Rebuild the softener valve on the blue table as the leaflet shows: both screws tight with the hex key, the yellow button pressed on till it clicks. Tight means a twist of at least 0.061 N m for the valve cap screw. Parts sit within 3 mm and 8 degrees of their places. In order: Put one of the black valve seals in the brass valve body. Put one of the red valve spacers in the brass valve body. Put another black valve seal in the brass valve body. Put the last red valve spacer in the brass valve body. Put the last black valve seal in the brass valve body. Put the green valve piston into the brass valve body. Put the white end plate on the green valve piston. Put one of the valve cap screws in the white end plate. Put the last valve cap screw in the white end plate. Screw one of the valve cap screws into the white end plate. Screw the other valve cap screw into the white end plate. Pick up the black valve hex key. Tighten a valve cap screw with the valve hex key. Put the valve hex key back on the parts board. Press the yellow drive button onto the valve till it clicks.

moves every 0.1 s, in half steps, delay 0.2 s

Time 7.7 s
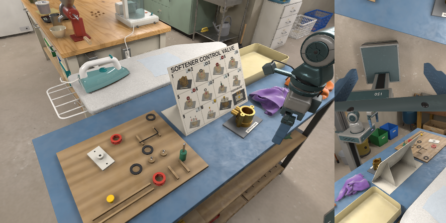C542 R583604349500600501556500583110e626508282

hold
B504500495
B514500482
B528499463
R497502505 B541498446
B550497435
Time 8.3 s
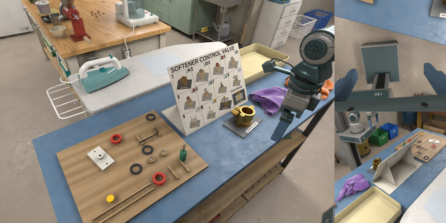C542 R583603352500600501558499581110e625508283

B554497432
R502500501 B553497433
B548497439
B539498450
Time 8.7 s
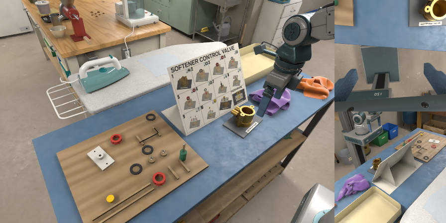C542 R583604376500600501572500569110e613508298

B526499467
R501498496 B512499487
R499498496
hold
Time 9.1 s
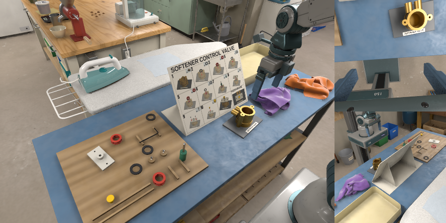C542 R587604392500600500581500559110e605508313

hold
hold
hold
hold
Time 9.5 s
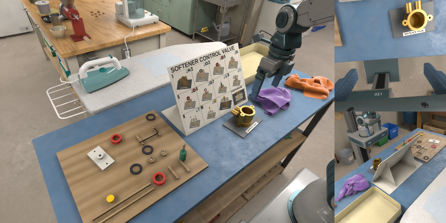C542 R586604391500600500581500559110e605508313

R481508494500496502460 B500500500
R458518486502490502460
R433528479504484503460
R418534474503480505460
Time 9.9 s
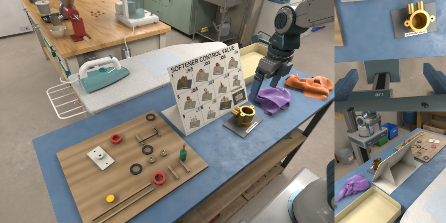C542 R584605391499600500579500561093e604508313

R408540470503476507460
R404542469503476507461
R403542466503476507500
R403540466503476507500
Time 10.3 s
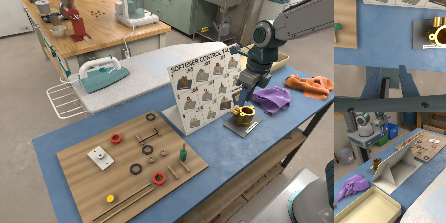C542 R566612385496600502569501572014e600509314

R404540469503476507500
R404540469503476507500
R402540468502476509500
R403540466502476509500
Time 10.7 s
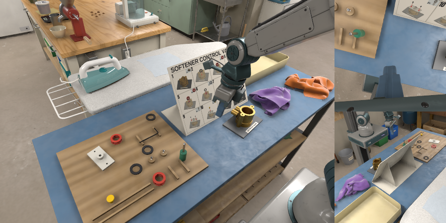C542 R546621379491600503556502583000e590510316

R404540469503476507500
R404542469503476507500e434522505
R402542468503476507500
R402540468503476507500
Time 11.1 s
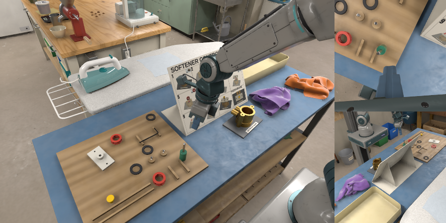C542 R525629372486599503540502592000e578514319

R404540469502476509500
R404540469502476509500
R404540469503476507500
R405540467503476507500
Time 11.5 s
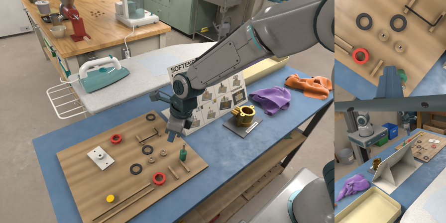C542 R505638365481598502523502597000e564519320

R406540469502478509500
R414538473502478509500
R441538480503482507500
R467536489501486504500
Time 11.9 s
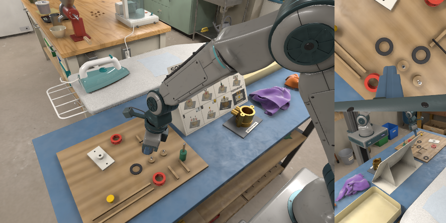C542 R485647359477597500507501600000e552527323

R488522498
hold
hold
hold
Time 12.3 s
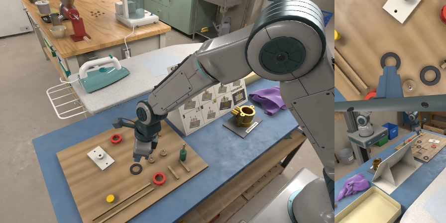C542 R478653357475597499498500600000e546533325

R496522501
R488542500
R486552499e468534508
R485546501
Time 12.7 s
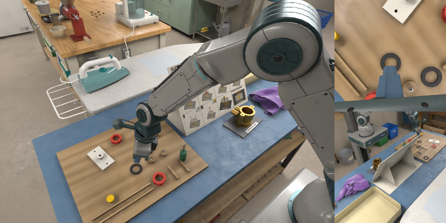C542 R478656356475597499498500600000e545534326

R492536500
R498526502
R502516500
hold
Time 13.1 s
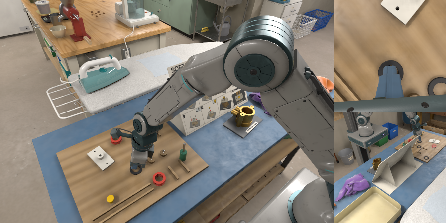C542 R475665357475597499498500600000e539540328

R506502499
R514500501500500498500
R512502500501500484500
R506504499500498469500
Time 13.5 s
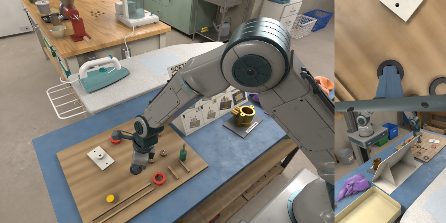C542 R476666357475597499498500600000e539541329

R500508498501498464500
R502508502502500468500
R504504503502502480500
hold
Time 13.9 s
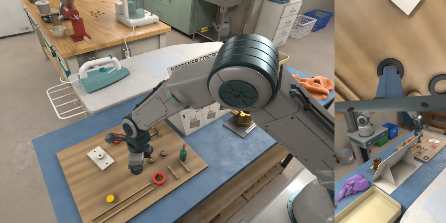C542 R477667356494600500498500600000e533545322

hold
R500500500500498500514
hold
hold
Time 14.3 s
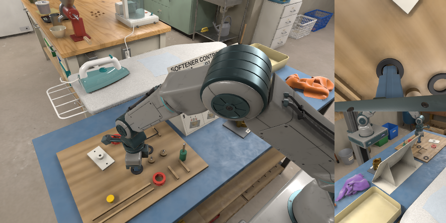C542 R478667357500600500498500600000e530549319

hold
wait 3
R500478500500504500500
R502452500500508500500
R509422506500516500500
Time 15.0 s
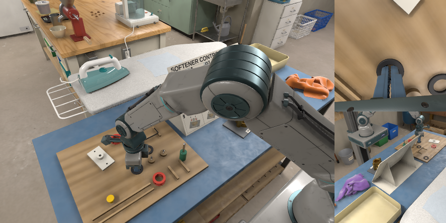C542 R478667357500600500498500600003e530549319

R520408512500522500500
R544412525500526500500
R568428538500528500500e552446496
R586454550500526500500e548454503
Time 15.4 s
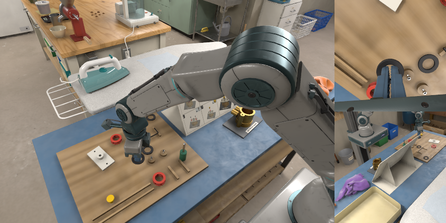C542 R480651358500600500510500599003e536541317

R593474553500524500500
R599488554500524498500
R601490555500522498500
R599490556500522500500
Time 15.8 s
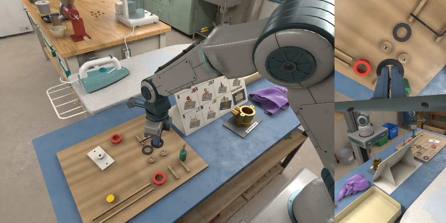C542 R499642368499600500529500596003e547530318

R599490556500522500500
R599490556500522500500e535484521
R599490554500522500500
R599490554500522498500
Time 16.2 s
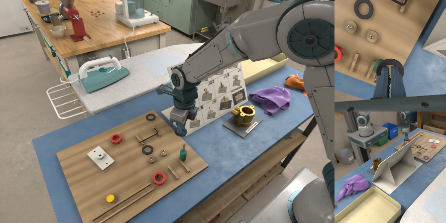C542 R520640380500600500544500590003e556525323

R599490556500522498500
R599490556500522500500
R599490556500524500500
R599492554500522500500
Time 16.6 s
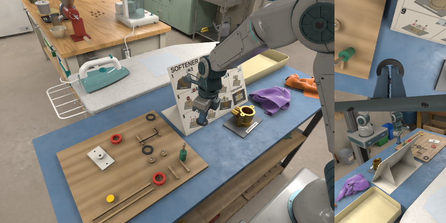C542 R540638391500600500558500582003e563522328

R597492554500522498500e519502530
R599490556500522498500e516504532
R599490556500522500500e517506538
R599492556500522500500
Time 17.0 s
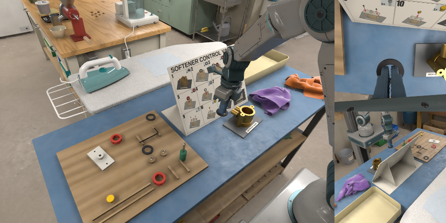C542 R561636402500600500570500571003e569521334

R599492556500522500500
R595490554500522500500
R590494550500522500500
R566508537500518498500
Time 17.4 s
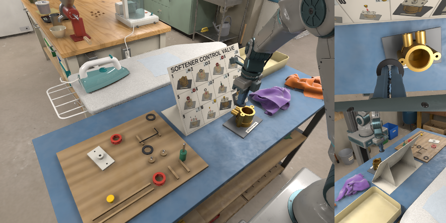C542 R582634414500600500581500559003e573523343

R540522522500514498500
R516518509
R505508503
hold
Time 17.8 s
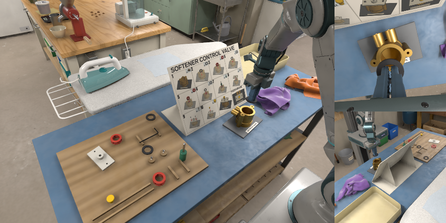C542 R595637421500600500587500549003e576526351

R498500500500502500500
hold
hold
hold
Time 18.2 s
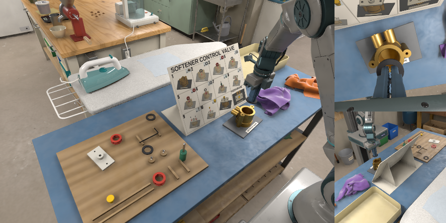C542 R595637421500600500588500548003e576527352

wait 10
R500518498
R500538498
R498550500e487522524
R498550500e487524524
R498540498
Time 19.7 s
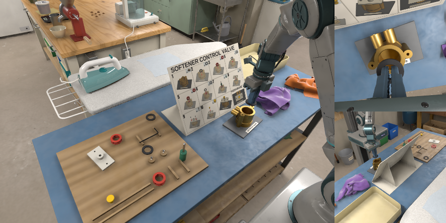C542 R595641421500600500588500548003e576528354

R500528498
R502520500
R500520500
R500526500
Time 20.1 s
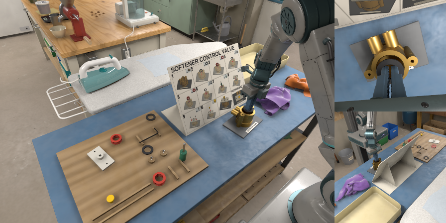C542 R594649421500600500588500548003e574532358

R500534500
R500544500
R500544500
R500534500502500500500
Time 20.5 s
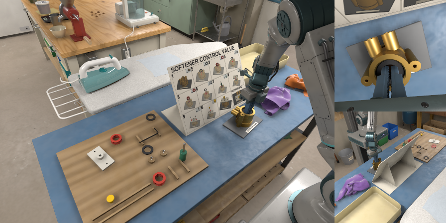C542 R594655421500600500588500548003e574535361

R500524500
hold
R500504500
hold
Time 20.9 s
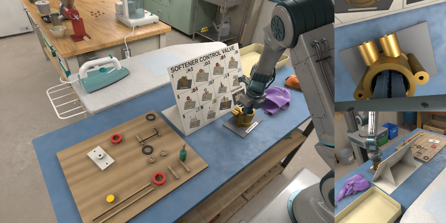C542 R594662421500600500588500548003e574538365

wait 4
R500500500500500500495
hold
R500500500500498500500
hold
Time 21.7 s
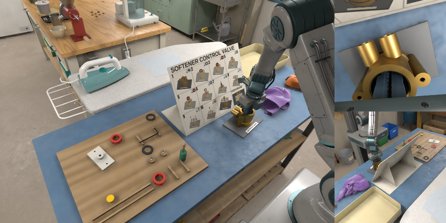C542 R594663421500600501588500548000e574538366

hold
hold
hold
R500476500
R500450500
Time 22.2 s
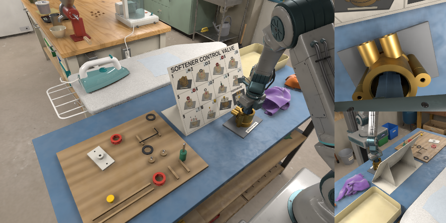C542 R594663421500600501587500549000e574538366

R498420498500498500500
R491408492500492500500e499456445
R464424475500484500500
R436454451500476498500
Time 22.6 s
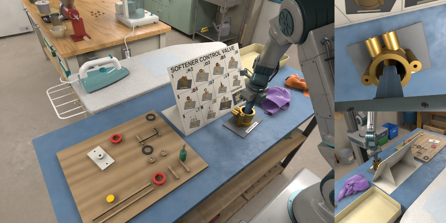C542 R594651420500600501587500550000e575533360

R419478435498474498500
R414490432498476500500
R412496432500476500500
R412498432500476500500
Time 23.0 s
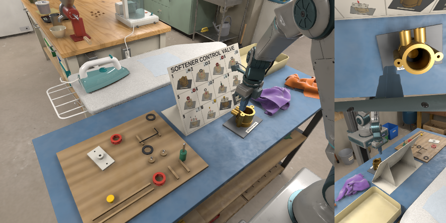C542 R581642410501600501578499563000e573525346

R412496430500474500500
R412496432498476500500e484490448
R412496432498476500500e481492449
R410496431500476500500
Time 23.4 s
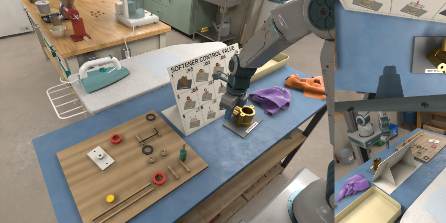C542 R562641396501600501565499576000e570521335

R412496432500476500500
R414498430500476500500
R412498432500476500500
R412496432500476502500
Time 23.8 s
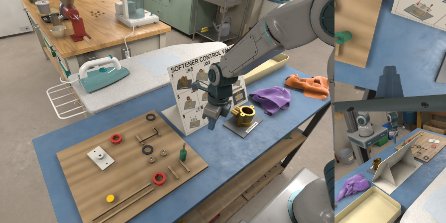C542 R543640382501600501551498586000e567519325

R412496432498476502500
R412496432498474500500e474508466
R412498432500474500500e470512464
R412500432500476500500
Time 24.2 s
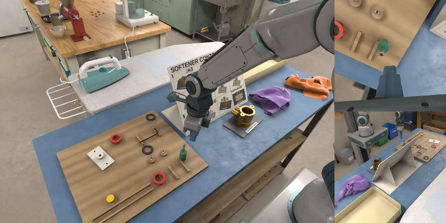C542 R525640367501600501535499594000e564519318

R415510432500474500500
R419526437500472500500
R434554450500470502500
R454576464498470502500
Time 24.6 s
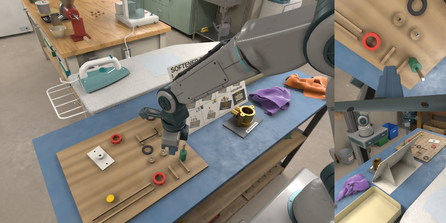C542 R506641353501600501517498599000e557522311

R477574483498478502500
R491558494500486500500
R500532498500492500500
hold
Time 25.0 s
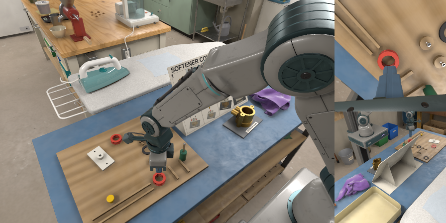C542 R498655347501600501499499600000e546530312

hold
hold
R500514498
R501526496
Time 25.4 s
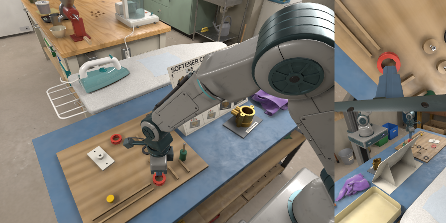C542 R498657347501600501496499600000e544532313

R503528496
R502522498
R502518500
R500518500
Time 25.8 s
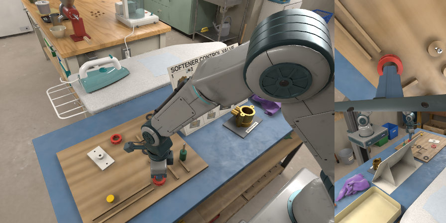C542 R498662346501600501496499600000e542534314

R500520500e486512497
R500520500
R500514498
R502506500502500500514
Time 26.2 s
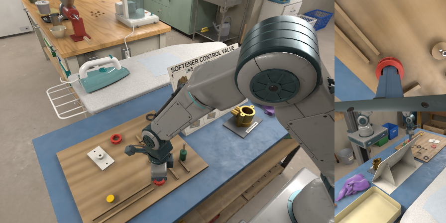C542 R498666346501600501496499600000e540536314

hold
hold
hold
hold
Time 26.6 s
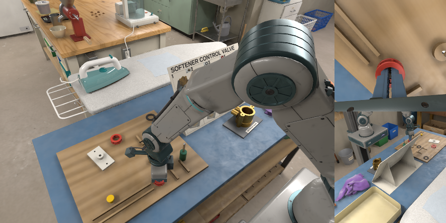C542 R498667346501600502496498600004e539537314

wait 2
R500476500500504500500
R500450500500508500500
R504418503500516500500
R511402508500522500500
R531404527500528500500
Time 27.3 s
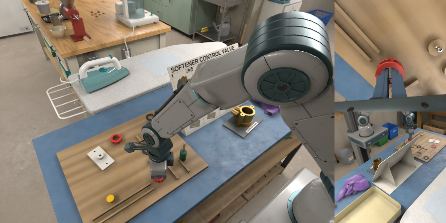C542 R498661346501600502500498600004e541535313

R555420543500532500500
R574450559500530500500
R584476568498528500500
R590494571498526500500e529486526
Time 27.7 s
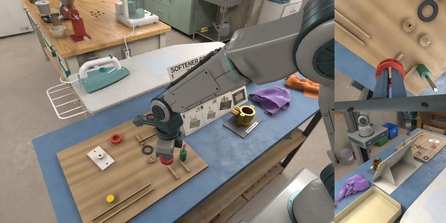C542 R506642352500600502521498598004e554524310

R590500573500524498500
R590502571502524498500
R592502573500524500500
R594502573500524500500
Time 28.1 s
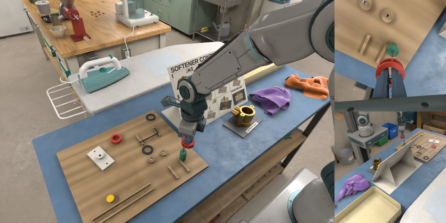C542 R525641367501600501538499592004e561520316

R592500573500524500500
R590500571500524498500
R590500573500526498500e509506538
R590502573500526500500e506508542
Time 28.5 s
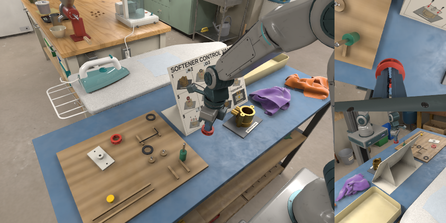C542 R544641382501600500554499584004e566519324

R592502573500524500500
R592502573500524500500
R592502573502524500500
R590502571502524500500
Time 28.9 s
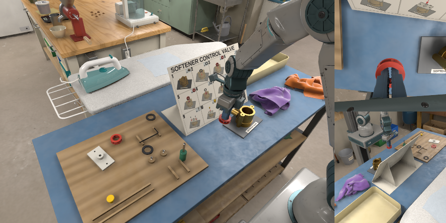C542 R564641397501600500568499573004e568521333

R590502571500524498500
R590502571500524498500e509528559
R583504567500522500500e509528557
R562514549500520500500
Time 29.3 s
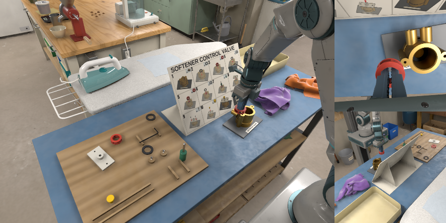C542 R583642412501600500580499560004e572524345

R537526530500516500500
R514522513
R504508503
hold
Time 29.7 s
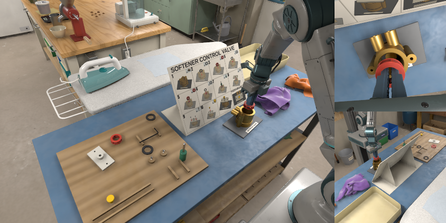C542 R594645421501600499587499549004e573530356

hold
hold
hold
hold
hold
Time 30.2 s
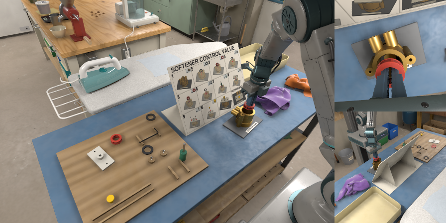C542 R594646421501600500587499549004e573531356

R500512498
R500524498
R500526498
R502522500
R500522498
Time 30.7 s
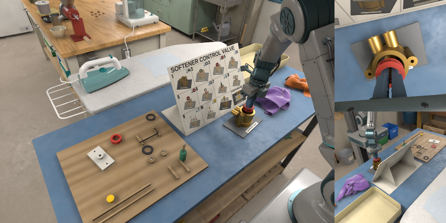C542 R594649421501600500587499549004e573532358

R500528498
R500538500
R500544500
R500538500
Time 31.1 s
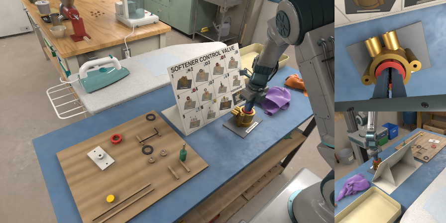C542 R594654421501600500587499549004e573534360

R500526500
R500512500
hold
R500500500
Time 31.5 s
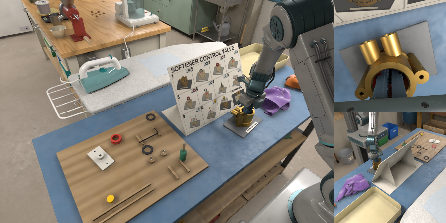C542 R594661421501600500587499549004e573538365

hold
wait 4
R500500500500500500495
hold
hold
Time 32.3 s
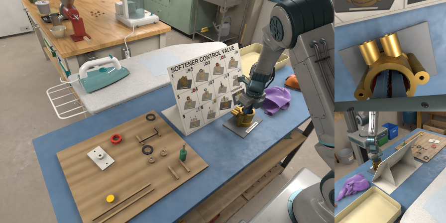C542 R594661421501600500587499549000e573538365

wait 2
R500478500
R500452500
R498424500502502500500
R489414496502506500500e495460444
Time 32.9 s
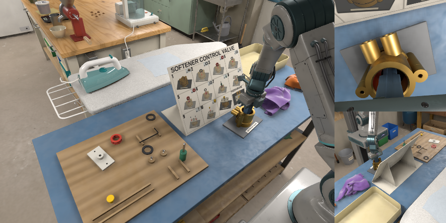C542 R594659421501600500587499549000e573537364

R459434482504512499500
R425470465506518499500
R405498457506520499500
R403508456506518501500
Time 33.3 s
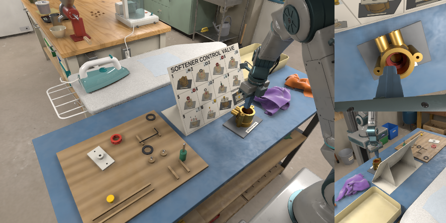C542 R589644418501600503590498544000e572529353

R403512454506516501500
R403512454506518501500e451502450
R401512454506518501500e447508447
R401514454506518501500
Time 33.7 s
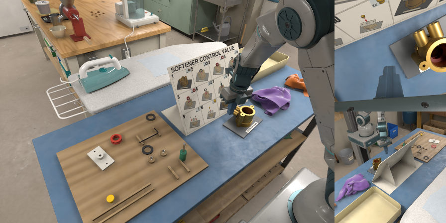C542 R568646409501600507595497531000e564527342

R403514456506516501500
R405512457506516501500
R401512462506518501500
R398514468506518501500
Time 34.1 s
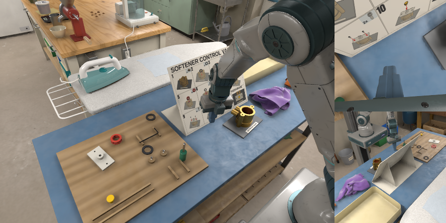C542 R547648400502599511598496519000e553529331

R396514479506518501500e438542453
R395514496506520501500
R395514514508522502500
R400514533508522502500
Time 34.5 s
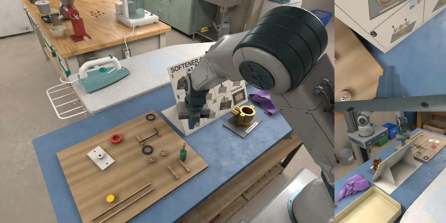C542 R526651394503599515600496505000e542535321

R408512553508520502500
R417512569508520502500
R425512579506520501500
R432510584506518501500
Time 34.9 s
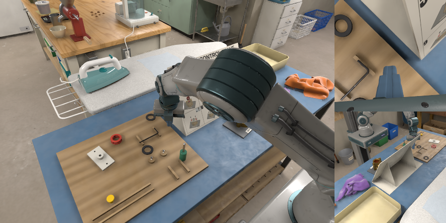C542 R505653402505598520599497489000e529549318

R436510585505516503500e476582558
R441510580507516504500
R456520557506514501500
R477528534504510501500
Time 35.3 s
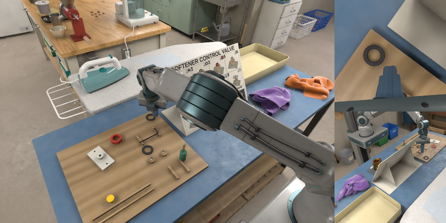C542 R491656419508597523597498476000e522566329

R491522515
R499508506502502502500
R500498502
hold
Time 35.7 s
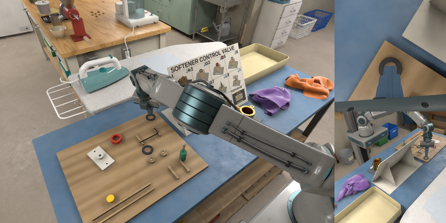C542 R486660425509596525595499470000e521577336

R500500500
R504512503
R503522505
R503526505
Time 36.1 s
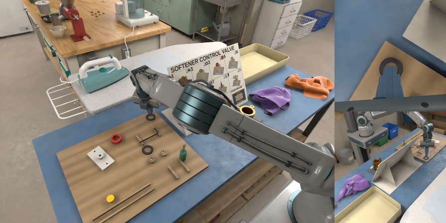C542 R486660425509596525595499470000e521577336

R502522502
R502512500
R500506500
R499502494
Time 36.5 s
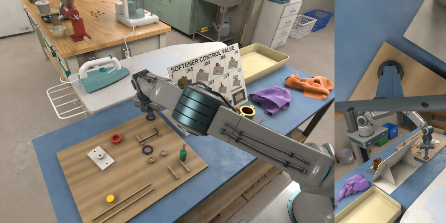C542 R487665426509596525595499470000e520579338

R496502487498500502500
R496500487485500505500
R497502493472500509500
R500506502467500510500
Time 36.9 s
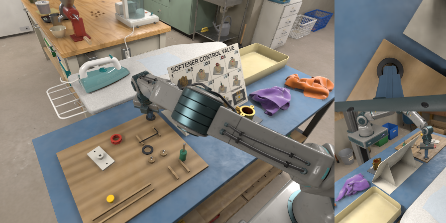C542 R486666424508597524595500470000e520579337

R500506500469500510500
R500504498480500506500
R500502500491500502500
hold
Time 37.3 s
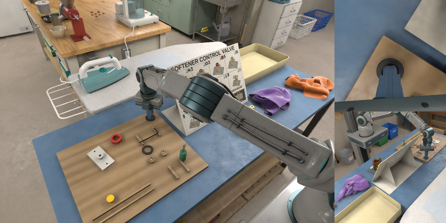C542 R486667424501600503595499470000e525580348

R500500500500500500514
hold
hold
hold
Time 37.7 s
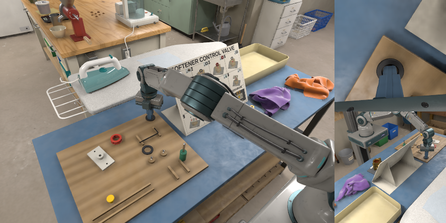C542 R486667424501600501595499470002e526581351

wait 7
R503478496500498500500
R508458489
R527452467
R546460442e497422434
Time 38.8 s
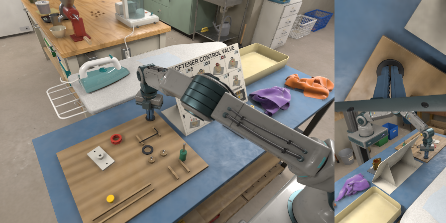C542 R486666424501600501596499470003e526580350

R560472424e501416423
R569482418e509420424
R575488417e516424430
R579486422
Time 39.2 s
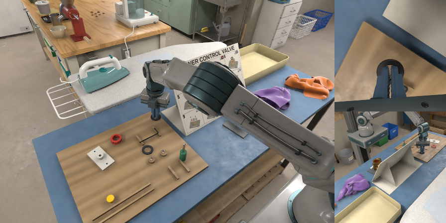C542 R494657413501600501596500471003e527564339

R587484434
R596484448
R602484469
R606482488
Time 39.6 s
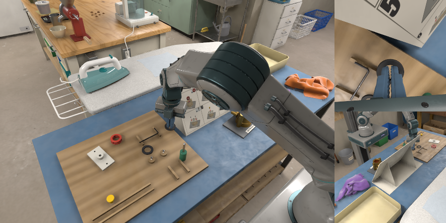C542 R511655397500600501596500471003e532549326

R608482509e538464516
R606484523e536474525
R601484534e536480536
R600484542e536484544
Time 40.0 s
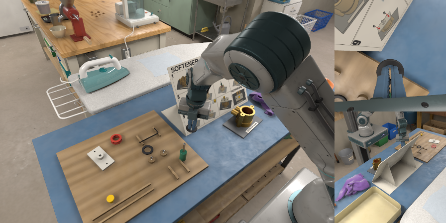C542 R532651394500600501596500471003e541538325

R601484546e533488547
R599486546e535492548
R599484546e537494548
R599484548e537496548
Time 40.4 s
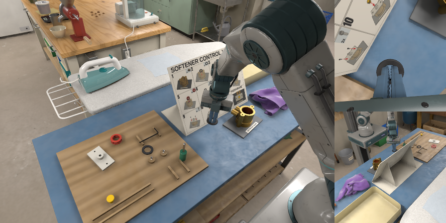C542 R554648402501600501596500471003e548534334

R599484548e537500550
R597486546500498500500e537502550
R595486545
R588488542
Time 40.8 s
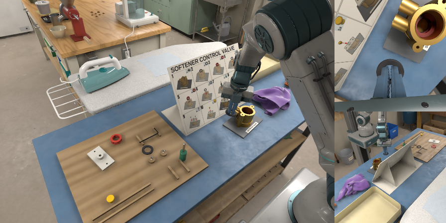C542 R574645412501600500596499471003e556533344

R563504531
R537520518
R515518507
hold
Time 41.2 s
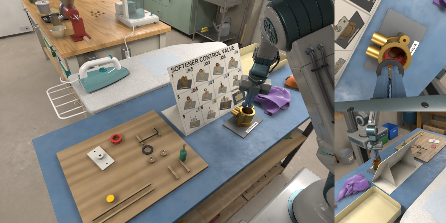C542 R592643420501600500596499471003e564534353

hold
R500500498
hold
hold
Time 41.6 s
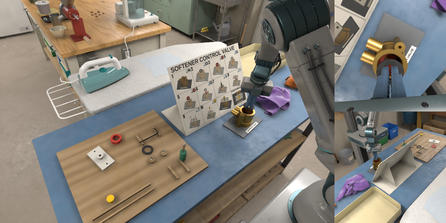C542 R594645421501600501596499472003e564535356

R500500500
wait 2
R500510500
R500522500
R500526500
R500522500
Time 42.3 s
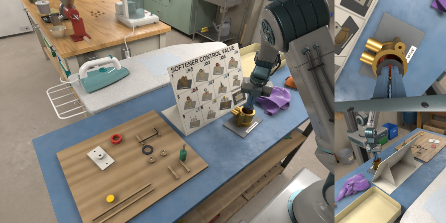C542 R594647421501600501596499472003e564535356

R500524500
R500532500
R502532500
R500528500
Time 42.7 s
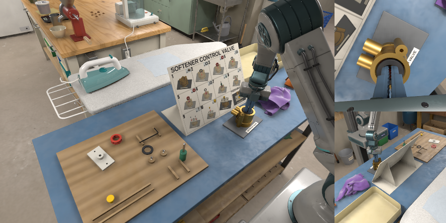C542 R594652421501600500596499471003e564538359

R500516500
R500508500
hold
hold
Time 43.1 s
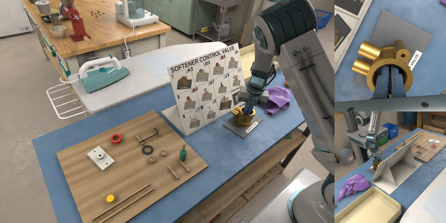C542 R594657421501600500596499472003e564540362

hold
hold
hold
R500500500498500500495
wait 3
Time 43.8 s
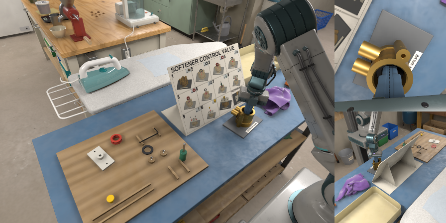C542 R594657421501600500596499472000e564540362

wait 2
R500476500
R498452500502498500500e497478473
R485432493502492500500
R466430485500486500500
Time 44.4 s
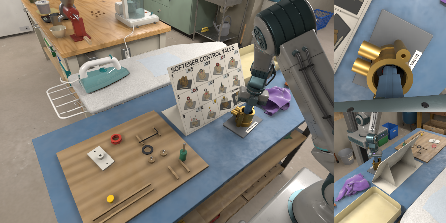C542 R594656421501600500596499472000e564540361

R436454473498482500500
R413486465498480500500
R398506458500480500500
R396508457500482500500e463496450
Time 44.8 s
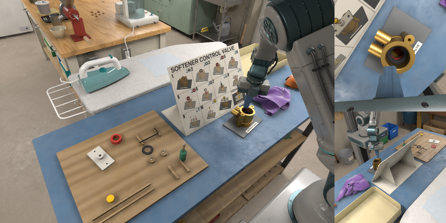C542 R587643418501600501598499480000e563533351

R399508456500480500500
R398510457500480500500
R398510457500480500500
R398508459500480500500
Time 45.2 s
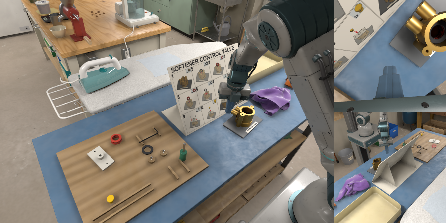C542 R566644409501600501600499494000e556531341

R398508461500480500500e465512462
R395508465500480500500e462518466
R394510469500482500500e465520471
R393510473500480502500e466524477
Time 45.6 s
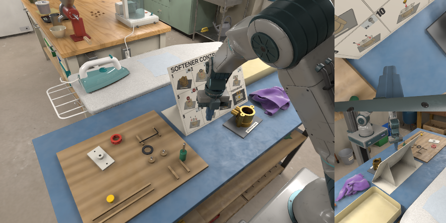C542 R544646401501600501600498509000e549532332

R393508475500480502500
R392508479500480500500
R391508483500480500500
R390510489500480502500
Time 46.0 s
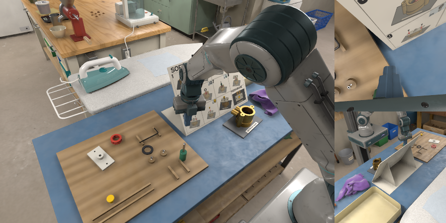C542 R522648395501600501597499523000e542537327

R390510490500480502500
R391510493500482502500
R391510495500482500500e460558504
R391508497500480500500e460564508
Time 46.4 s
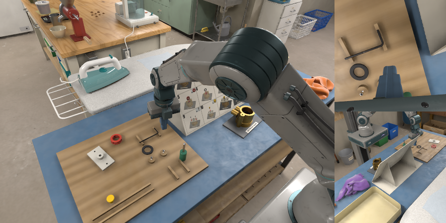C542 R499650392501600501593499537000e534545325

R389508494500480502500e463566513
R389508494500480502500
R393510497500482502500
R400512499500482502500
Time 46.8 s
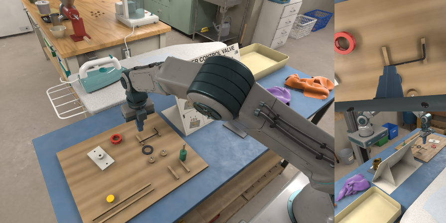C542 R476652391501600501587498549000e526558327

R431520499500484502500
R461528500500488502500
R484520501
R494508501
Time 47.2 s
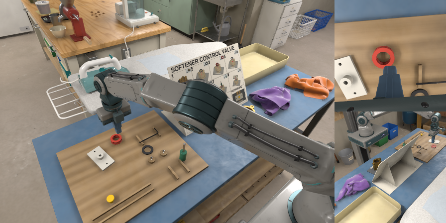C542 R456655390501600501580498560000e521575334

hold
hold
hold
R498514500
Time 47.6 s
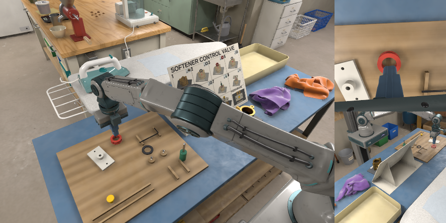C542 R454657390501600501579499562000e520579336

R496526499
R498530502
R500522502
R500518500
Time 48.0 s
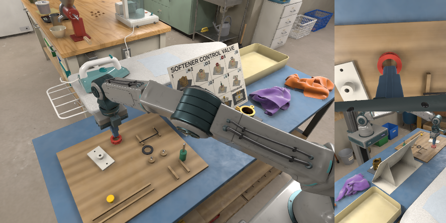C542 R453660390501600501579499562000e520580336

R500518500
R500520500
R502520500
R500514500
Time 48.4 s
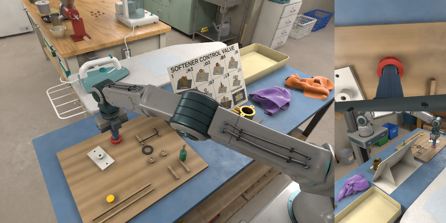C542 R453664390501600501579499562000e519583336

R500506500500500500514
hold
R500500500500498500500
hold
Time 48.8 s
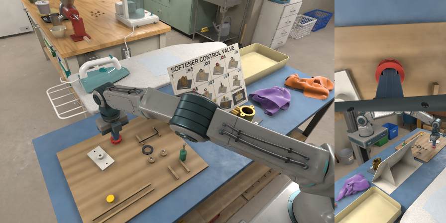C542 R453667390501600501579499562005e519584337

hold
hold
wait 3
R504478499500504500500
R514458501500508500500
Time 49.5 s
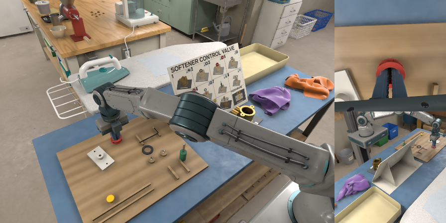C542 R453667390501600501578499563005e519584337

R546450503502514500500
R581460504500520500500e518408461
R606470503500522500500
R613480504500520498500
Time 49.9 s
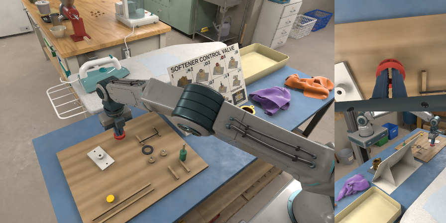C542 R459660390500600501582499557005e520576334

R615484504500520498500
R615486506500520498500
R615486506500520498500e535440489
R615486506500520498500e536446491
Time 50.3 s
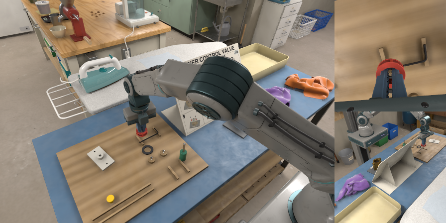C542 R483655391500600501590499543005e526557328

R615486508500520500500e537450497
R616484511498520500500
R615484517498520498500
R612486520500520498500
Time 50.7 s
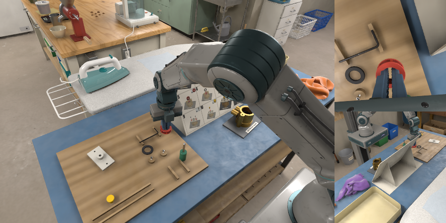C542 R507653393500600501595500530005e534545326

R611486524500520498500
R611486526500520500500
R610486532500520500500e534480525
R609486536500520498500
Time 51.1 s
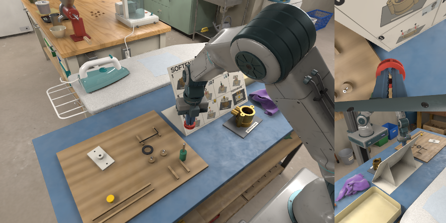C542 R530650397501600501599499516005e543537329

R607486537500520498500
R606486541500520500500
R606486543500520500500
R606488543498520500500
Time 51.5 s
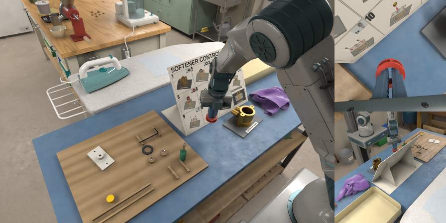C542 R553647404501600501600499501005e551532335

R606488543498520500500e526504544
R605486545500520498500
R601486544500520498500
R596490541500518500500
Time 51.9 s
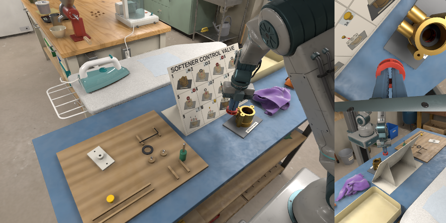C542 R575644413501600500599499487005e558532344

R572506528500516500500
R543520519502514500500
R517518507
hold
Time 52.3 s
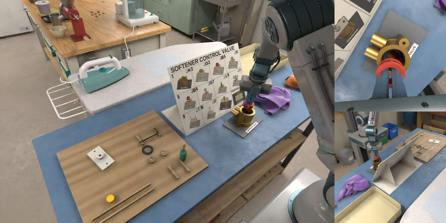C542 R593644420501600500597499474005e564534354

hold
hold
hold
hold
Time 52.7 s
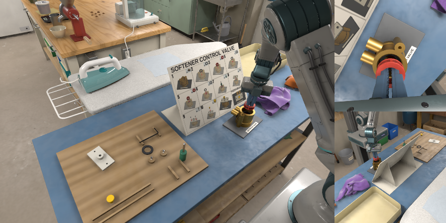C542 R594645421501600500596499472005e565535356

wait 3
R498514498
R498526498
R498528498
R500522500
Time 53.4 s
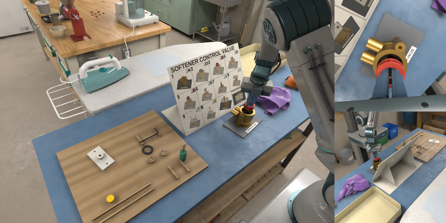C542 R594646421501600501596499472005e565535356

R500522500
R500524500
R500526500
R500522500e492516511
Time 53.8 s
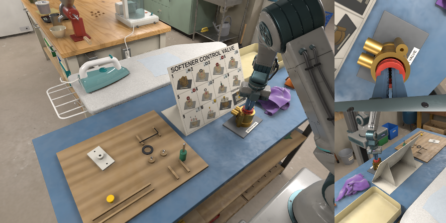C542 R594652421501600500596499472005e565537359

R500512500e491512506
R500504500e496504501
hold
hold
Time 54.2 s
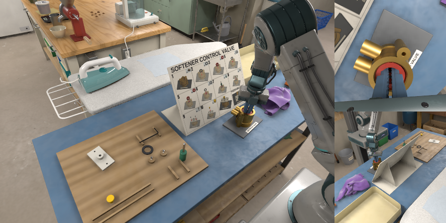C542 R594656421501600500596499472005e563540361

hold
R500500500500500500495
hold
hold
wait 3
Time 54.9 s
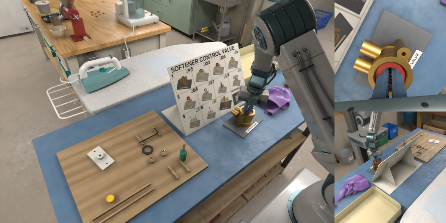C542 R594656421501600500596499472005e563540361

hold
hold
R500478500
R498454500500498500500
R481436492502490500500
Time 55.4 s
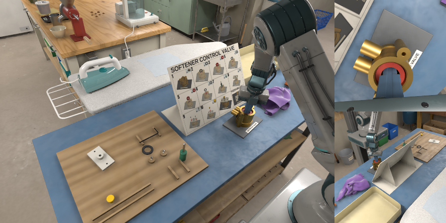C542 R594656421501600500596499472000e563540361

R462434486504484501500
R432458474506480501500
R411488466506478501500
R400504460506478499500
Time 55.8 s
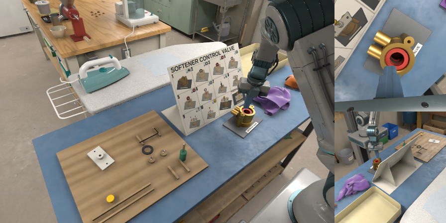C542 R589643419500600503598500480000e564533353

R400506460506478499500e470490447
R398506459506478501500e469494449
R398506459505478503500e472496454
R399506462506480501500e476498455
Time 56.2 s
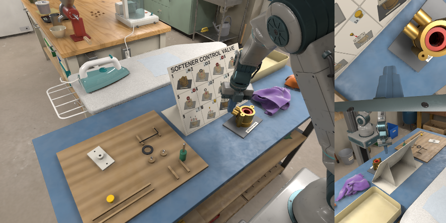C542 R568644411500600507600501496000e559529341

R400506462506480501500e478500457
R400506460506478501500e476502458
R398506459506478501500e475504460
R399506462506478501500e473508462
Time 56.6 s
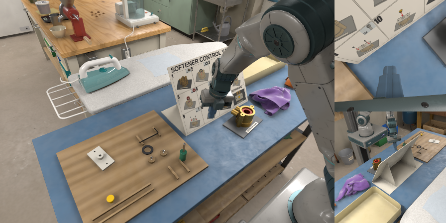C542 R546645403497599511599501511000e554529331

R399506462505478503500e473512462
R400506460505478503500e473514462
R398504459506480501500e472516464
R398506461506480501500e470518466
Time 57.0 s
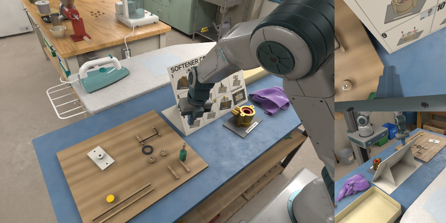C542 R525646395494599515596502527000e548530323

R398506461506478501500e468520467
R399506462508478502500e469524469
R402510460507478504500e469526471
R411530464505476503500
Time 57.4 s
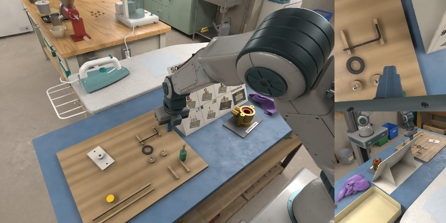C542 R504647386491598518591500541000e542534316

R426548473506476501500
R456556485506480501500
R481548492504486503500
R496528497
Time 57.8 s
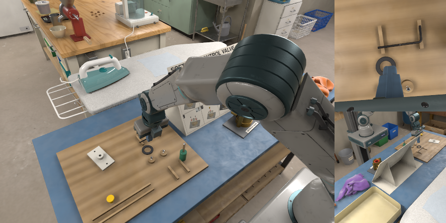C542 R486655380487597521583499556000e534541312

hold
hold
hold
hold
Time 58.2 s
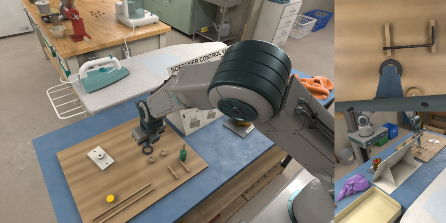C542 R485660379485597521580499559000e532544314

hold
R500514500
R500528500
R500530502
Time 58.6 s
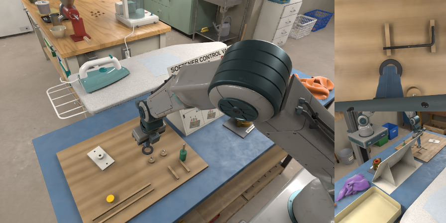C542 R485660379485597521581499559000e532544314

R500522500
R500512500
R502506498502500500500
R505502495
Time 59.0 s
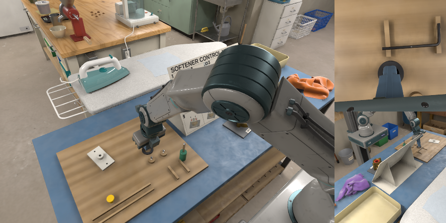C542 R485665379485597521580499559000e530547316

R509502487498500498500
R508502489485500491500
R503504496475500483500
R500506502472500478500
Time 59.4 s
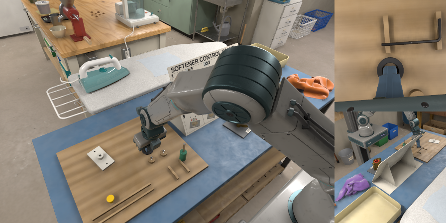C542 R486666377487597521580499559000e530547315

R500506500475500481500
R502504498484500489500
hold
hold
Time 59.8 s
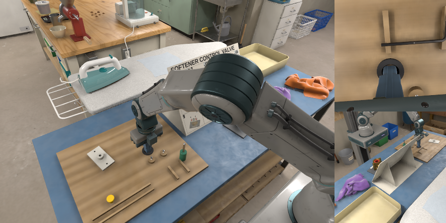C542 R486667377500600503580499560000e527553320

R500500500500500500514
hold
hold
R500500500500498500500
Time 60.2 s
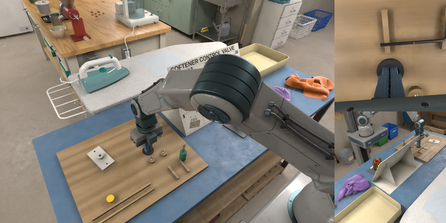C542 R486667377501600501580499559002e527554322

hold
hold
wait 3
R502478500500504500500
R507454504500510500500e513476484
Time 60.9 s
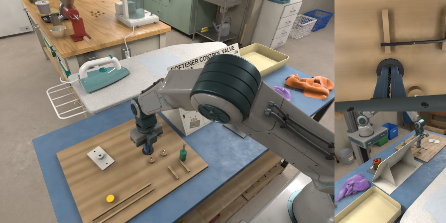C542 R486667377501600501580499560003e527554322

R526430511500518500500e524460482
R547424519500524500500e533450486
R573438531500526500500
R593464537500526500500
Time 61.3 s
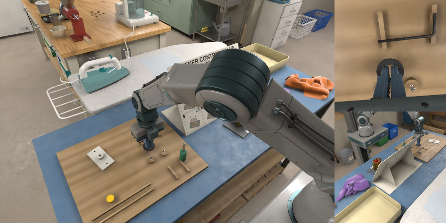C542 R488659378501600501584499554003e530549319

R604482543500524500500
R605488545500522498500
R606490543498522498500e530476524
R606490543500522500500e530480524
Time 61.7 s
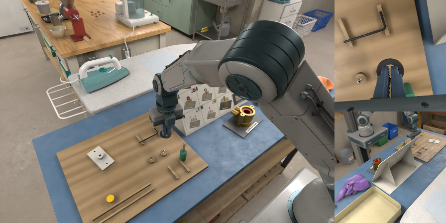C542 R506650386500600501593499538003e538539321

R606490543500522500500
R606490543500522500500
R604490543500522498500
R606490543500524498500
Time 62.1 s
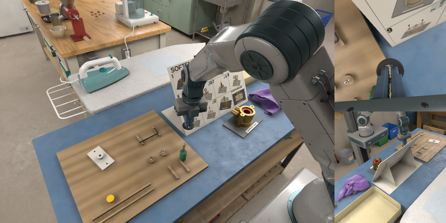C542 R529648395500600501597499523003e545534327

R606490543500522500500
R606490543500522500500e527496538
R606490543500522500500
R604490543500522498500
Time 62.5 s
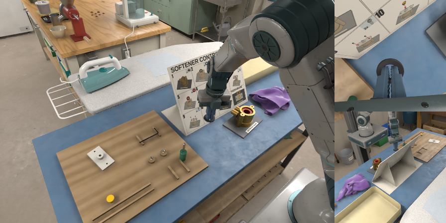C542 R551646403501600501600499507003e552531335

R606490543500522498500
R604490543500522500500
R602492543500522500500e527510548
R596494541500522500500
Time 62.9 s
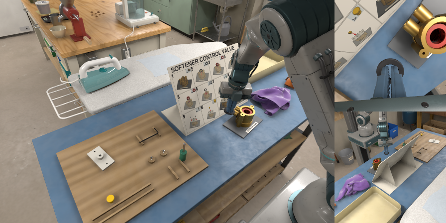C542 R573644412501600501600499491003e559531344

R570508528500518500500
R542520516500514500500
R517520505
R504508503
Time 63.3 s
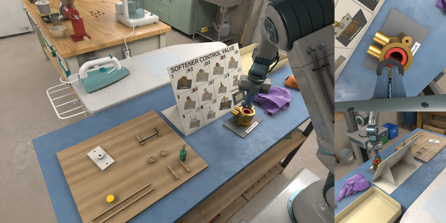C542 R592643420501600500597499476003e564533353

hold
hold
R500500500
hold
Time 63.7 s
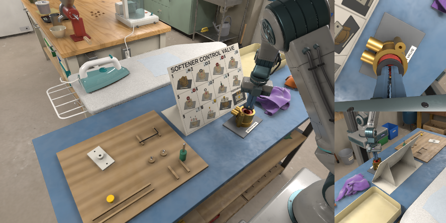C542 R594645421501600500596499473003e565535356

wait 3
R500512500
R500524498
R500526498
R500518498
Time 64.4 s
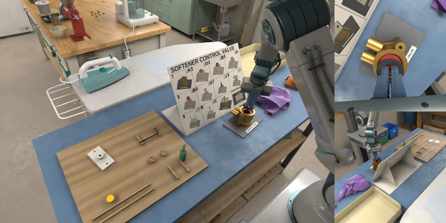C542 R594646421501600500596499473003e565535356

R500514500
R500514500
R500510500
hold
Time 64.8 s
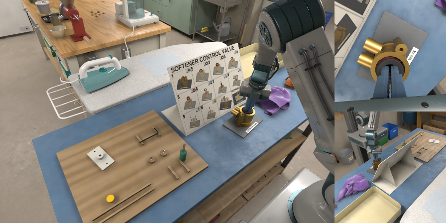C542 R594651421501600500596499473003e564537358

R500500500
hold
hold
R500500500500500500495
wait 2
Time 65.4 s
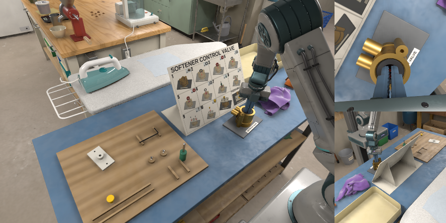C542 R594652421501600500596499473003e564538359

hold
hold
R500478500500498500500
R495458497500494500526
R471448480500486500500
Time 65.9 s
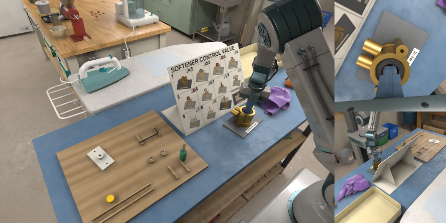C542 R594652421501600500596499473000e564538359

R447454461500476500500e488464436
R425470446500472500500
R416484439500472500500
R413492436500474500500
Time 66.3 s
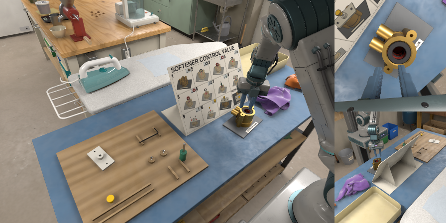C542 R587642415501600500599499485026e564532350

R411494435500474500500
R411494435500474500500e484484438
R411494435498474500500
R411494435498474500500
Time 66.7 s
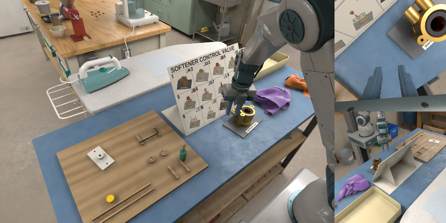C542 R568640402501600501600499504026e562526336

R411494435500474500500
R413494436500474500500
R411494435500474500500
R411494435500474500500
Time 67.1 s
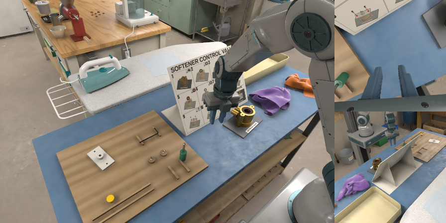C542 R549639389501600501597499523026e559523324

R413494436500474500500e486502456
R414494438498474502500e485504460
R419498443498476502500
R443510460500480500500
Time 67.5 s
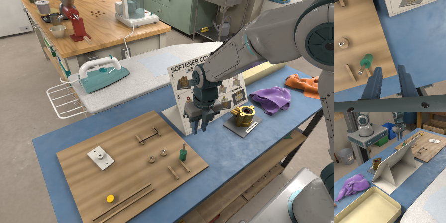C542 R531638376501600501591498541026e558522314

R468522477500484500500
R486520489
hold
hold
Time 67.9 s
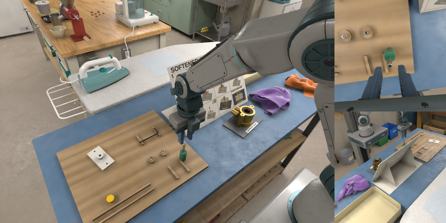C542 R520640368501600501585498553026e554524310

hold
R502514502
R504528503
R504540503
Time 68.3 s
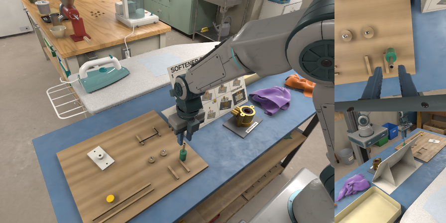C542 R520641368501600501585499553026e553525310

R502544500
R502542500
R500534500
R502520500
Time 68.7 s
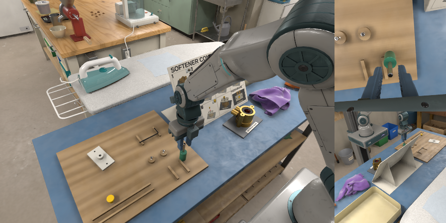C542 R520649368501600501585499553026e549528313

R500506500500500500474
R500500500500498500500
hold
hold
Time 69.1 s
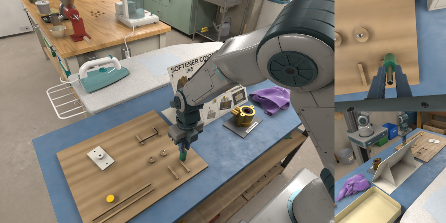C542 R520653368501600501585499553008e547530315

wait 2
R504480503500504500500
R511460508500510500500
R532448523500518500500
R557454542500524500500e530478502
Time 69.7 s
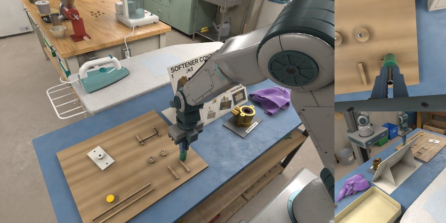C542 R520652368501600501585499553008e548529314

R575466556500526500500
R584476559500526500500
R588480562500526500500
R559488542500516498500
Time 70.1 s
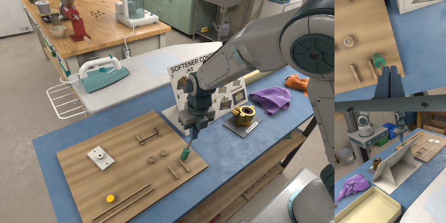C542 R531642376500600501592499539000e554524315

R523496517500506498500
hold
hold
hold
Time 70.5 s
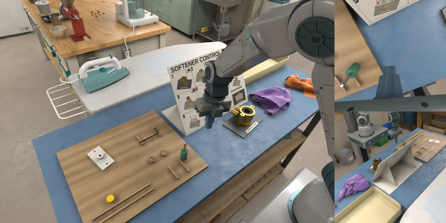C542 R543640384501600501596499528000e558523320

R485498491500496500526
R470496478500490500500
R450498464500484500500
R436500453500478500500
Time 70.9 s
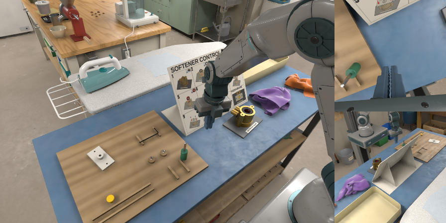C542 R542640384501600501596499529018e558523319

R428500449500476500500
R430500452500478500500
R447506461500482502500
R466510475500488502500
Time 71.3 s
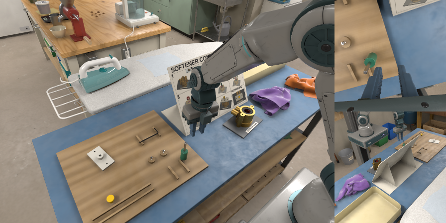C542 R529639375501600501591499542026e557523314

R484506489
R495502497500498500500
hold
hold
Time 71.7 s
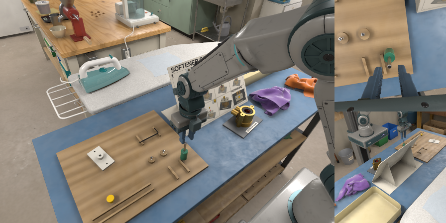C542 R521641369500600501587499550026e555524312

R502514500e487508502
R502530502e478516506
R500544502
R500546500
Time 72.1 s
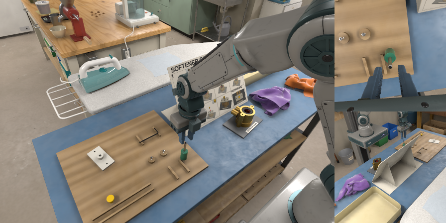C542 R521642369500600501586499550026e554524312

R502542500
R500534500
R500520500
R500506500500500500474
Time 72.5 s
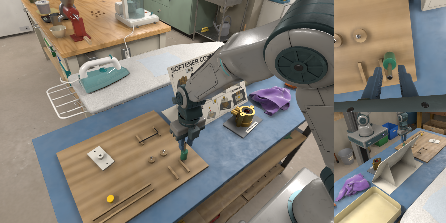C542 R521651369501600501586499551026e548529315

hold
R500500500500498500500
R500500500
hold
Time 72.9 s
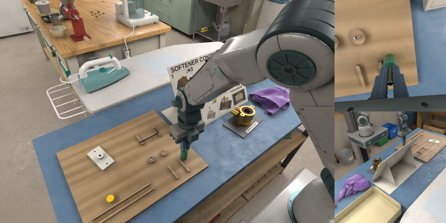C542 R521653369501600501586499550008e547530316

hold
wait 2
R504480503500506500500
R511460508500510500500
R532450523500518500500
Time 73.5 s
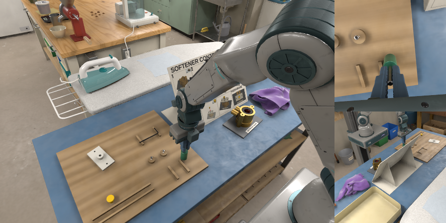C542 R521653369501600501586499551008e547530316

R555454539500524500500
R573464553498526500500e529482518
R582474559500524500500e524488525
R586480562500524500500e522492531
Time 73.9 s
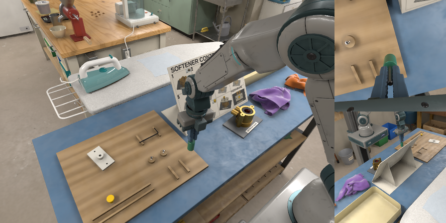C542 R529644375501600501592499538008e553525315

R588480562500526500500e522494533
R588480562500526500500
R586480562500524500500
R586480562500524498500
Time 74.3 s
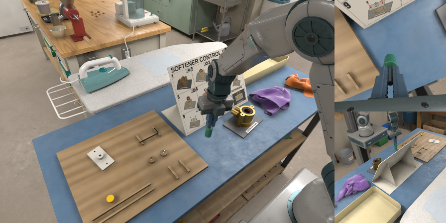C542 R548639388500600500598500521008e558523321

R586480562500526498500
R586480562500526500500
R586480562500524500500e510510545
R585480564502524500500
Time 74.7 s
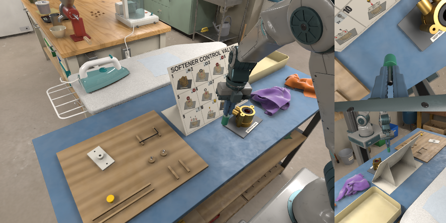C542 R566635401501600500600499503008e562523329

R586480562502524498500
R584480559500524500500
R579486556500524500500
R555502541500520500500
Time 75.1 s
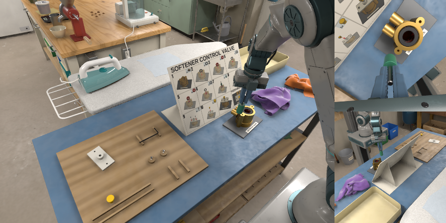C542 R584631413501600500599499485008e565525339

R532518523500516498500
R513516509
hold
hold
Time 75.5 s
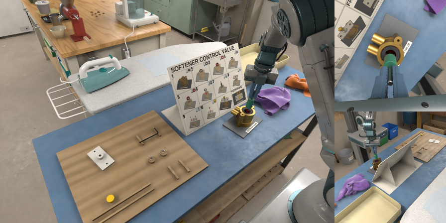C542 R594632421501600500596499472008e567529349

hold
R498512498
R498524498
R500526498e491512513
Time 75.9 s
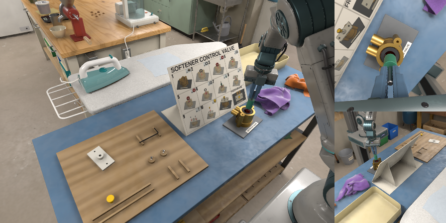C542 R594633421501600500596499472008e567530349

R502522498e492512511
R500528498
R500538500
R500542500
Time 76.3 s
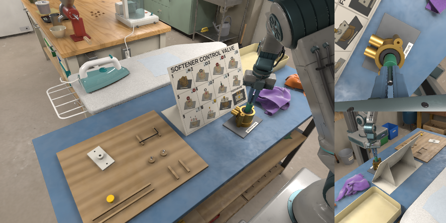C542 R594638420501600500596499472008e566532352

R500540500
R500530498
R500522498
hold
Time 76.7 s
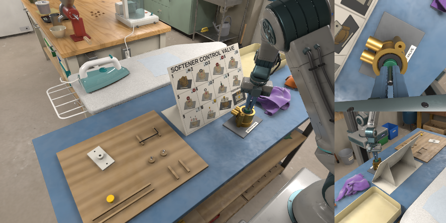C542 R594646421501600500596499472008e565535355

R500504500
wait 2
R500498500
R500498500500500502517
hold
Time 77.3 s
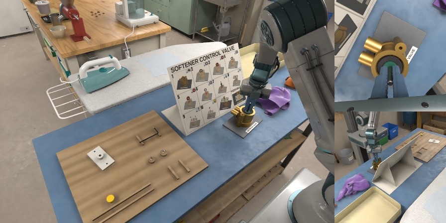C542 R594649420501600500596499472008e565536357

R500500500500500500500
hold
hold
hold
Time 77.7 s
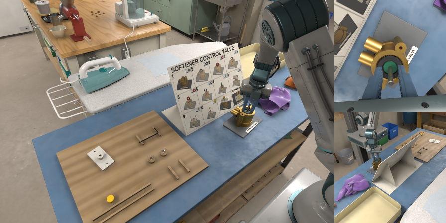C542 R594649420501600500596499472025e565536357

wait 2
R500476500
R500452500500498500500
R496436499500486500500
R489434496500474500514e509470463
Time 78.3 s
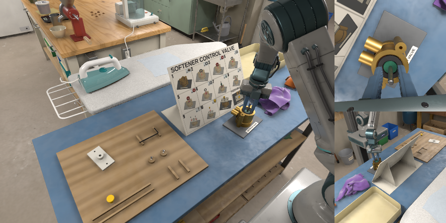C542 R594647420501600500596499472025e565535356

R475444491500466500500
R460458486500464500500
R443480481498462500500
R431496476500462500500
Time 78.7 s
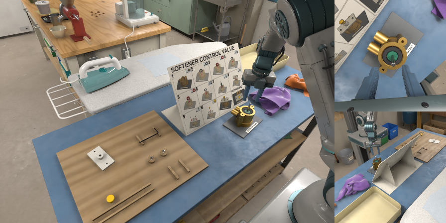C542 R592634420501600501599499488039e567529349

R422508472500462500500
R418510470500462500500
R418514470500462500500e478500475
R418512470500460500500
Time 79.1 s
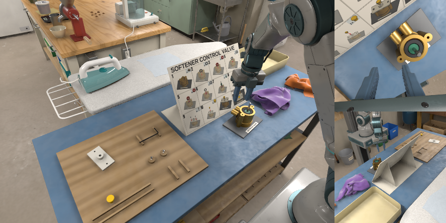C542 R578632415501600501599499515039e566526342

R418512470498460500500
R418512472498462500500
R418512472500462500500
R418512472500462500500
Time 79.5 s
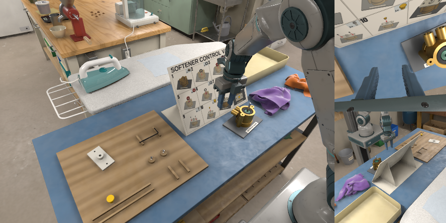C542 R561635409501600500591498542039e562525337

R418512470500462502500
R418512472500462502500
R418512472500462500500e472512486
R418512470500462500500e470516486
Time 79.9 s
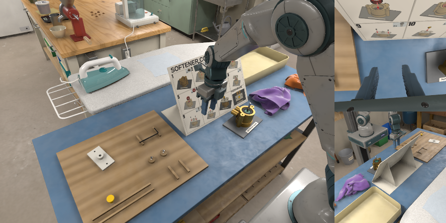C542 R543637403501600501576499565039e558527334

R418512472500462500500e472516488
R420512472500462500500e473516493
R418512472500462502500e473518493
R418514470498462502500
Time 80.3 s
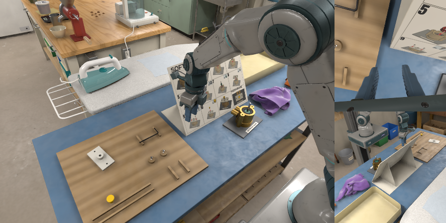C542 R526640397502600501555498584039e553529331

R418512470498462500500
R418512472500460500500
R418512472500462502500
R418512472500462502500
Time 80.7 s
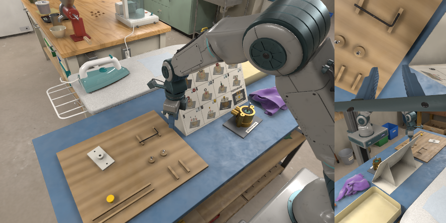C542 R509643391502600500529499596039e547534330

R418512472500462502500
R418512472500462500500
R418512472500462500500
R418512472500462502500e464538495
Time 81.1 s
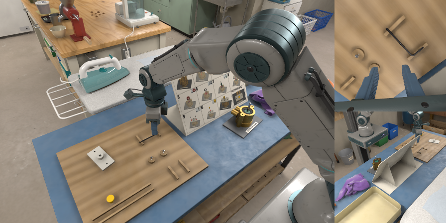C542 R491645385501600501502499600039e541539329

R418512470500462502500
R418512472500462500500
R418512472500462500500
R420514472500462502500
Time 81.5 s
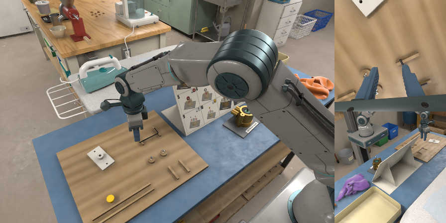C542 R474648379501600501474499597039e533547329

R418512472500460502500
R418512472500462502500
R421514474500462502500
R431518476500466502500
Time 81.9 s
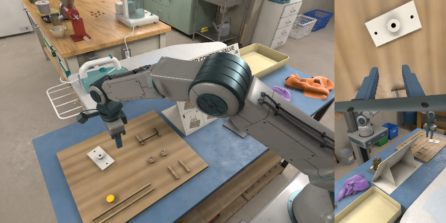C542 R457650373501600501448500585039e526559330

R456522485500472500500
R477526491500480500500
R492518498
R498506500500496502500
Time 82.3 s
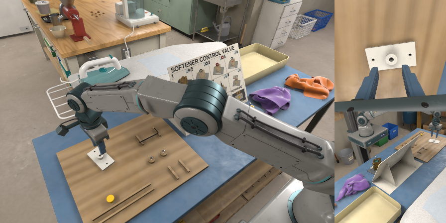C542 R443654368501600501429500570039e520573332

hold
hold
R502512502500502500500
R502526502
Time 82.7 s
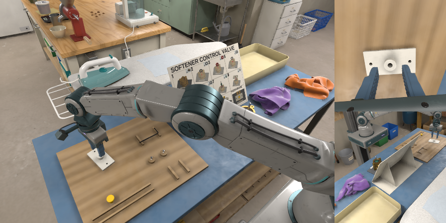C542 R442656368500600501425500566039e520576332

R502532500
R502528500
R502526500
R500524500500502500500
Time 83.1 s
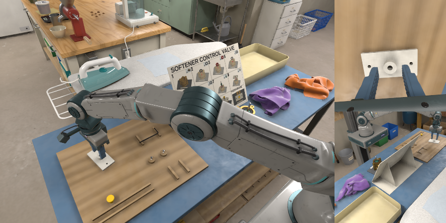C542 R442660368501600501426500567039e519578332

R500514500
R500504500500500500462
hold
hold
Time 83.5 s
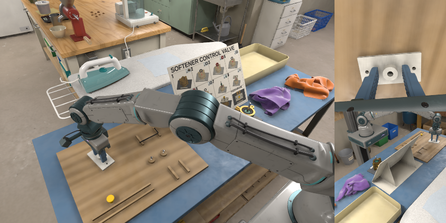C542 R442665368501600501426500568039e519580333

hold
hold
hold
R504478501500504500500
R513458505500512500500
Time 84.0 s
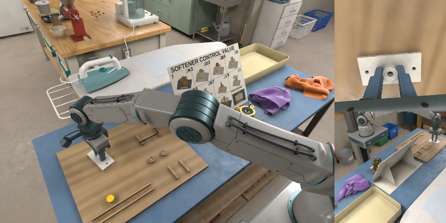C542 R442665368501600501426500567023e519580333

R540446516500522500500e518432489
R568452528500528500500
R587462535500530500500
R599472538500530498500
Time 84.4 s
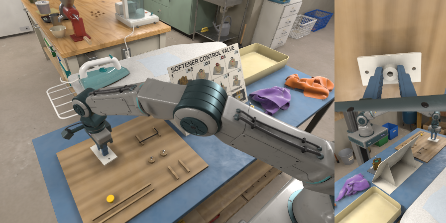C542 R448657370500600501434500575023e521572332

R602478541500530498500
R602478541500530498500
R602478541500530500500
R600478540500530500500e542448502
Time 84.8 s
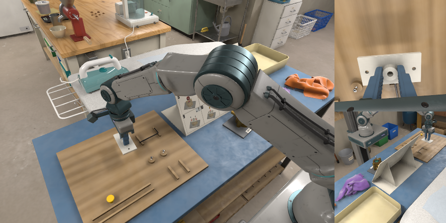C542 R468651378500600501452499588023e530554331

R600478540500530498500
R600478540500530498500
R602478542500530498500
R602480543500530500500
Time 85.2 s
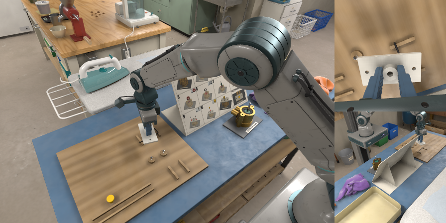C542 R489647386501600501472499596023e539542332

R602480541500530500500
R600478540500530500500
R602478543500530498500e537474507
R600480542500530498500e533478509
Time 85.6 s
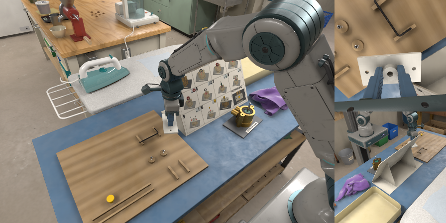C542 R510643395500600501494499600023e549534335

R600480540500530500500e535480511
R602478543500530500500
R602478543500530500500
R600478542500530498500
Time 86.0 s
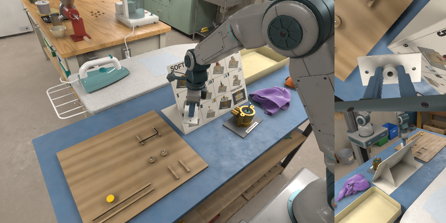C542 R532639403500600501516499599023e557529337

R600480540500530498500
R600480540500530500500
R600478542500530500500
R602478543500530500500e524500521
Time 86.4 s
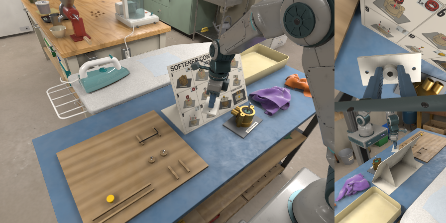C542 R553634412501600501537499593023e565526340

R600480542500530500500
R598482540500530500500
R594490539500530500500
R585504535500530498500
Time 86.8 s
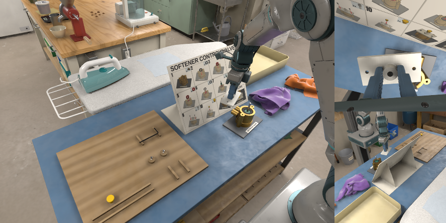C542 R574630421501600501556499583023e571525345

R557522523500526498500
R527534509500518500500
R508526502500510500500
hold
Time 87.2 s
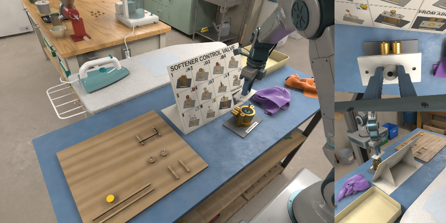C542 R589632426501600500572499570023e575527352

hold
R498498500
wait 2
R511500488
R521502476
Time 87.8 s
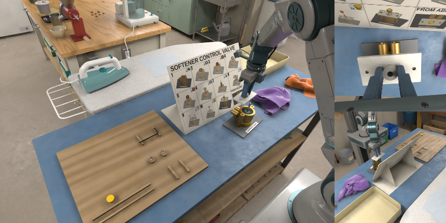C542 R589634427501600500573499568023e574529354

R526502471
R522504474
R513506484
R505508493
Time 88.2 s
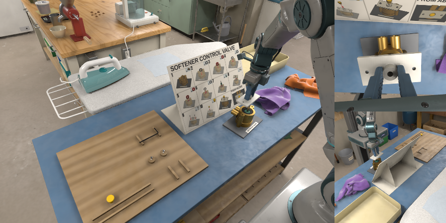C542 R592635423501600500573499568023e576527352

R502510498
R500512500
R500512500e491506506
R500512500
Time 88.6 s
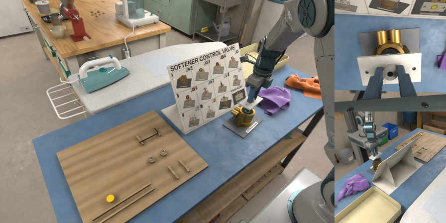C542 R594636420501600500573499568023e577526351

hold
R500502500
hold
hold
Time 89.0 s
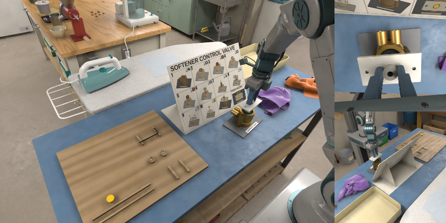C542 R594639420501600500573499568023e576527353

R500512502
R500526502
R500536502
R500536500
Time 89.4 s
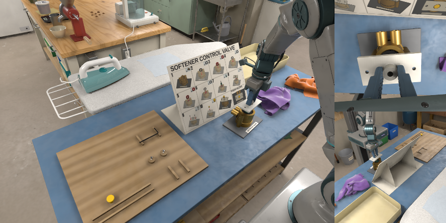C542 R594640421501600500573499568023e576528353

R502530500
R500522498
R500512500
hold
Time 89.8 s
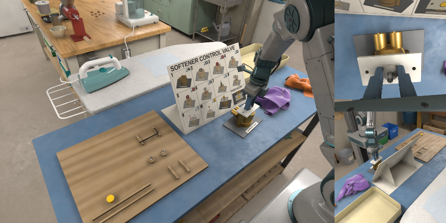C542 R594647421501600500573499568023e575531357

hold
R500500500500500500515
hold
hold
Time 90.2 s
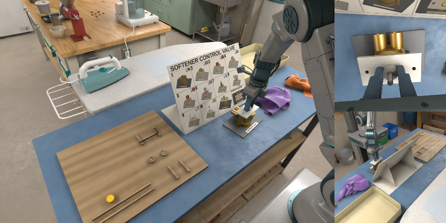C542 R594648421501600500573499568025e575531358

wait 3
R500478500
R498452500500498500500
R493424496500492500500
R484414491500486500484
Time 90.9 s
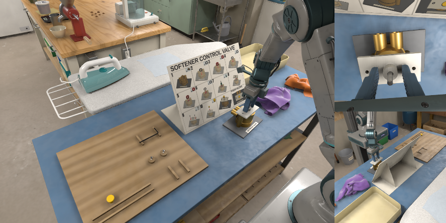C542 R594647421501600500573499568038e575531357

R456430477500480500500e499466441
R426462463500476500500
R407496453500476500500
R406518451500480500500
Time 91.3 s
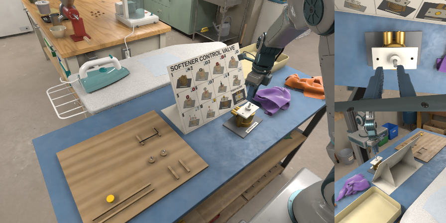C542 R590631419501600500567499574022e577523347

R406526451500480500500
R404528450500480500500
R404526450498482500500
R406526451498482500500e462510478
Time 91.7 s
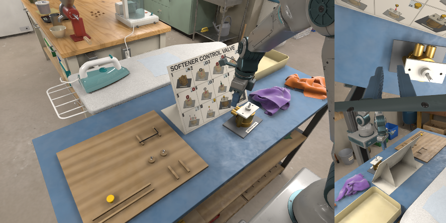C542 R570633409501600501554499584022e573521339

R405528453500482500500e460512478
R404528450500480500500e462512478
R406526451500480502500e463514480
R405526453500482502500
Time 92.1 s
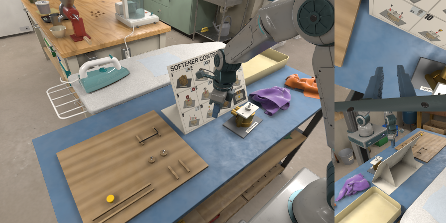C542 R550639399501600501542499591022e565523334

R405528453500482502500
R406528451500480500500
R406526451500480500500
R406526451500482500500
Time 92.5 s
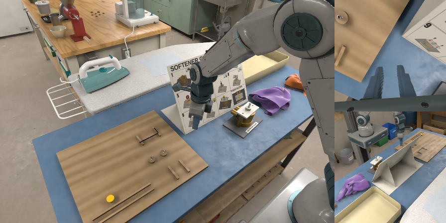C542 R530645389501600501530499595022e557526330

R407526453500482502500
R417528457500482502500e455530481
R441532470500486500500e462530488
R467534483500490500500e474524499
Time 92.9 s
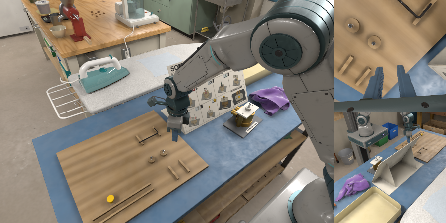C542 R510650379501600501516499599022e548532327

R487524495500494502500
hold
hold
hold
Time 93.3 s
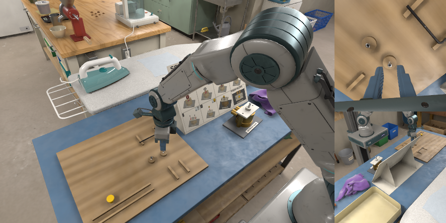C542 R501656374501600501508499600022e542537325

R502516500
R504530499
R502534498
R500526500
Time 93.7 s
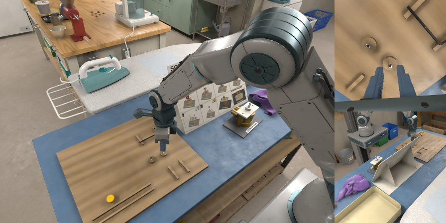C542 R501657374500600501508499600022e542537326

R500514500
R500504500500500500478
hold
hold
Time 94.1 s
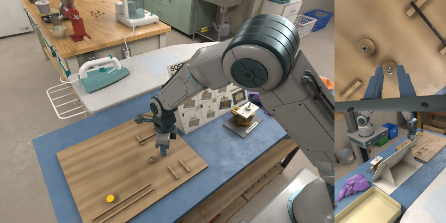C542 R502663374500600501508499600022e539540328

hold
R502486500
R504468501500502500500
R517450507500510500500
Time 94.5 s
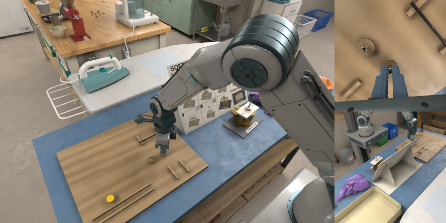C542 R502663374500600501508499600007e539540328

R534444515500516500500
R562454528500520500500
R584468541500520498500
R595476547500522498500e538474514
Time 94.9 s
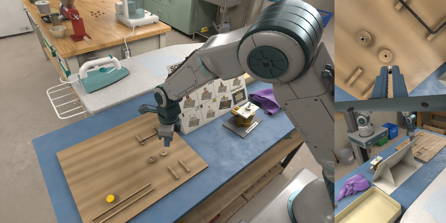C542 R507653376500600501516499599007e545534326

R597478546500522500500e538476516
R597478546500522500500
R597478546500520500500
R595480547500520500500
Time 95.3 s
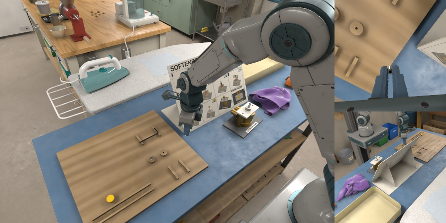C542 R526648385500600501531499595007e553528329

R595480545500522498500
R597480546498522498500
R597478548500522500500e531492518
R595478547500520500500
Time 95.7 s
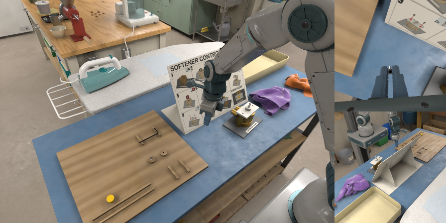C542 R546644395501600501545499589007e562524333

R595478545500520500500
R595480547500522498500
R597482548500522498500
R591490544500522500500
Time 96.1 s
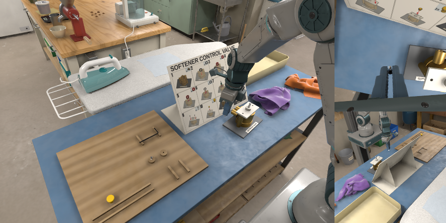C542 R567639405500600500558500581007e569523338

R582502539500522500500
R556520527500518500500
R528534514500514500500
R507526504500508498500
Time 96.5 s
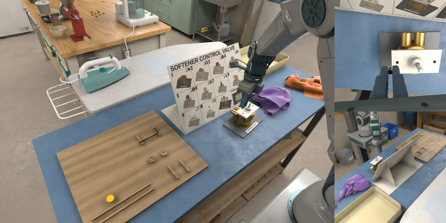C542 R585638413501600500570500571007e574523345

R502510500
hold
hold
R500502500
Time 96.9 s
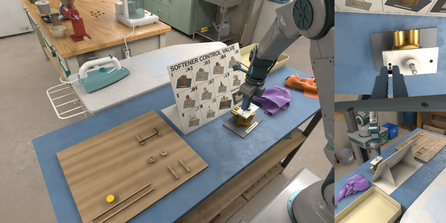C542 R587642414501600500574499568007e574526349

R500506498
R500508498
R500510498
R500510500
R500510500
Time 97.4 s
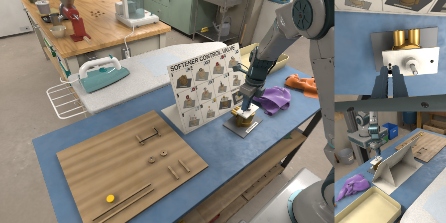C542 R587643414501600500574499568007e574526349

R500510500e493506505
R500510500e493506505
R498510500e495504505
R500510500e499504506
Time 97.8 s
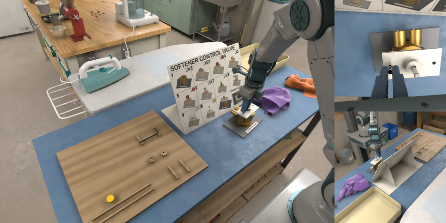C542 R587645414501600500574499568007e573527351

R500510500e499504506
R500508500e499504504
R500504500e500502502
R500500500
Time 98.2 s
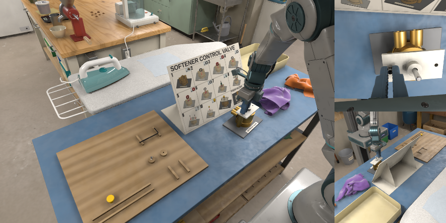C542 R587647414501600500574499568007e572528352

hold
hold
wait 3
R500500500502544500500
R500500500502590500500
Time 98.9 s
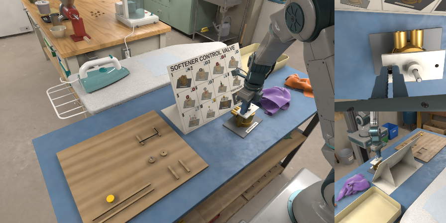C542 R587648414501600500574499568007e572528352

R500500500502610500500
R502500500500610500500e454520495
R502500500500610498500
R502500500500610498500
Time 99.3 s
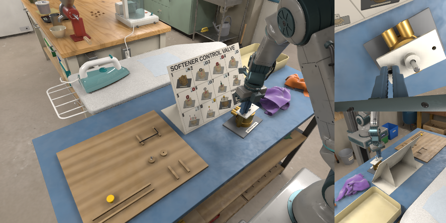C542 R587648414501600501597499523007e568530351

R502500500502610498500
R502500500502604498500e454528493
R502500500502566498500
R502500500500526500514
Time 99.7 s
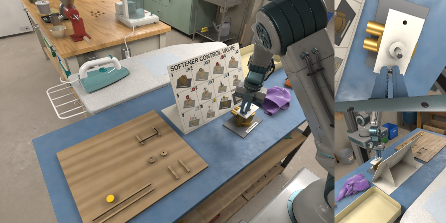C542 R587648414501600500585499447007e558535350

R502500500500504500508
hold
hold
hold
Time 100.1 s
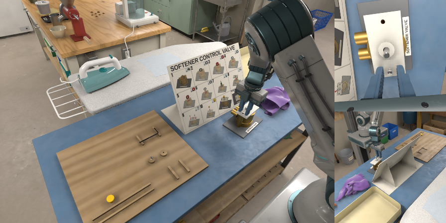C542 R587648414501600500565499424015e555538350

hold
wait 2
R500476500
R498450500500498500500
R493428496500488500500
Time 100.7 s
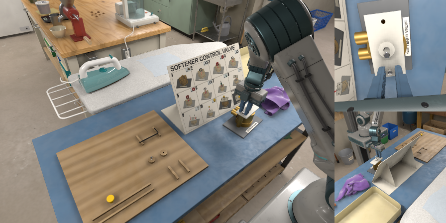C542 R587648414502600501566499424015e554538350

R484424491500480500507
R456450477500470500500e502472447
R428486463500464500500
R407512453498460500500
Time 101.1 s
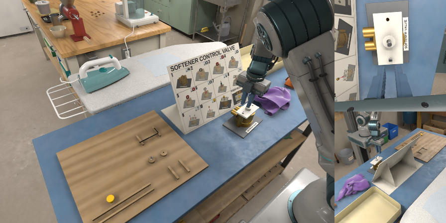C542 R585635413502600501571500430022e557531342

R402520450498460500500
R400522450500460500500
R398524449500460500500e478500455
R398524449500460500500e478504459
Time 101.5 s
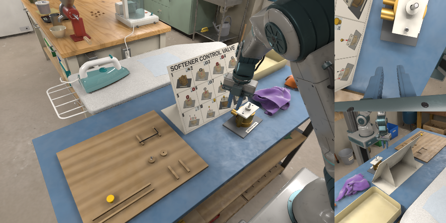C542 R568635405501600501587499451022e555528331

R400524450500462500500e479506463
R400522448500462502500e478508467
R400522450500460502500
R400524450500460500500
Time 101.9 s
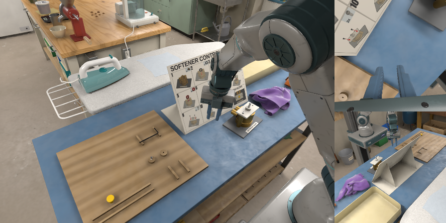C542 R546640394502600502598499478022e551529323

R400524450498460500500
R400522450498462502500
R400524450500462502500e470524476
R400524450500460502500e467528473
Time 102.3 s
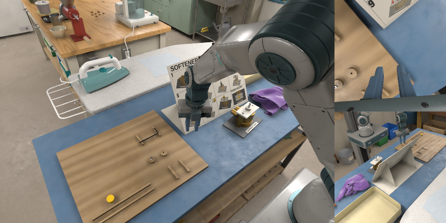C542 R525644384501600501600499507022e545531317

R400524448500460500500
R404522450500462500500
R411524456500464502500
R439530470500472502500
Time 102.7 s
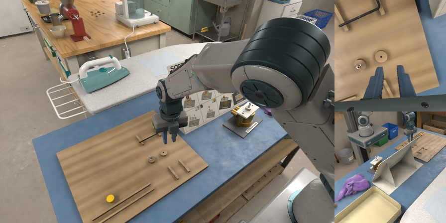C542 R504649373501600501594499535022e538537312

R468532486500480502500
R489522496500488500500
hold
hold
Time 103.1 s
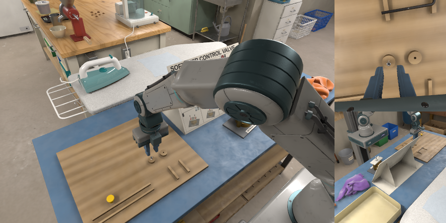C542 R490655366500600501584499554022e533543311

hold
hold
hold
R502514498
R502530498
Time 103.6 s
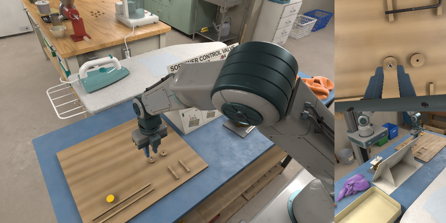C542 R490656366500600501583499556022e533544311

R502534498
R502528500
hold
R500506500500500502478
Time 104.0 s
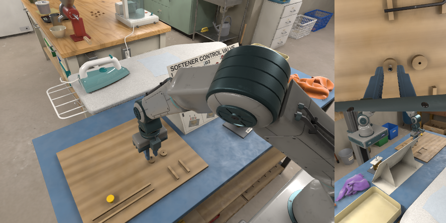C542 R490661366501600501583499556022e531546312

hold
hold
hold
hold
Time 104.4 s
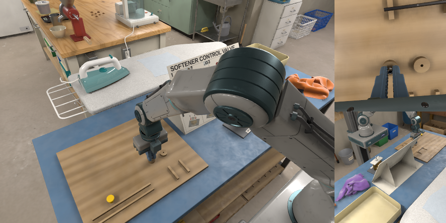C542 R490663366500600501583500556007e531546313

hold
R500482500
R504464503
R520446510500498500500e524470492
R542440523e533462498
R568446538500496500500
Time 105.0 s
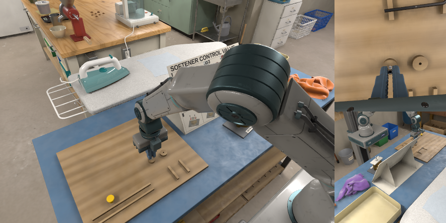C542 R491660366500600501583500556007e532544312

R588460550
R597470556498496498500
R597470556
R597470554
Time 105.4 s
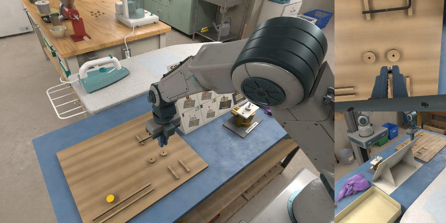C542 R503649373499600502582500557007e541535314

R599470554500498500500e544472527
R599470554500496500500e542474527
R597470556500496500500
R597470556
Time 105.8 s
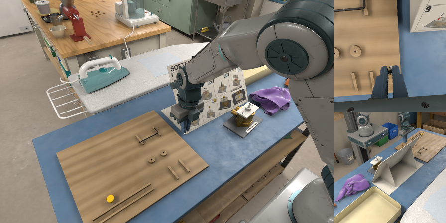C542 R524643385500600501581500559007e550528321

R597472556500498498500
R597470554500496498500
R597470554500496500500e537490530
R597470556500496500500
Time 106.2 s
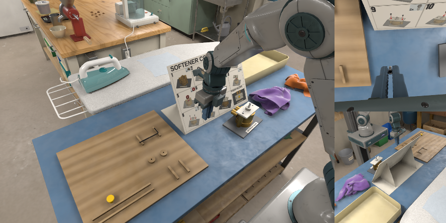C542 R545637396500600501579500561007e560524328

R597472556
R597472556500498500500
R599470556500498500500
R599470556500496500500
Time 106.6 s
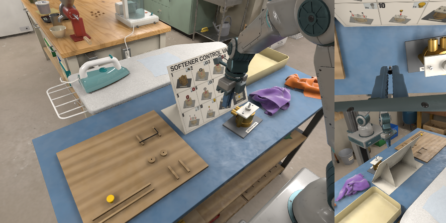C542 R565631407500600501578499563007e568522335

R597474556e522510541
R595490555500496498500
R592514553
R570552540500496500500
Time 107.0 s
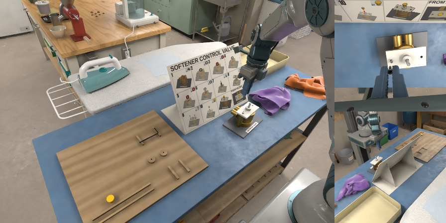C542 R586625419500600500576500565007e575523343

R544580525
R518582510500498500500
R506564501
R500534498502498500500
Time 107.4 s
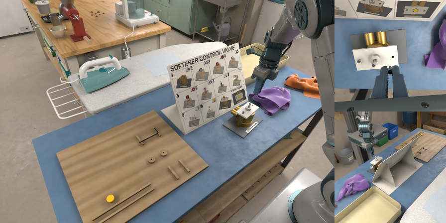C542 R601634427500600500575500567007e577529356

hold
hold
hold
hold
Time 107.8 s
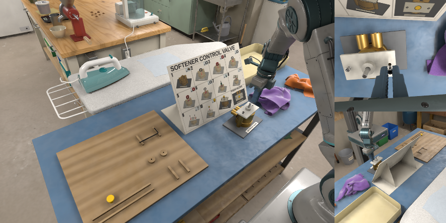C542 R602642428500600500574499567007e578532360

R500504500
R500508500
R500510500
R500510498
R500510498
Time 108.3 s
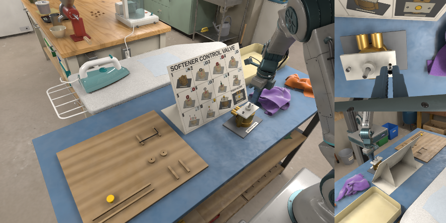C542 R602643428500600500574499567007e577532360

R500510500
R500510502
R500510500
R498510500e491508504
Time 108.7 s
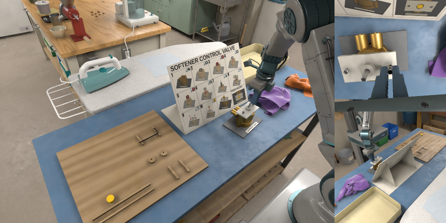C542 R602645427500600500574500567007e577533361

R500510500
R500510500
R500508500
hold
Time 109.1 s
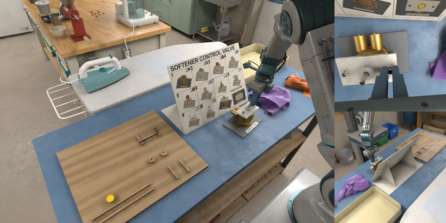C542 R602647427500600500574499567007e576535362

R500500500
hold
hold
hold
hold
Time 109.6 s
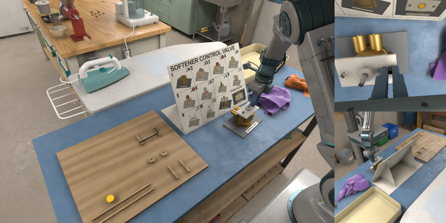C542 R602648427500600500574499567007e576535363

hold
R500500500500542500500
R500500500500584500500
R500500500498604500500
R500500500498604500500e457524502
R500500500500604500500
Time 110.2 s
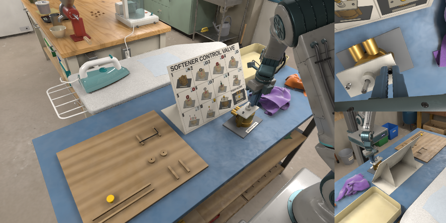C542 R602648427500600500594500535007e574536363

R500500500500606498500
R500500500500606500500e461528502
R502500500500604500500
R502500500500604500500
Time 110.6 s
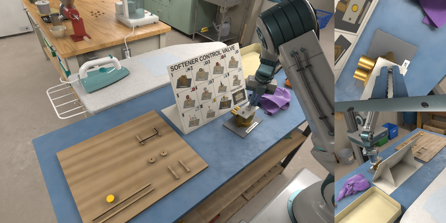C542 R601648427500600500592500461007e566541363

R502500500500606500500
R502500500500606500500e463534501
R502500500500604498500
R502500500498604498500
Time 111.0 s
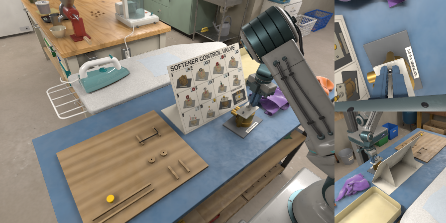C542 R601648427499600500540501408007e559546364

R502500500500606500500e471534502
R502500500500606500500
R502500500500598500500
R502500500500562500500
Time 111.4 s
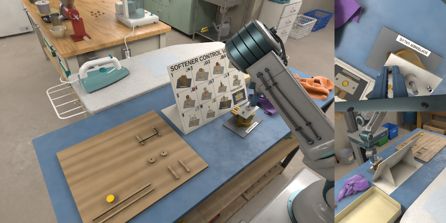C542 R601648427499600501466501406007e552554364

R502500500500524500500
hold
hold
R502500500500458498514e504494499
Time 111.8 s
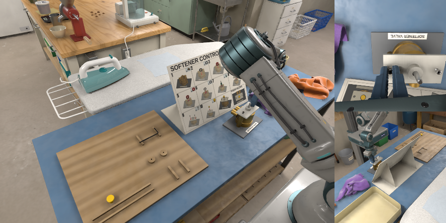C542 R601648427499600501434500425007e549557364

R502500500500416498508
R502500498500396500500
R500500498500394500500e527468499
R498500500500392500500
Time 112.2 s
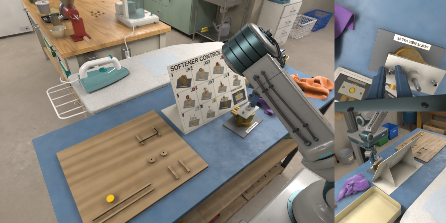C542 R602648428500600501466501406015e550555364

R498500500500394500500
R500500500500394500500e531470498
R500500500500394500500
R498500500500394500500
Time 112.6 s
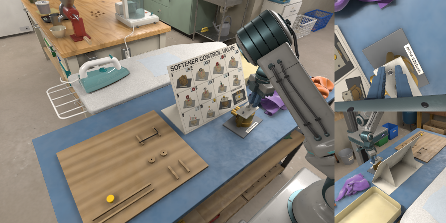C542 R602648427500600500541501409015e557548364

R500498500500394500500e533474498
R500500500500394500500
R498500500500394500500
R500500500500394500500
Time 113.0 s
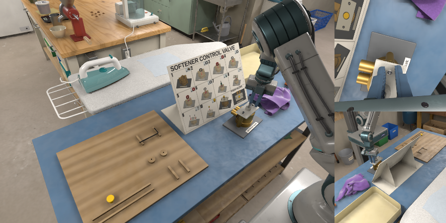C542 R602648427500600500593500463015e564542363

R502500500500394500500e535478499
R500500500500396500500
R498500500500396500500
R500498500500394500500
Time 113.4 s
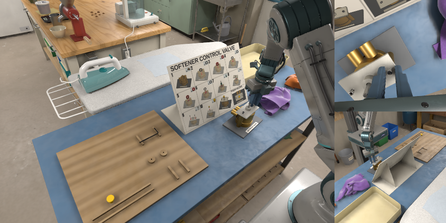C542 R602648427501600500593499538015e571537363

R500500498500394500500e535486499
R500500500500394500500
R500500500500402500500
R500498502502436500500
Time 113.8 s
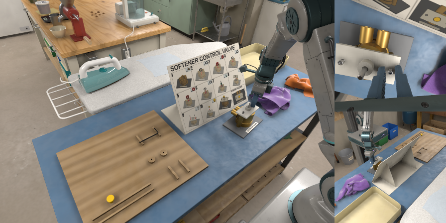C542 R602648427501600500541499591015e579534363

R500500500500482500485
R498500498500542500500
R500500500500590500500e463512501
R500500498500612500500
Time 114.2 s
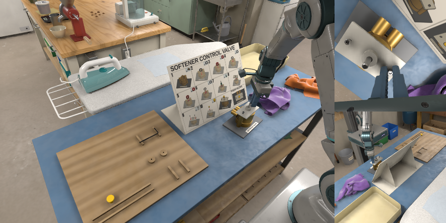C542 R602648428501600501509499600007e584532363

R500500498500616500500
R500500498500616500500e457522502
R500500498498616500500
R500502498498616500500
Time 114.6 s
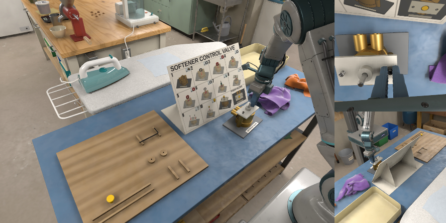C542 R602648428501600501577499564007e577535363

R500502498500616500500e456528504
R500502498500616500500
R500502498500616500500
R500502498500616500500e459532502
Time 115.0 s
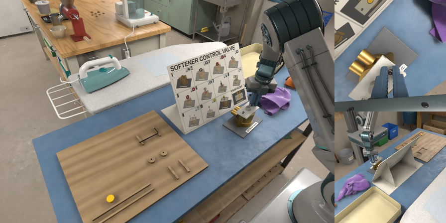C542 R601648428500600500599500485007e568540363

R500502498500616500500
R502502498500616500500e460538504
R502502500500616500500
R502502500498616500500
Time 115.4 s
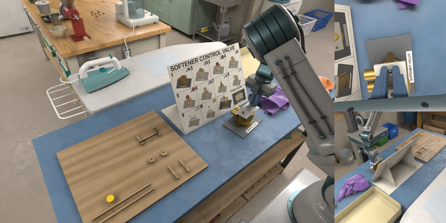C542 R601648427500600501555501417007e559546363

R502502500500616500500e467538504
R502500500500616500500
R502500500500616500500
R502500500500614500500e471540502
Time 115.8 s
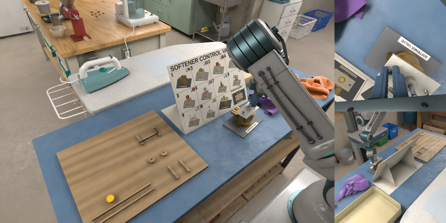C542 R601648427499600501475501403007e552553364

R502500500500608500500
R502500500500570498500
hold
R502500500500504500500
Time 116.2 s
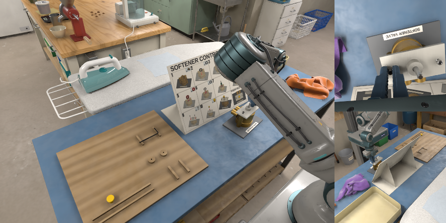C542 R601648427499600501414500449007e547561365

hold
R502500500500492500514
R502500500500454498508
R502500500500412500500e516476499
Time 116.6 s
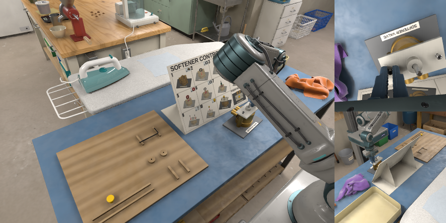C542 R601648427499600501412500452007e546561365

R500500500500390500500
R500500500500384500500
R498500500500384500500e527466497
R498500500500384500500
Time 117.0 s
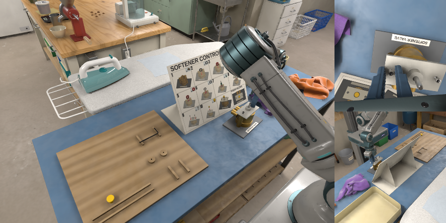C542 R602648427500600501456501410015e549557365

R498500500500386500500
R500498500500386500500e533466498
R500498498500386500500
R500500500500384500500
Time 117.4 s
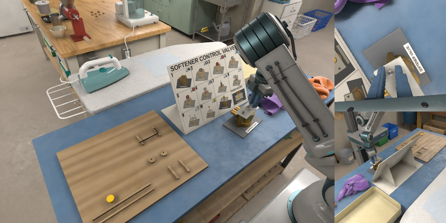C542 R601649427500600500537500407015e556549364

R500500500500384500500e537470497
R502500500500386500500
R498500498500386500500
R500498500500386500500e537474497
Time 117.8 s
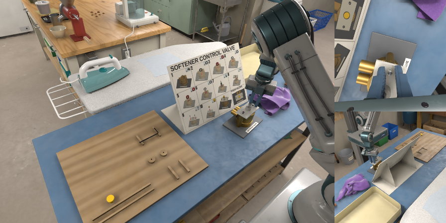C542 R602649427500600500593500464015e563543364

R500498500500384500500
R498500500500384500500
R500500500500386500500e539480498
R502498500500386500500
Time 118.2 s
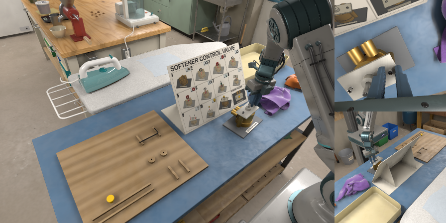C542 R601648427501600500589499545015e572537363

R500498500500386500500
R500500500502386500500
R500500500500386500500e537486499
R498500500500392500500
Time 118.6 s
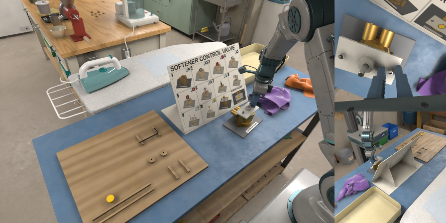C542 R602648427501600500527499596015e581533363

R498500502500430500500
R500500500500480500485
R500500500500542500500
R500500500500590500500e465510499
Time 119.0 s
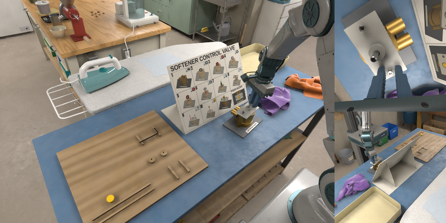C542 R602648428501600501467499594015e588531363

R500500500500612500500
R500500498500616500500
R500500498500616500500e455516501
R500500498500616500500
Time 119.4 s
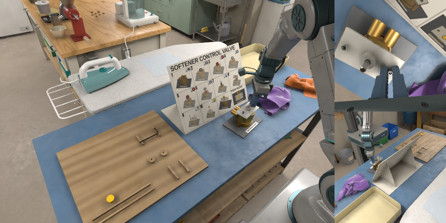C542 R602648428501600500528499596007e582533363

R500500498500616500500
R500500498500616500500e457524502
R500500498498616500500
R500500498498616500500
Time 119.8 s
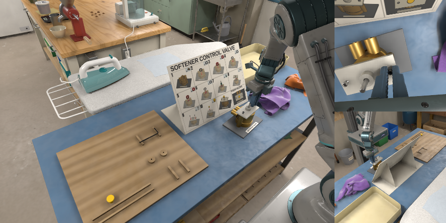C542 R601648428500600501590499543007e574536363

R500500498500616500500e457530502
R500500498500614500500
R500500498500614500500
R500500498500616500500e461534502
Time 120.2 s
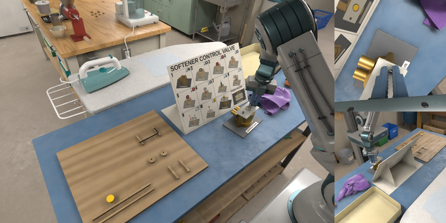C542 R601648428500600500592500462007e565541363

R500500498500616500500
R500500498498616500500
R502500500498616500500e467538504
R502500500500616500500
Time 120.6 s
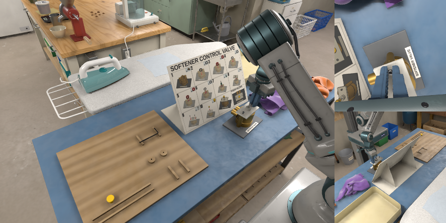C542 R601648427500600501534501406007e557548364

R502500500500616500500e467538502
R502500500500616500500
R502500500500616498500e471538502
R502500500500608498500
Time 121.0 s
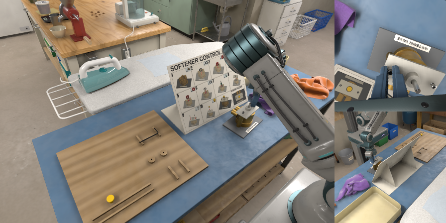C542 R601648427499600500453500412007e550556364

R502500500500570500500
hold
hold
hold
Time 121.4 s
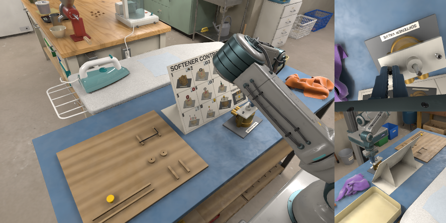C542 R601648427499600501411500455007e546561365

R502500500500454498514e504492499
R502500500500408498508
R502500500500384500500e523468498
R500500500500384500500
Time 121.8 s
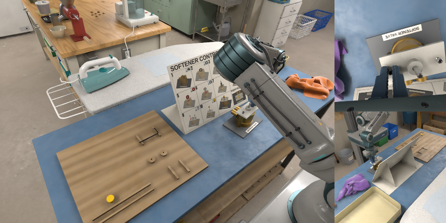C542 R601648427500600501422501438019e546561365

R498500500500384500500
R498500500500384500500e529464498
R500498500500384500500
R500500500500384500500
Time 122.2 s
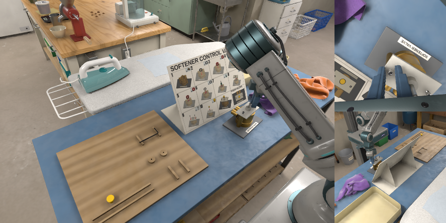C542 R601649427500600501494500400015e552554364

R500498500500384500500e533468496
R500498500500384500500
R498500500500384500500
R500500500500384500500e537472499
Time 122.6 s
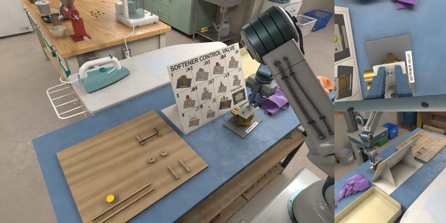C542 R602648427500600500570500428015e559546364

R500500498500384500500
R498500500500384500500
R500498500500386500500
R502498500500386500500e539480500
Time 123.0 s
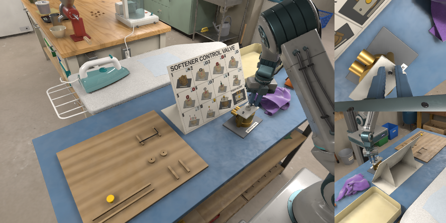C542 R601649427500600500600500504015e567540363

R500500500500384500500
R498500500500384500500
R500498500500384500500
R500498500500392500500e535486499
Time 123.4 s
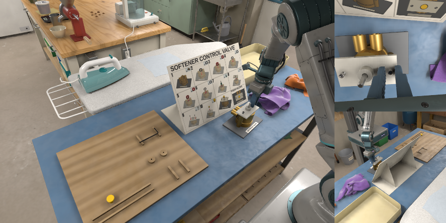C542 R601649427501600500564499577015e575536363

R500500500500430500500
R500500500500480500485
R500500500500542500500
R500500498500590500500
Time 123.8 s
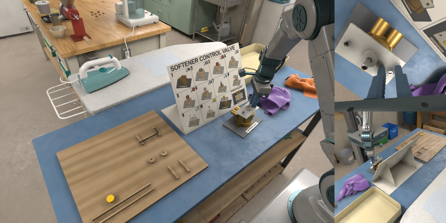C542 R601648428501600500508499600015e583533363

R500500498500612500500e457516500
R500500498500616500500
R500500498500616500500
R500500498498616500500e455524501
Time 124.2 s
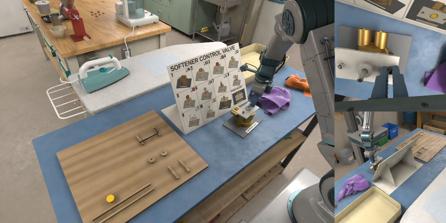C542 R602648428500600500564499577007e578534363

R500500498498616500500
R500500498498616500500
R500500498500616500500e457530502
R500500498500616500500
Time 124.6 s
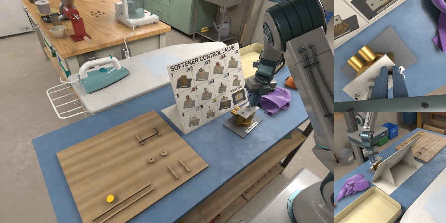C542 R601648428500600500600500503007e569539363

R500500498500616500500
R500500498498616500500e460536504
R502500498498616500500
R502500500500616500500
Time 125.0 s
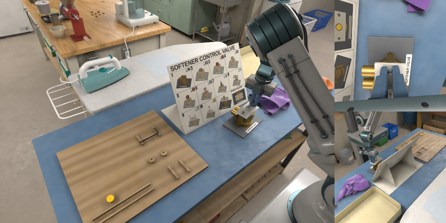C542 R601648428500600501569501428007e561545363

R502500500500616500500e465538503
R502500500500616500500
R502500500498616498500
R502500500500616498500e471538502
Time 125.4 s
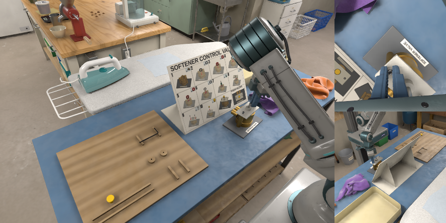C542 R601648427499600501493500400007e553552364

R502500500500616500500
R502500500500608500500e475536501
R502500500500568500500
R502500500500526498500
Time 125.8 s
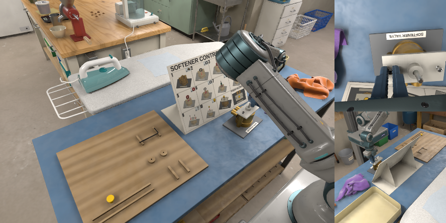C542 R601648427499600501421500438007e547559365

hold
hold
R502500500500454500514
R502500500500408500508e518472500
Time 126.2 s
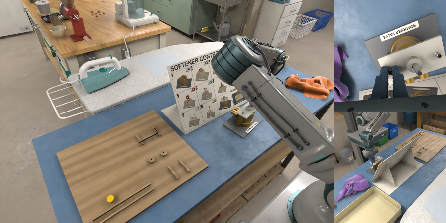C542 R601648427500600501411500455007e545563365

R502500500500386500500
R498500500500384500500
R498500500500384500500e525466497
R500500500500384500500
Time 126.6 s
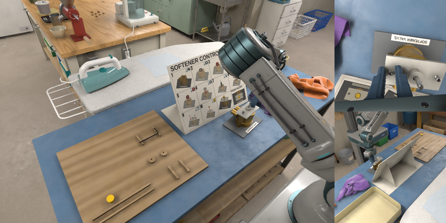C542 R602648427500600501453500411015e549558365

R498500500500384500500
R500498500500384500500e531466496
R500498500500384500500
R500500500500384500500
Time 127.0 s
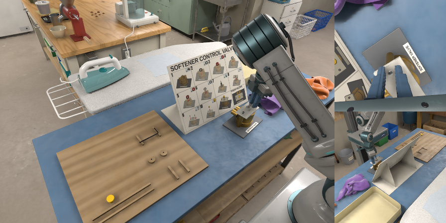C542 R601648427500600500535500406015e555550364

R500500500500384500500e535468497
R500500498500386500500
R498500500500386500500
R500498500500384500500e539474498
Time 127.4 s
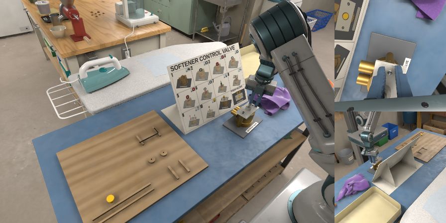C542 R602649427500600500593500463015e562544364

R502498500500384500500
R500500500500384500500
R500500500500384500500e539478500
R500498500500386500500
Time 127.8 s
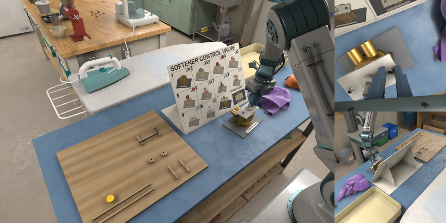C542 R602648427501600500590499544015e571538363

R498500500500386500500
R500498500500384500500
R500500500500384500500e539486500
R500498500500392500500
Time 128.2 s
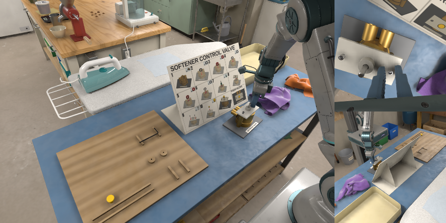C542 R601649427501600500528499596015e579534363

R498500500500430502500
R500498500500480502485
R500500500500542500500
R498500500500590500500e462512499
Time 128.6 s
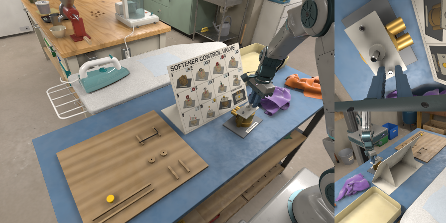C542 R602648427500600501467500594014e587531363

R500500500500612500500
R500500500500616500500
R500500500500616500500
R500500500498616500500e453522501
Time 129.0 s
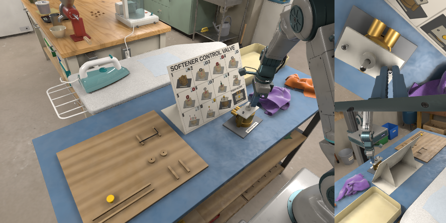C542 R602648427500600501528499596007e581533363

R500500500498616500500
R500502500500616498500
R500502500500616498500
R500502500500616500500e455528503
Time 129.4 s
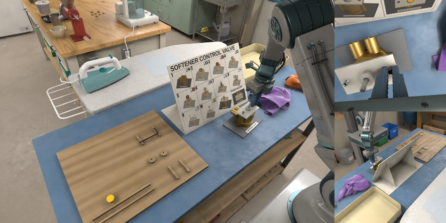C542 R602648427500600500590500543007e573537363

R500502500500616500500
R500502500500616500500
R502502500500616500500e461534502
R502502500500616500500
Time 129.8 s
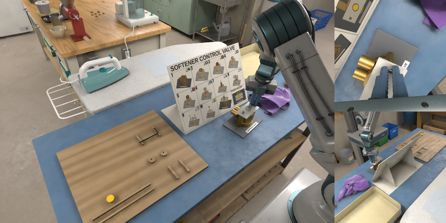C542 R601648427500600500592500462007e564542363

R502502500500616500500
R502502500500616500500e465536503
R502502500500614500500
R502502500500614500500e467540504
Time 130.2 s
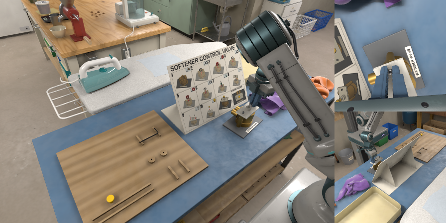C542 R601648427499600501533501406007e556549364

R502502500500616500500
R502500500498616500500
R502500500498616500500e473540503
R502500500500608498500
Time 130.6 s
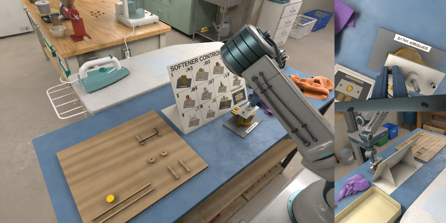C542 R601648427499600501453501412007e550556364

R502500500500570498500
R502500500500528500500
hold
hold
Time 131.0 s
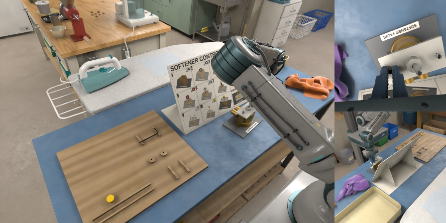C542 R601648427500600501410500456007e545563365

R502500500500452498514
R502500500500406498508e516474499
R502500500500386500500
R500500500500384500500e525468499
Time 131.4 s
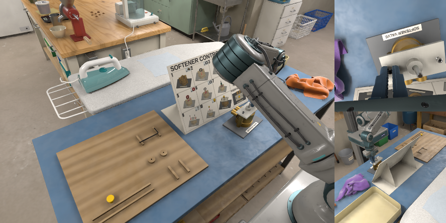C542 R601648427500600501422501438020e546562365

R498500500500384500500
R500500498500384500500
R500498500500384500500e531464498
R500500500500384500500
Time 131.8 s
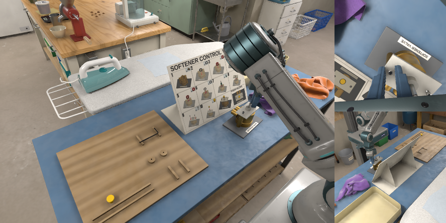C542 R601648427500600501493501400015e551555364

R498500500500384500500
R500500500500384500500e535470499
R500498498500384500500
R498500500500384500500
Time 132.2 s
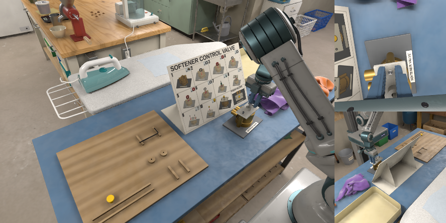C542 R601649427500600500570500428015e558547364

R500498500500384500500e537472499
R502498500500384500500
R500500500500386500500
R500500500500386500500
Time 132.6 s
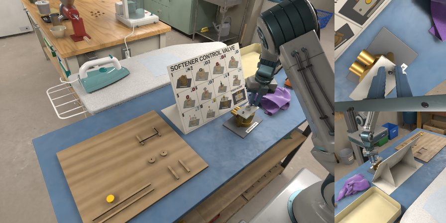C542 R602648427500600500600500504015e566541363

R500500500500384500500e539480498
R498498500500384500500
R498498500500384500500
R500498500500392500500
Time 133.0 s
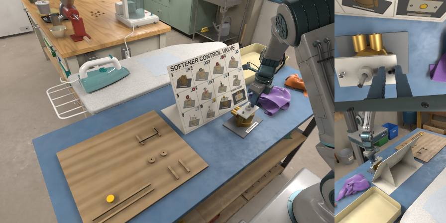C542 R602649427501600500564499577015e575536363

R502500500500430500500e520492500
R500500500500480500485
R498502500500542500500
R500500500500590500500
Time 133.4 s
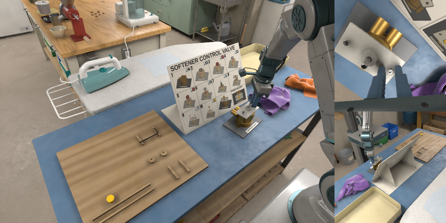C542 R602648428501600500508499600015e582533363

R500502500500612500500
R500502500500616500500e453520501
R500502500500616500500
R500502500500618500500
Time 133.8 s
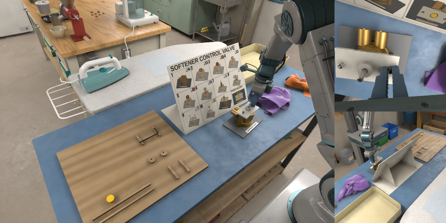C542 R602648427501600500564499577007e577535363

R500502500500618500500e455528501
R500502500498616500500
R500502500498616500500
R500502500500616500500e459532502
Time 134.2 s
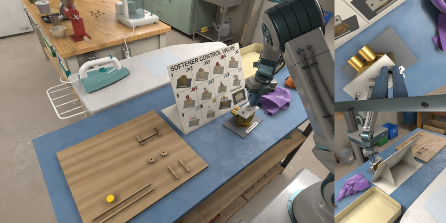C542 R601648427500600500600500503007e568539363

R502502500500616498500
R502502500500616498500
R502502500500616500500e463536503
R502502500500616500500
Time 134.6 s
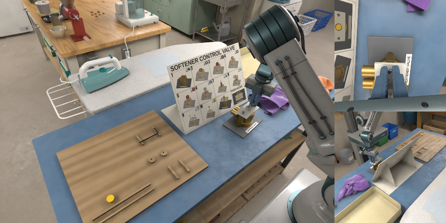C542 R601648427500600500569500428007e560546364

R502502500500616500500
R502502500500616500500e467538504
R502502500500616500500
R502502500498616498500
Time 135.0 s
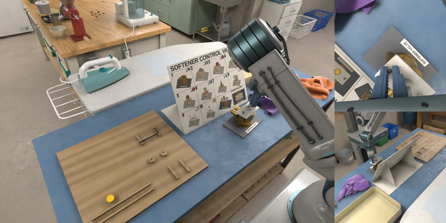C542 R601648427499600501493501400007e553553364

R502502500500616500500e473540503
R502500500500608500500
R502500500500568498500
R502500500500526498500
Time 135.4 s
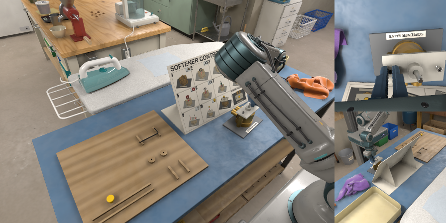C542 R601648427499600501421500438007e547560365

hold
hold
R502500500500454500515
R502500500500408500508e518476500
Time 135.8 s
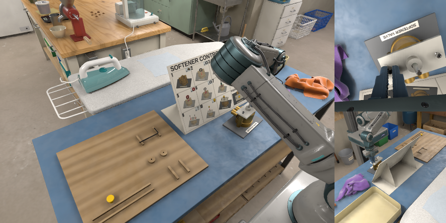C542 R601648427500600501410500456007e545563365

R502500500500386500500
R498500500500384500500
R498500500500384500500e525466499
R500500500500384500500
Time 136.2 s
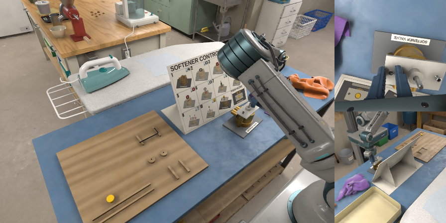C542 R602648427500600501453500412015e548559365

R500500500500384500500
R500498500500384500500e531466498
R500498498500384500500
R498500500500384500500
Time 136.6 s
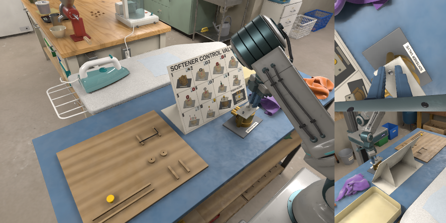C542 R602649427500600500534500406015e554551364

R500500500500384500500e535470497
R502500500500386500500
R498500500500386500500
R500498500500384500500e537472497
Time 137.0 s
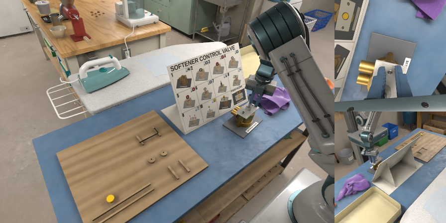C542 R602649427500600500593500463015e561544364

R500498498500384500500
R500500500500384500500
R500500500500384500500e541478500
R500500500500386500500
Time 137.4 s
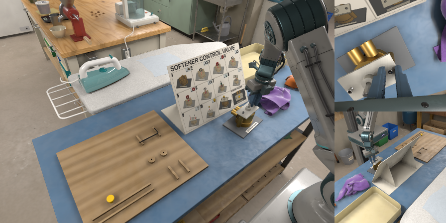C542 R601648427501600500590499543015e570539363

R498500500500386500500
R500498500500384500500e541482498
R500498500500384500500
R500500500500392502500
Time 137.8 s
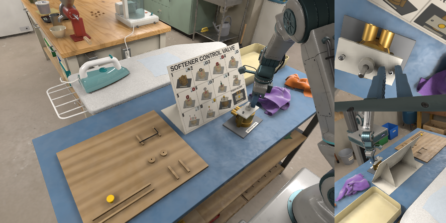C542 R601649427501600500528499596015e579534363

R500500500500430502500
R500498500502480500485e502498498
R498500500500542500500
R498500500500590500500
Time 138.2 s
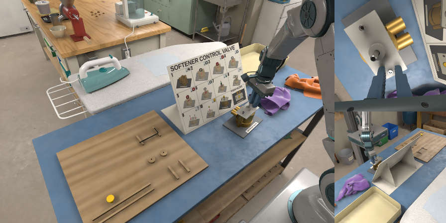C542 R602648428500600500467500594015e587531363

R500500500500612500500
R500502500500618500500e453518501
R500502500500618500500
R500502500498616500500
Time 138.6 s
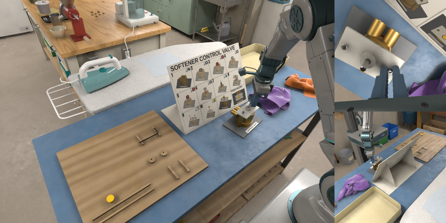C542 R602648427501600501528499596007e581533363

R500502500498616500500e455524501
R500502500500616500500
R500502500500616500500e455528501
R500502500500616500500
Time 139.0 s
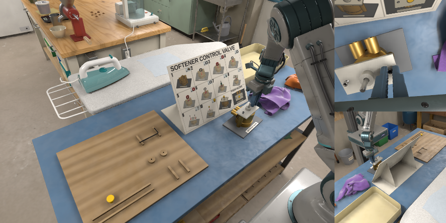C542 R602648427500600500590500543007e572537363

R500502500500616500500
R500502500500616500500e459534502
R502502500500616500500
R502502500498616500500
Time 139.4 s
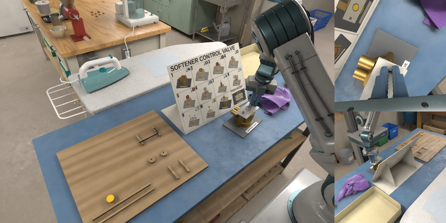C542 R601648427500600500592500462007e563543363

R502502500498616500500e462538505
R502502500500616500500
R502502500500616498500
R502502500500616498500e465540501
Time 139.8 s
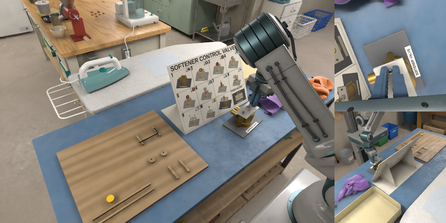C542 R601648427499600500534500406007e556550364

R502502500500616500500
R502502500500616500500e471540504
R502502500500616500500
R502500500498608498500
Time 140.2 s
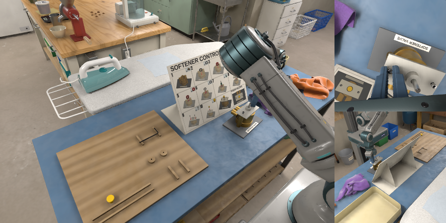C542 R601648427499600501453500412007e549557364

R502500500500570498500e485526501
R502500500500528500500
hold
hold
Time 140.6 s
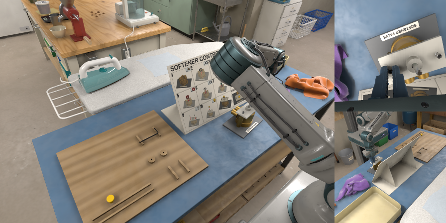C542 R601648427500600501410500456007e545563365

R502500500500452498514
R502500500500406498508e516474499
R502500500500386500500
R500500500500384500500e525466499
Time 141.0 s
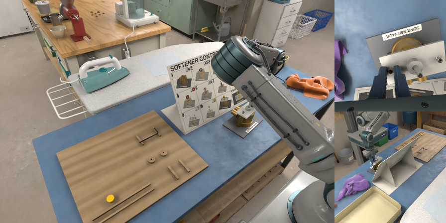C542 R601648427500600501421501438019e545563365

R498500500500384500500
R500500498500384500500
R500500500500384500500e529466498
R500500500500384500500
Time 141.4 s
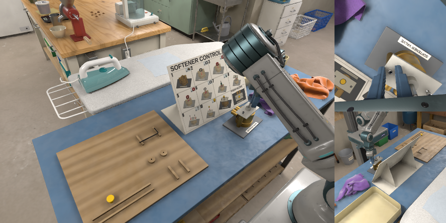C542 R601649427500600501493501400015e550556364

R498500500500384500500
R498498500500386500500e533468498
R500498498500386500500
R498500500500384500500
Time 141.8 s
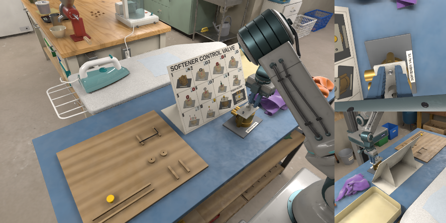C542 R602649427500600501569500428015e557548364

R500500500500384500500e539472500
R502498500500384500500
R500500500500384500500
R500498500500386500500e539476498
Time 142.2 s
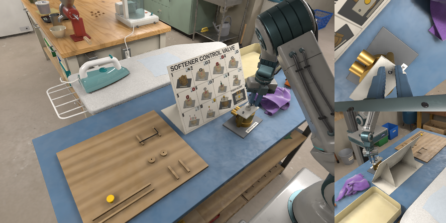C542 R602649427500600500600500503015e565541363

R500500500500386500500
R498500500500384500500
R500498500500384500500e539480498
R500498498500384500500
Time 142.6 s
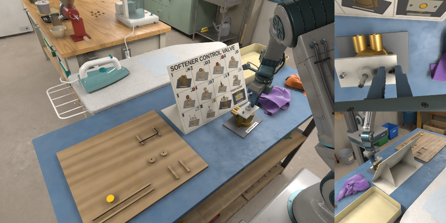C542 R601649427501600500565499576015e574536363

R498500500500386500500
R500500500500394500500
R502500500502430500500e520492500
R500500500500472500485
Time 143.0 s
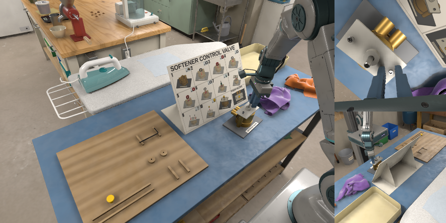C542 R601648427501600500489500599015e582533363

R498500500500494500500
hold
hold
R498500500500548500497
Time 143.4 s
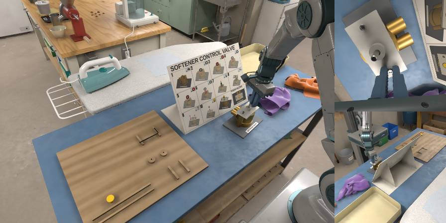C542 R602648427501600501467500594007e585532363

R498500500500594500500
R500500500500614500500
R500500500500616500500e457518502
R500500500500616500500
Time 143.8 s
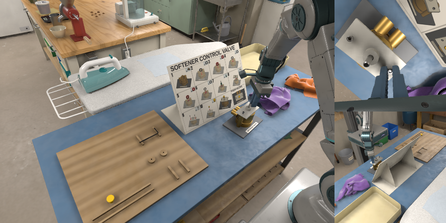C542 R602648427501600501509499600007e582532363

R500500500500616500500
R500500500500616500500e455526501
R500500500500616500500
R500500500500616500500
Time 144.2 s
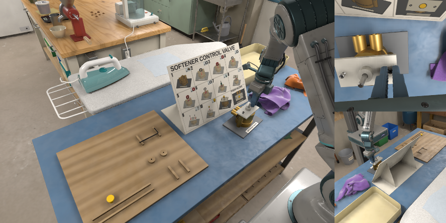C542 R602648427501600500580499560007e574536363

R500500500500616500500e458530504
R500500500500616500500
R500500500500616500500
R500500500500616500500e460536504
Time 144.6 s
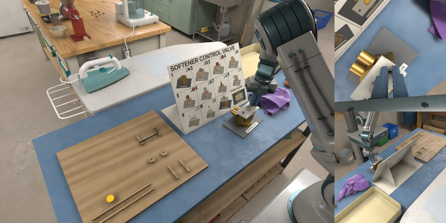C542 R601648427500600500598500481007e565542363

R502500500500614500500
R502500500500614500500
R502500500500616500500e467538504
R502502500500616500508
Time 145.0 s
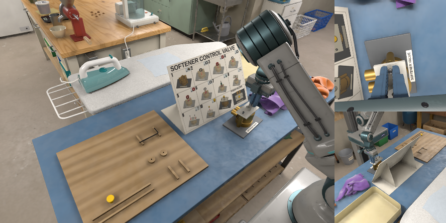C542 R601648427500600500552501415007e557548364

R500502500500616500500
R500502500500616500500e471538502
R502502500498616500500
R502502502500616500500e473540503
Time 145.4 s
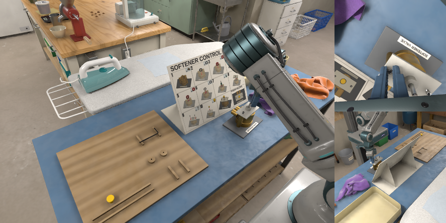C542 R601648427499600501472501404008e550555364

R502502502500608500514
R502502502500570498507
R500500500500528500497
hold
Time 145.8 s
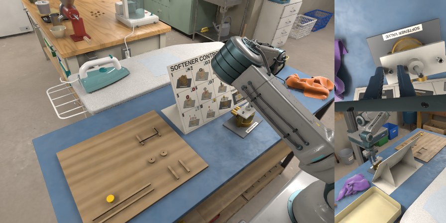C542 R601648428500600501412500452022e545563365

R502500498500500500497
hold
R500500500
hold
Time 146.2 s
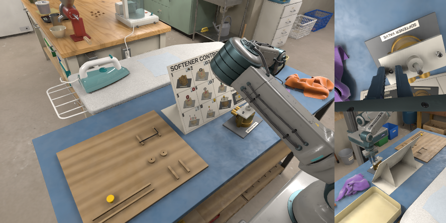C542 R602648427500600501410500457016e545564365

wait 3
R500478500500454500500e507480493
R500458500500406500500e517456485
R500450500500384500500e524442482
R498458498500384500500e528442481
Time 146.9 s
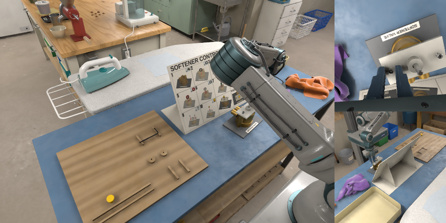C542 R601647428500600501415500447016e545563365

R491468492500384500500e525444476
R485476485500384500500e524446472
R478484479500384500500e521448467
R472492474500384500500
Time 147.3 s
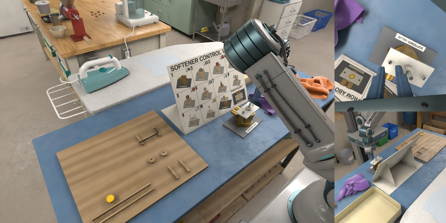C542 R601638427500600501482501402016e550551360

R467498469500384500500
R464500466500386498500
R465500469500386498500e523458464
R467500471498384500500e527462469
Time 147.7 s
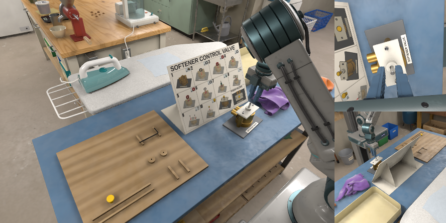C542 R595636422500600501562501421016e556539353

R471504474498384500500e533464478
R478510479500384500500e535468487
R486520487500384500500e537478499
R493528495500384500500e538488512
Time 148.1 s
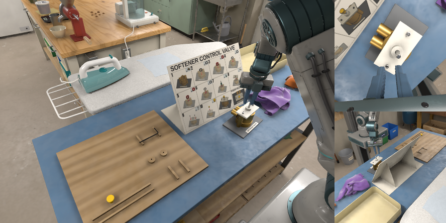C542 R589637416501600500600499492016e561531346

R498534498500386500500e537494520
R500536498500386500500
R500536500500384500500
R500530500500392500500
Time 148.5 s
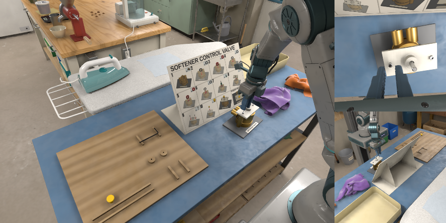C542 R587642414501600501573499569016e569528348

R500518500500430500500
hold
R500500500
hold
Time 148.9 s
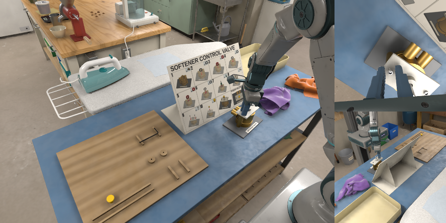C542 R587648414501600501510499599016e576527352

hold
hold
R500500500500546500484e478506498
R500500500500592500500
R498500500500614500500
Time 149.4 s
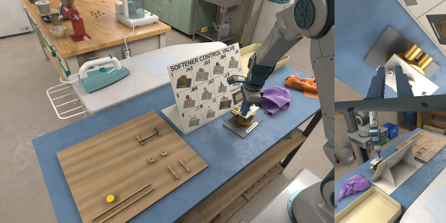C542 R587648414501600501509499600016e576527352

R498500500500616500500e454520493
R500500500500616500500
R500500500500616500500
R500500500500616500500e452526497
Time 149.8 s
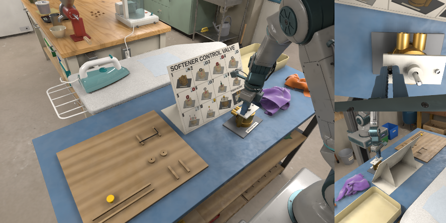C542 R587648414501600501573499568007e568530351

R500500500500616500500
R500500500500616500500
R502500500500616500500e454532495
R502500500500616500500
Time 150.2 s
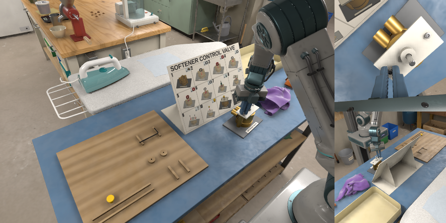C542 R587648414500600500600500491007e559535350

R502500500500616500500
R502500500500616500500e458538498
R502500500500616500500
R502500500500616498500
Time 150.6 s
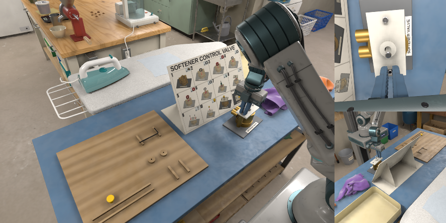C542 R586648414500600500560500420007e550542350

R504500501500614498500e462542497
R504500501500614500500
R504500501500616500500e465544499
R504500501500616500500
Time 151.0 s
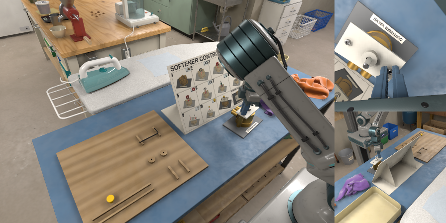C542 R586648414499600501482501402007e542550349

R504500501500608498500
R504500501500570498500
R504500501500528498500
hold
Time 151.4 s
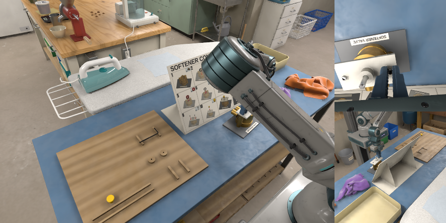C542 R586648414499600501416500446007e536558349

hold
R500500500500500500500
hold
hold
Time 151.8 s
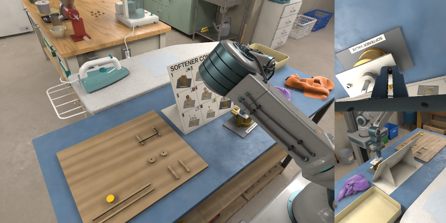C542 R586648414500600501410500457007e535559349

hold
R502500500500456500515
R504500501500414498508e520472502
R504500501500394498500
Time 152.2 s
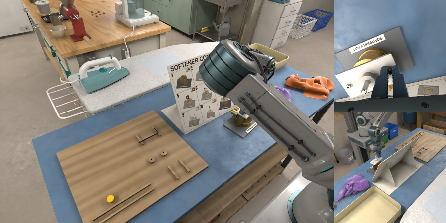C542 R586648414500600501411500455007e535559349

R500500498500394500500e526466501
R498500498500394500500
R500500500500394500500
R500500500500394500500e532466502
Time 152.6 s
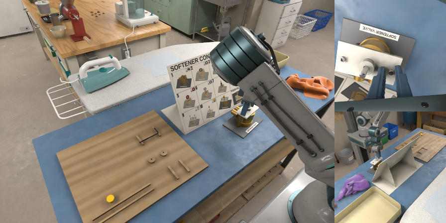C542 R587648414500600501465501406015e540552349

R500498500500394500500
R498500498500394498500
R500498500500394498500
R500500500498394500500e536472505
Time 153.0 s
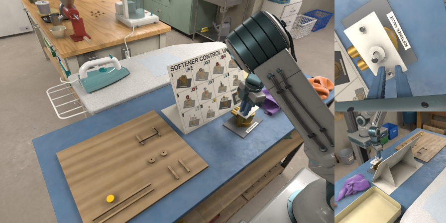C542 R587648414500600501540501408015e547545349

R500500500498394500500
R500500500500394500500
R500498500500394500500e538472503
R500498500500394500500
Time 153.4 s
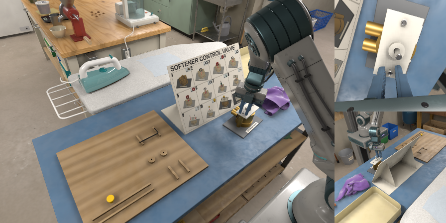C542 R587649414500600500592500462015e555538350

R498500500500394500500
R500500500500394500500e538480503
R500498500500394500500
R500500500500394500500
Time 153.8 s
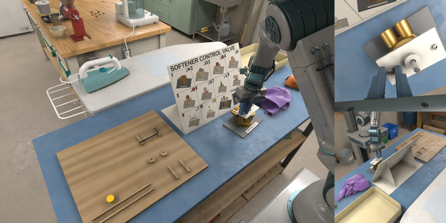C542 R587649414500600500593500537015e564532351

R500500500500402500500
R502500498500438500500
R500498500500482500485
R498500500500542500500e478508496
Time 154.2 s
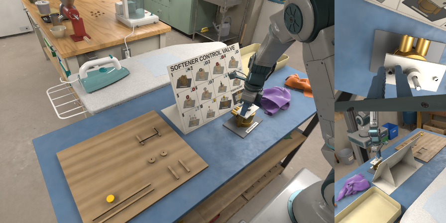C542 R587649414500600501546499589015e572529352

R500500500500590500500
R500500500500612500500
R500500500500616500500e452522495
R500500500500616500500
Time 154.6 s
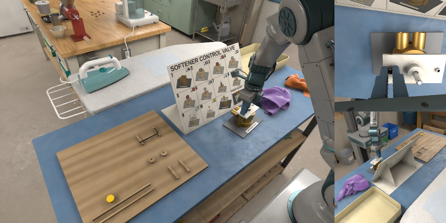C542 R587648414500600500575499566007e569530351

R500500500500616500500
R500500502500616500500e452530497
R502500502500616500500
R502500502500616500500
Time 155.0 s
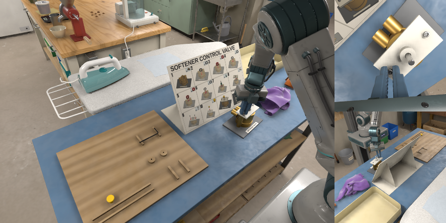C542 R587648414500600500599500488007e560534350

R502500500500616500500e456536495
R502500500500616500500
R502500500500616498500
R504500501500616500500e458540498
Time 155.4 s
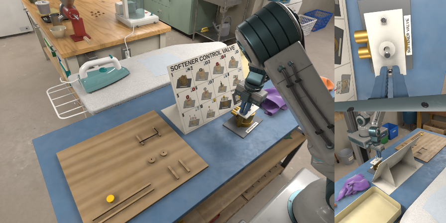C542 R586648414499600500558501418007e551541350

R504500501500616500500
R504500501500616500500
R504500501500616498500e466542497
R504500501500616498500
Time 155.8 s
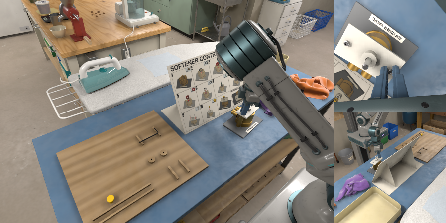C542 R586648414499600501478501402007e543549349

R504500501500608500500e471542500
R504500501500570500500
hold
hold
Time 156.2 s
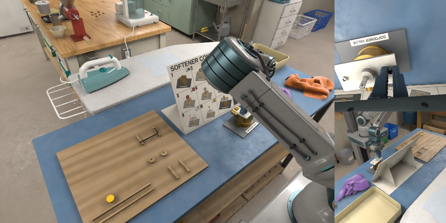C542 R586648414499600501416500446007e536557349

hold
R504500501500454498515
R504500501500408498508
R502500498500384500500e528460502
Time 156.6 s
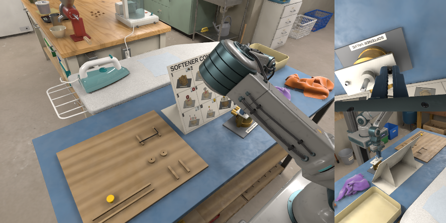C542 R586648414499600501414500448007e535559349

R498500498500382500500
R498500498500384498500
R500500500500384498500e535462501
R500500500500384500500
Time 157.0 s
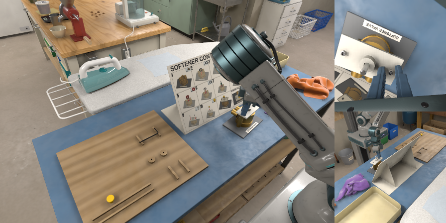C542 R587648414499600501479501402015e541551349

R500500500498384500500
R500498500500384500500e538466503
R500498500500386500500
R500500498500386500500
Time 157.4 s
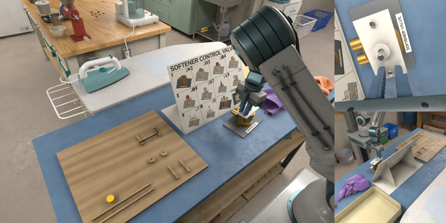C542 R587649414500600500558501419015e549543350

R500500500500384498500
R500498500500384498500e540472502
R500498500500384500500
R500500500500384500500
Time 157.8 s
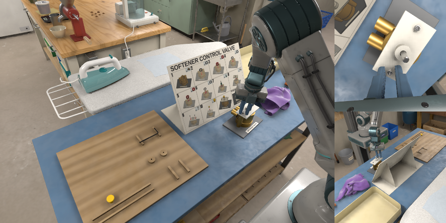C542 R587649414500600501599500488015e558536350

R500500500500386500500e540480504
R500500500500386500500
R498500500500384500500
R500498500500384500500
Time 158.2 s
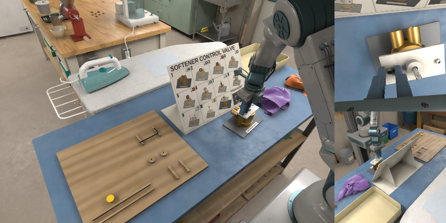C542 R587649414500600501576499566015e567531351

R500498500500392500500e534486503
R500500500500430500500
R500500500500480500485
R500500500500542500500
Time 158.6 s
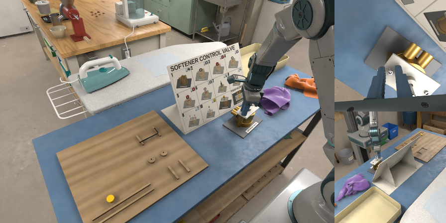C542 R587648414500600501507499600015e576527352

R500500500500590500500
R500500500500612500500
R500500500500616500500e453518493
R500500498500616500500
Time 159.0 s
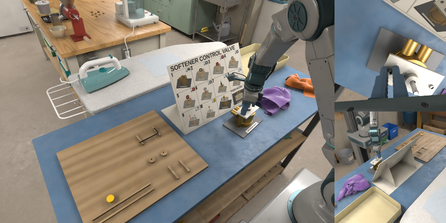C542 R587648414500600501543499590007e574528352

R500500498500616500500
R502500498500616500500e452526495
R502500498498616500500
R502500498498616500500
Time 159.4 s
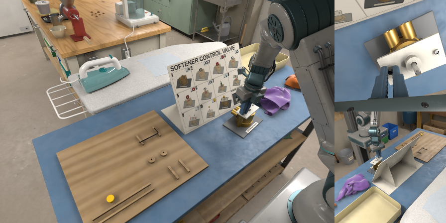C542 R587648414500600501596500529007e565532351

R500500500500616500500e454532497
R502500500500616500500
R502500500500616500500
R502500500500616500500e456538495
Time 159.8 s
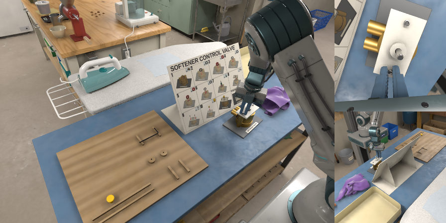C542 R587648414500600501585500448007e555538350

R502500500500616500500
R502500500500616500500
R502500500500614500500e462540497
R502500500500614500500
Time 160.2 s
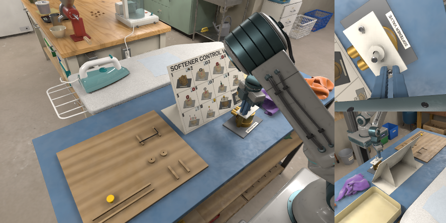C542 R587648414499600501519501402007e546545349

R502500500500616498500
R502500500500616500500e467542500
R502500500500608500500
R502500502500570500500
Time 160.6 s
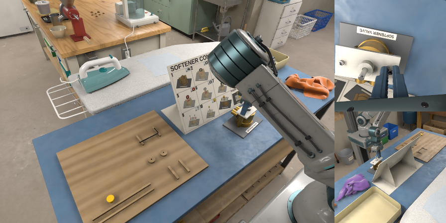C542 R586648414500600501440501420007e539553349

R502500502500528498500
hold
hold
R502500502500458500515e510488502
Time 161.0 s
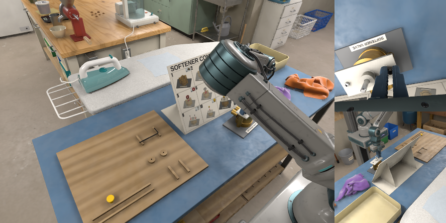C542 R586648414500600501413501451007e535559349

R502500500500416500508
R502500500500394500500e524466501
R502500500500392500500
R502500500500394500500
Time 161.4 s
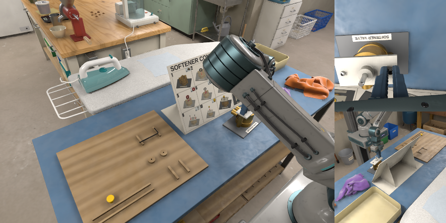C542 R586648414500600501436501423007e537556349

R500500500500394500500e530464502
R500498500500396500500
R498500500500396500500
R500500500500396500500e534468503
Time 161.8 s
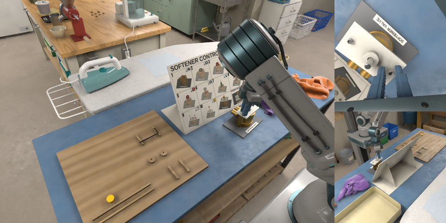C542 R587649414500600501508501400015e543549349

R500500500500396500500
R500498500500396500500
R500498500500396500500e536470501
R500498498500396500500
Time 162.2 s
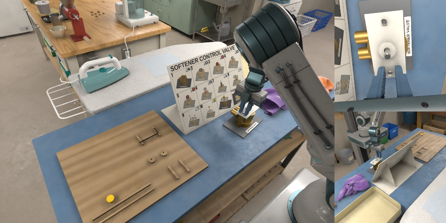C542 R587649414500600500574500432015e550542350

R498500498500396500500
R500500500500394500500e538476503
R502500500500396500500
R500500500500396500500
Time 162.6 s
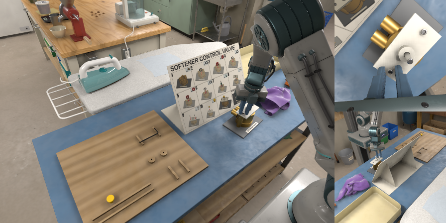C542 R587648414500600500600500501015e559535350

R500498500500396500500
R500498500500396500500e534482503
R498500500500402500500
R498500500500438500500
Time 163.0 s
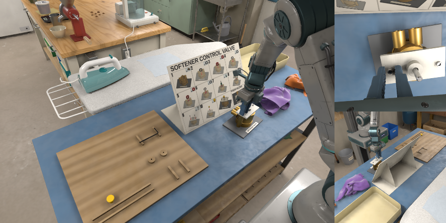C542 R587648414500600500572500569015e567531351

R500500500500484500485
R500500500500542500500
R500500500500588500500
R500500500500612500500e454520495
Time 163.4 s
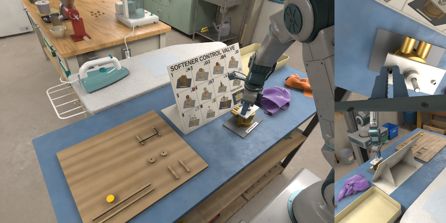C542 R587648414501600500546499589007e572529352

R500500500500616500500
R500500500500616500500
R500500500500616500500e452528495
R502500500500616500500
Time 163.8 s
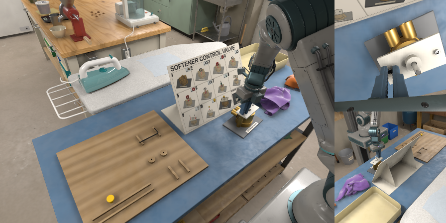C542 R587648414500600500595500530007e564532351

R502500500500616500500
R502500500500616500500e454534495
R502500500500616500500
R502500500500616500500
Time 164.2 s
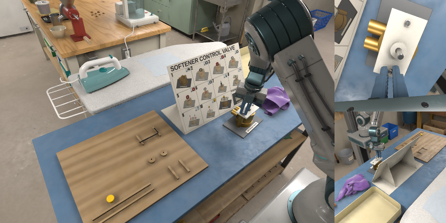C542 R587648414499600501586501449007e555538350

R502500500500616500500e458540498
R502500500500616500500
R504500501500616498500
R504500501500616500500e464544499
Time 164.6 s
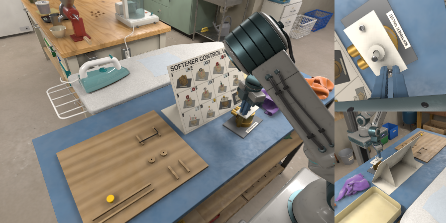C542 R586648414499600501520501402007e546545349

R504500501498616500500
R504500501498616500500
R504500501500608498500e474540499
R504500501500570498500
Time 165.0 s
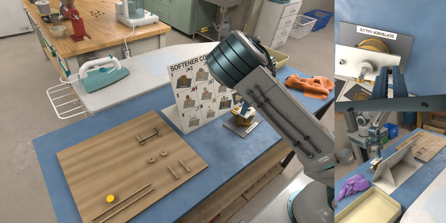C542 R586648414499600501441500419007e539554349

hold
hold
hold
R500500500500500500500
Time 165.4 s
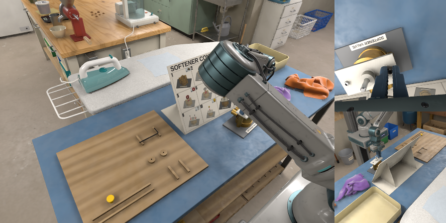C542 R586648414500600501413500450007e535559349

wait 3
R502500500500452500514
R504500501500406498508e520470502
R504500501500386500500
R500500498500386500500e529462500
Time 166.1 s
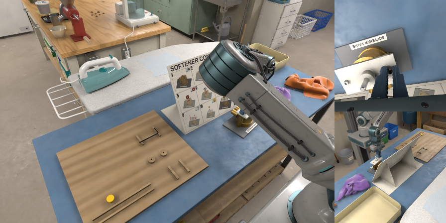C542 R586648414500600501420500441019e536558349

R498500498500384500500
R500500498500384500500
R500498500500384500500e534462503
R500498500500384500500
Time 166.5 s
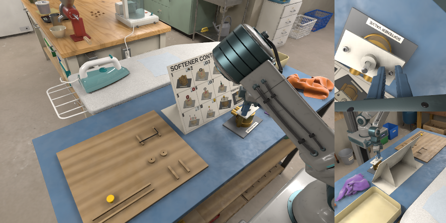C542 R587649414500600501489501401015e542550349

R498500500500384500500
R500500500500384500500e540466502
R500498500500384500500
R498500500500386500500
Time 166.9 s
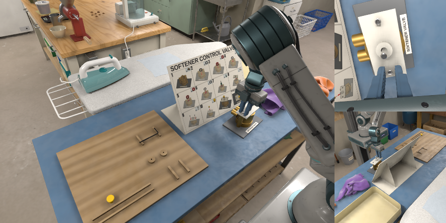C542 R587649414500600500567501425015e550542350

R500500500500386500500e542472504
R502500500500384500500
R500498500500384500500
R500498500500386500500e540476502
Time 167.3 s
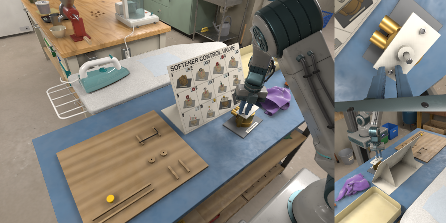C542 R587649414500600500600500499015e559535351

R500498500500386500500
R498500500500384500500
R500500500502384500500
R500500500502392500500e534486503
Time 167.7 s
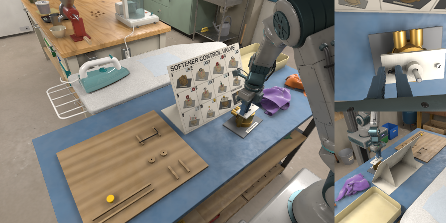C542 R587648414500600500568500573015e568530352

R500500500500430500500
R498500500500480500485
R500500500500542500500
R500500500500590500500
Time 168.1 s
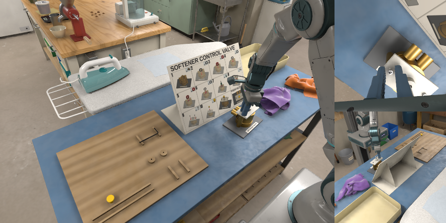C542 R587648414500600501504499600015e575528352

R500500500500612500500
R500500500500616500500e452520495
R500500500500616500500
R500500500500616500500
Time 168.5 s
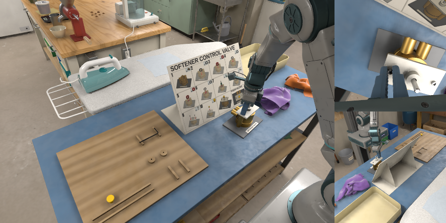C542 R587649414500600501552499586007e571529352

R500500500500616500500e454526495
R502500500500616500500
R502500500500616500500
R502500500500616500500e454532497
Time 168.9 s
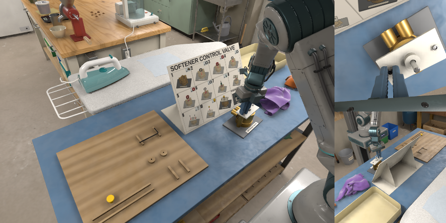C542 R587648414500600501598500519007e561534351

R502500500500616500500
R502500500500616500500e454538497
R502500500500616500500
R502500500500614500500
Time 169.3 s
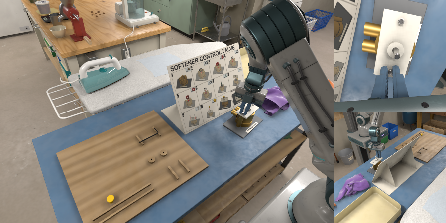C542 R587648414500600501580501440007e552540350

R502500500500614500500e460540496
R502500500500616500500
R502500500500616500500
R502500500500616500500e466542497
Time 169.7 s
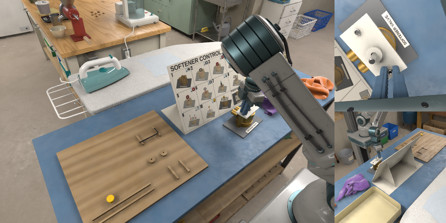C542 R587648414499600501509501400007e544548349

R502500500500616500500
R502500500500608498500
R502500502500570498500e482526498
R504500503500528500500
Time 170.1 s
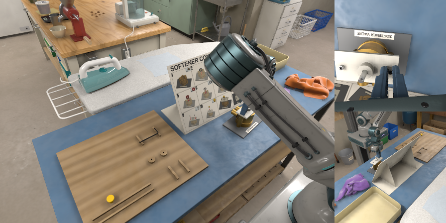C542 R586648414499600501432500426007e537556349

hold
hold
R502500500500500500500
hold
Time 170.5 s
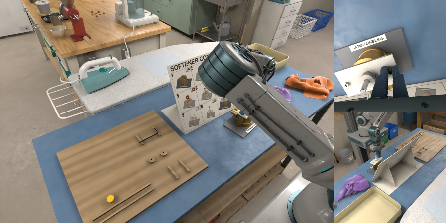C542 R586648414500600501413500451007e535559349

hold
hold
R500500500500500500500
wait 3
R502500500500492500514
R502500500500452498508
R502500500500410498500e518472500
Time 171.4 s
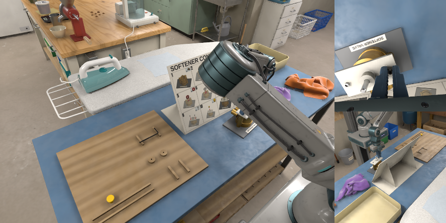C542 R586648414499600501413500451010e535559349

R500498500500388500500
R500498500500384500500e530462502
R500500500500384500500
R500500500500384500500
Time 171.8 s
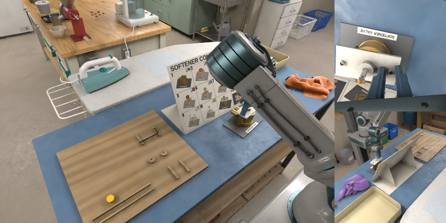C542 R587648414500600501458501409015e539554349

R500498500500384500500e534462503
R500498500500384500500
R498500500500384500500
R500500500500384500500e540466502
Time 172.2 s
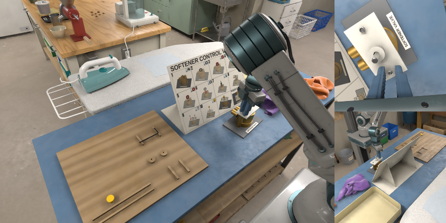C542 R587648414500600501540501408015e546546349

R500500500500384500500
R498500498500386498500
R500498500500386500500e542470502
R500498500500384500500
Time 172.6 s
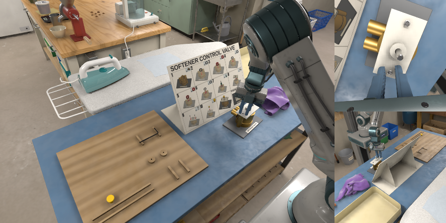C542 R587649414500600500595500468015e554539350

R500500500500384500500
R500500500500384500500e542476504
R500500500500386500500
R500500500500392500500
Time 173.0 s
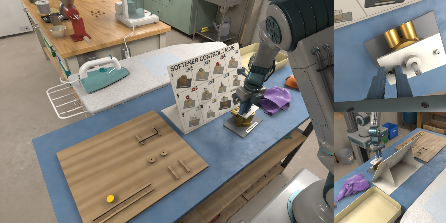C542 R587649414500600500587500549015e564533351

R500498500500430500500
R500498500500480500485
R498500500500542500500e478508496
R500502500500590500500
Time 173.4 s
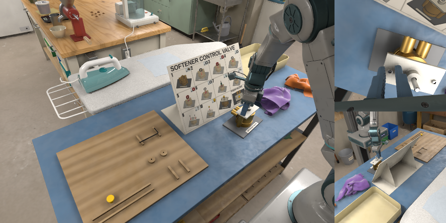C542 R587648414500600500543499590015e572529352

R500502500500612500500
R500502500500616500500e452524495
R500502500500618500500
R500502500500618500500
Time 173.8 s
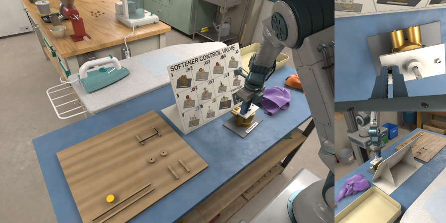C542 R587648414500600500587500549007e566531351

R500502500500618500500e452532497
R502502500500616500500
R502502500500616500500
R502502500500616500500e453538499
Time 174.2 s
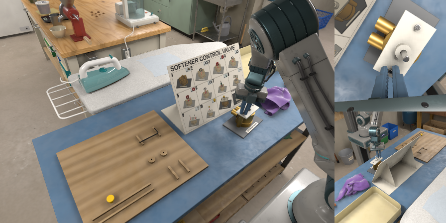C542 R587648414500600501594501467007e557537350

R502502500500616500500
R502502500500618500500
R502502500500618500500e460544498
R504502501498616500500
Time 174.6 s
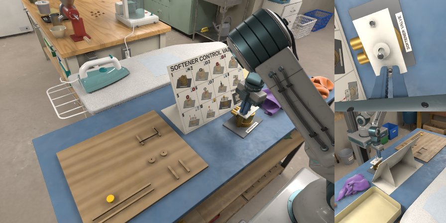C542 R586648414499600501540501408007e547544349

R504502501498616500500e464546499
R504502501500616500500
R504502501500616498500e468544498
R504502501500610498500
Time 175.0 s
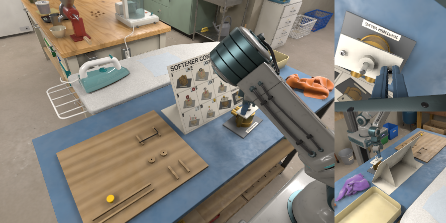C542 R586648414499600501458500409007e540552349

R504500501500570498500
R504500501500528500500
hold
hold
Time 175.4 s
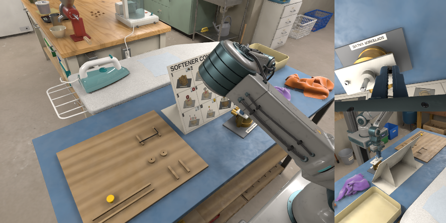C542 R586648414500600501413500450007e535559349

R504500501500452498515e504490499
R502500500500406498508
R502502500500384498500e524464501
R500500500500384500500
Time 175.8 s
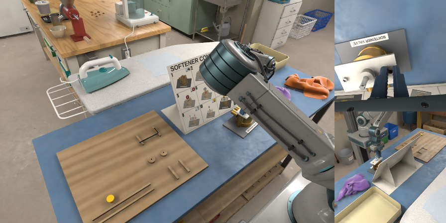C542 R587648414500600501425501434021e536558349

R500500498500384500500e530462502
R500498500500384500500
R500500500500384500500
R500500500500384500500e536462501
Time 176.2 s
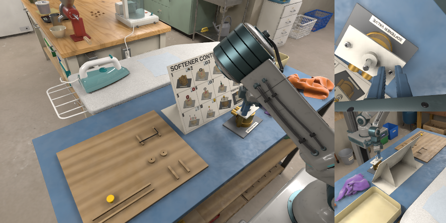C542 R587649414500600501499501400015e542550349

R500500498500384500500
R498498498500384500500
R500498500500384500500e540468502
R502500500500384500500
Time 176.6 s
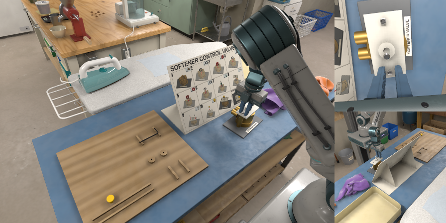C542 R587649414500600500573501432015e549542350

R500500500500384498500
R500498500500384500500e542470504
R500498500500386500500
R500500500500386500500
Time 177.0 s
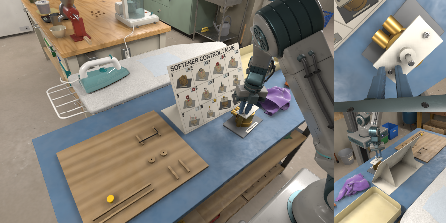C542 R587648414500600501600500509015e559536350

R500500500500384500500
R500498500500384500500e540482504
R498498500500384500500
R498500500500392500500
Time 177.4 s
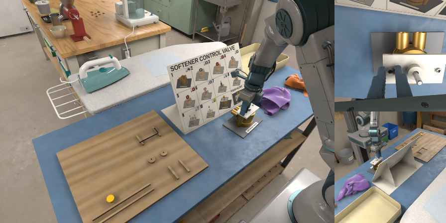C542 R587648414500600500560500580015e568530352

R500500500502430500500
R502500500500480500485
R500500500500542500500e478508496
R500500500500590500500
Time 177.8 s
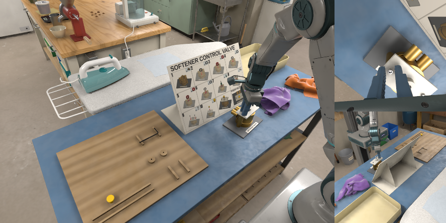C542 R587648414500600501502499600015e576527352

R500502500500612500500
R500502500500618500500
R500502500500618500500e452522497
R500502500500616500500
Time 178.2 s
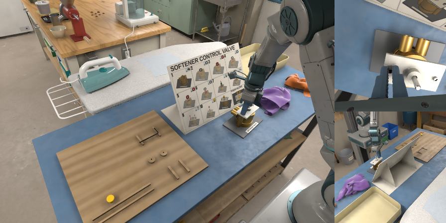C542 R587648414500600501560499580007e570530352

R500502500500616500500
R500502500500616500500e450532496
R500502500500616500500
R502502500500616500500
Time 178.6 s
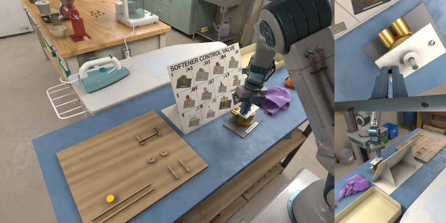C542 R587648414500600501600500509006e561534351

R502502500500616500500e454536497
R502502500500616500500
R502502500500618500500
R502502500500618500500e458542498
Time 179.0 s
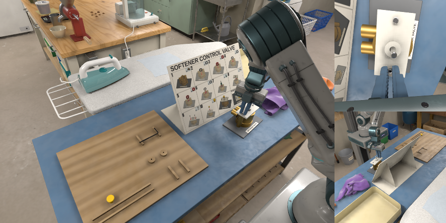C542 R587648414499600501574501432006e551540350

R502502500500616500500
R502502500500616500500e462544499
R504502501500616500500
R504502501500616500500e467544500
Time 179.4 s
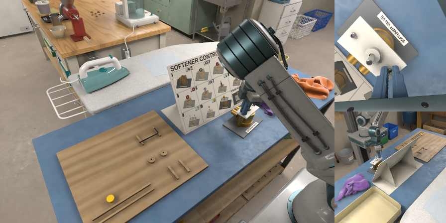C542 R586648414499600501499501400006e543548349

R504502501500616500500
R504502501500608500500e473542501
R504502501500570500500
hold
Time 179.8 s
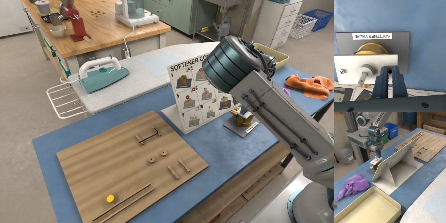C542 R586648414499600502425500434006e537557349

R504502501498504498500
hold
hold
R500500500500500500500
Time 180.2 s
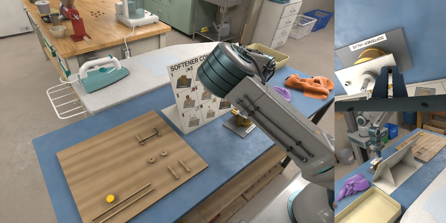C542 R586648414500600501413500451006e534560349

hold
hold
hold
R502500500500454500514
R504502501500406500509e520470502
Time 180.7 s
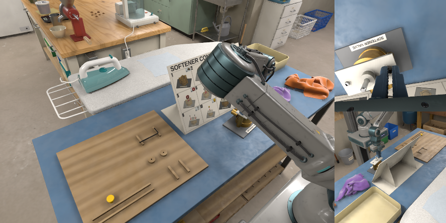C542 R586648414500600501413500451006e534560349

R504502501500386500500
R500500500500384500500
R498498500500384500500e529460500
R500498500502384500500
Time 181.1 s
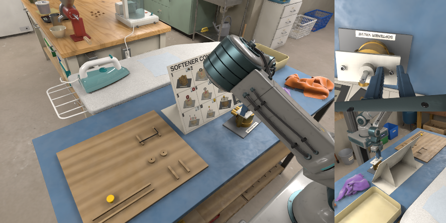C542 R587649414500600501449501414020e538555349

R500500500500384500500
R500500498500384500500e535464501
R500500498500386500500
R498500500500386500500
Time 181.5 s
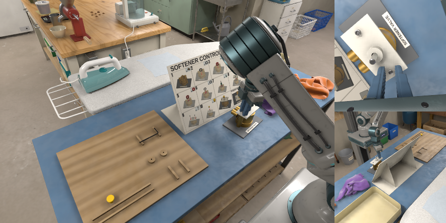C542 R587648414499600501530501405015e545546350

R500498500500384498500e540466502
R500498500500384498500
R498500500500384500500
R500500500500386500500e542472504
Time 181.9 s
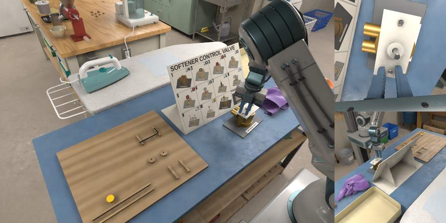C542 R587648414500600501591500458015e553539350

R502500500500386500500
R500500500500384500500
R500498500500384500500e542478504
R500498500500386500500
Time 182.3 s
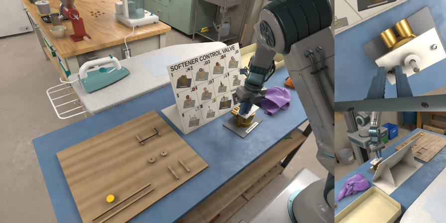C542 R587649414500600501592499538015e562533351

R498500500500386500500
R500500500500384500500
R502498500500384500500e538486503
R500498500500392500500
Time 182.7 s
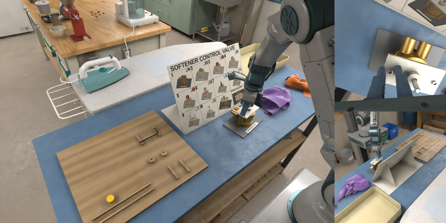C542 R587649414500600501534499594015e572529352

R498500500500432500500
R500500500500472500485
hold
hold
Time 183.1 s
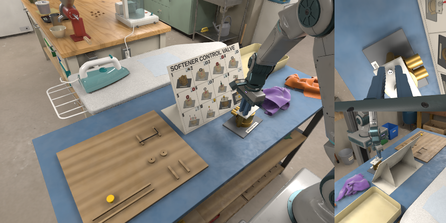C542 R587648414501600501464500593015e579527353

hold
R500500500500546500497
R500500500500594500500
R500500500500614500500e454514493
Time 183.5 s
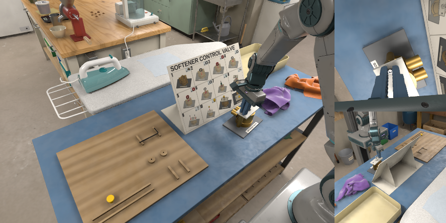C542 R587648414501600501462500592007e579527353

R500500500500616500508
R500500500500616500500
R500500500500616500500
R500502500500616500500e452524495
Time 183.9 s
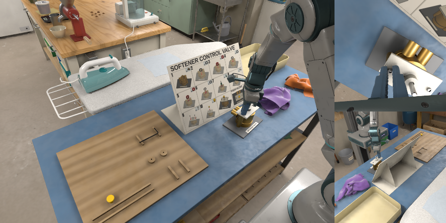C542 R587648414500600501534499594007e571529352

R500502500500616500500
R500502500500616500500
R500502500500614500500e452530497
R502502500500614500500
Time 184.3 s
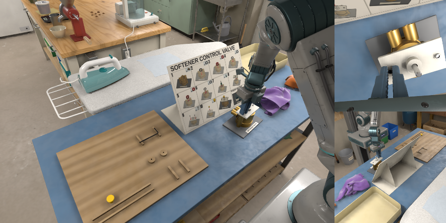C542 R587648414500600501593500538007e562533351

R502502500498616500500
R502502500500616500500e456538497
R502502500500616500500
R502502500500616500500
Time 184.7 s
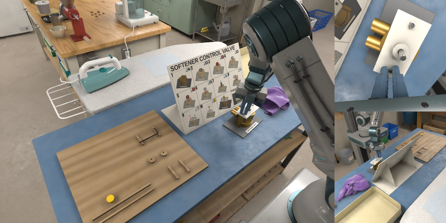C542 R587648414500600500590500457007e553539350

R502502500500616500500e460540498
R502502500500616500500
R502502500500616500500e462544499
R502502500500616500508
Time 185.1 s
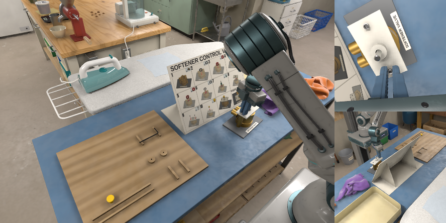C542 R587648414499600501529501404008e545547349

R502502500500616500500
R502502502500616500500e469542500
R502502502500608500514
R502502502500570498507
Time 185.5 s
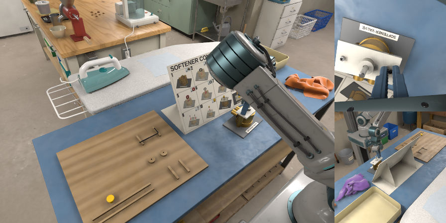C542 R587648414499600501448501415007e538555349

R502500500500528500497
R502500498
R500500500500500500497
R500500500
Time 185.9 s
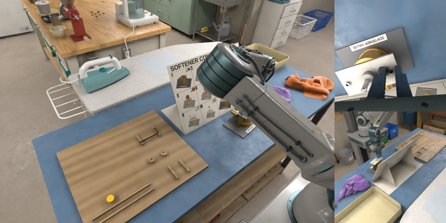C542 R587648414500600501412501452018e534560349

hold
hold
hold
hold
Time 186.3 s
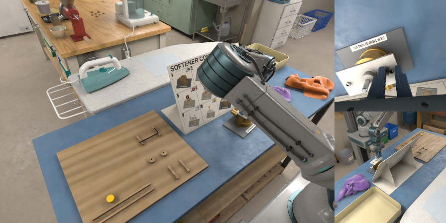C542 R587648414500600501412501452015e534560349

R498480500500496500500
R492464498500490500500
R467462493502480502500e494480466
R438476486501470504500e485484454
R414486481499462504500
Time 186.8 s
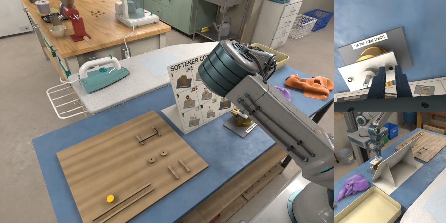C542 R586645414500600501414501449015e535558347

R402492479500460502500
R400496480502460502500
R398498480501460504500e486492446
R398498478499460506500e487496451
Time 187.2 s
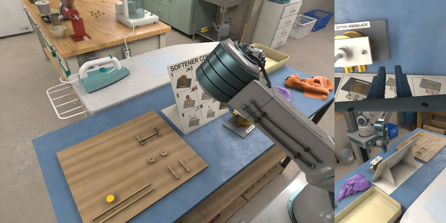C542 R570641411497600501429499430015e531555337

R398496478499460504500e489496455
R400496478501460504500e492494458
R400496478501460504500e493496464
R400498478501460504500e494500468
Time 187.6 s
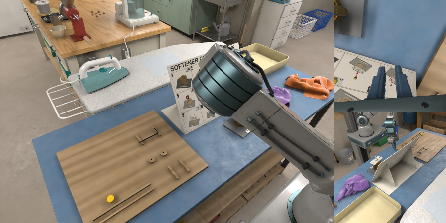C542 R549640406495600500452498412015e529553326

R398496480501460504500e493502472
R398496478501460504500e494504478
R400496478499460504500e493506482
R400496478499460504500e493508486
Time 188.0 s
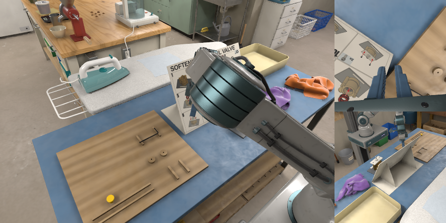C542 R528640402492600499480498402015e527553319

R400498478501460504500e492510490
R404502479501462506500e491514496
R412510481501462506500
R426522483501460504500
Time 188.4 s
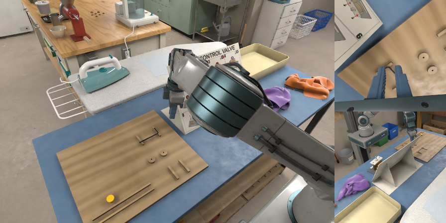C542 R507639397491600497509498400015e525555316

R440538486499460504500
R455554489499462504500
R471564494501464504500
R485560495501468504500e487530514
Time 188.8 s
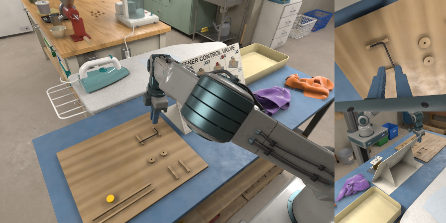C542 R490643393489599494537499407015e523559317

R494548499499478504500e490526510
R500528500500488502500e495514507
R500510500
hold
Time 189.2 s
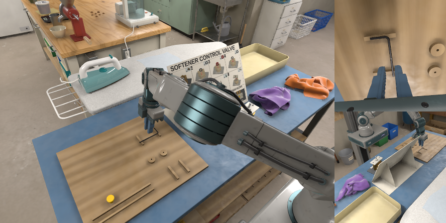C542 R486655392488599492557500418015e520566320

hold
R511514506
R522528511
R526536513500502500500
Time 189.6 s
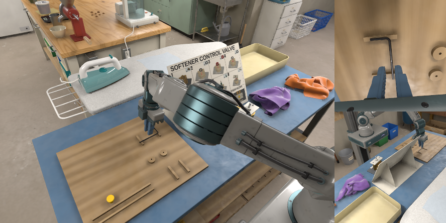C542 R486657392488599492558500419015e520566320

R520534512
R511528506
R505524503
hold
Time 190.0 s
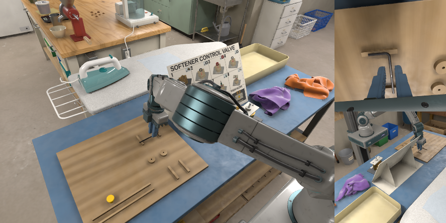C542 R490663395488599492558500418015e520568323

R502506500500500500485
hold
hold
hold
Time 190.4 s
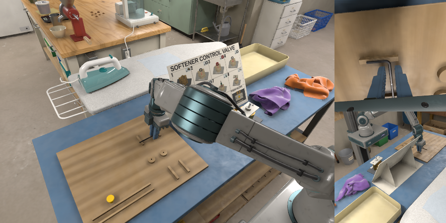C542 R491666395488599492558500418004e520570324

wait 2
R500490500505500495507
R500480500509500487500
R500476500514500478500
R502480502520500471500e481532451
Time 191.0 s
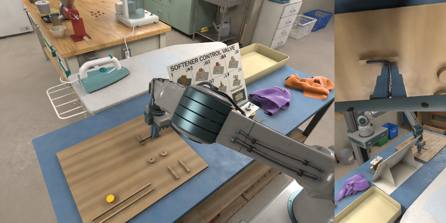C542 R491666395490599493558500418004e519570323

R502482502522500470500
R502482502522500470500
R504480503522500470500
R504480503523500468500
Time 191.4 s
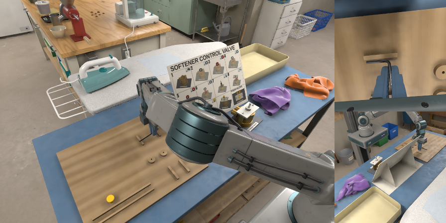C542 R491661395507600505558500418004e516574314

R502480500523500468500
R500480500522500470500
R502482502522500470500
R502484502520500471500
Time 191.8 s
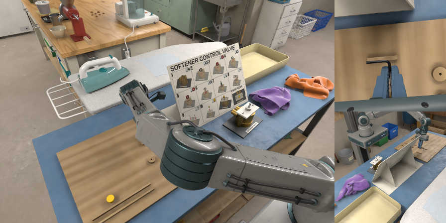C542 R492657396529593521558500418004e514582307

R502496502514500478500
R500508500508498489500e496532491
R496510497
R491504494
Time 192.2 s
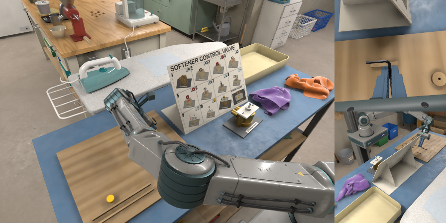C542 R492654396546582533558501418004e512591304

R489496492495500505500
R486490489492500511500
R480486486486500518507
R477486483486500522500
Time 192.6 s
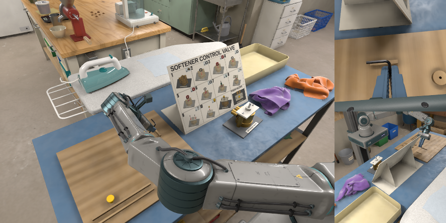C542 R490655395547581534558501419004e512593303

R475486483484500521500
R475488481484500521500
R475490481486500522500
R479492484488502518500
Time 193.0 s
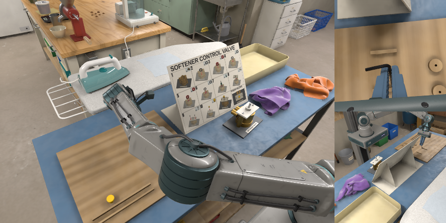C542 R486652392536590526558501419005e513585304

R487496491492500511500
R495498497
hold
hold
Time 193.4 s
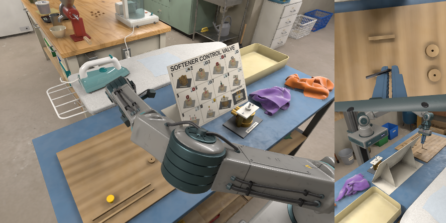C542 R482651389525595518558501418005e514579305

R502480500500498500490
R507460504500492500500e506480491
R537450511502478500500
R568456518504466501500
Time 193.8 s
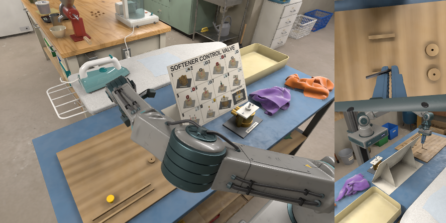C542 R482650389524595518559501419004e515578305

R593464523504458499500
R605470527505454497500
R608474530505454497500e538426483
R609474528504454499500e544422492
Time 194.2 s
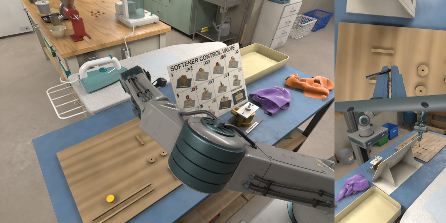C542 R494641392519595525575502433004e519566299

R609474528504454499500
R609474528506454499500
R609474528506454499500
R607474525505454497500
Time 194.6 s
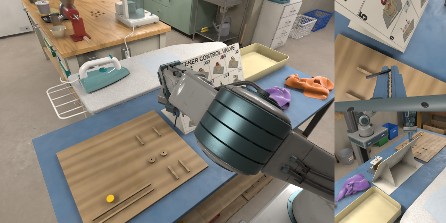C542 R516635398510594533592503462004e528549298

R607474525505454497500
R607474527504454499500
R607472527504454499500
R607472525504454499500
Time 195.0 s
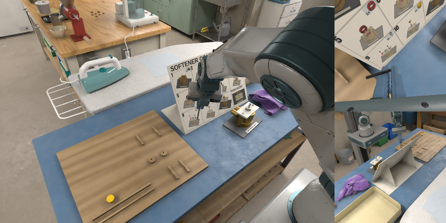C542 R539630403499593538600503494004e548529307

R605474525504454499500e628452546
R605474525504454499500e615466537
R605474525504454499500e596478529
R603478524504456499500e572490526
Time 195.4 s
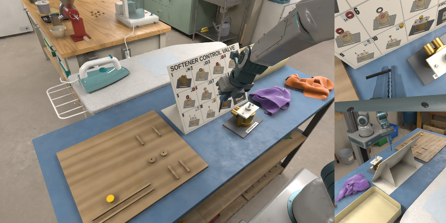C542 R562625409487591539596502527004e576515319

R586496519504458499500e538500534
R562518514502462498500e512508543
R531536508502476498500e493514546
R512542502
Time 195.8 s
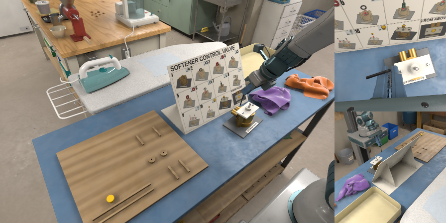C542 R583621413476590536583500556004e591512325

R500528498
hold
hold
hold
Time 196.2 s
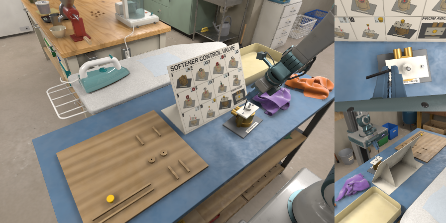C542 R587628414473590534576499564004e590514333

R500500500
R502504500
R502508498
R502510498
R500510498
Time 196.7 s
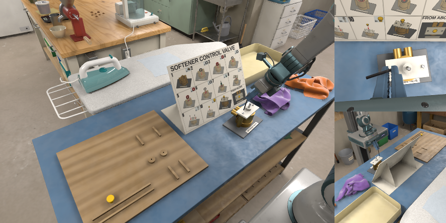C542 R587629414473590534577499564004e589514333

R500512498
R500512498
R500512500
R500510500
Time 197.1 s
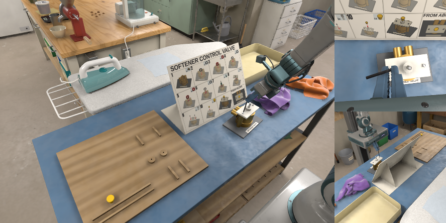C542 R587631414473590534577499564004e589515334

R500500500
hold
hold
hold
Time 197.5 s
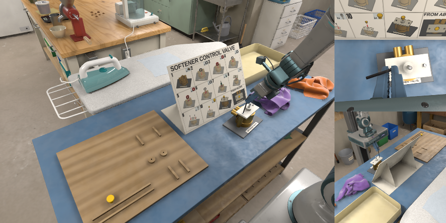C542 R587632414473590534577499564004e589515335

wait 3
R500500502
R497502504
R498504502
R498504498
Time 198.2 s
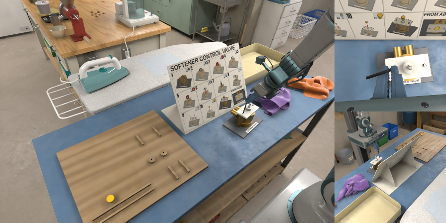C542 R587632414473590534577499564004e589515335

hold
R502504498
R504504501
R504504503
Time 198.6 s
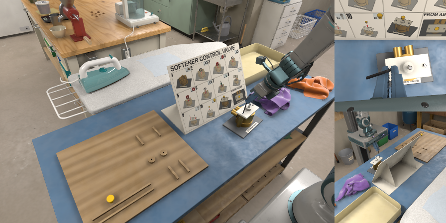C542 R587632414473590534577499564004e589515335

R502504502
R500504500
R498504500500514500500
R498504500500530500500
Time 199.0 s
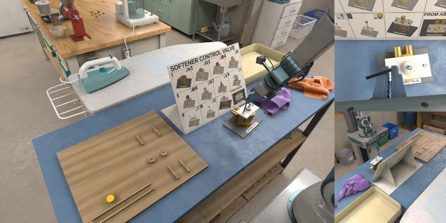C542 R587632414472590534576500564004e589515335

R498504500498538498500
R500504500498540500500
R500504500500540500500
R500504500500542500500
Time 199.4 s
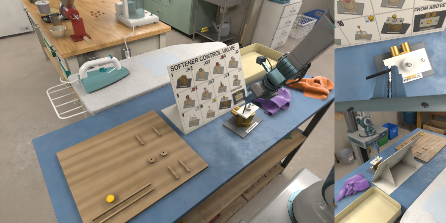C542 R587632414480590539588499548004e588515333

R500504500498542500500
R500504500498540500500
R500502500500540500500
R500502498500540500500
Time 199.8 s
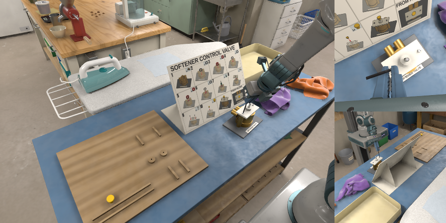C542 R587632414492590543598500520004e584515330

R500502498500540498500
R500504500500540498500
R502504500500540500500
R502504500500542500500
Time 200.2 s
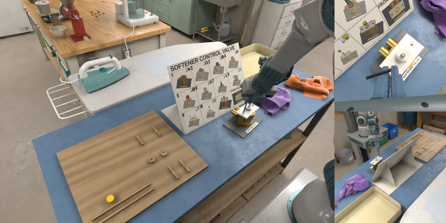C542 R586632414504590543600499492004e571518327

R502504500500542500500
R502504500500540498500
R502504500500532498500
R502504502500522498500
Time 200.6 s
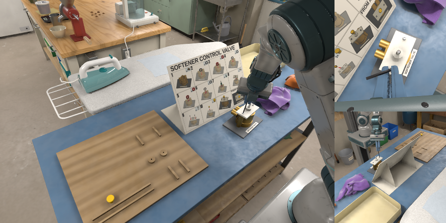C542 R586632414516590540593500463004e553527323

R502504500500516500500
R502504500500514500500
R502504500498514500500
R502506500498514500500
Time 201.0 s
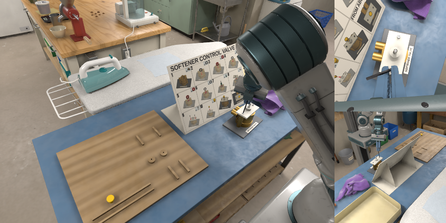C542 R586632414522590538587500450003e543535322

R500500500500498500500
hold
hold
hold
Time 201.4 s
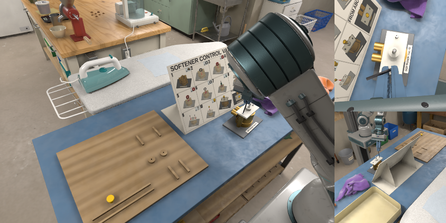C542 R586632414524590537585500447003e540538322

hold
R500500500500498500500
R500500500500490500500
R500500500500480500500
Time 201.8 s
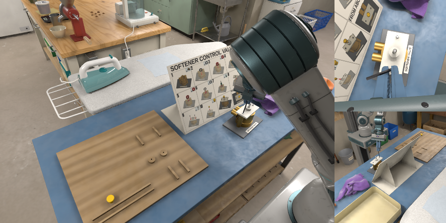C542 R586632414523590537585499448003e541537322

R500498500500476502500
R500498500500478502500
R500496500500486502500
R500496500500494500500
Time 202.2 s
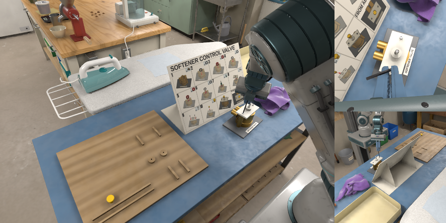C542 R586632414518590540591500460003e547531322

R500494500
R500490500
R500488500
R500490500
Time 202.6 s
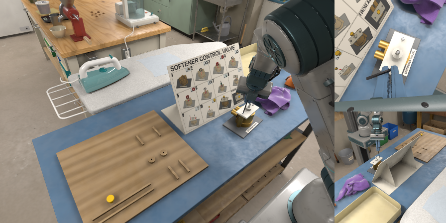C542 R586631414516590541593500464003e551528322

R500494500
R500498500
hold
hold
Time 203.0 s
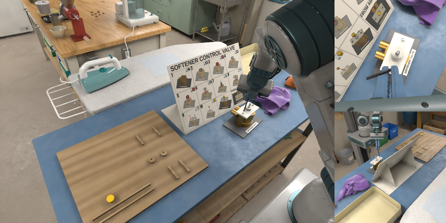C542 R586629414516590541593500464003e551528321

R522496502500492500500
R544494507502484500500
R560492516502476500500
R560490528502472498500
R544492545502468498500
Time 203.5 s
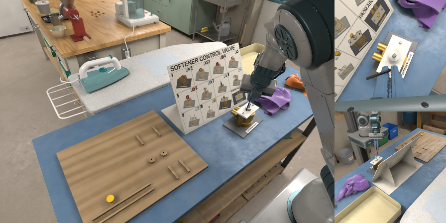C542 R590629414514590542595500469004e557524323

R528496556502470498500e559492552
R515504550500478500500
R504512531500486500500
R501510515
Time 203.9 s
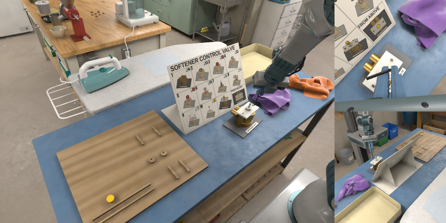C542 R600628423506589545599499490004e575518333

hold
hold
hold
hold
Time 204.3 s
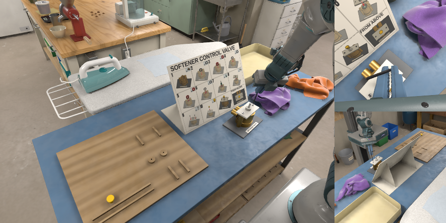C542 R601629427503589545600499496004e577519338

hold
R500504498
R502506498
R504508499
R502508500
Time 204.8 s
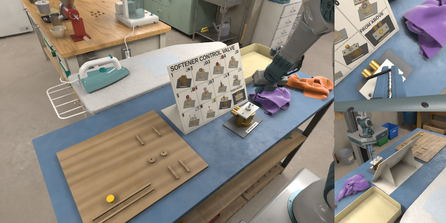C542 R601630427503589545600499496004e577519338

R500508500
R500508500
R500510500
R500508500
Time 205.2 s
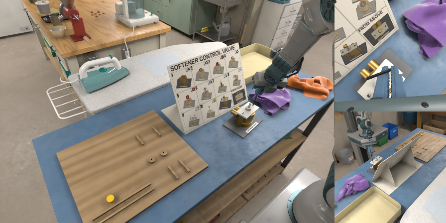C542 R601631427503589545600499496004e578519339

R500500500
hold
hold
hold
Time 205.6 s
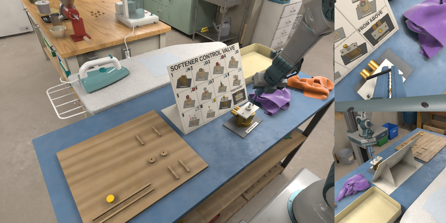C542 R601632427503589546600499496004e579519339

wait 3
R502502502
R500502502
R498504500
hold
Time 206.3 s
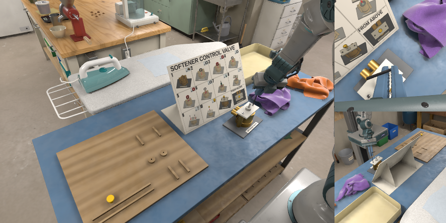C542 R601632427503589545600499496003e578520340

R499504496
R501504496
R504504499
hold
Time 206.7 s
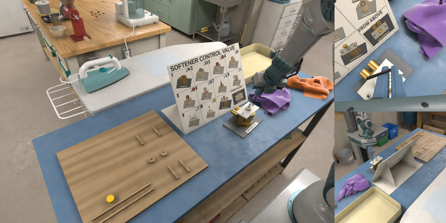C542 R601632427503589546600499496003e578519339

R502504500
R500504500498506498500
R500506500498520498500
R500504500498534498500
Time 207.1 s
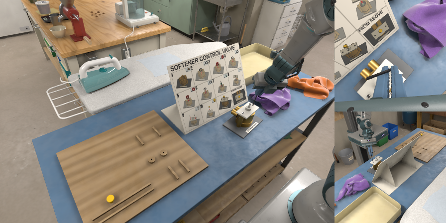C542 R602632427502589546600500496003e579519339

R500504500498540498500
R500502500500540498500
R500502498500540500500
R502502498500540500500
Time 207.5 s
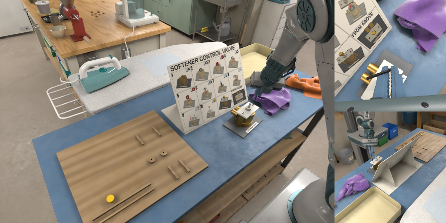C542 R601632427512589544597499476004e567524339

R502504500498540498500
R502504500500540498500
R502504500500540498500
R502504500498536498500
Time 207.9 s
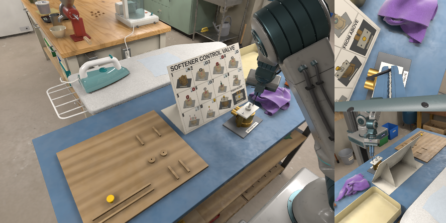C542 R601632427523589539587499450003e551534338

R502504498498528498500
R502504498498520498500
R502504498498516500500
R500500500500498500500
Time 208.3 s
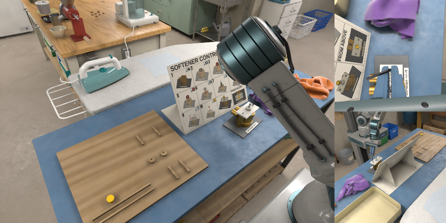C542 R601632427532589532572499431003e540545339

hold
hold
hold
hold
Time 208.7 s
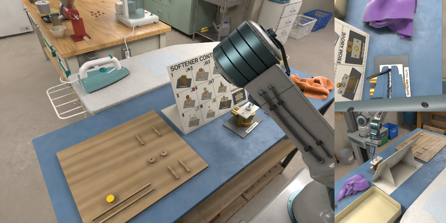C542 R601632427533589532571500429003e539546339

R502500500500496500500
R502500500500488500500
R500498498500480500500
R500498498500476500500
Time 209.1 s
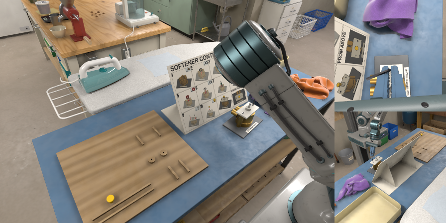C542 R601632427533589532571499430003e539546339

R500498500500478500500
R500498500500486500500
R500494500
R500492500
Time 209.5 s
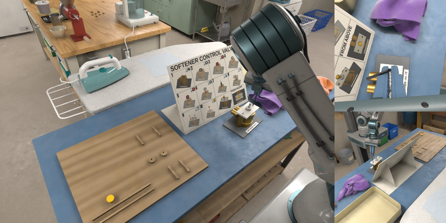C542 R601632427527589537581499442003e546538338

R500490500
R500490500
R500490500
hold
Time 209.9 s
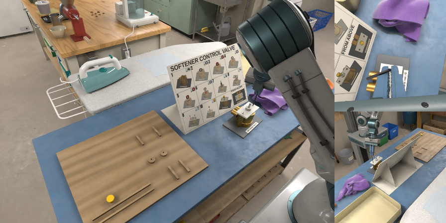C542 R601631427527589538583499444003e547537337

hold
R500496500
R498478500498502502500
R493456496495504505500
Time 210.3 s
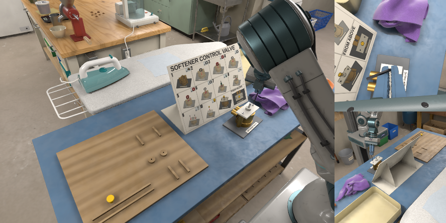C542 R601629427527589538582499443003e547536337

R469440490492506509500e487500473
R442440482487508512500
R416466473487508512500
R402496469487508512500
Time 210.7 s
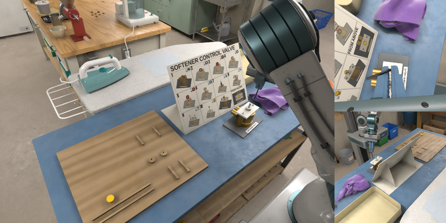C542 R598621426524591535581501441003e546536333

R395516465488508510500e464524464
R392522467490508510500e464528466
R390526466490508510500
R395526465490508510500
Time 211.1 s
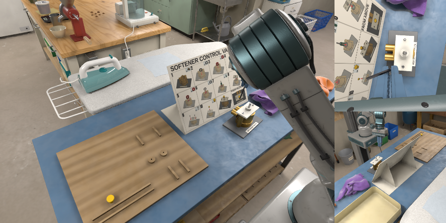C542 R579618420519595525577501437003e540539325

R394524467490508510500
R392524467489508512500e478522477
R392524467489506512500e478524479
R392524467490506510500
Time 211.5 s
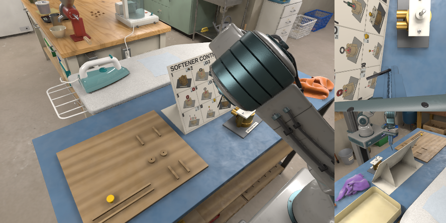C542 R557623413513598518573502432003e534544319

R395524465490508510500
R395524465490508510500
R394524467490506510500e482524490
R392524467490506510500e481526492
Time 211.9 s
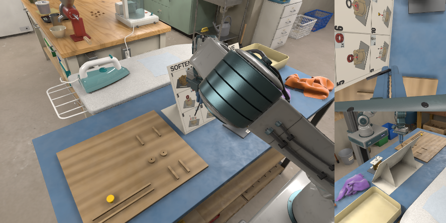C542 R534628406507599510569502428003e529548315

R392524467489508512500e483526495
R394522467489508512500e484526497
R394522467490508510500
R394524469492508511500
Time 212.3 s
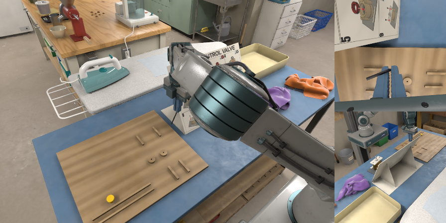C542 R511633399500600502565502424003e526554313

R406538471489508512500
R425552477489506512500
R456556487492506509500e484536511
R483548495497504505500
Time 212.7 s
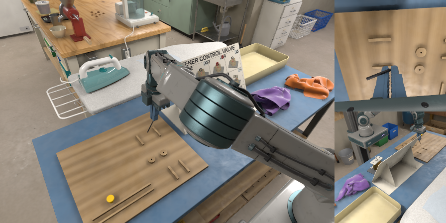C542 R490639392493600496561501421003e522560314

R498530498
hold
hold
hold
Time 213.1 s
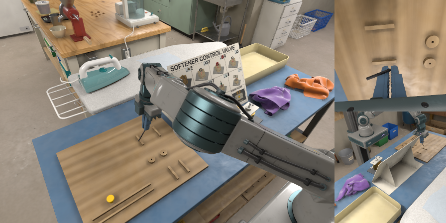C542 R484649390488599492559501419003e520565316

R502512502500500500507
R504526503
R511532508
R520526514
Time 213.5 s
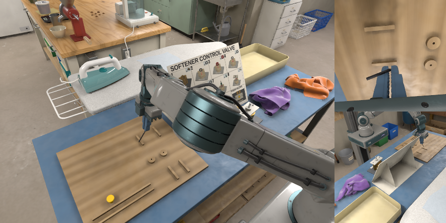C542 R484651390488599492559501419004e520566316

R525526517
R523530517500500500507
R520534514
R516534511
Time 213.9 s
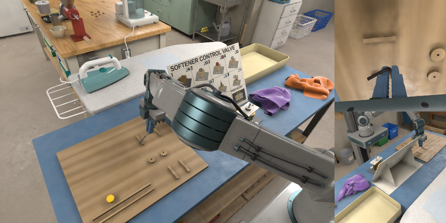C542 R488657393488599492559501419005e519568318

R511536506e493524507
R507534504
R504522503
hold
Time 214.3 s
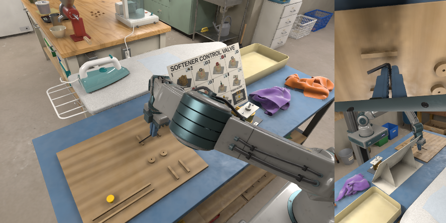C542 R491664395488599492559501419004e519571321

hold
R500500500500500498515
R500500500500500500511
hold
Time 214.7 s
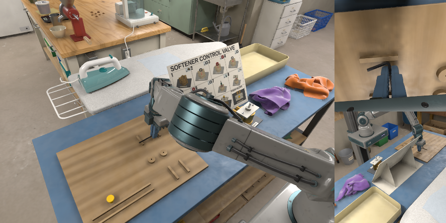C542 R491666395488599492559501419009e518573322

hold
hold
hold
R500484500500498500500
R500468498502492500523
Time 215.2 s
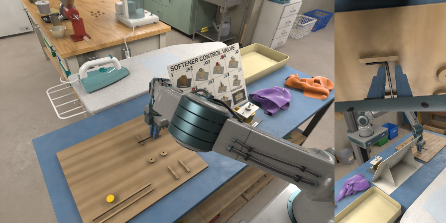C542 R491666395488599492559501419015e518573322

R496464489502482498500
R492470478502472498500
R483482464502464500500
R479490451502462500500e499488463
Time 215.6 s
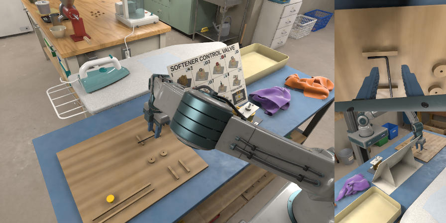C542 R491661394489599492564501423038e519570320

R478494447504462499500e496492456
R476496446504462499500e498492457
R476496446504462501500
R478494447502462500500
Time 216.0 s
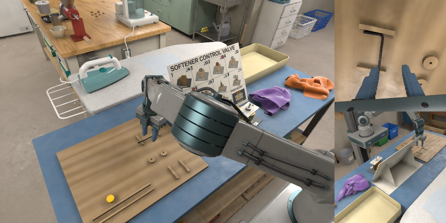C542 R487658385491599492582502442038e519566313

R478494449502462498500
R478494449502462498500
R476496446504462501500
R478494447504464501500e503494462
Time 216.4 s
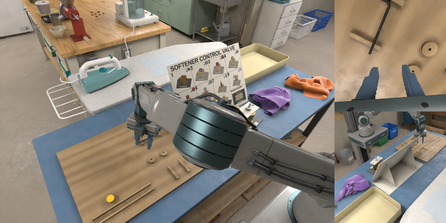C542 R482657374494599492594503467038e520564306

R478494447504464499500e503498462
R476494448502462498500e505496466
R476496448502462500500e506494469
R478494449502462500500
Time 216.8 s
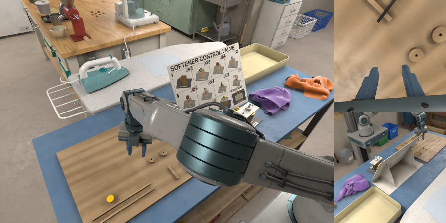C542 R477656363496600494600503493038e521562298

R478496447504462501500
R476494448504462501500
R478496449504462499500
R476494448502462498500
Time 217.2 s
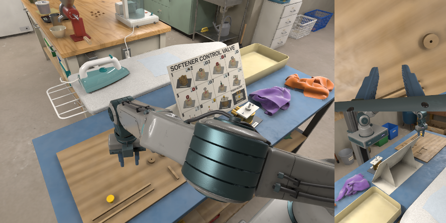C542 R472655352498600495598503521038e522561292

R476494448502462500500
R478494449502462500500e506500471
R478494449504464501500
R476498448504464499500
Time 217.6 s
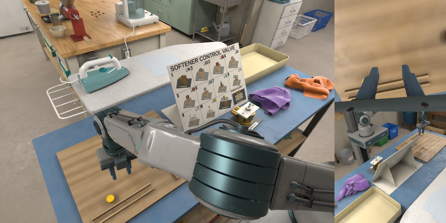C542 R467654341499600497588502547038e524559286

R478502455502464498500
R485508462502464500500
R490514478502472500500
R496516489502480500500
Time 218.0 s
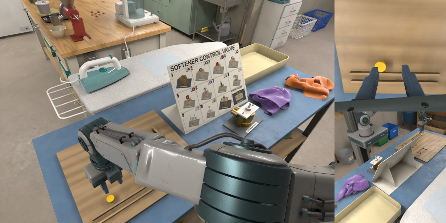C542 R462654331501600500572500569038e525560281

R498512498
R500504500500496500500
hold
hold
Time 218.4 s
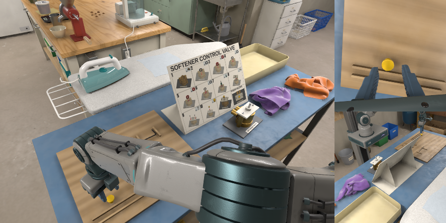C542 R460656328500600501561499579038e525561280

R498518498
R497536493
R497542493e489528494
R498534498
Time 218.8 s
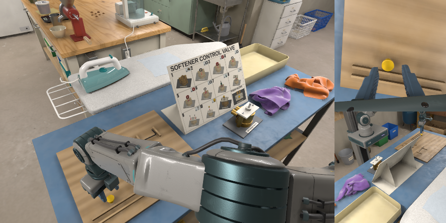C542 R460657328500600501560499580038e524561280

R500520500
R500506500500500500462
hold
hold
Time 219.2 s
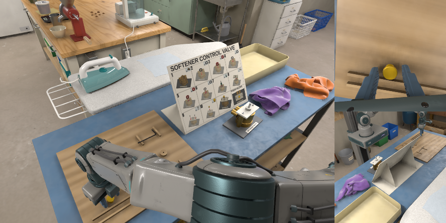C542 R460665327501600501560499580038e522566280

hold
hold
hold
R504478503500504500500
R513458509500510500500
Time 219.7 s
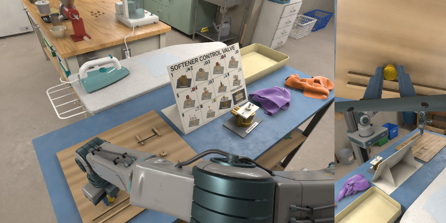C542 R460665327501600501560499580023e522566280

R538450526500516500500
R562456545500520500500
R580466559500522500500e525452507
R589474565500522500500e522458511
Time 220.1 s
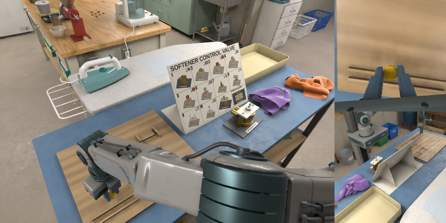C542 R463658329500600501565499576023e525561280

R591480565500522498500e521460516
R591480565500522498500e520462522
R591482565500522498500e520466524
R591482567500522500500e519468528
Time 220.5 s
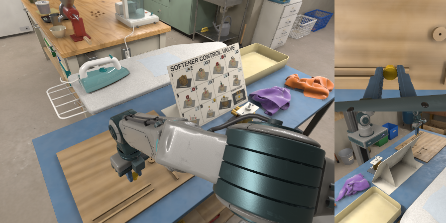C542 R481652342500600501577500564023e530551282

R591480567500522500500e516470532
R591480565500522498500
R591480565500522498500
R591482565500522500500e515478540
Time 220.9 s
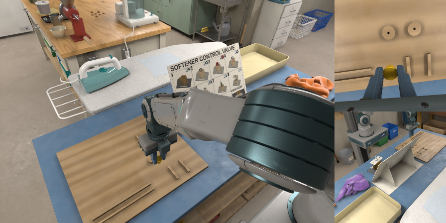C542 R500648355500600500586500551023e534544288

R591482567500522500500
R591482565500522498500
R591480565500522498500e511484547
R591480567500522500500e509488549
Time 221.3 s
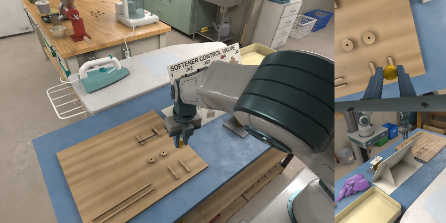C542 R519644369500600500593500537023e537538297

R589480566500522500500
R589482564500522498500
R591482565500522498500e511496557
R591482565502522500500e510500561
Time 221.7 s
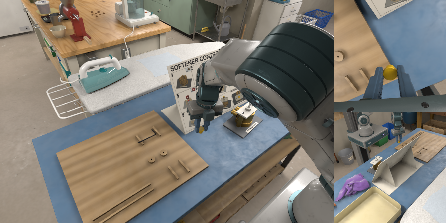C542 R538640383500600500598500522023e540535308

R591482567502522500500e512502564
R591482567500522500500e515504568
R591482567500522500500e517506571
R589480566500522500500e519508571
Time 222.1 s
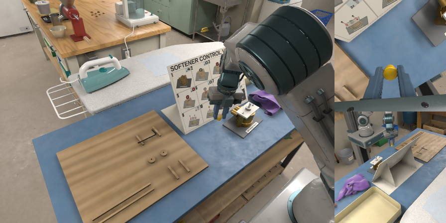C542 R557637396500600501600500506023e543535321

R589480565500522498500e521510571
R591482565500522498500e524514574
R589482564500522500500e528516575
R582486561500522500500e529518571
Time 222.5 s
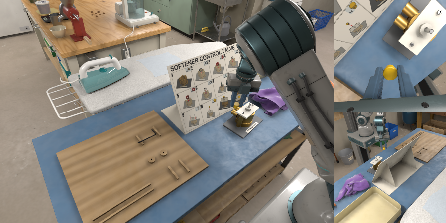C542 R576633410501600500599499490023e547536336

R561502545502518500500e520520555
R536518525502514500500
R515518509
R504508503
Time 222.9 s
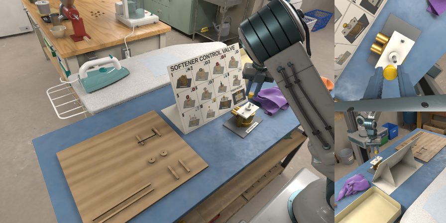C542 R593630422501600500597499475023e552540350

hold
hold
R498508491
R497516483
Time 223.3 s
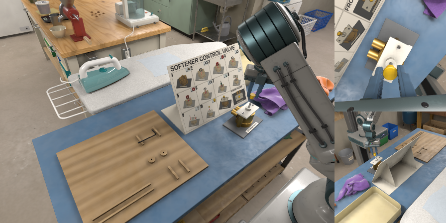C542 R595633423501600500596499472023e552542353

R497520483
R498518491
R499518496
R498518498
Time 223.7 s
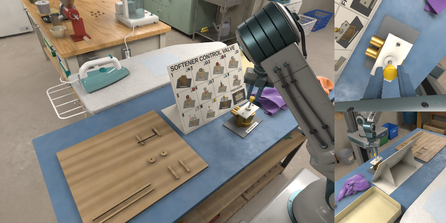C542 R594635421501600500596500472023e552542352

R498518500
R500518500
R500512500
hold
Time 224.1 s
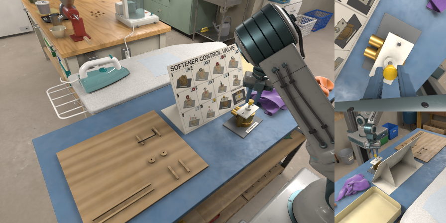C542 R594639420501600500596499472023e551543353

hold
R500506500500500500515
R500502500
R500500500
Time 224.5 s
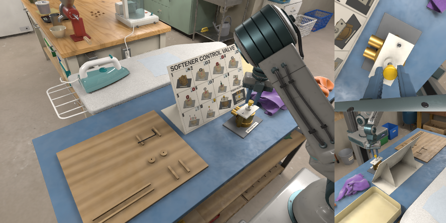C542 R594640420501600500596499472023e551543353

hold
hold
hold
hold
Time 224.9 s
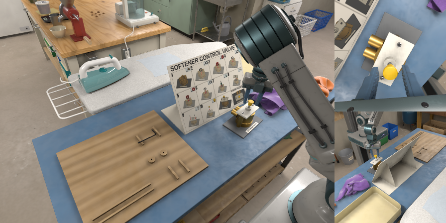C542 R594640420501600500596499472038e551543353

hold
R500476500
R500452500e502484482
R496426489e503472464
R491414474e504462448
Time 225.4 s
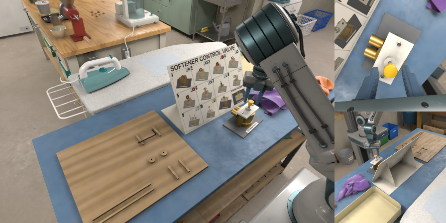C542 R594637420501600500596499472038e552542352

R482426446
R475450418
R470470402e494462397
R472480403
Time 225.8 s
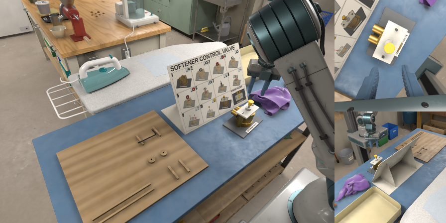C542 R592621412501600501596500472038e552534341

R477488418
R483492440
R492496468
hold
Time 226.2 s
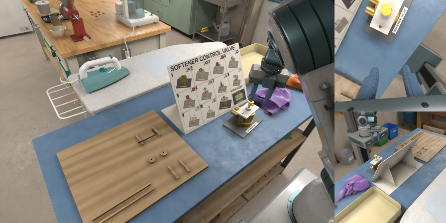C542 R586617394500600501596500472038e552527321

hold
hold
hold
hold
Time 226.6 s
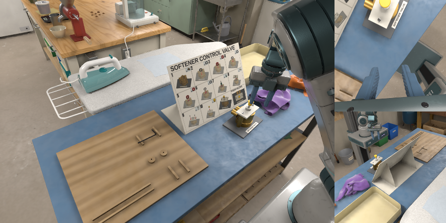C542 R586617392501600500596500472038e552527316

hold
hold
hold
hold
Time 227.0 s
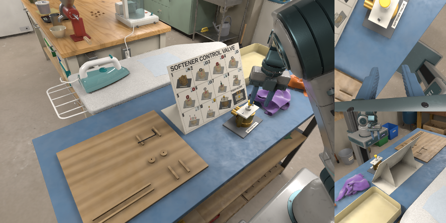C542 R586617392501600500596500472038e552527316

hold
hold
hold
hold
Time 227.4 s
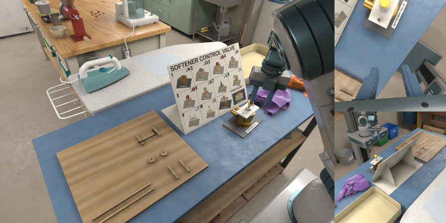C542 R585617392501600500596500472038e552527316

done
